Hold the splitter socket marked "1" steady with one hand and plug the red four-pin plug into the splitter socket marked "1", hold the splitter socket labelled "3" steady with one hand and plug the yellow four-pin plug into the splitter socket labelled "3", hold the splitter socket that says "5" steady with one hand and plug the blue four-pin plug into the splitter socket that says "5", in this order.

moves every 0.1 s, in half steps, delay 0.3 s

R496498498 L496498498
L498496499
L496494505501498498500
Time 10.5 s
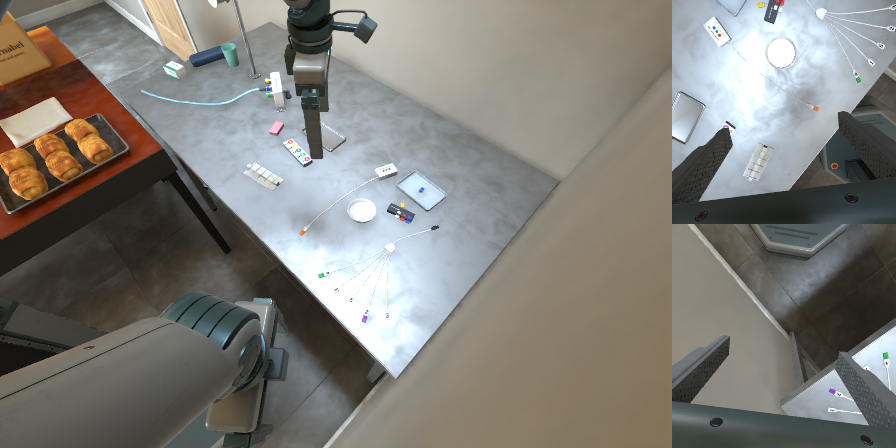C559 R473632263500600500505500600128e448497216 L488607374500600500495500400128e417506407

R499498497 L495490517502496496500
L491486533502494494500
L489482547503490493500
L483478560504486491500e452518536
L481476572505484487500e443524543
L476476579505482487500e432532549
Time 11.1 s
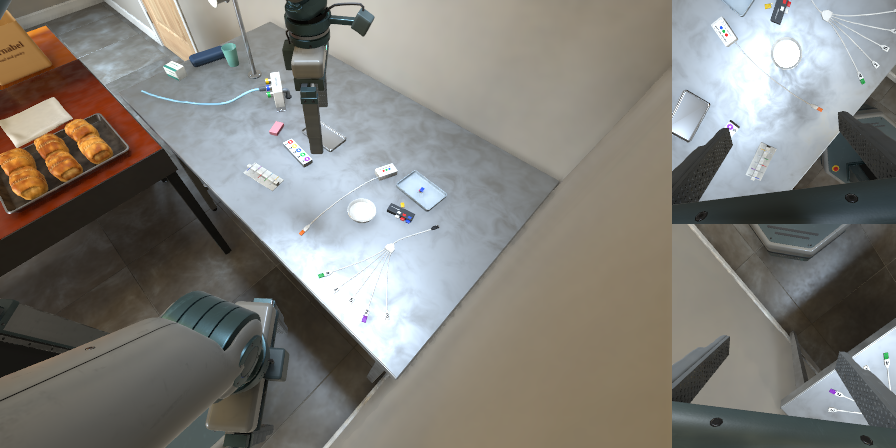C559 R473631263500600500505500600128e448497216 L488606377502600501497501400128e414506408

L475478585504480484500e427538550
L473482586505478483500e422550552
L472490583503476482500e420560551
L471496579503476482500e423572550
L475502570501476481500
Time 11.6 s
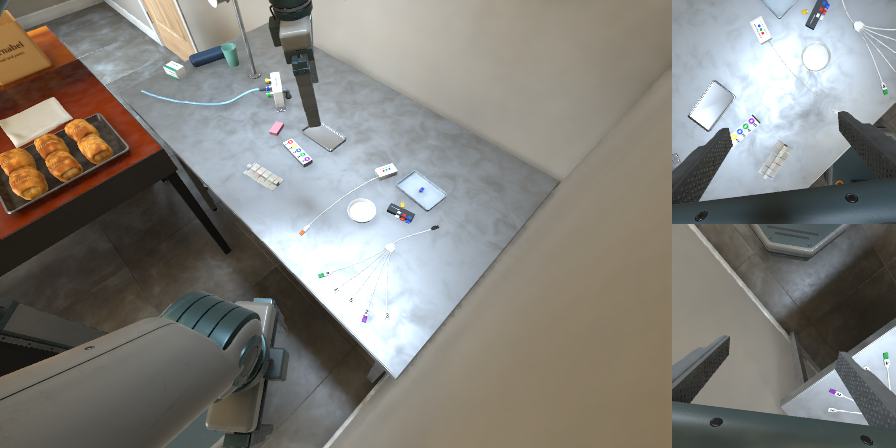C559 R473631263500600500505500600128e448497216 L484601395512599504511503401128e397514420

L479510561500476480500
L486516548500478480500
L492518536498478480500
L501520522498480480500
L510520508496482479500
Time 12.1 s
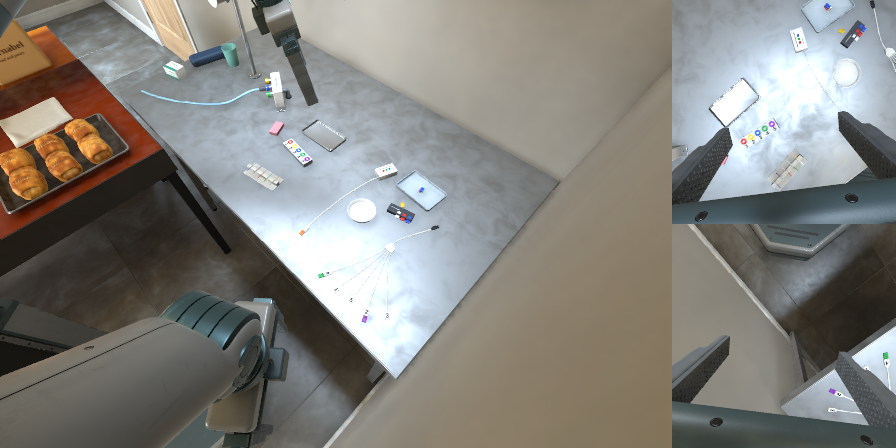C559 R473631263500600500505500600128e448497216 L479602409525597507528500404128e381532430

L516520498496484479500e486602507
Re503506499 L521518487495486481500e497600501
L525514482495486481500e506590496
L530508476494488482500e514582493
L529506473496490483500e517576490
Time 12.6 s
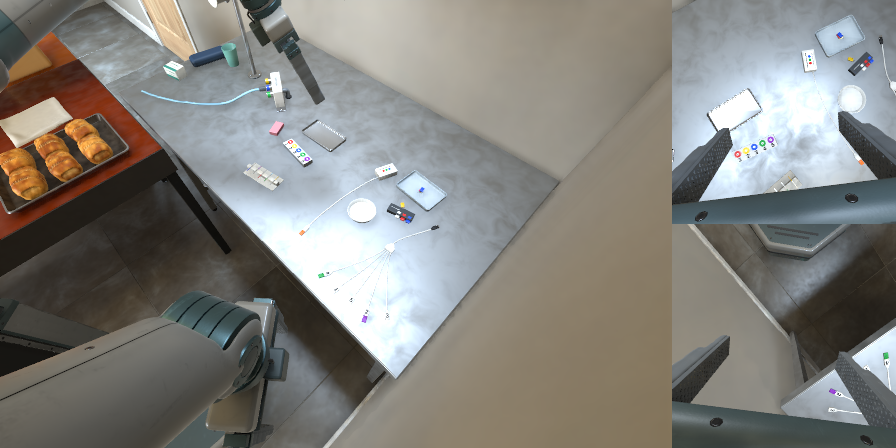C559 R473632263500600500505500600128e448497216 L482606412537593508538493408128e377551433

L526502474495494485500e520566489
L523500477496496488500e517554490
L517498481498496490500e515544491
L511496485
hold
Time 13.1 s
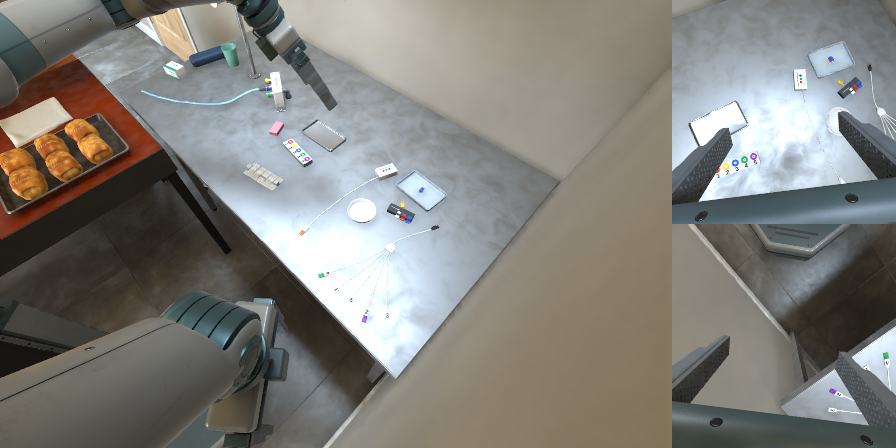C559 R473632263500600500505500600128e448497216 L488608407547588508544484412128e379569431

hold
hold
hold
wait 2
L494496498
hold
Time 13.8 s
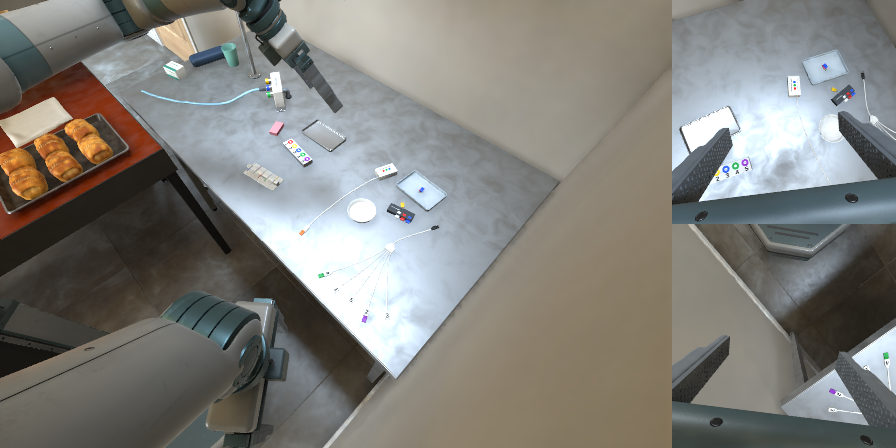C559 R473631263500600500505500600128e448497216 L490608405549587508545483412128e381572430

L494494498
L494496498
hold
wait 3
R497500503500498500500
R495502511500494500500
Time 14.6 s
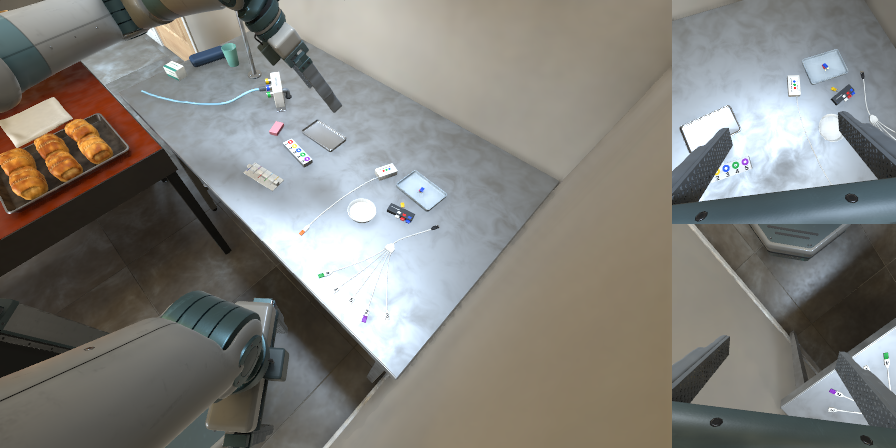C559 R473631263500600500505500600128e448497216 L489608405549587508545483412128e380572430

R493508527500490500500e511522509
R490512544502484501500e519534512
R488518560502478501500e524548515
R486518574503472499500e529558519
R484520591504468500500e532570522
R484518606506466496500e532578527
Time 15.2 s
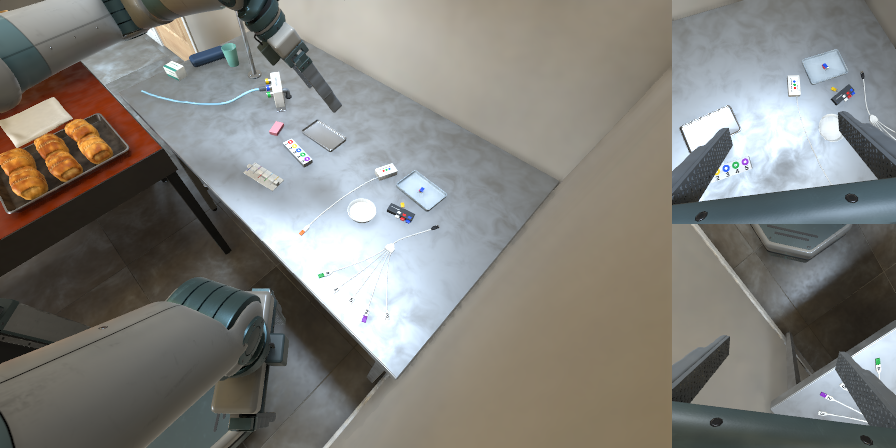C559 R472633269499600500497500600128e450501218 L489608405549587508545483412128e380572430

R484518621509466495500e533592529
R486512633511466494500e533600531
R489506641512468492500e531612535
R494498645515470489500e527616535
R499490647518476488500e521622537
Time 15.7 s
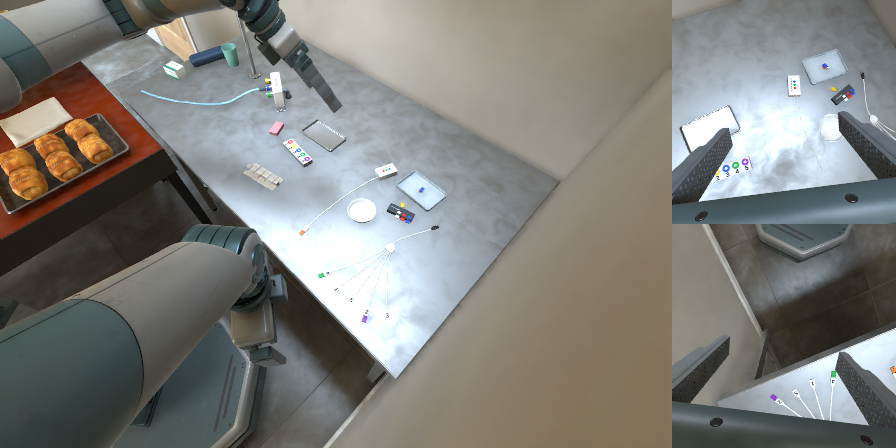C559 R469637288500600503476497597128e455513222 L489608405549587508545483412128e380572430

R505482643519482486500e515624537
R513474635521488485500e509624541
R522470624521496487500e503628540
R531468608520502489500e495628537
R539470588517510490500e490624535
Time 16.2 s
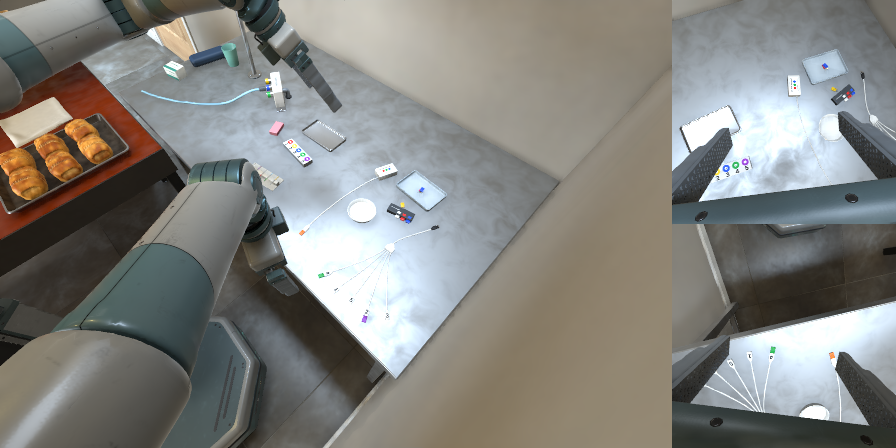C559 R469636318506599514458490590128e460536229 L489608405549587508545483412128e380572430

R546478567515516491500e483620534
R551486545511522494500e479614535
R550494525509526499500e474612530
R547506507506528502500e472602531
R542516494502528505500e469594528
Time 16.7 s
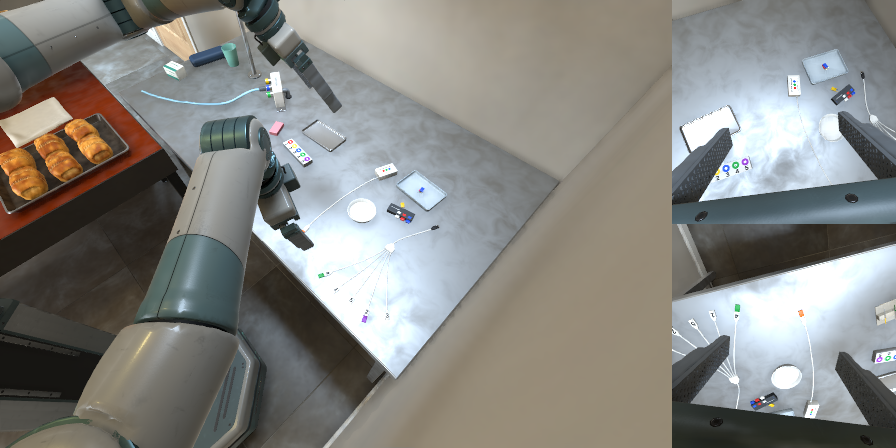C559 R477631338513596524460482590128e460560236 L489608405549587508545483412128e380572430

R535524484500526506500e469582528
R529530477497526507500e469570526
R522532473496524509500e473560523
R515532474496520509500e474550520
R508528475497516507500e480540517
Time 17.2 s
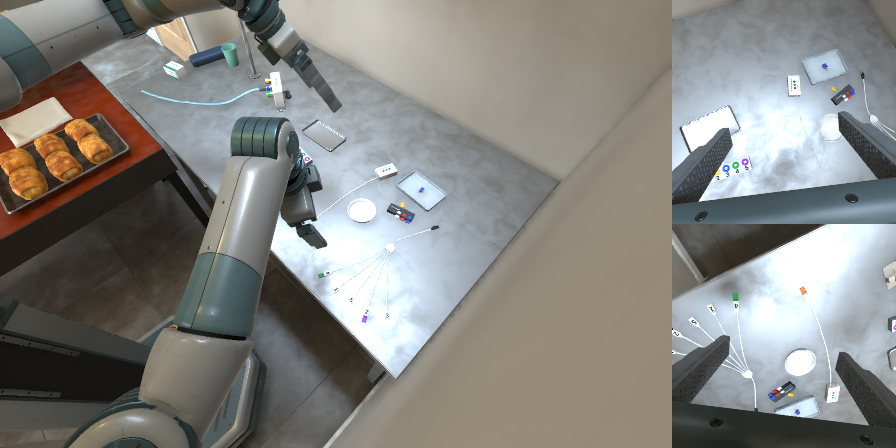C559 R486633339514596524479479595128e454581242 L489608405549587508545483412128e380572430

R504522480496510505500e484526513
R502512486497506503500e489514511
hold
hold
hold
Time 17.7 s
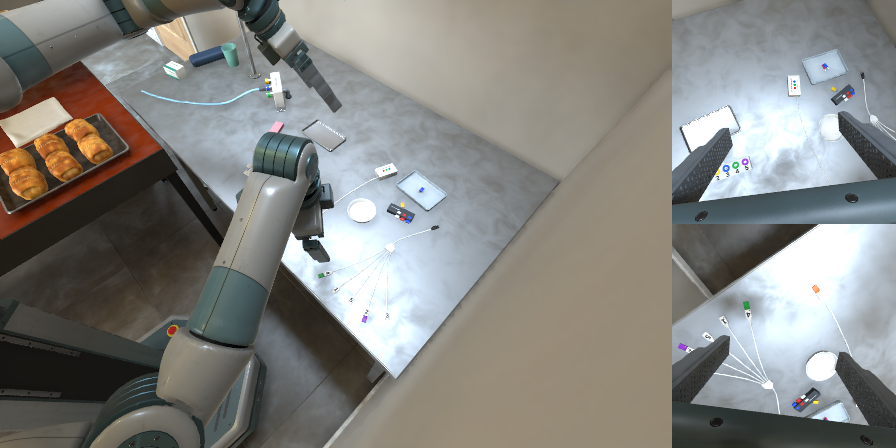C559 R489639335511597520492481598128e450591244 L489608405549587508545483412128e380572430

hold
R496498498
hold
R494496498
hold
R495496496
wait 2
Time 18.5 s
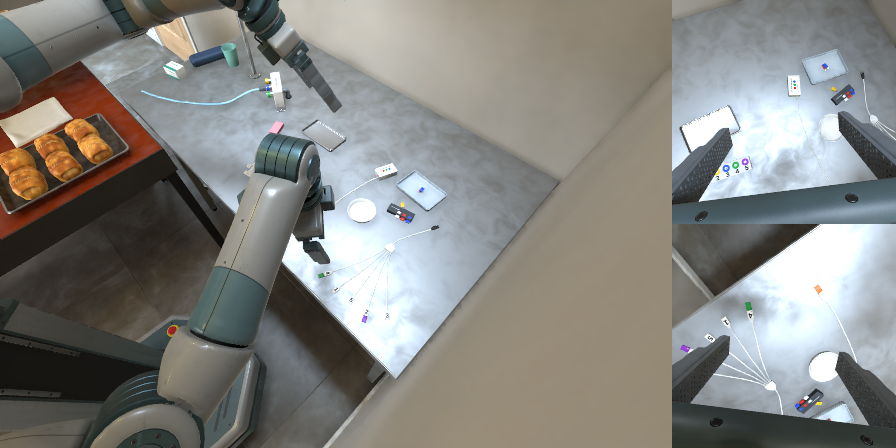C559 R489640335510598519492482598128e449592245 L489608405549587508545483412128e380572430

hold
R496498494504508502500 L506502496500498500494
R496496488506518500464e505504483 L519508495499494502460
R498496480514534504500 L541518489501490503464
R500494470520548504460 L561524484502484505460
R498494462526562506467 L581532478504480506464
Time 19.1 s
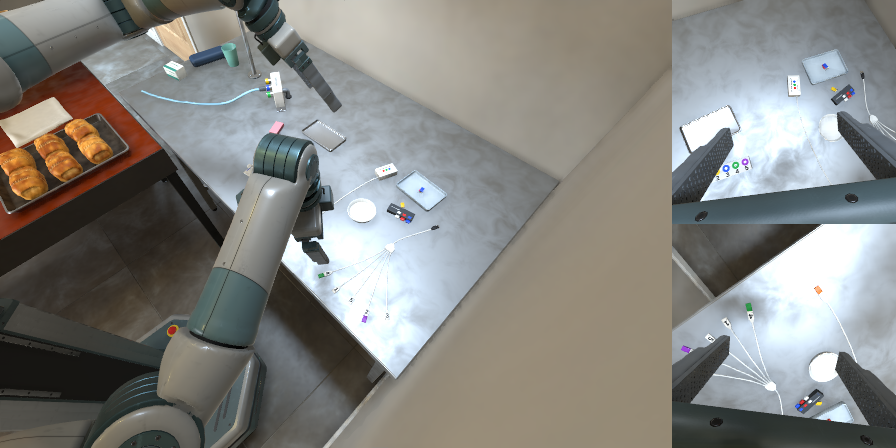C559 R489640334510597520494481598127e449593243 L490608405549587508545483412107e382573430

R499494456531572509460 L593536474504478506463
R498492454536580513465e475580435 L600540473506476507500
R497492451539582516486e476572427 L605542472506474507500
R496492448542584520500e474570426 L607544473507472505500
R497492449543582520500e466570431 L609546472507472505500
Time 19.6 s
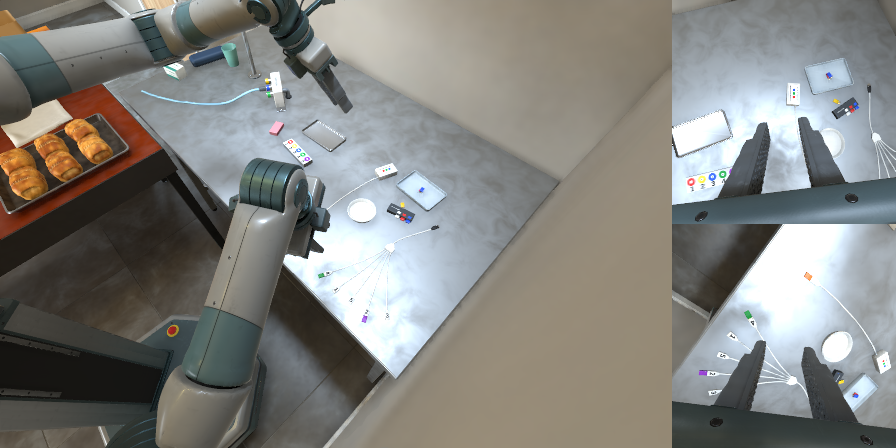C559 R489639329516595528527468591033e449600233 L502614403544589514555485418020e399586422

R496494448546582526500e450582442 L614548472509470504500
R497492449547582526500e437588454 L617550473509470504500
R498492447550582532500e427592463 L618552471509470504500
R499492445553580533500e417592470 L620552472509470504500
R497492445554576536500e413588479 L613548474510470502500
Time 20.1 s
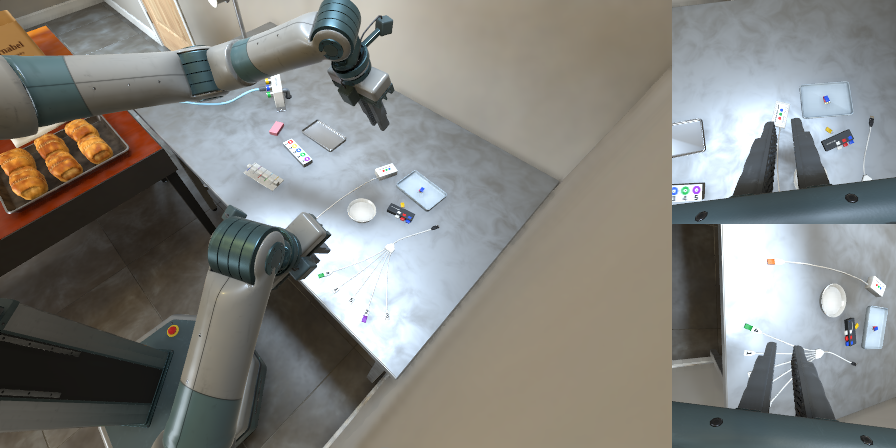C559 R489638319525587543575454548019e443616219 L525624398536590524570491429019e425594404

R499494445554572536500e410582486 L603544476510472502500
R497494449552566537500e412572498 L582536480509478499500
R498494454550562536500 L561528484507484499500
R497494460543550531500 L536518491505490498500
R497496471532538522500
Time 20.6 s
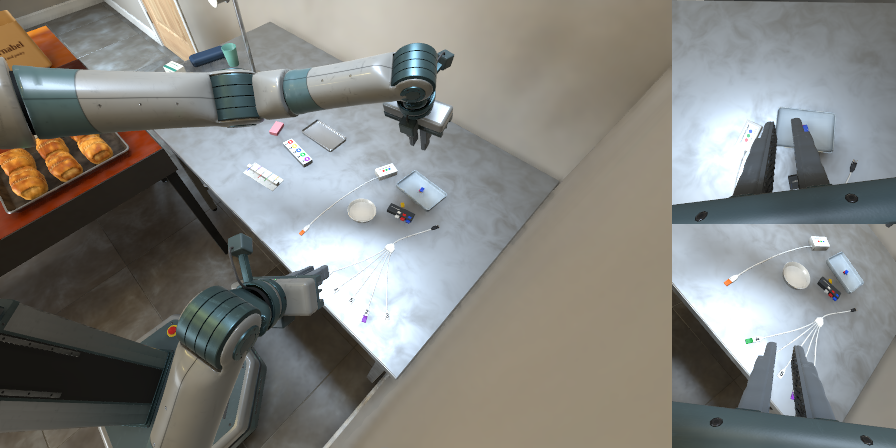C559 R489636308534575557594470484019e426635212 L550634392526590536583498445019e449591378

R499496482520522515500
R499496491510512506500
R500498496
hold
hold
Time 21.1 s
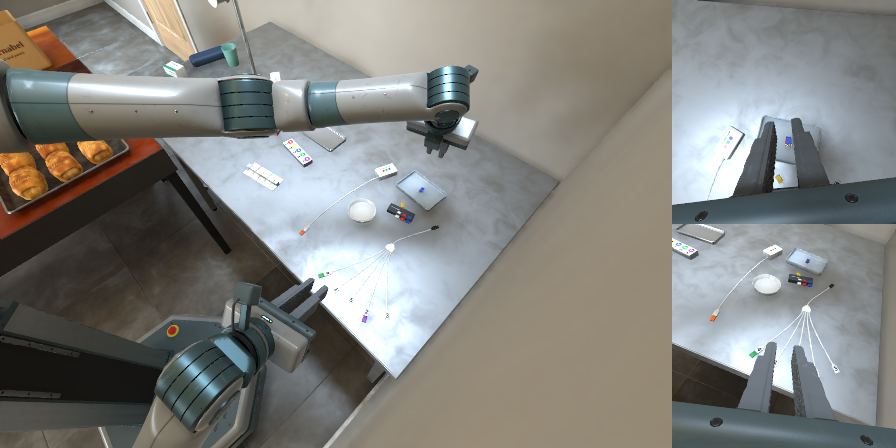C559 R488636301540565565586498449019e412645213 L558638390523588541587500452019e457585366

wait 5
R498498499
R498506499e505506504 L496504498e506504490
R498520499e503520503 L496518498e506518490
R499538497e503538503 L496538498e506534490
R499554497e500550500 L497554497e505548489
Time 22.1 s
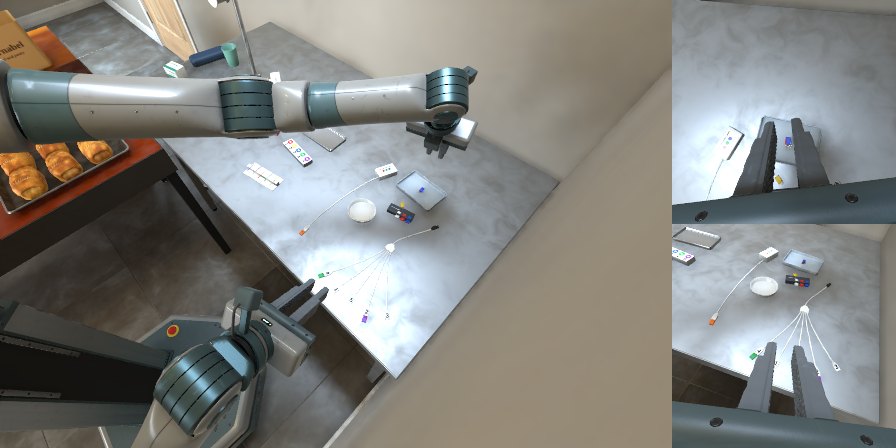C559 R489636300541564565585500447019e411646213 L558638390523588541587499451019e457586366

R499564497e498556499 L497564497e505554489
R498562499500500500500e499556497 L497560497e504554491
R496556498e500554500 L496554498e506552492
R496552498e504552502 L496548498e505548493
R496552498e502554501 L496550498e506550492
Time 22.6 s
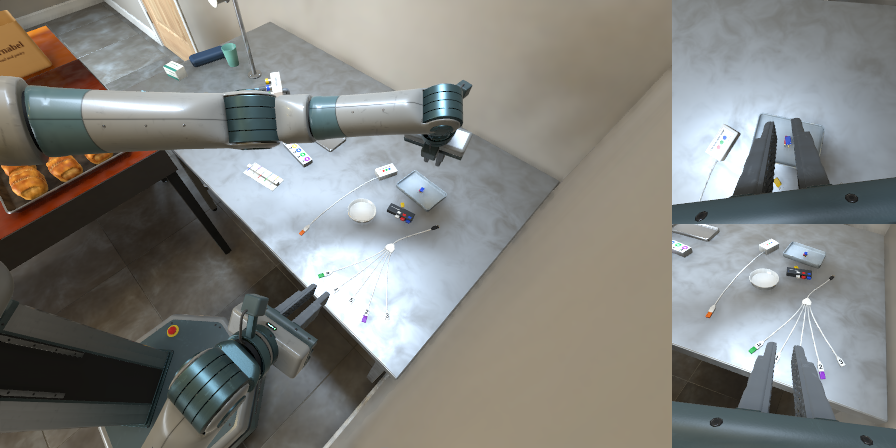C559 R489644301541564565585500447019e410653213 L558647390523588541587499451019e457593365

R499554497e504554502 L496552498e506550492
R499554497e502554501 L496552498e506552492
R499550497e504552502 L496550498e506550492
R496546498e506550502 L496546498e505548493
R496536498e509548504 L496536498e507544494
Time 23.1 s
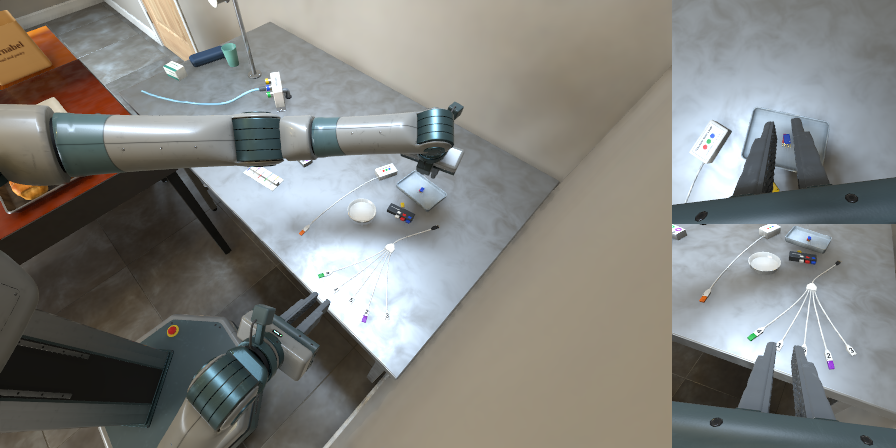C559 R489657301541564565585500447019e410667213 L558660390523588541587499452019e457607365

R498524499e509532504 L496522498e507528494
hold
hold
hold
L494506498
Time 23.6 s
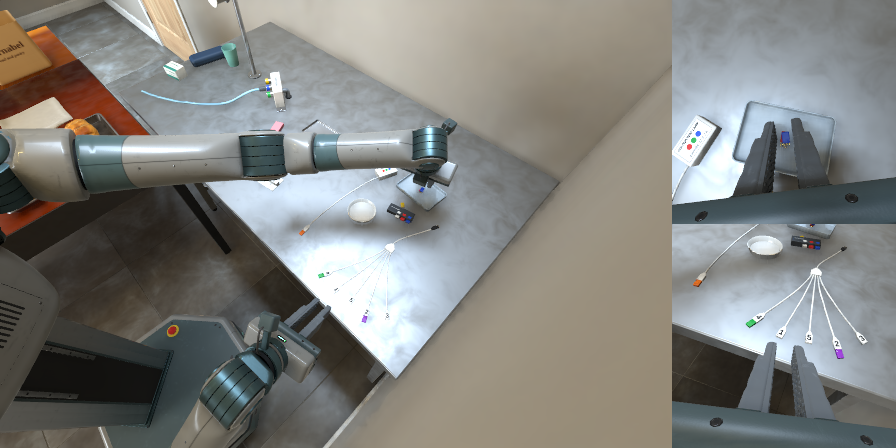C559 R489665301541564565585500447019e411675214 L558668390523588541587499451019e457615366

L494516498502500501500
L494522498
L497522497502500501497
L497516497
hold
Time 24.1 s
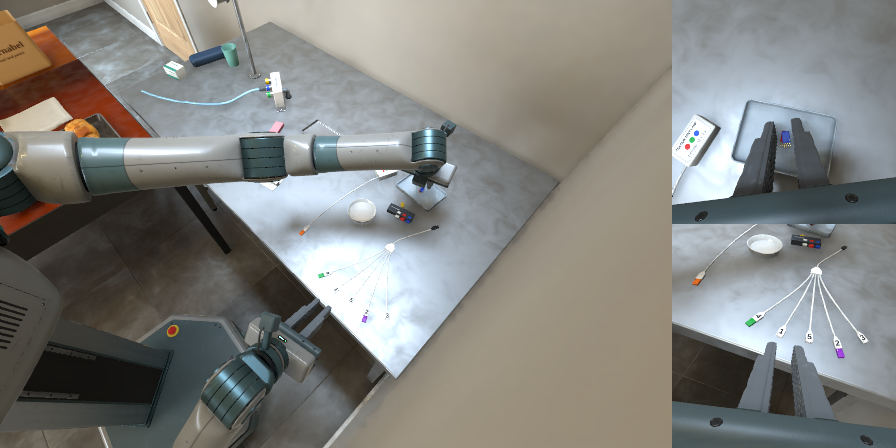C559 R489666301541564565585500447019e411675214 L558669390523588541587499452019e457616366

L496502498
hold
L496498498500500500497
hold
L496496498500500500487
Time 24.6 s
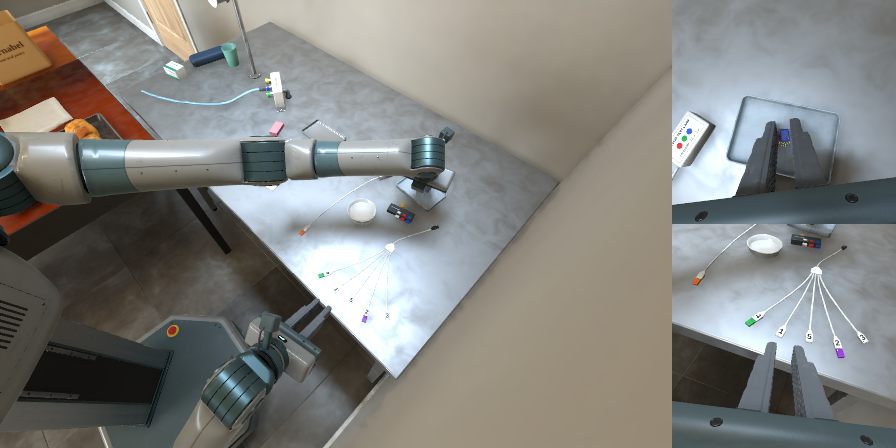C559 R489666301541564565585500447019e411675214 L558673390523588542587500452016e457617364

hold
hold
hold
L496490498
L496478498
L496466498
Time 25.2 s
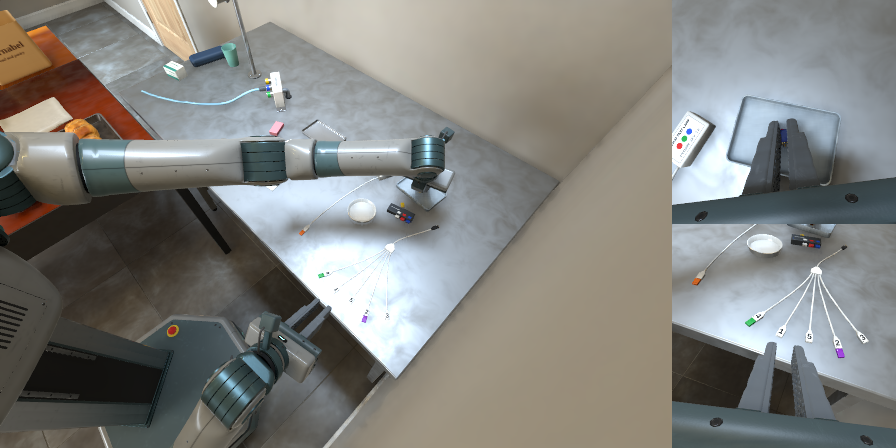C559 R489666301541564565585500447019e411675214 L558673390523588541587500451009e457617364

L497460497
L497466497
L497478497
hold
hold
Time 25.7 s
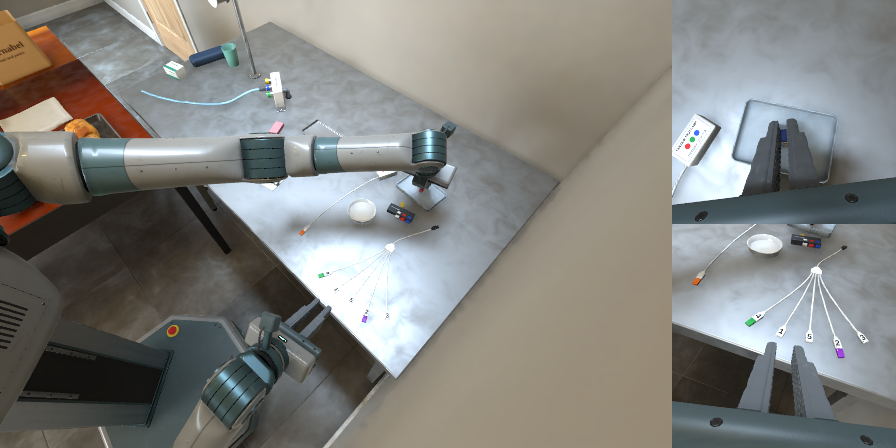C559 R489666301541564565585500447019e411675214 L558668390523588541587500451009e457616365

L496496498
hold
L495496496500502500500
L490496487498510506500
L483494473497522512500
L467490449495542522500
L453486426493564532500
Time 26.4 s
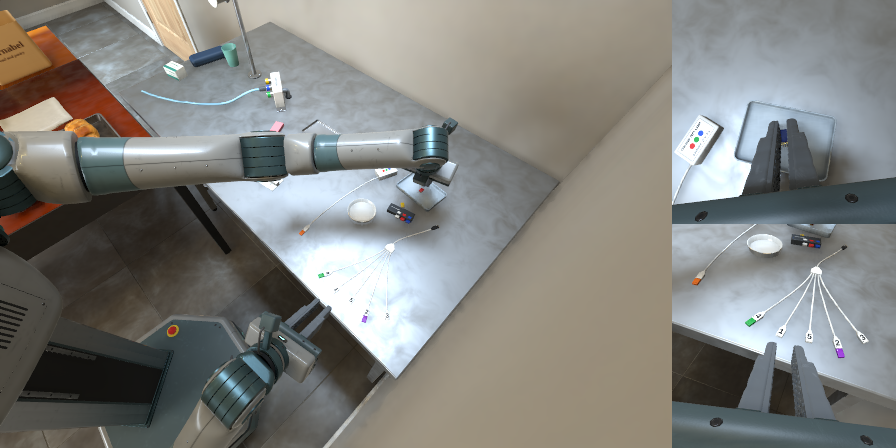C559 R489666301541564565585500447019e411675214 L558667390523588541587500451009e457615366

L440484405492582540500
L432486393490594546500
L429490386486600544500e494500515
L427490385485604541500
L427492385481606535500
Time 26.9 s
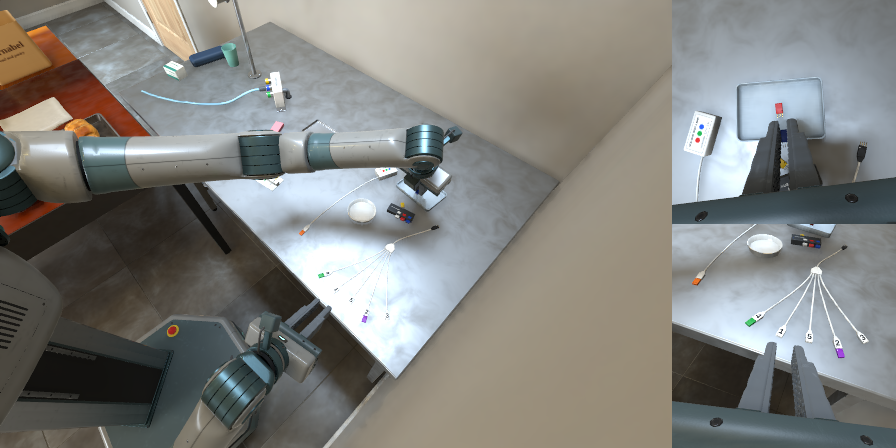C559 R489666301541564565585500447019e411675214 L551665378520593530561512422009e454618370

L428494383478606532500
L427496385476606527500e495496513
L427498385475608522500e495482522
L427498385473608517500e494478526
L428496383469608511500e494478524
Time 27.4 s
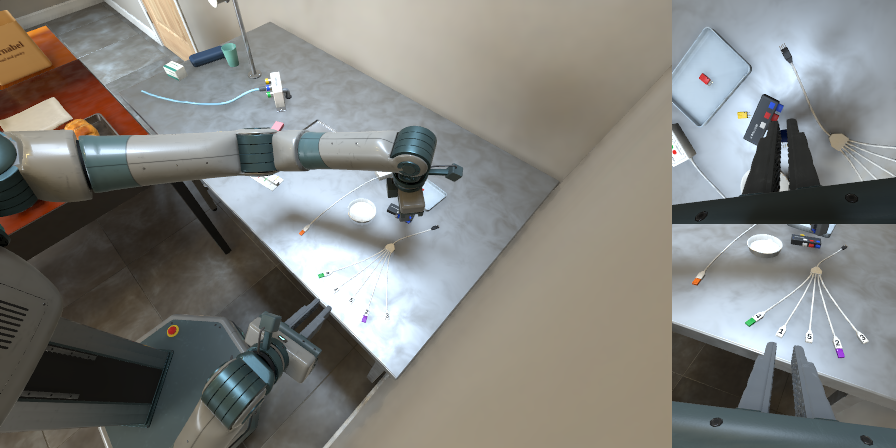C559 R489666301541564565585500447019e411675214 L538664357510599511497511401009e452619373

L427496385466608508500e496488516
L428498383464608502500e496504505
L427502385464608498500
L428506383461606495500
L428512383459604489500
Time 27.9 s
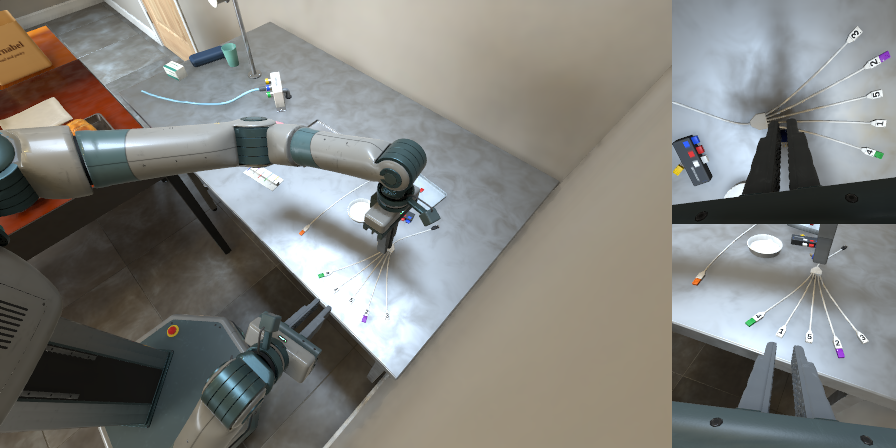C559 R489666301541564565585500447019e411675214 L524664334499599490429492430009e450616378

L429520386456600486500
L434530394458590482500
L443536409462578482500
L456538434471556486500
L472534458482536490500
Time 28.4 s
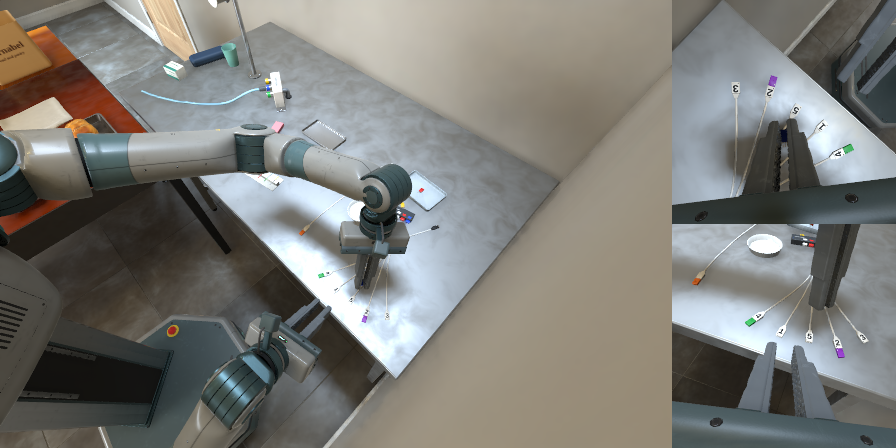C559 R489666301541564565585500447019e411675214 L509666311487594469401487501009e449623377

L485526479
L493516491
L497508497498502499500
hold
hold
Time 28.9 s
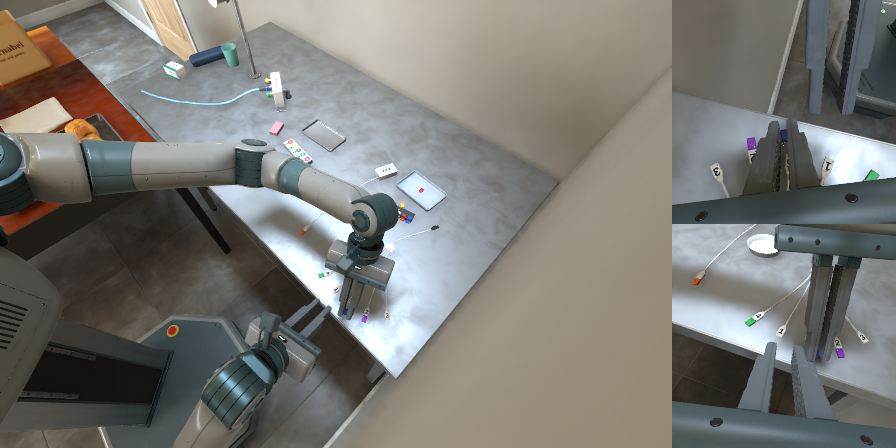C559 R489666301541564565585500447019e411675214 L501674298481588458409500540009e446631375

hold
hold
hold
hold
L501496498
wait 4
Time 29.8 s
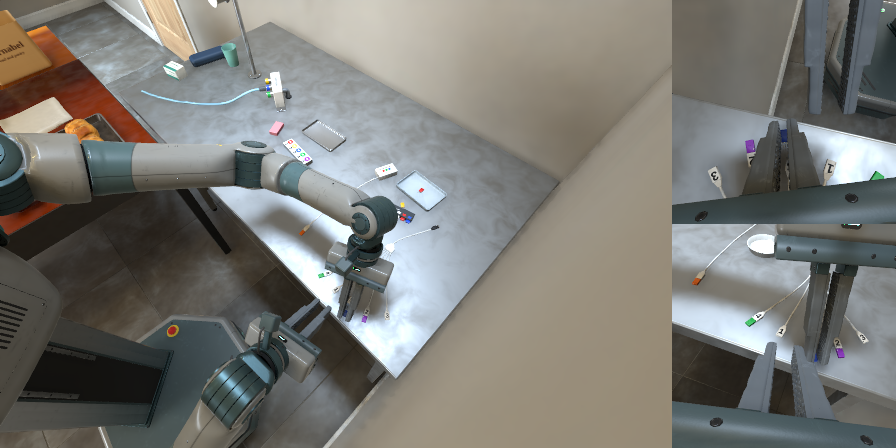C559 R489666301541564565585500447019e411675214 L501675298481588457409500541009e446631375

L496498498500500500510
hold
hold
hold
L498496499
L500490500
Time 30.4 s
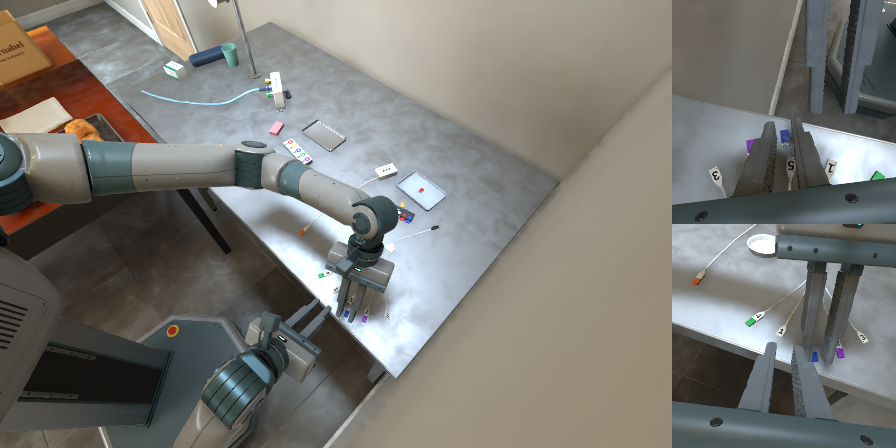C559 R489666301541564565585500447019e411675214 L501675297481588457409500541019e446631374

L505478509504492502500
L515466521509480504500
L527458544518462508500
L542456570525444513500
L555460592532426516500
L563468609534412517500
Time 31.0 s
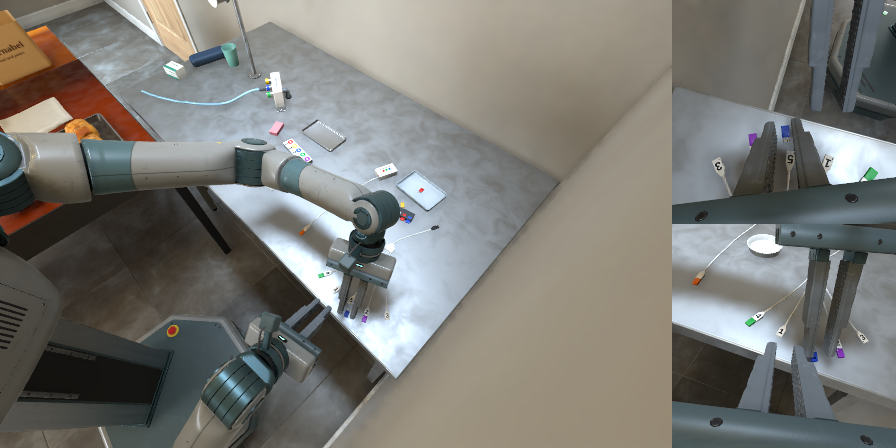C559 R489666301541564565585500447019e411675214 L503671301483590459405497532019e447629376

L569476616535404515500
L570484618535402510500
L570490618534402508500
L569494616531400504500
L569496616528400501500e508468506
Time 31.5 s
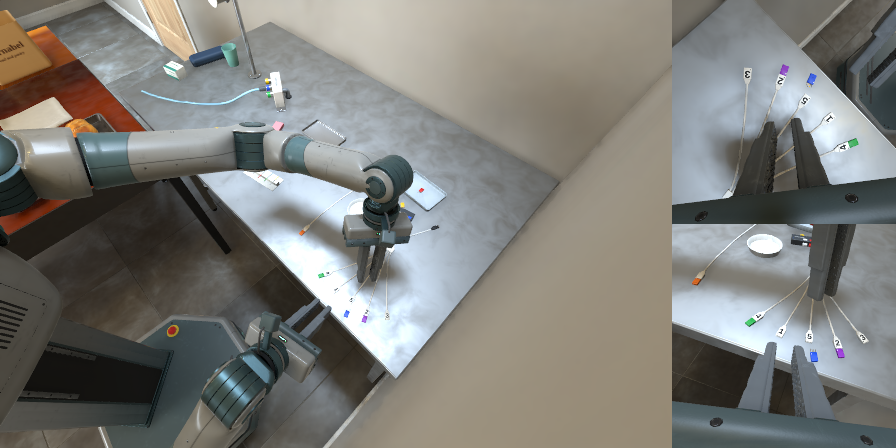C559 R489666301541564565585500447019e411675214 L515665320492595471403485478019e448621379

L569498616525400497500
L571496616523400492500
L569498616520398489500
L571496616520398484500
L569498616517398481500
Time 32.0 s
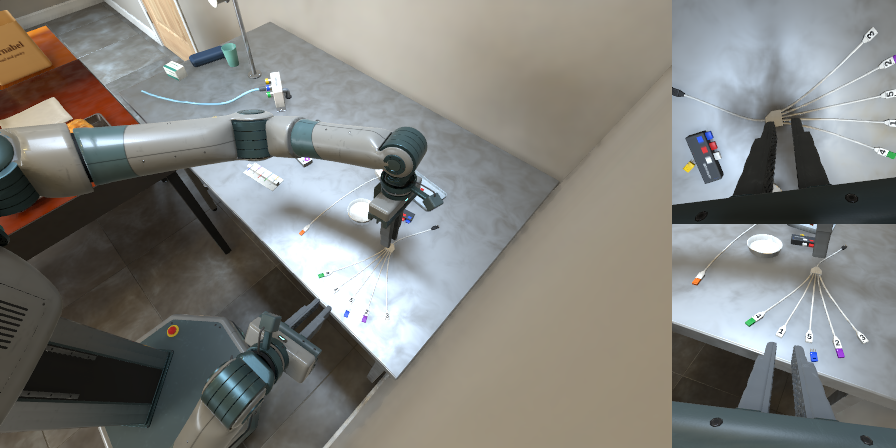C559 R489666301541564565585500447019e411675214 L530664344503599489442493419019e449615381

L571500616515398476500
L572500619512398472500
L571504616509400469500
L566506612507406468500
L557512596506420470500
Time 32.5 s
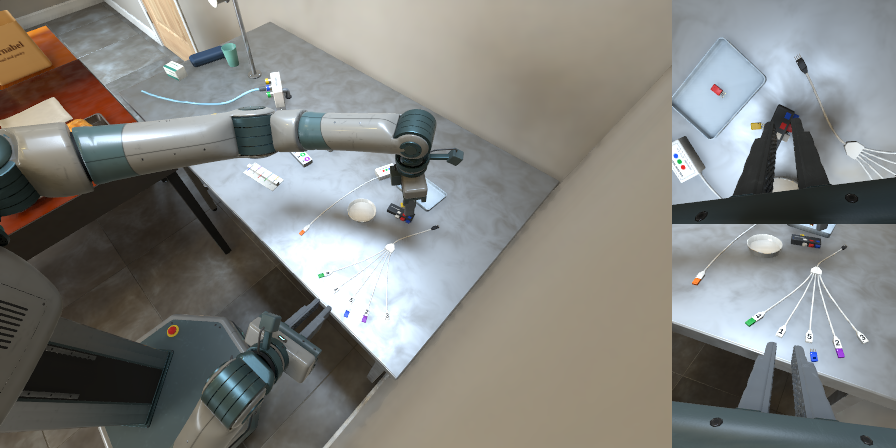C559 R489666301541564565585500447019e411675214 L544665368515599508511506401019e451611380

L544518575505438474500
L530520547504458480500
L513518525
L505512509502490494500
L500506500
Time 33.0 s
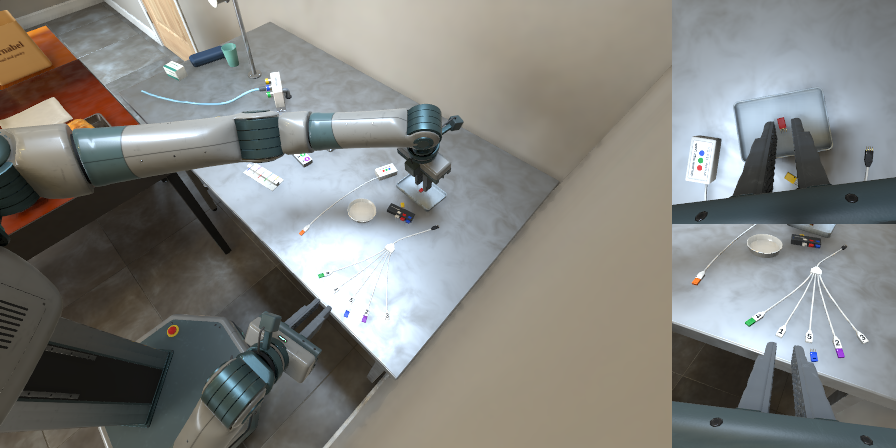C559 R489666301541564565585500447019e411675214 L557667388525594523565501424019e455610375

hold
hold
hold
hold
hold
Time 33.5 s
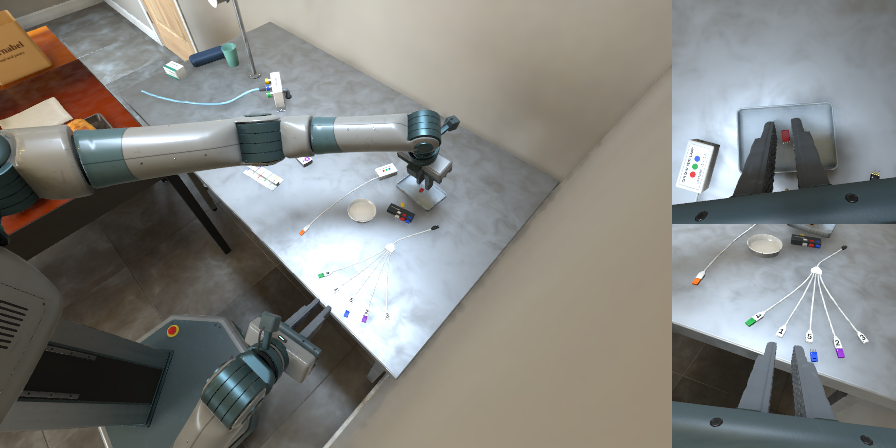C559 R489666301541564565585500447019e411675214 L559670391526593526571500429019e455611373

hold
L494496498
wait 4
L497504497
L497512497
L497520497
L499522497503500499500
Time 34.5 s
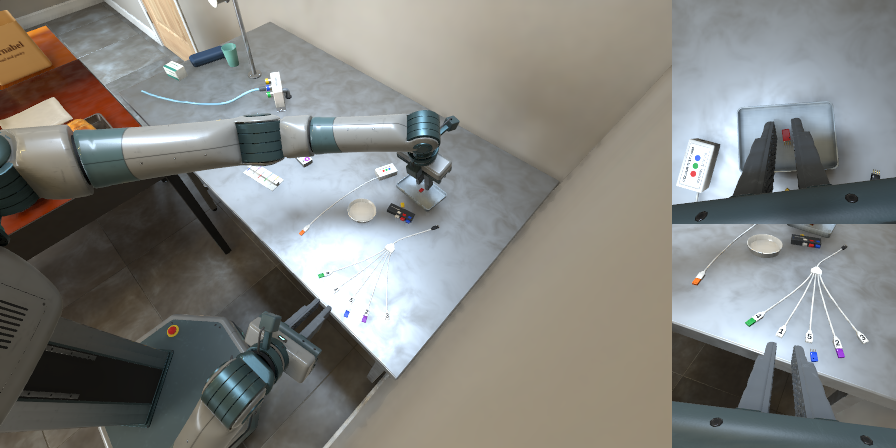C559 R489666301541564565585500447019e411675214 L558670390526593526571500429019e455611374

hold
L498506499
L496498498
L496496498500500500497
L496498498
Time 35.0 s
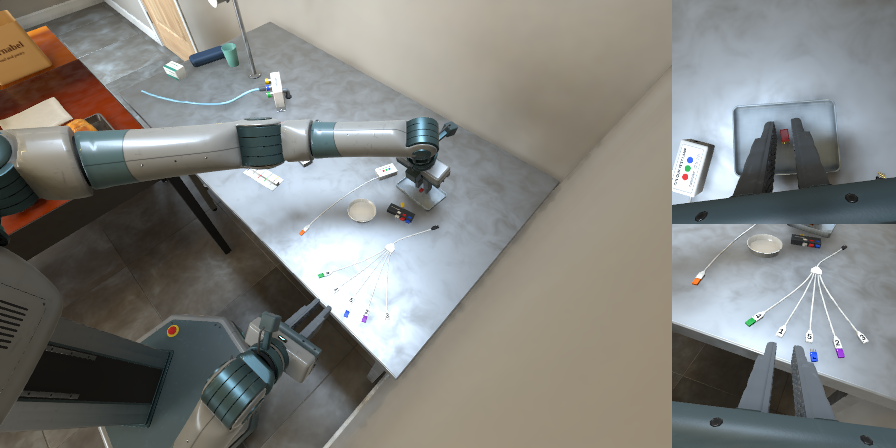C559 R489666301541564565585500447019e411675214 L559674390526593526571500429019e455613373

L496498498500500500497
hold
L496496498500500500487
L496496498
L497494497
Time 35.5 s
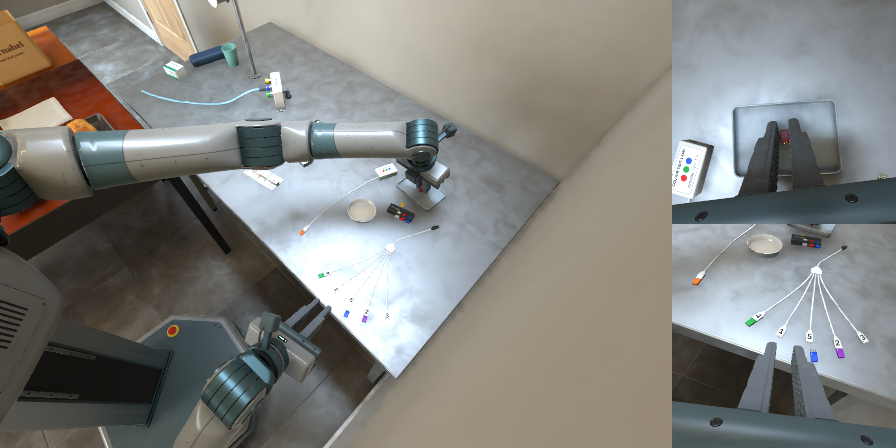C559 R489666301541564565585500447019e411675214 L558674390526593527571500429013e455613373

L497484497
L497472497
L496462498
L496462498e503478503
L496472498
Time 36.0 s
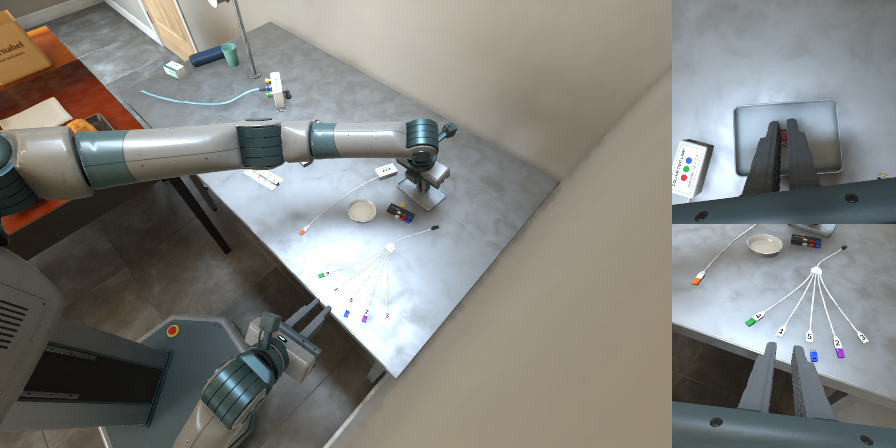C559 R489666301541564565585500447019e411675214 L558674390526593526571500429009e455613373

hold
hold
hold
hold
L489494489501510503500
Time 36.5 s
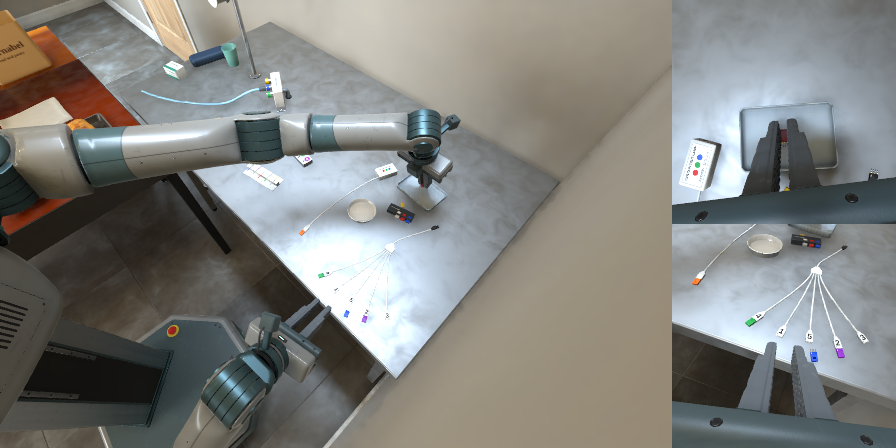C559 R489666301541564565585500447019e411675214 L558668390526593527571500429009e455610374

L480490476501522507500
L461484453500544515500
L444480431501562524500
L430480412500580530500
L421482400499592534500
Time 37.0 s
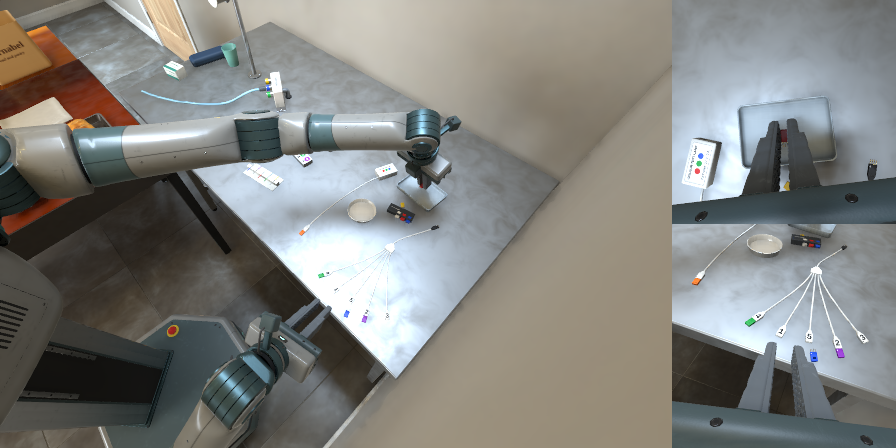C559 R489666301541564565585500447019e411675214 L557667388526593525565502424009e454610375

L415486393497598533500
L414490390495602533500
L413494392492604529500e489502515
L413496392491604527500
L415496393488604523500
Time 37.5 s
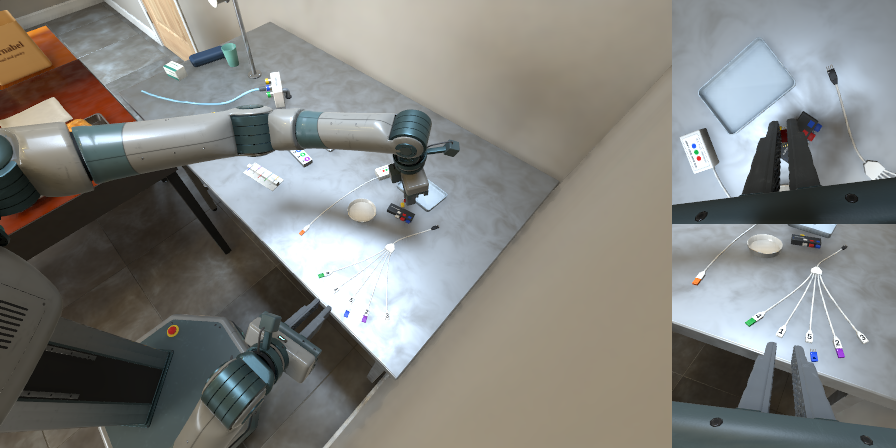C559 R489666301541564565585500447019e411675214 L543664370518598513511511401009e450612382

L413496392485604520500
L414496390482604516500
L414496390479606513500
L414498390476606510500
L414500390475604507500
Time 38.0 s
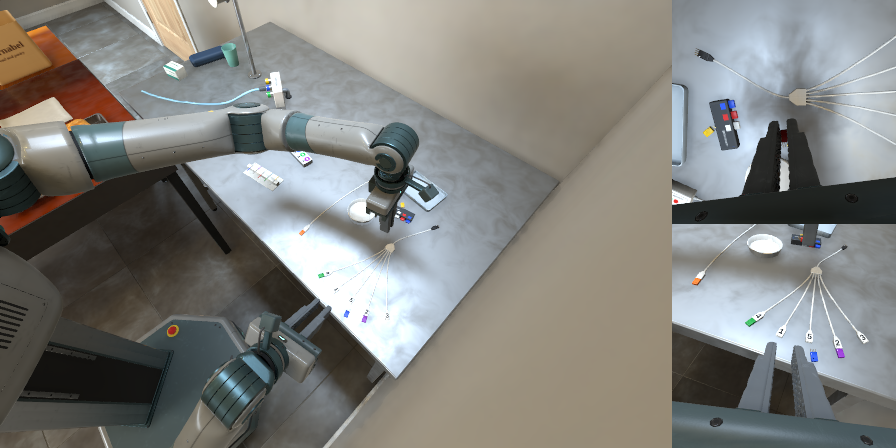C559 R489666301541564565585500447019e411675214 L526664349505600498441501419009e447614386

L416502391473602502500
L416504391470602500500
L416514391467602497500
L415522393466600494500e495534485
L424534403468590493500
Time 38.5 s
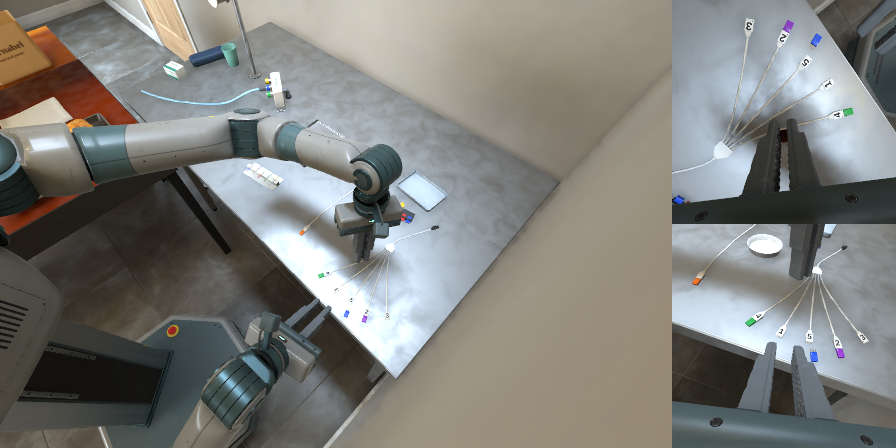C559 R489666301541564565585500447019e411675214 L509664327493598483402490481009e445618386

L434538418473574493500
L453540441479552493500
L470536463486532496500
L484526482
L492516492498506499510
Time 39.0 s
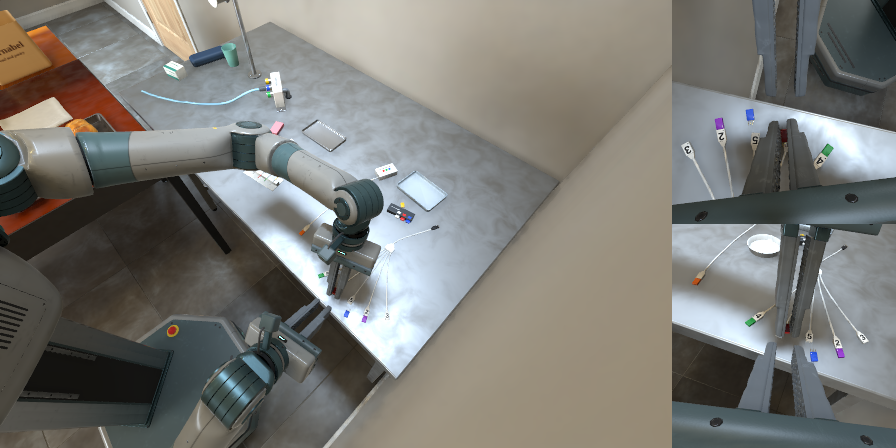C559 R489666301541564565585500447019e411675214 L494670308481594471411496545009e444625383

L497506497
hold
L498498499500500500500
hold
L498492499501502498500
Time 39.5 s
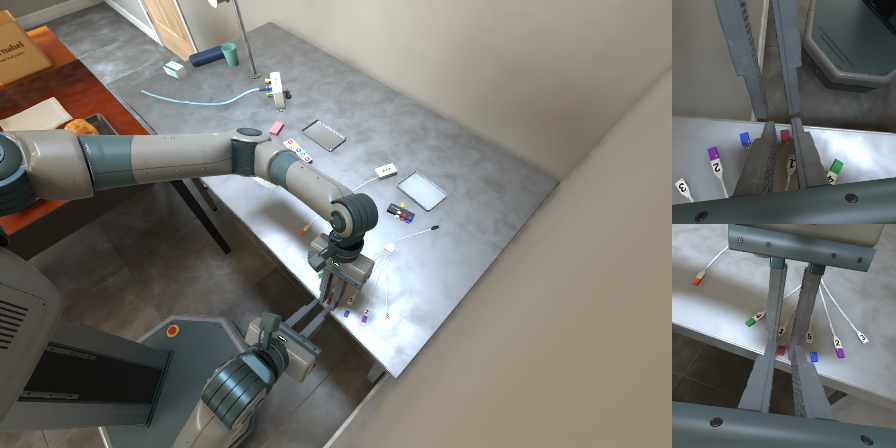C559 R489666301541564565585500447019e411675214 L491675305479593468416500554019e443628382

L501486503503504497500
R500502504 L507482514511514489500
R506506511 L514480528521526481500
R513514525 L523486542532540470500
R520520535 L529492551539546464500
R518520534 L526496546537542468500
R514516528 L520496535528534475500
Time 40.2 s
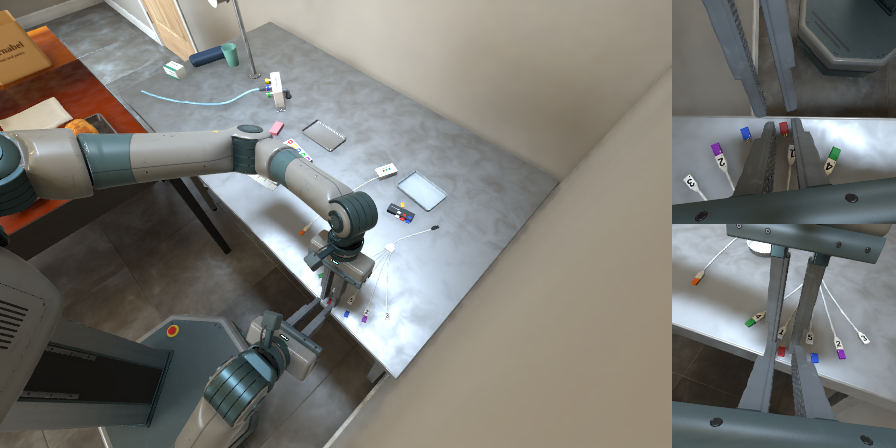C559 R490667302541564565585500447019e411675215 L493673309485597479423501564019e445625382

R506508516 L511496520517520485500
hold
hold
hold
L499498497
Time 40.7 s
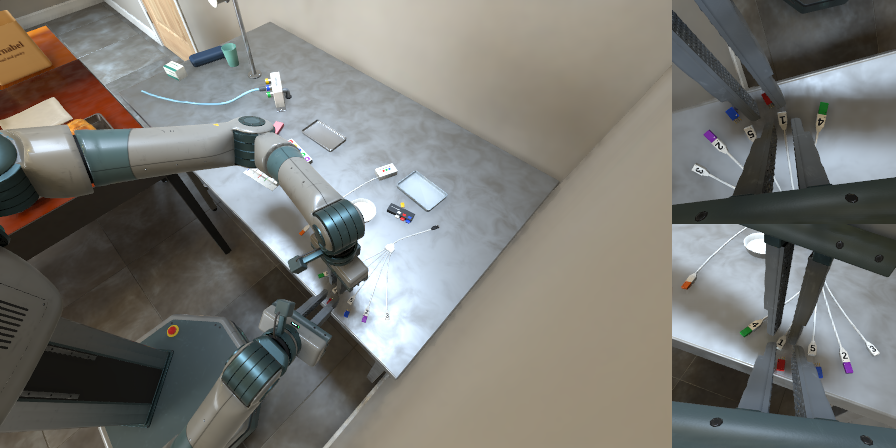C559 R493670308540564565585500447019e412674218 L497672315499600499438500579019e447620382

hold
hold
hold
L499498497501500498500
hold
L499500497
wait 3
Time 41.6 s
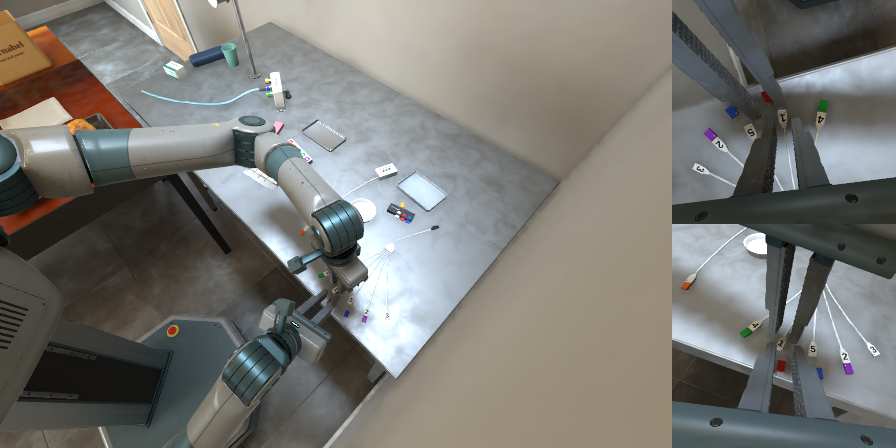C559 R493670308541564565585500447019e412674218 L498672315500600500439500579019e447620382

R498506499 L498504499
R498514499500502500500 L498510499
R498522499 L497518501
R498522499500502500496 L497520501502500501497
R498516499 L498514499
R499508497501500498497 L499508497501500498496
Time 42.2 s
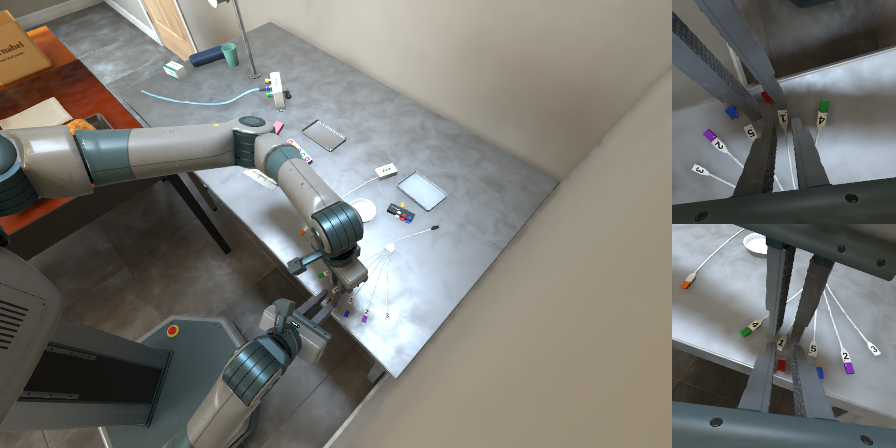C559 R493672308541564565584500447019e411675218 L498674315500600500439500579019e447621382

hold
R499498497500500500488 L498498499500500500488
L498498499500500500500
R498498499500500500500
R498496499 L498496499
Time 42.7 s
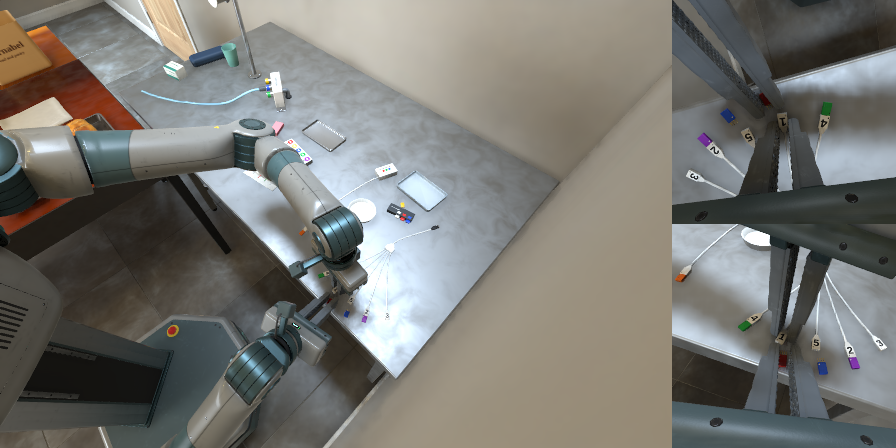C559 R493674308541564565584500446009e410676217 L498677316500600500439500579010e446622382

L498494499500498500500
R498494499 L498494499500490500500
R500494500 L500494500500480500500
R501494503 L500496500500464500500
R503496503 L502496501500452500500
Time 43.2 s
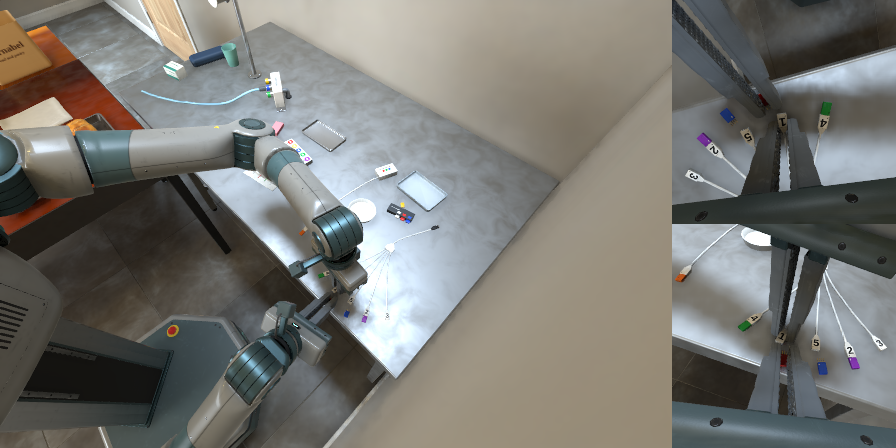C559 R493674308541564565584500446009e410676217 L498676316500600500439500579010e446622382

R503496503 L500498500500452500500
R503498503 L500498500502462501500e503494499
R503498503 L500498500503476499500
R501498503 L500496500
L498496499500496500500
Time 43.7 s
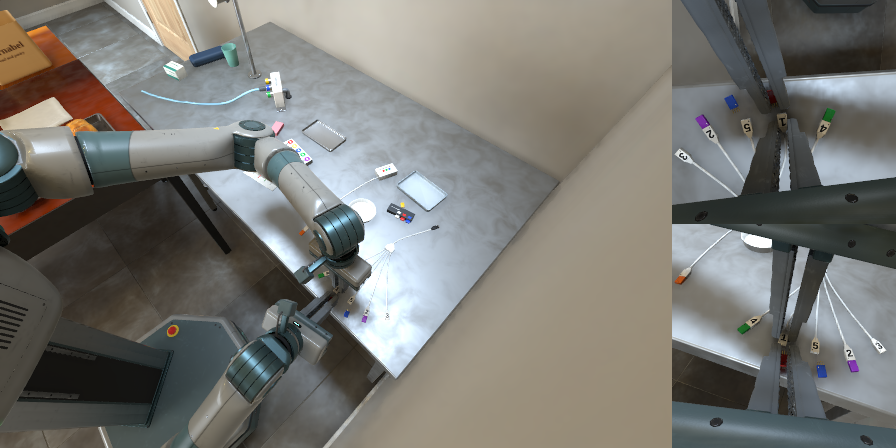C559 R494674309541564565584500446009e411675218 L498676316500600500422500562010e446623381

hold
hold
hold
R497498501500500496500
R498498504497500492500
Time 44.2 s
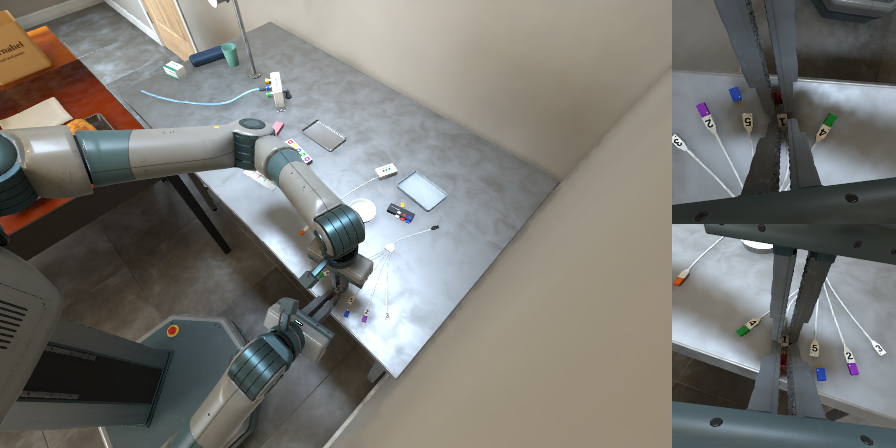C559 R494674309541564565584500446009e411675218 L498676316499600500416499554010e446622381

R500498506
R501496507498500495500
R502496505
hold
R500498500
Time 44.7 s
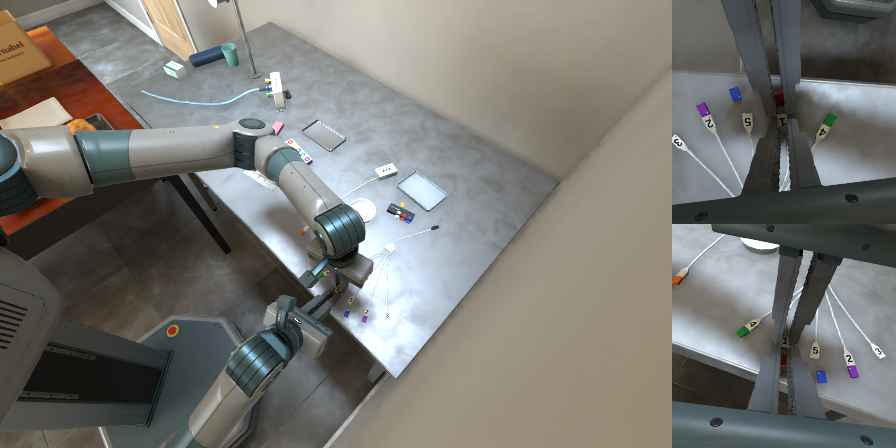C559 R494674310543564564584497446009e411675219 L498676316499600500416499554010e446622381

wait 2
R500498500
R501498503 L497498497
R503498503
R502498505 L496498494
R502498505
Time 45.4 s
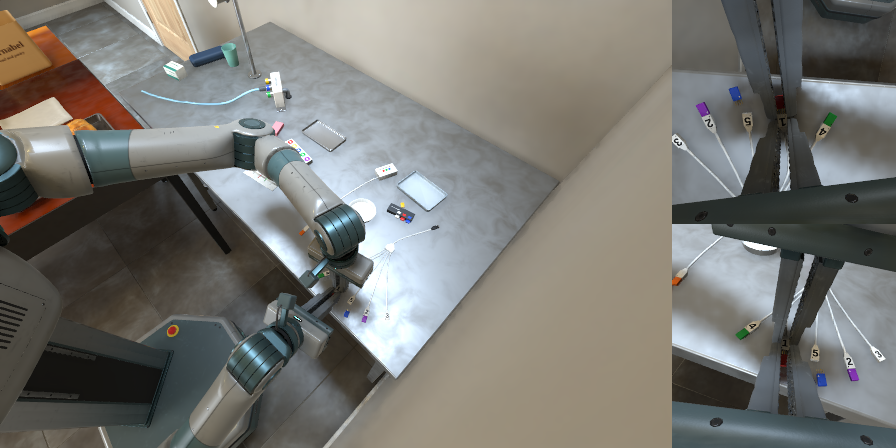C559 R495674311544564564584496446009e411675219 L499676316500600500416499554010e446622381

R503496508e499498513
R503496508 L493498491
R502496510
R504496510 L491498490
hold
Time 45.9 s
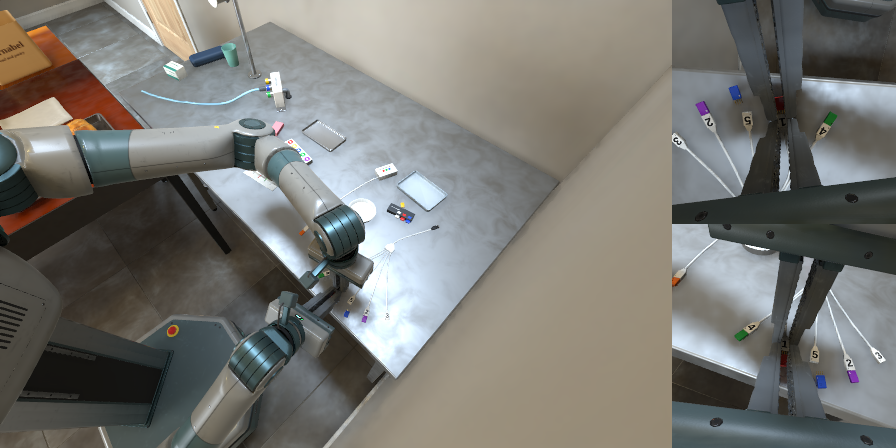C559 R495674311543564563584496446009e411674220 L499676317500600501415499553010e446622381

L492498488
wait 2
R500498504 L495498491
R499498502 L496498494
R498498499 L497500497
R496498498 L498500499
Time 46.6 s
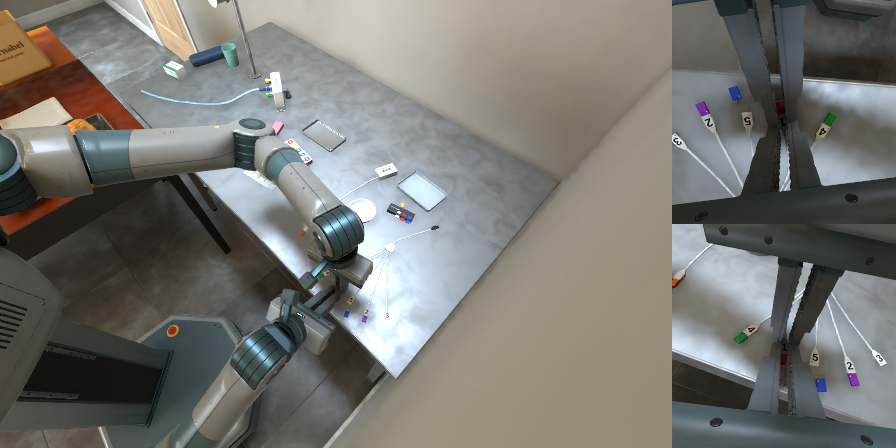C559 R496674312543565563584496446009e412674221 L499676316500600501415499553010e446622381

hold
L499498502
hold
L500498500
R497498497
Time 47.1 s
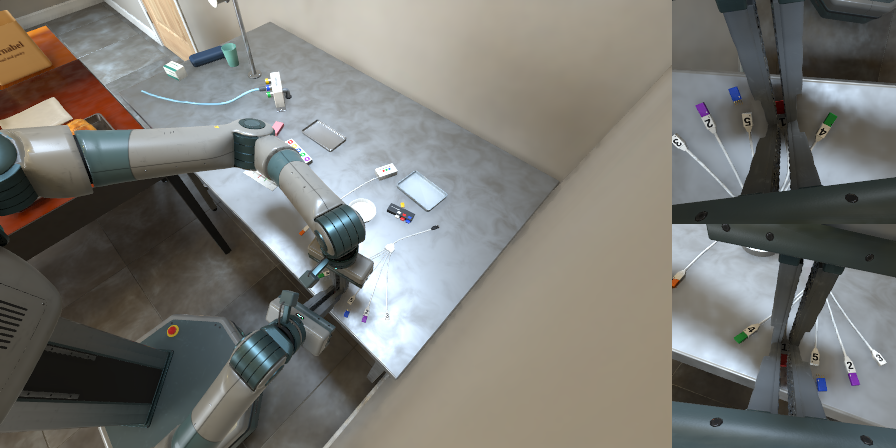C559 R496674312544564564584496446009e411674221 L498676316499600500416499554010e446622381

hold
R497498497500500500510 L500498500501500498510
L500498500501500498509
hold
hold
R497494497 L496494498
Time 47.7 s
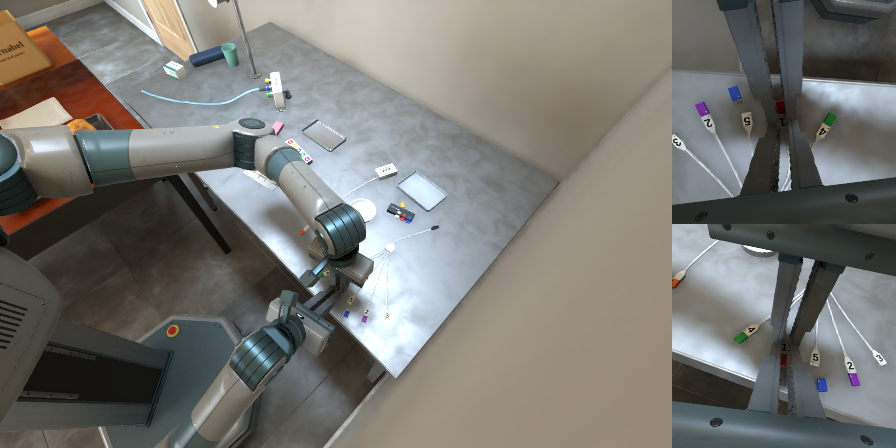C559 R496674312544563564584496446019e411674221 L499676316499600500416499554020e446622382

R498490495 L498488499500498500500
R496480490 L501476503500490500500e505484504
R498468480 L508464512500478500500e510466508
R504458465502502501500 L518456525500456500500e510458513
R515452448501506503500 L527452539502432501500e507460514
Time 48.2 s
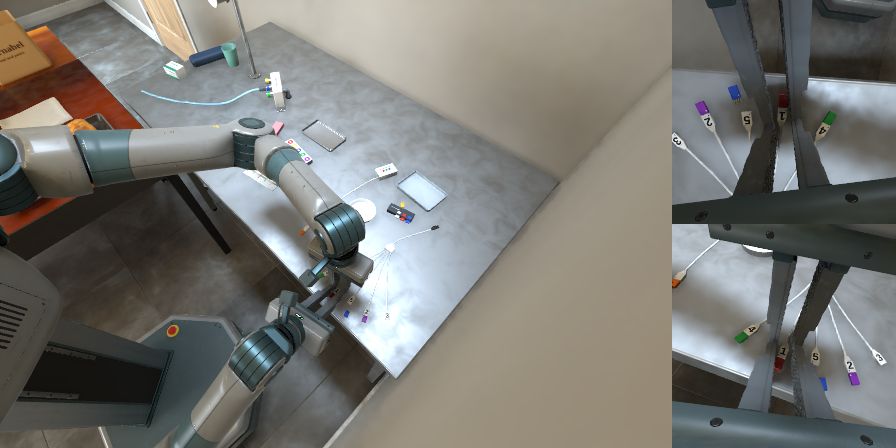C559 R495674312544564564584496446019e411674221 L499676317500600500416500554019e446622382

R526458428501508503500 L535456551502412501500
R537468411503510503500 L539464557502400501500e503466514
R544484401503512503500 L542472561501394498497e500470515
R544496401502512505500 L544480562501392498500e498474514
R537502416500510504500 L543486563501392498500
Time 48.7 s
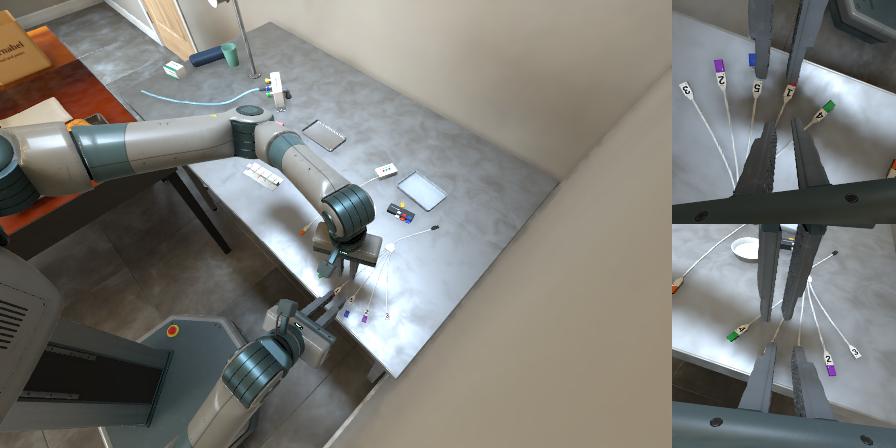C559 R497666304545564563583497444019e414673217 L503668322499600500403499523019e447615384

R527504440 L543490563503390499500
R515504463500504500500 L543494563503390499500
L543498563502390501500
L543498563503390499500
L543498563501390498500
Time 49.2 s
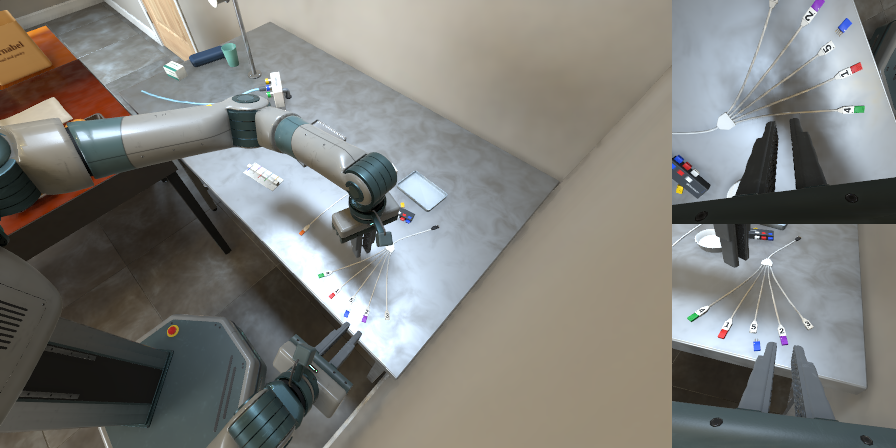C559 R506665286547564560579500438019e417672207 L513664337499600500418499442016e447610387

L543498563503390499500
L545498564503390499500
L543496563503388499500e516492483
L545496564501388498500e516490483
L543498563501390498500e517488481
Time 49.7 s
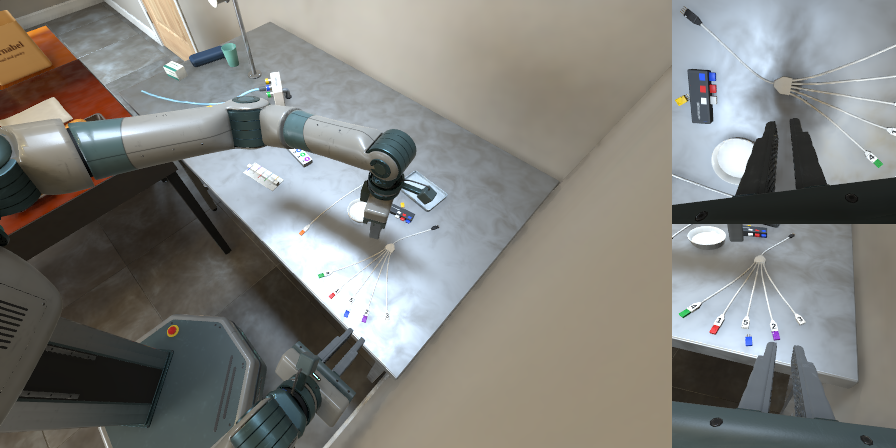C559 R507666284548564560578500437019e417672206 L521664349499600500475500403016e447611387

L543500563501390498500
L543502563503392499500
L544504562503392499500
L542508559503394499500
L541514558503396499500
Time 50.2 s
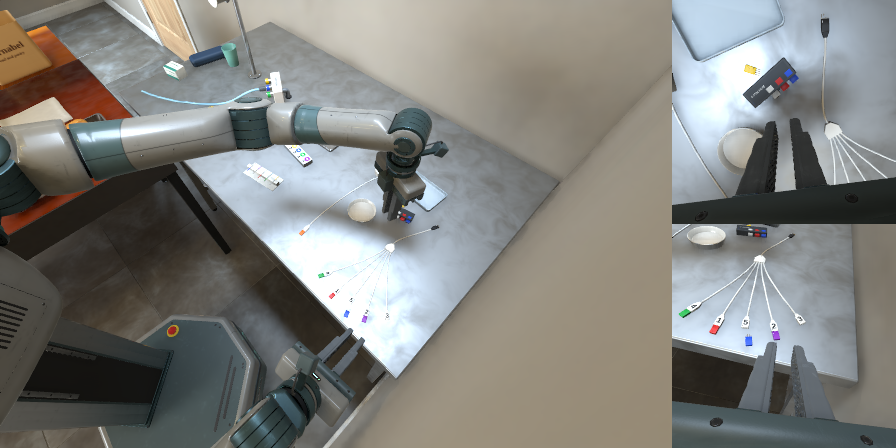C559 R507666284548564560578500437019e416672206 L531665362498600499552500414016e450609383

L535520551503408499500
L527524544503424499500
L516526528503448499500
L509522515
L502514505502488496500
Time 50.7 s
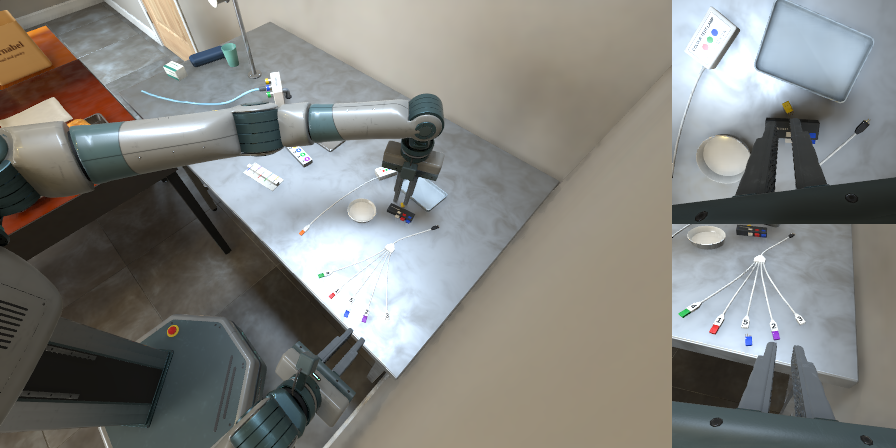C559 R507666284548564560578500437019e416672206 L540667375498600499596501472016e456606375

hold
hold
hold
hold
hold
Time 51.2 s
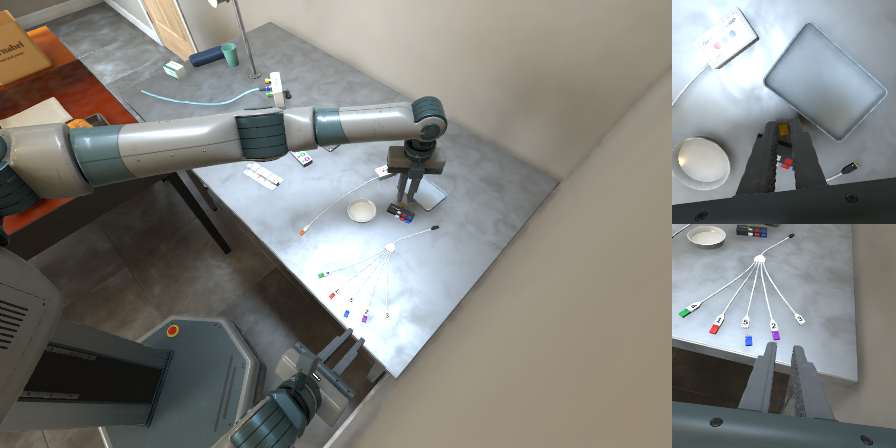C559 R507666284548564560578500437019e416672206 L543672379500600499600500496016e457605372

hold
L494496498
hold
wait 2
L494504498502500501500
L494514498
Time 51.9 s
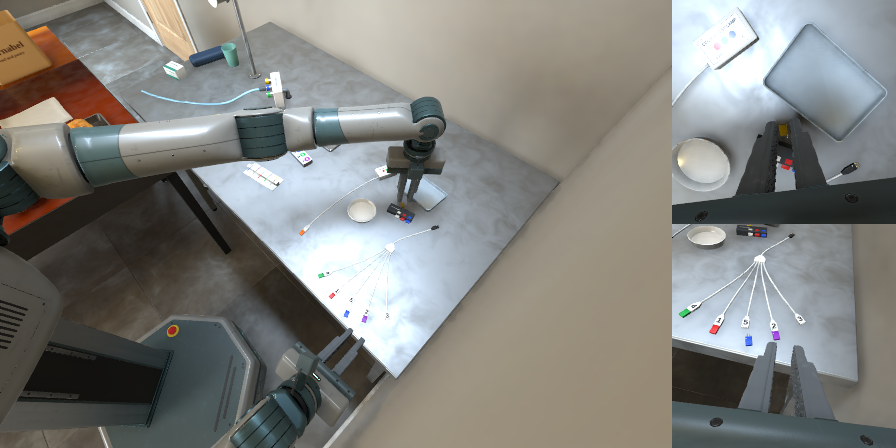C559 R507666284548564560578500437019e416672206 L543672379500600499600500495016e457606372

L493522497
L494522498
L494516498
hold
hold
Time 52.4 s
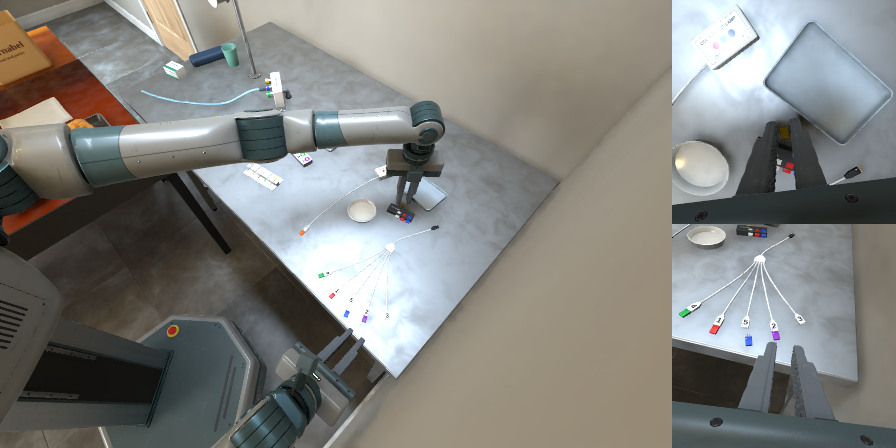C559 R507666284548564560578500437019e416672206 L542674379499600500600501496016e457606372

hold
L496498498500500500497
hold
hold
L495496496
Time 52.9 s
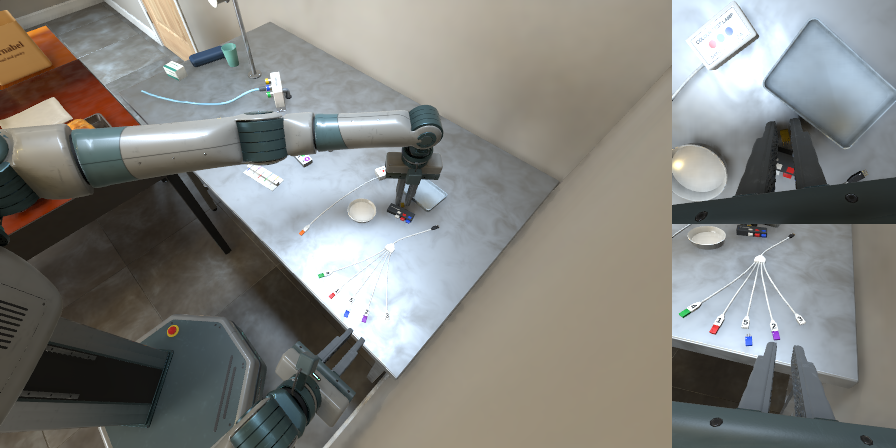C559 R507666284548564560578500437019e416672206 L542676379500600500600500495016e457608371

hold
L494496498500500500487
hold
hold
hold
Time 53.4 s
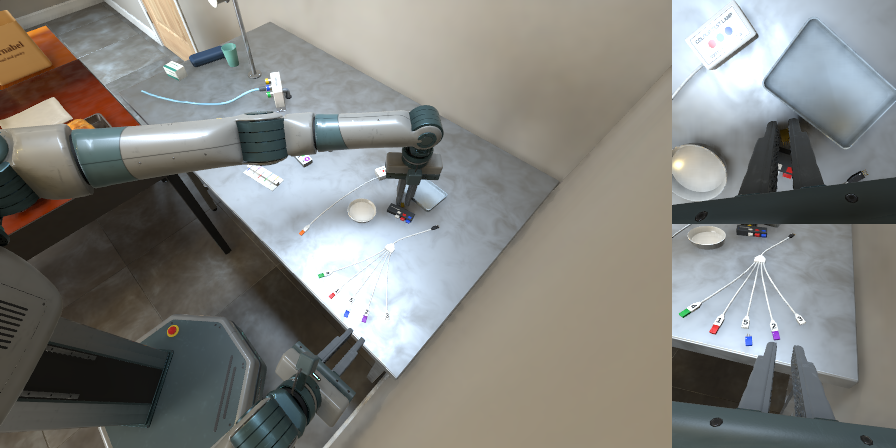C559 R507666284548564560578500437019e416672206 L542676379499600500600501495009e457608371

L497490497
L497478497
L497468497
L494460498
L494466498
L494476498
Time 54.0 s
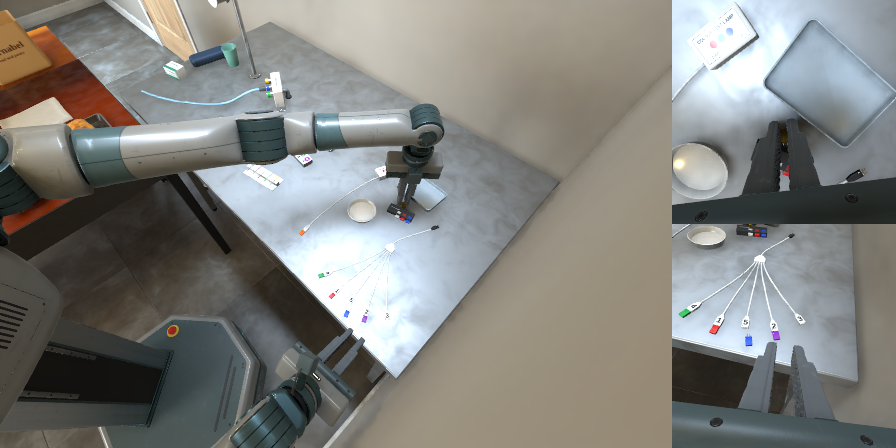C559 R507666284548564560578500437019e416672206 L542675379499600500600501495009e457607371

hold
hold
hold
L494494489501510498500
L490488478501524498500e496502509
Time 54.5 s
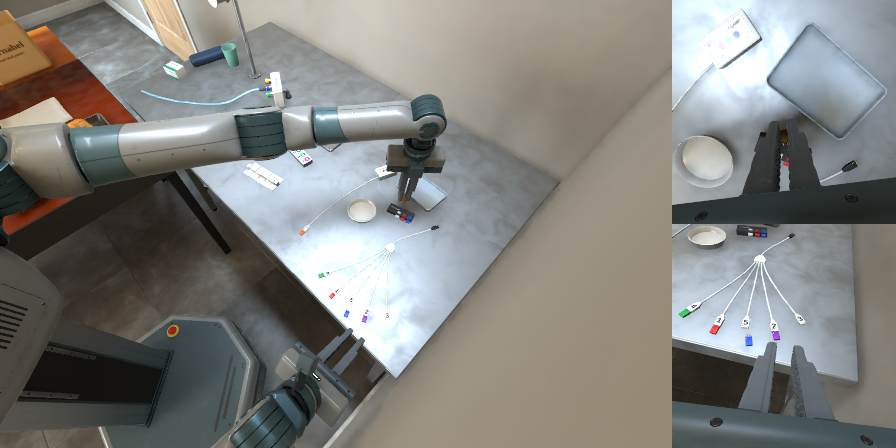C559 R507666284548564560578500437019e416672206 L542670379499600500600501495009e457605372

L483482458501548498500e493508517
L476476438500570500500e490506518
L470474420500590500500
L470474411497602501500
L468478406497608501500
L469482404497610501500
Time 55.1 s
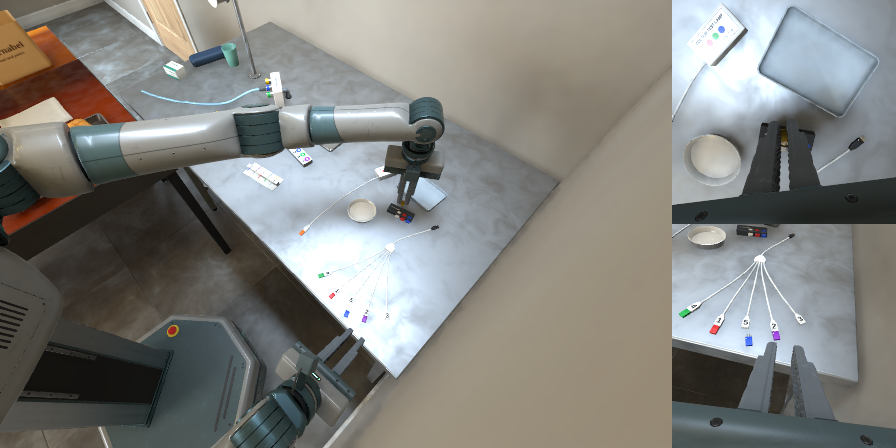C559 R507666284548564560578500438019e417672206 L540668372500600501595500468009e454607377

L467488404499610502500
L467492404499610502500
L469496404500610500500
L468496406498610499500e507500488
L468496406498610499500
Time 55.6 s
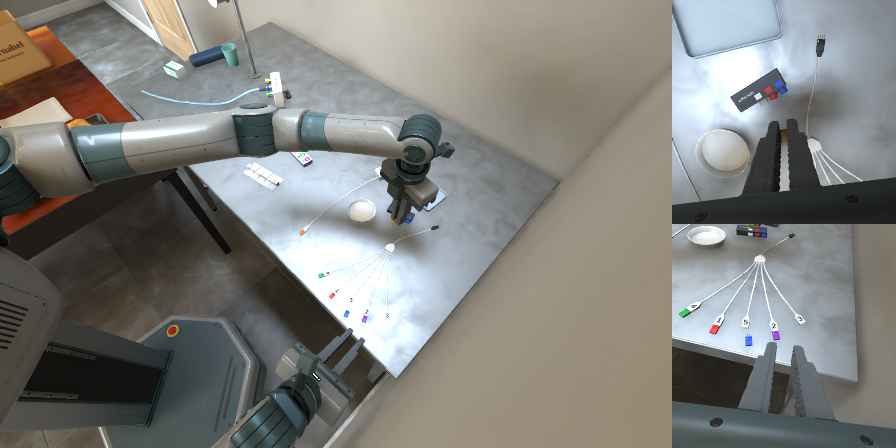C559 R507666284548564560578500437019e417672206 L534664353500600500546500411009e453610378

L468496406497610501500
L469498404499610502500
L469498404500610500500
L469498404500610500500
L468498406498610499500
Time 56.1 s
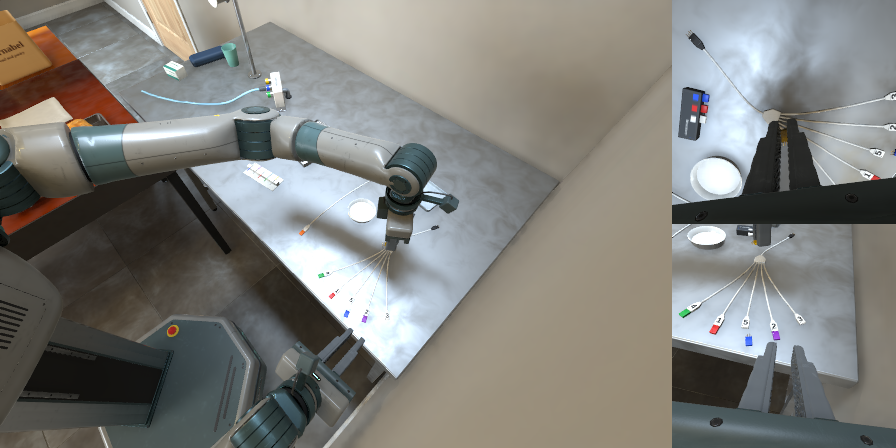C559 R507666284548564560578500437019e417672206 L529664336501600500477500403009e454610376

L466498405498610499500
L468500406500610500500e518494462
L468504406500610500500e520494457
L469510404500610500500e522494453
L468518406500610500500
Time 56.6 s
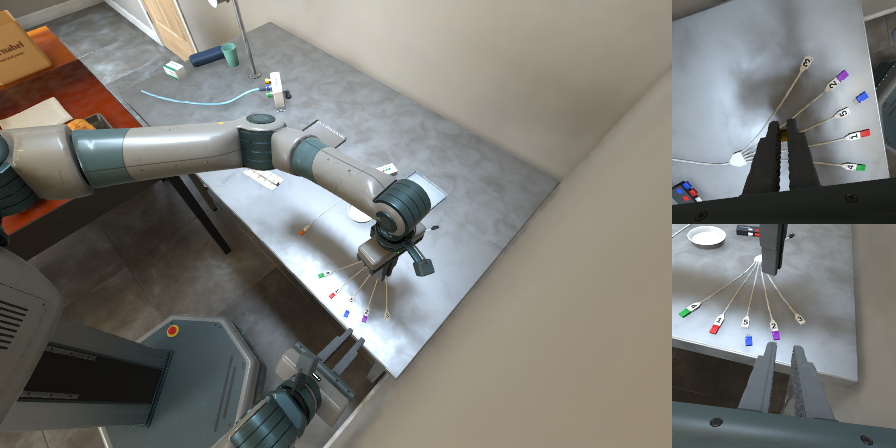C559 R507666284548564560578500437019e417672206 L522664317500600499415499447009e457610370

L470526407500610500500
L470534416500600500500
L474542426498586499500
L481542447498562499500
L488538467498540499500
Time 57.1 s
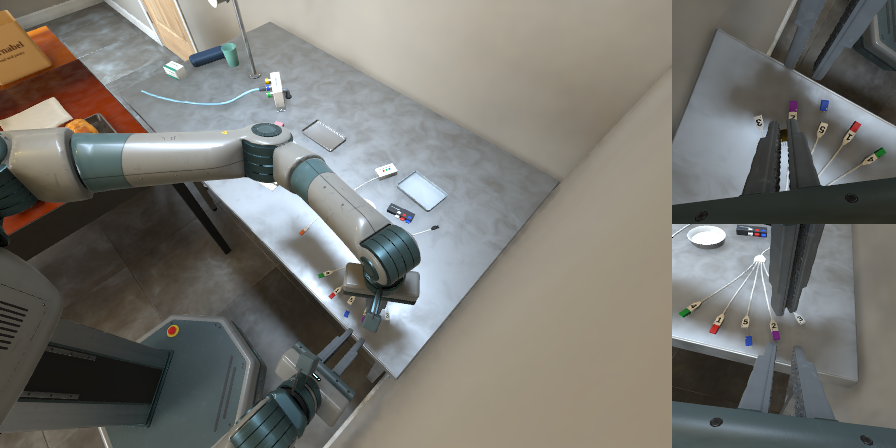C559 R507666284548564560578500437019e417672206 L516667298499600500403499523009e461610362

L492526482500520500500
L494516493500508500510
hold
hold
L500494500
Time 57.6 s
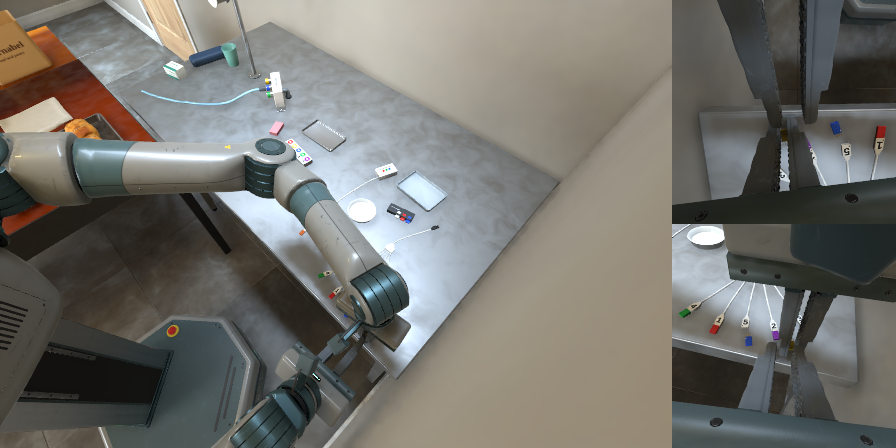C559 R507666284548564560578500437019e417672206 L513675287499600500421500562009e462613355

L501488503500496500500
L509480510500484500500
R502498501 L517478520500470500500
R508504506 L532480537500450500500
R518508514 L544486551500434500500
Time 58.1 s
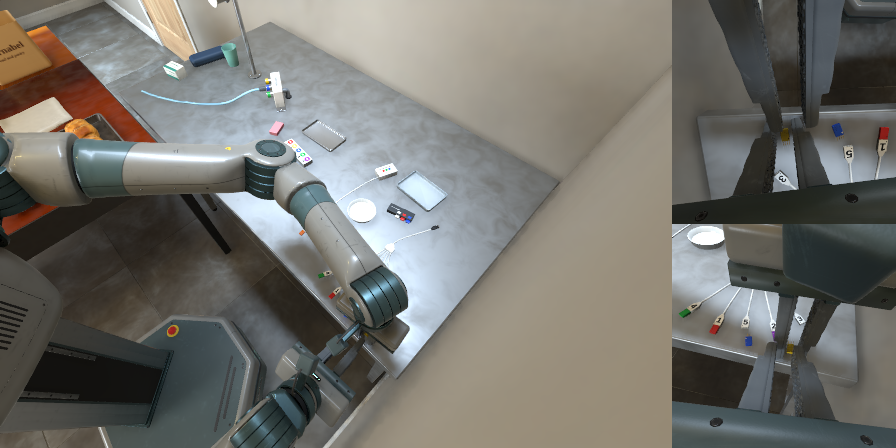C559 R507666284548564560578500437019e417672206 L513676287499600500422500562019e462613355

R532516522 L549492555500426500500
R540520528 L545496553500428500500
R537520526e516486528 L535496541501442498500
R528514521502502501500 L524496530501458498500
R515506511 L513496516501476498500
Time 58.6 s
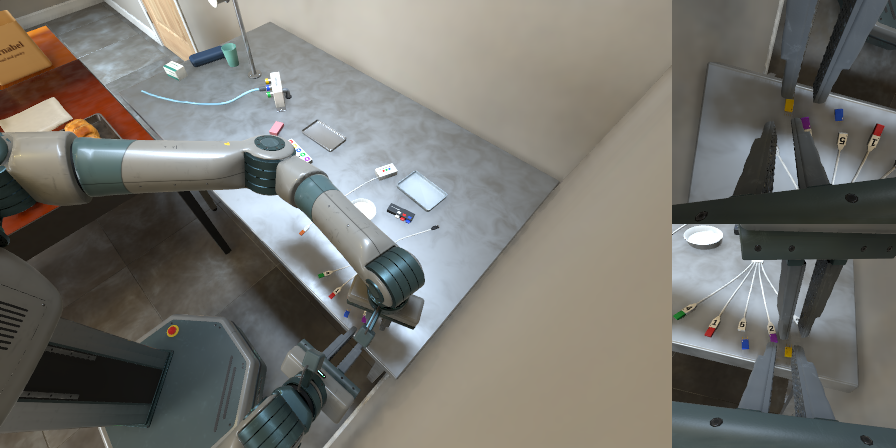C559 R509667286548564560578500438019e418671207 L520673295499600499405499532019e462612357

hold
R500498500500500500500
hold
hold
hold
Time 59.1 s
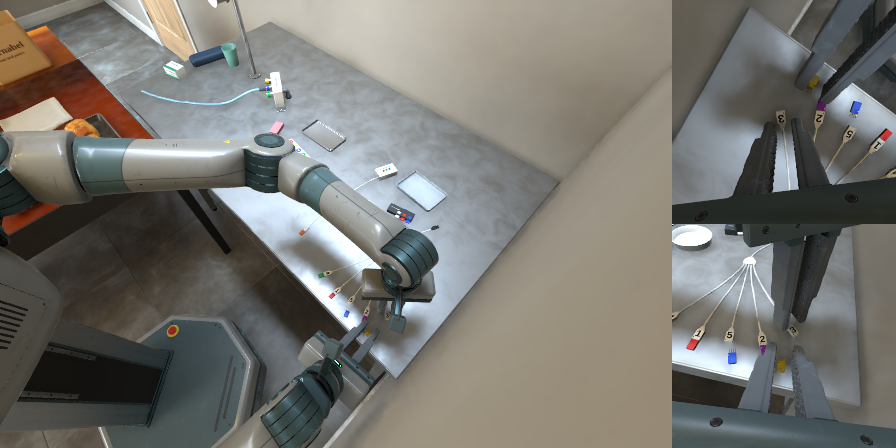C559 R515670290548564560578501437019e420670211 L525673301500600499400500503019e461612358

hold
hold
L500498500
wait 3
R496506498500498500500 L499504497502500501500
R496512498 L499512497502502501500
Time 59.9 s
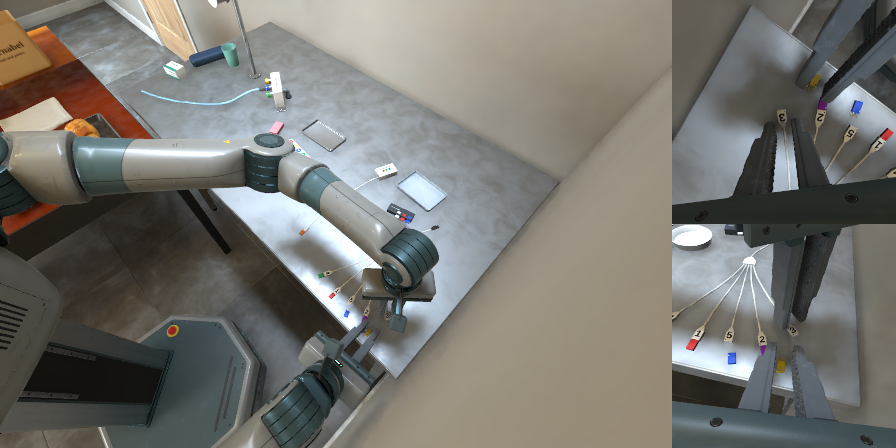C559 R515670290548564560578501437019e420670211 L525673301500600499400500503019e461612358

R496520498498496499500 L499518497
R496520498499496497497 L499520497503502499497
R498516499 L498514499
R498508499500500500497 L498508499501502498497
hold
R498500499500500500487 L498500499500500500487
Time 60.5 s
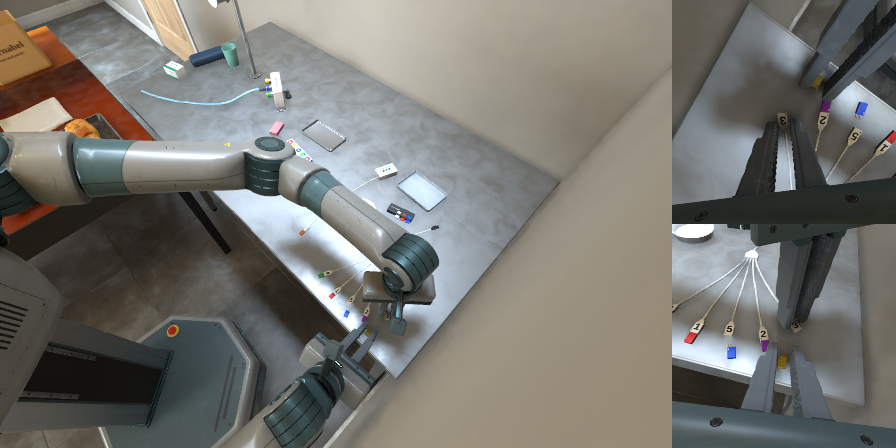C559 R515674290547564560579500439016e419670210 L526676301499600500400499504016e461613357

hold
R499498497
R497496497 L496496498
R498494499 L496494498500506500500
R501494503 L497494501500524500500
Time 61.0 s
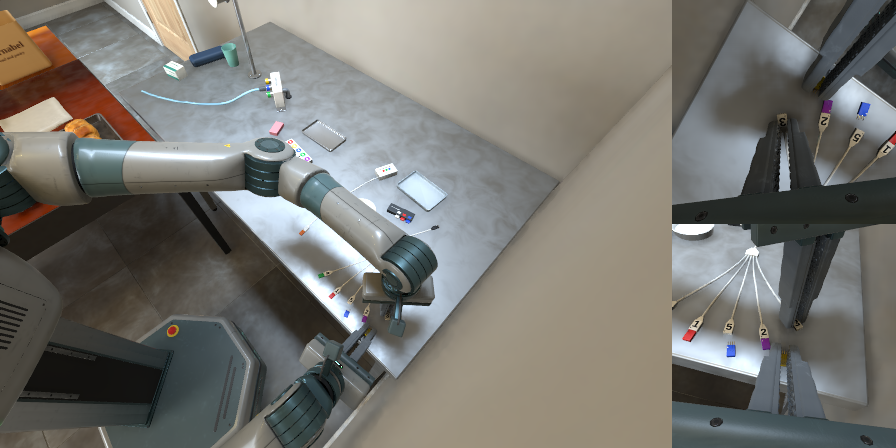C559 R515675290547564561579500439009e419670210 L526677301500600500400500504010e461613357

R506494507500502500500 L498494504500548500500
R508496512 L500496506500570500500
R511496515 L499496508500584500500e504480506
R514496519500502500500 L499496508500580500500e505480504
R516496520500504500500 L500496506500566500500e500486506
R516498520 L498498504498542499500
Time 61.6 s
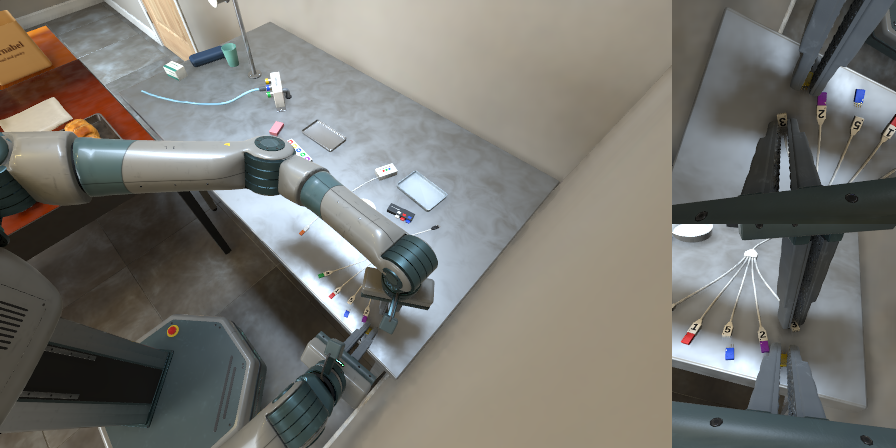C559 R516674291547564560579500438009e420670212 L526676302500600501405499531010e462612357

R514498519501504498500
R511498515
R508496512
hold
hold
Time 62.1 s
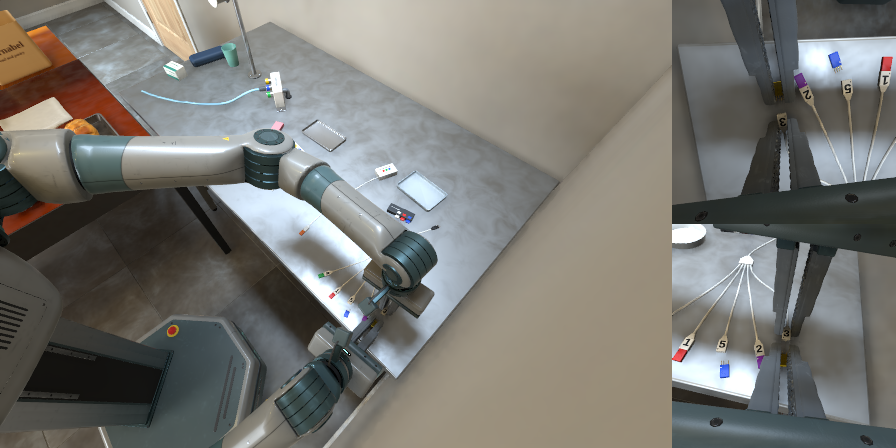C559 R519674295548565559578500437009e422668215 L526676303500600500422500563010e462610359

hold
hold
R500500500503500503500
R502500501507500505500
R506500502
R505500504
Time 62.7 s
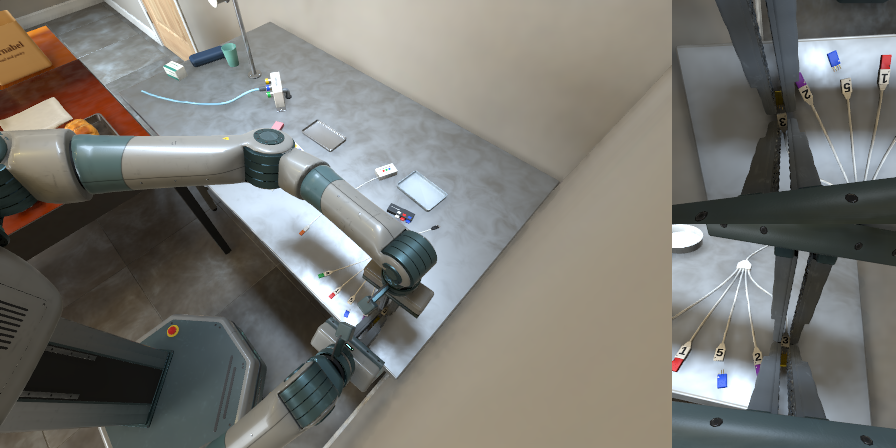C559 R521674297549564559577500436009e422667216 L526676303500600500423500564010e461610359

R503498503
hold
hold
hold
hold
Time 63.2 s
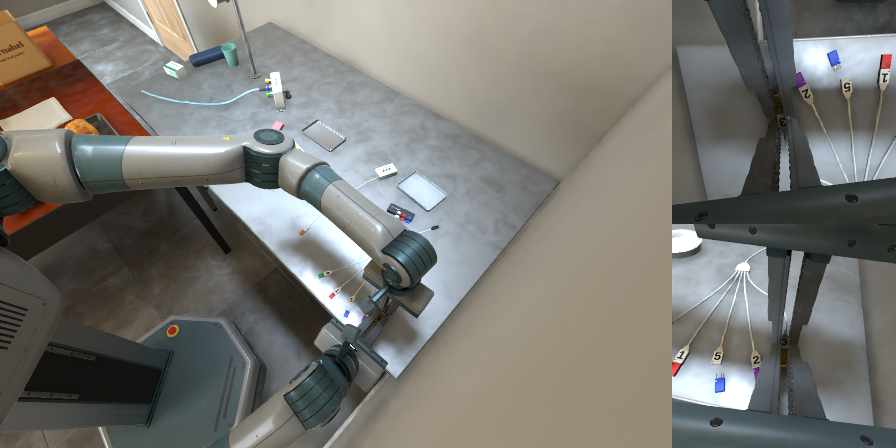C559 R522674298547564561577503436009e423667217 L526676303500600500423500563010e461610359

R497498501
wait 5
R499498502 L497496497
R501498503
R502498505 L495496496
R502498505
R502498505 L494496493
R503498508
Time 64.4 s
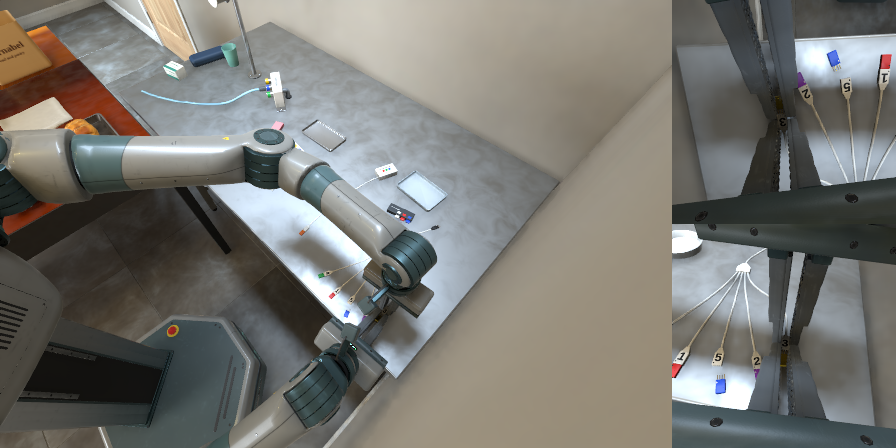C559 R522674298548564561577503436009e423667217 L526676303500600500423500563010e461610359

R505498509 L493496491
R505498509
R505498509 L492496488
R505496509
R505496509 L490496487
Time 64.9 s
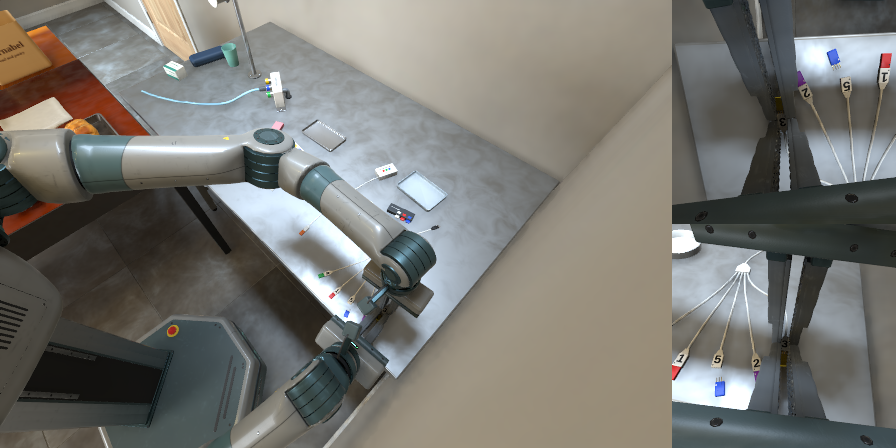C559 R522674299547564560577503436009e424666218 L526676303501600501423500563010e461610359

hold
hold
R501498503 L493496491
R499498502 L496496494
R498498499 L497496497
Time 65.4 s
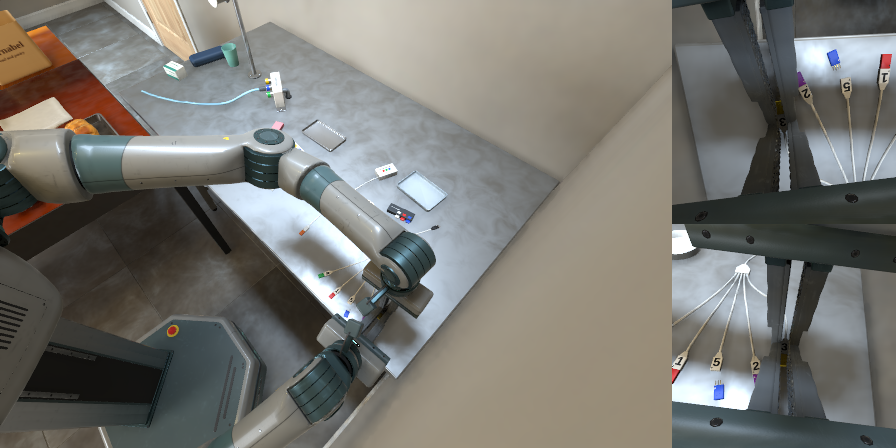C559 R523674299547564560577503437009e424666218 L526676303501600501423500563010e461610359

R496498498 L500496500
hold
L500498500500500500500
hold
R495498496
hold
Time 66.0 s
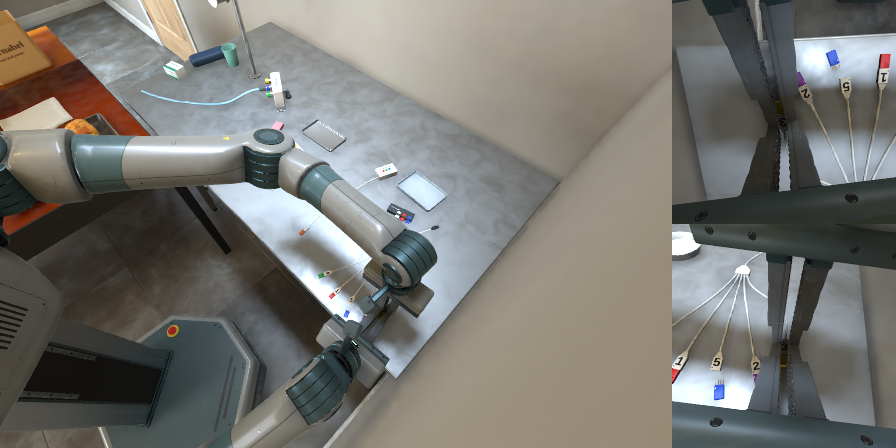C559 R523674299548563561577503436009e424666218 L526676303500600500423500564010e461610359

hold
R496498498500500500510 L500496500501500498510
L500496500501500498509
hold
hold
hold
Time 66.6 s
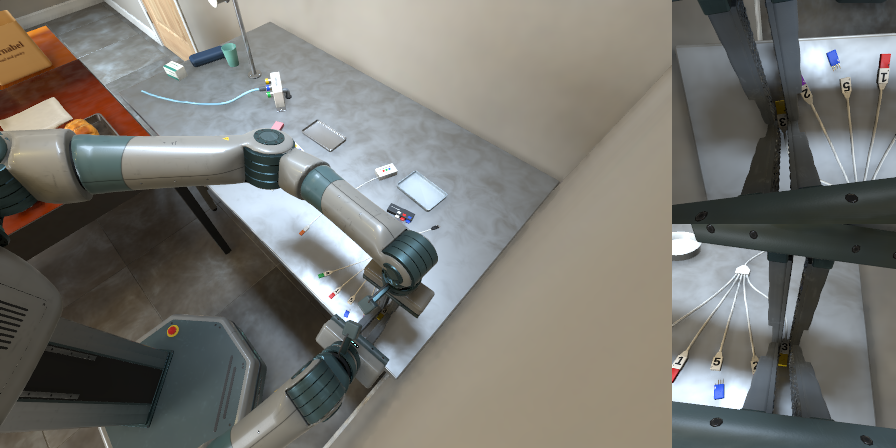C559 R522674299548563561577503436019e424666218 L526676303500600500423500564010e462610359

hold
R497494497 L498494499
R496490494 L498488499
R488480493500496500500e504498502 L491474501
R477466493500492500500e506496496 L479456504500498500500
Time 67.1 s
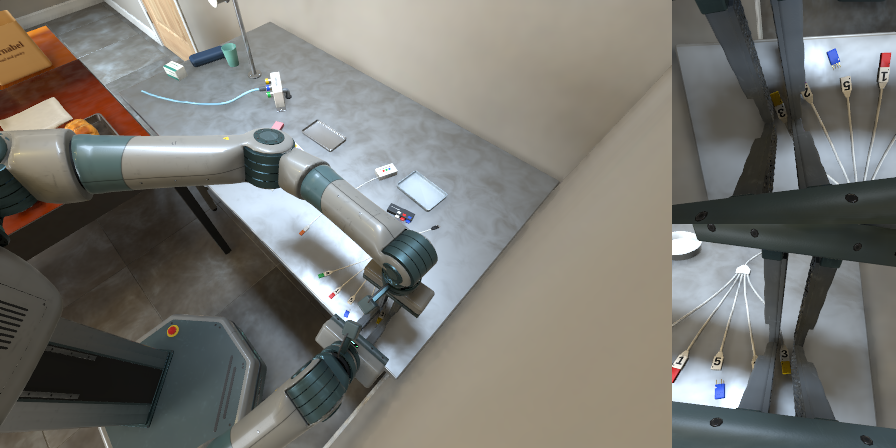C559 R522674299548563561577503436019e424666218 L526676303500600500423500564019e462610359

R458460497500486500500 L459446511500496500500
R436460502498478499500 L435448520500494500500
R422474506496470498500 L417470526500492500500
R416494510497464497500 L410500528500492500500
R424510511498466499500 L423524522
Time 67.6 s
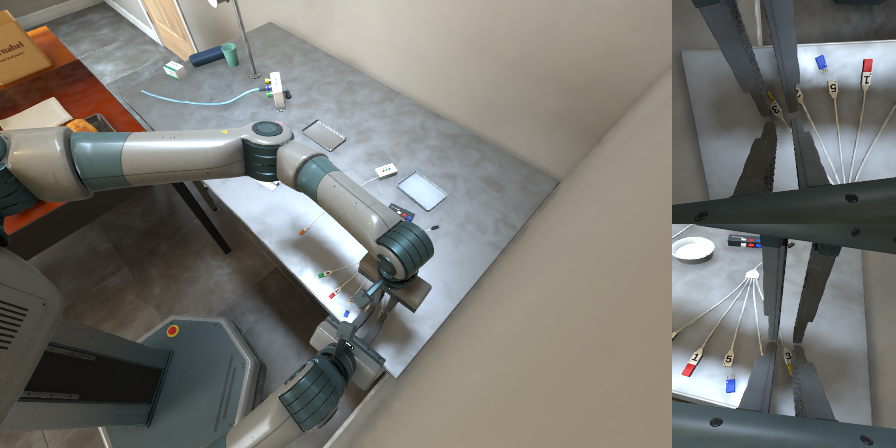C559 R518669298545563563580503440019e424666217 L522669304500600500422500563019e461608362

R442518508498474499500e487512484 L444534515501496503500
R464516504500484500500 L465530507501496503500
L481518503
hold
hold
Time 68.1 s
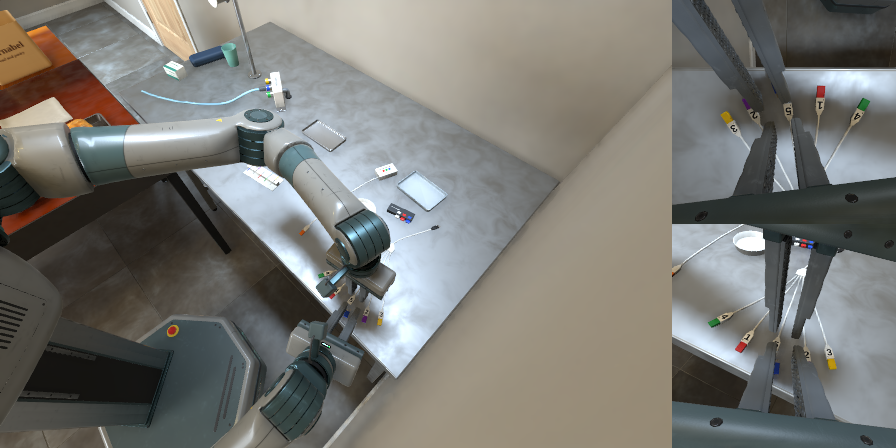C559 R504669300532564569591500458019e422668211 L508671309501600500420501559019e455611375

hold
R499504497 L498506499
R499512497 L497514497497502501500
R499520497 L497520497
R498522499498502499500 L497520497
R498516499 L498514499
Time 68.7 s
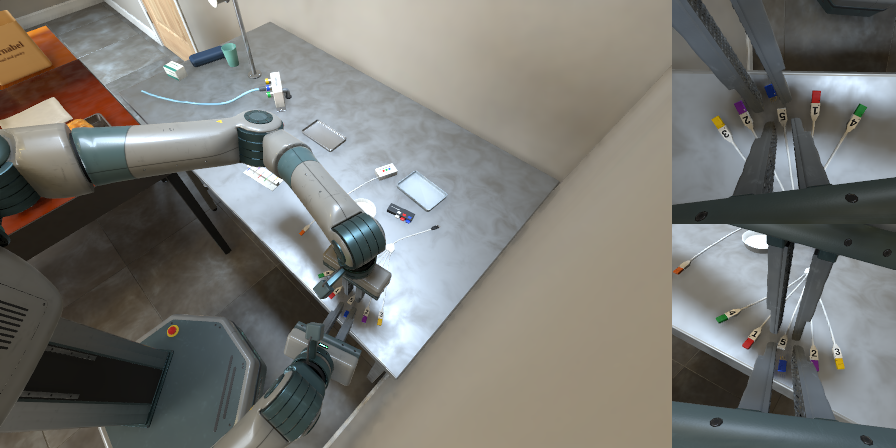C559 R503671301530564570592501460019e421669211 L507673310500600501419500558019e453613376

hold
hold
R499498497501500498497 L498498499500500500497
hold
R499498497500500500497 L499498497500500500494
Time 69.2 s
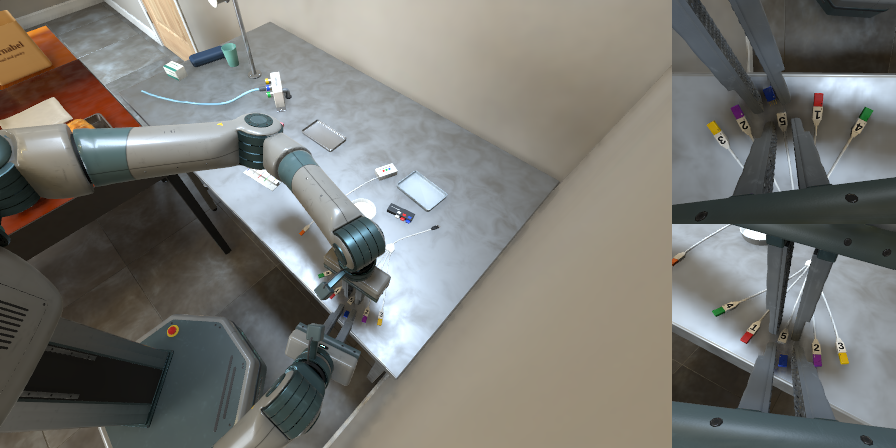C559 R503674301531565570591500459019e420670211 L506676310500600499419500559019e453614376

R498498499
R498498499500500500487 L499498497500500500487
hold
L496498498
hold
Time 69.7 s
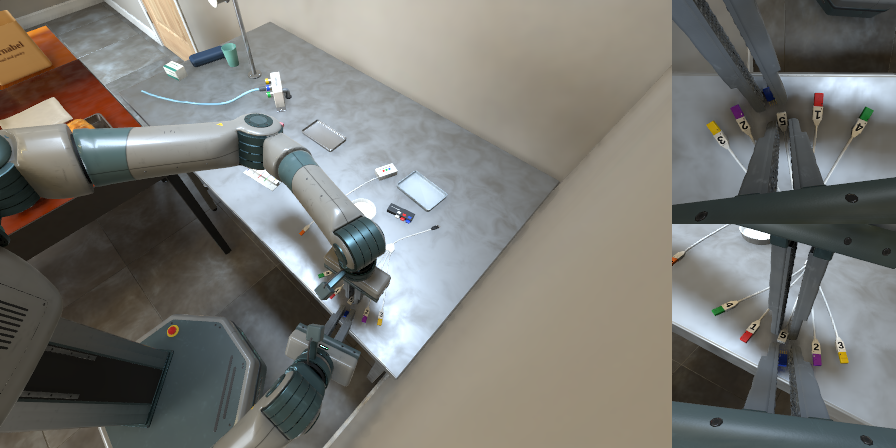C559 R503674301531565570591500459007e420670211 L507677310500600499419500559010e453614376

hold
hold
R498496499 L498496499501498498500
R499494502 L498494499501494498500
R500494504 L498494499500488500500
R501494507 L500494500500478500500
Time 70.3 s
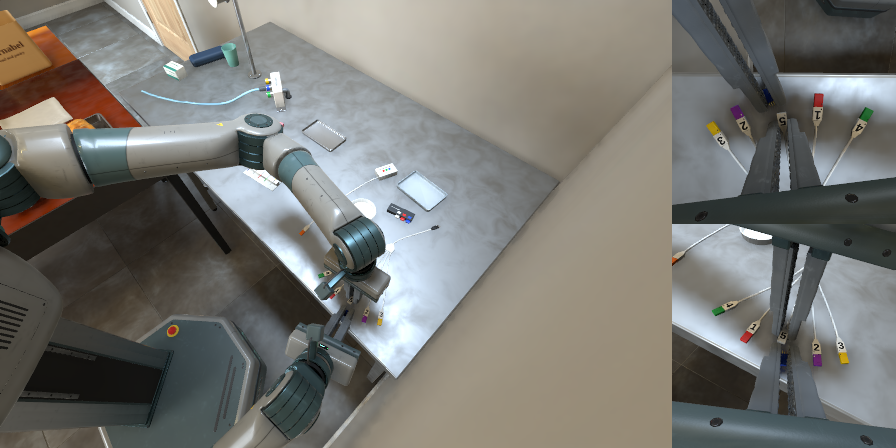C559 R503674301531565570591500459009e419670211 L506677310500600499419500559010e453614376

R501496507 L500496500500472500500
R501496507 L500498500500472500500
R500498504 L500498500500476500500
R501498503
R500498500 L498496499
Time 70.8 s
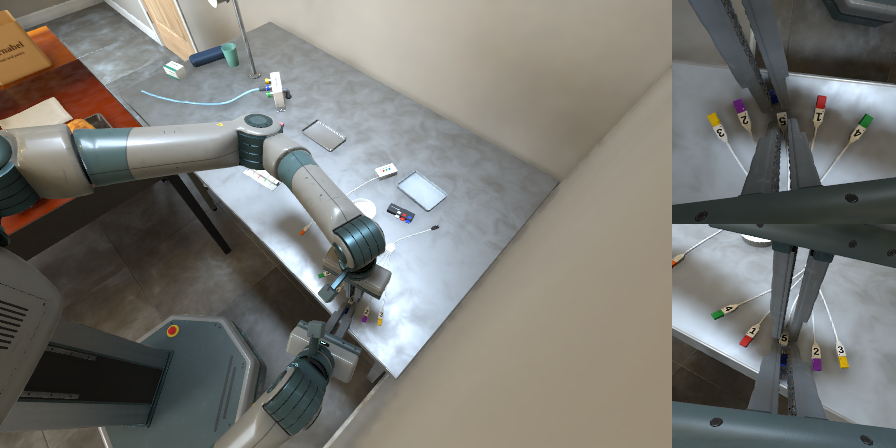C559 R503674302531565570591500459009e420670211 L507676310500600499413500549010e453614376

hold
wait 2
R498498499501502498500
R499500502502502496500
R498500504
R500498504
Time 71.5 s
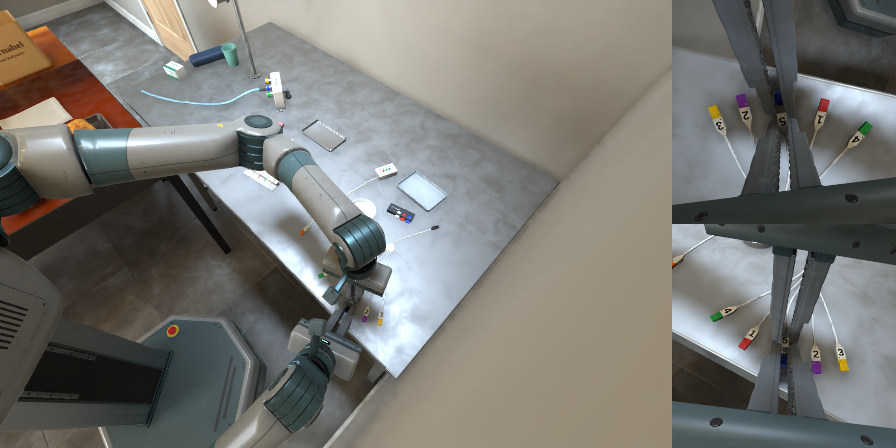C559 R504674303531565570591500459009e421669212 L507676310500600499409500541010e453615376

hold
hold
hold
R498498499
hold
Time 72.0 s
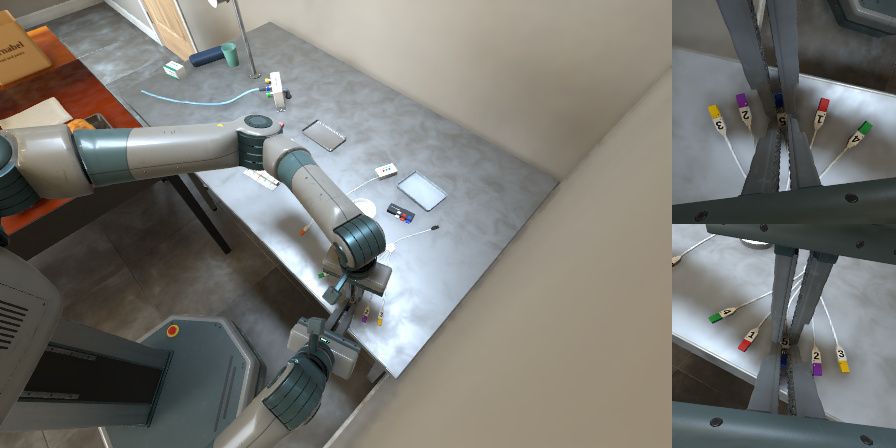C559 R504674304533564570591499458009e420670213 L507676310500600499409500541010e453615376

hold
R499498502
L497498497
R500498504
R501498507 L496498494
hold
R501496507 L495498491500500500500
R501496509
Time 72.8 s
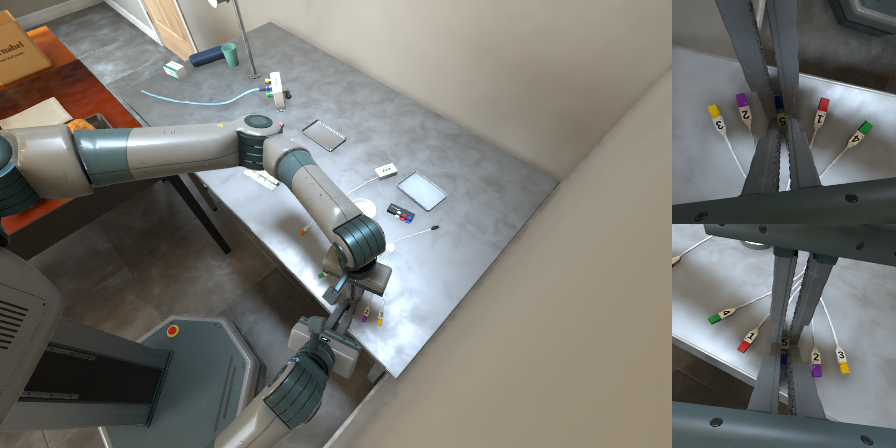C559 R504674304533564570591499458009e420670213 L507676310500600500409500541010e453615376

R502496510
R502496510 L494498489
R504496510
R502496510
hold
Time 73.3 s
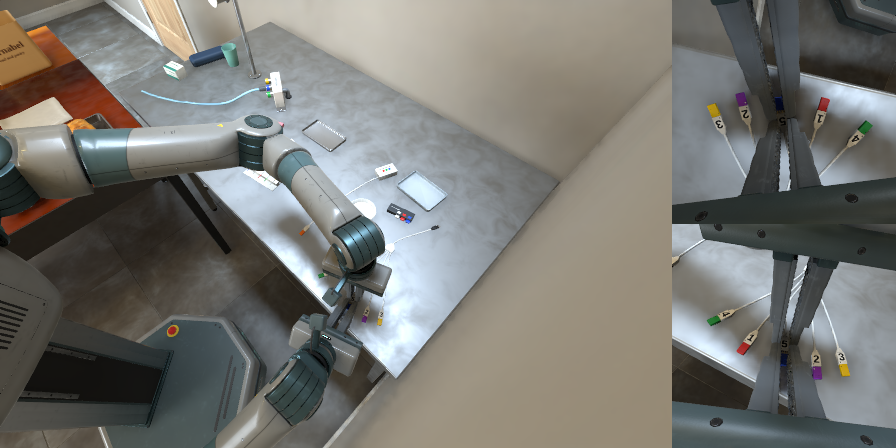C559 R504674305532565569591499458009e421669213 L507676310501600501409500541010e453615376

hold
R500496504 L495498491
R499496502 L496498494
R498496499 L496498498
R496496498 L497498501
L499498502
R497498497
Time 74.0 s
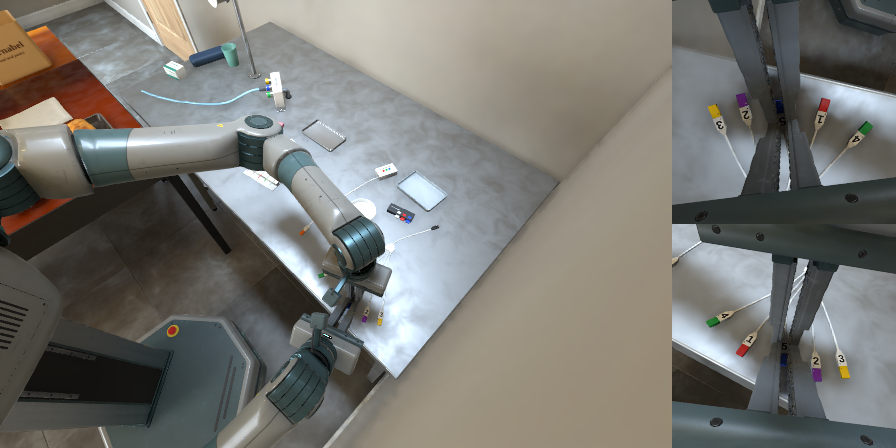C559 R505674305532564569591499459009e421669214 L507676310501600500409500541010e453615375

hold
hold
R497498497500500500510 L500498500500500500510
L499498502500500500509
hold
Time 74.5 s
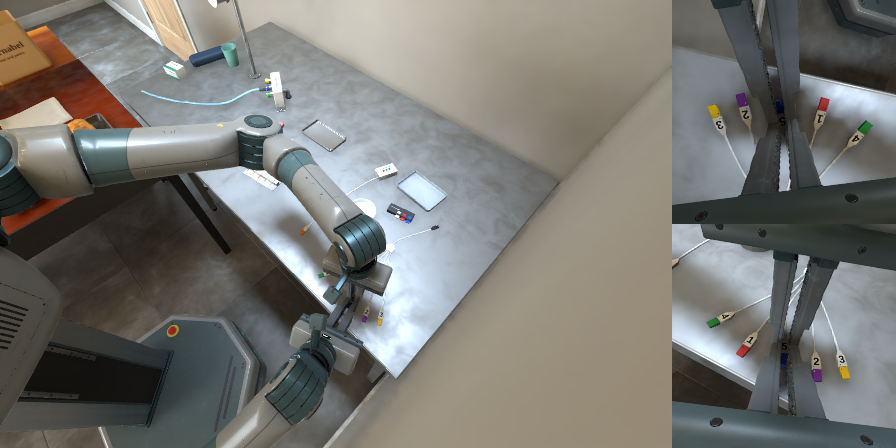C559 R505674305533563570591499458009e420669214 L507676310500600499409500541010e453615376

hold
R497496497 L497494497
R496490494 L497490497
R492478488 L498476499
R484464480e502498494 L496460505
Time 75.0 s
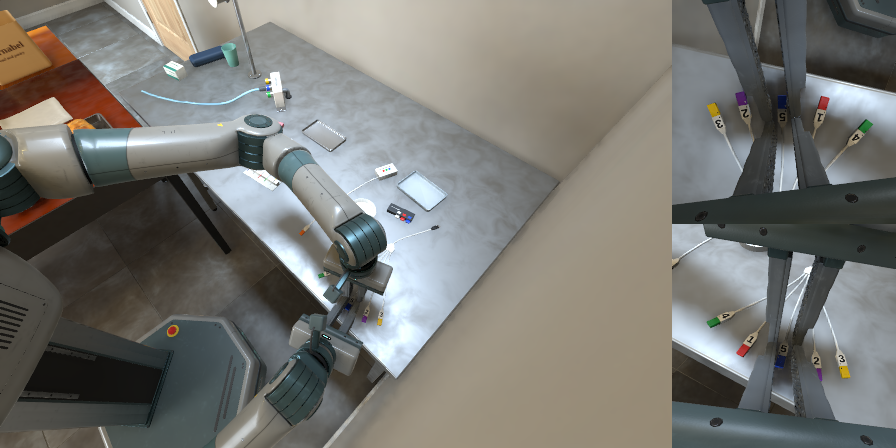C559 R504674305533564570591499458019e420669213 L507676311500600499409500541019e452615376

R474448469e501498487 L495436513
R461436458e500500478 L491414520
R452430449e502500470 L489400526
R446428447 L488400528e504440521
R451436451 L490414524502500501500e501436522
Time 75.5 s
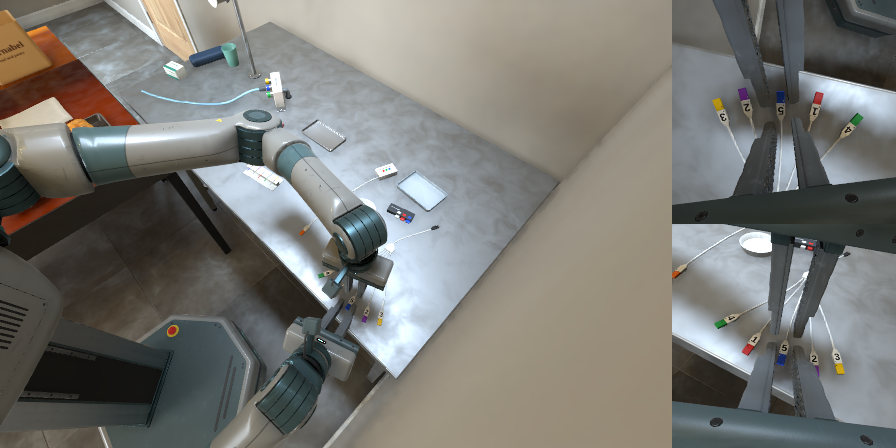C559 R502668302533563570591499458019e420669212 L507669312500600499409500541019e453612377

R462450462 L492434518e501444518
R475468477 L495456511e502456510
L496478505e504476502
Le503490499
hold
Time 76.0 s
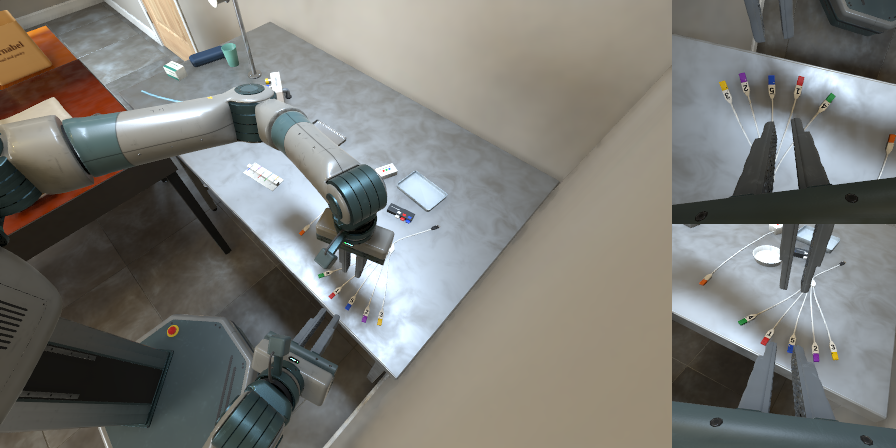C559 R493656292533563570591498458019e420669206 L505652317500600500409500541019e453601382

hold
hold
hold
hold
hold
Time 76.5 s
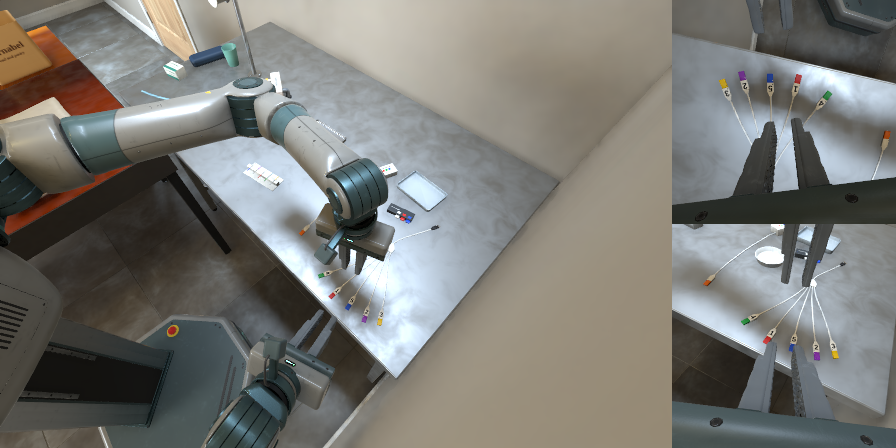C559 R492655292533564570591499458019e421669206 L505650317500600500409500541019e453598383

hold
hold
hold
hold
hold
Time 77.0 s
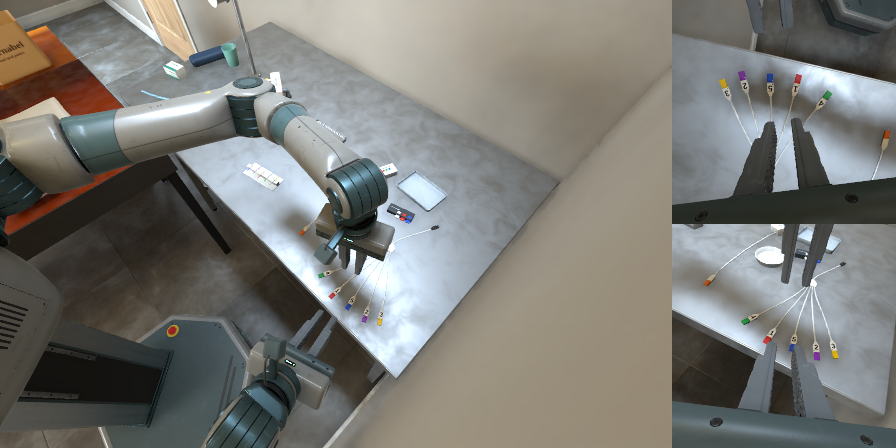C559 R492655292533564570591499458019e421669206 L505650317500600500409500541019e453598383

done
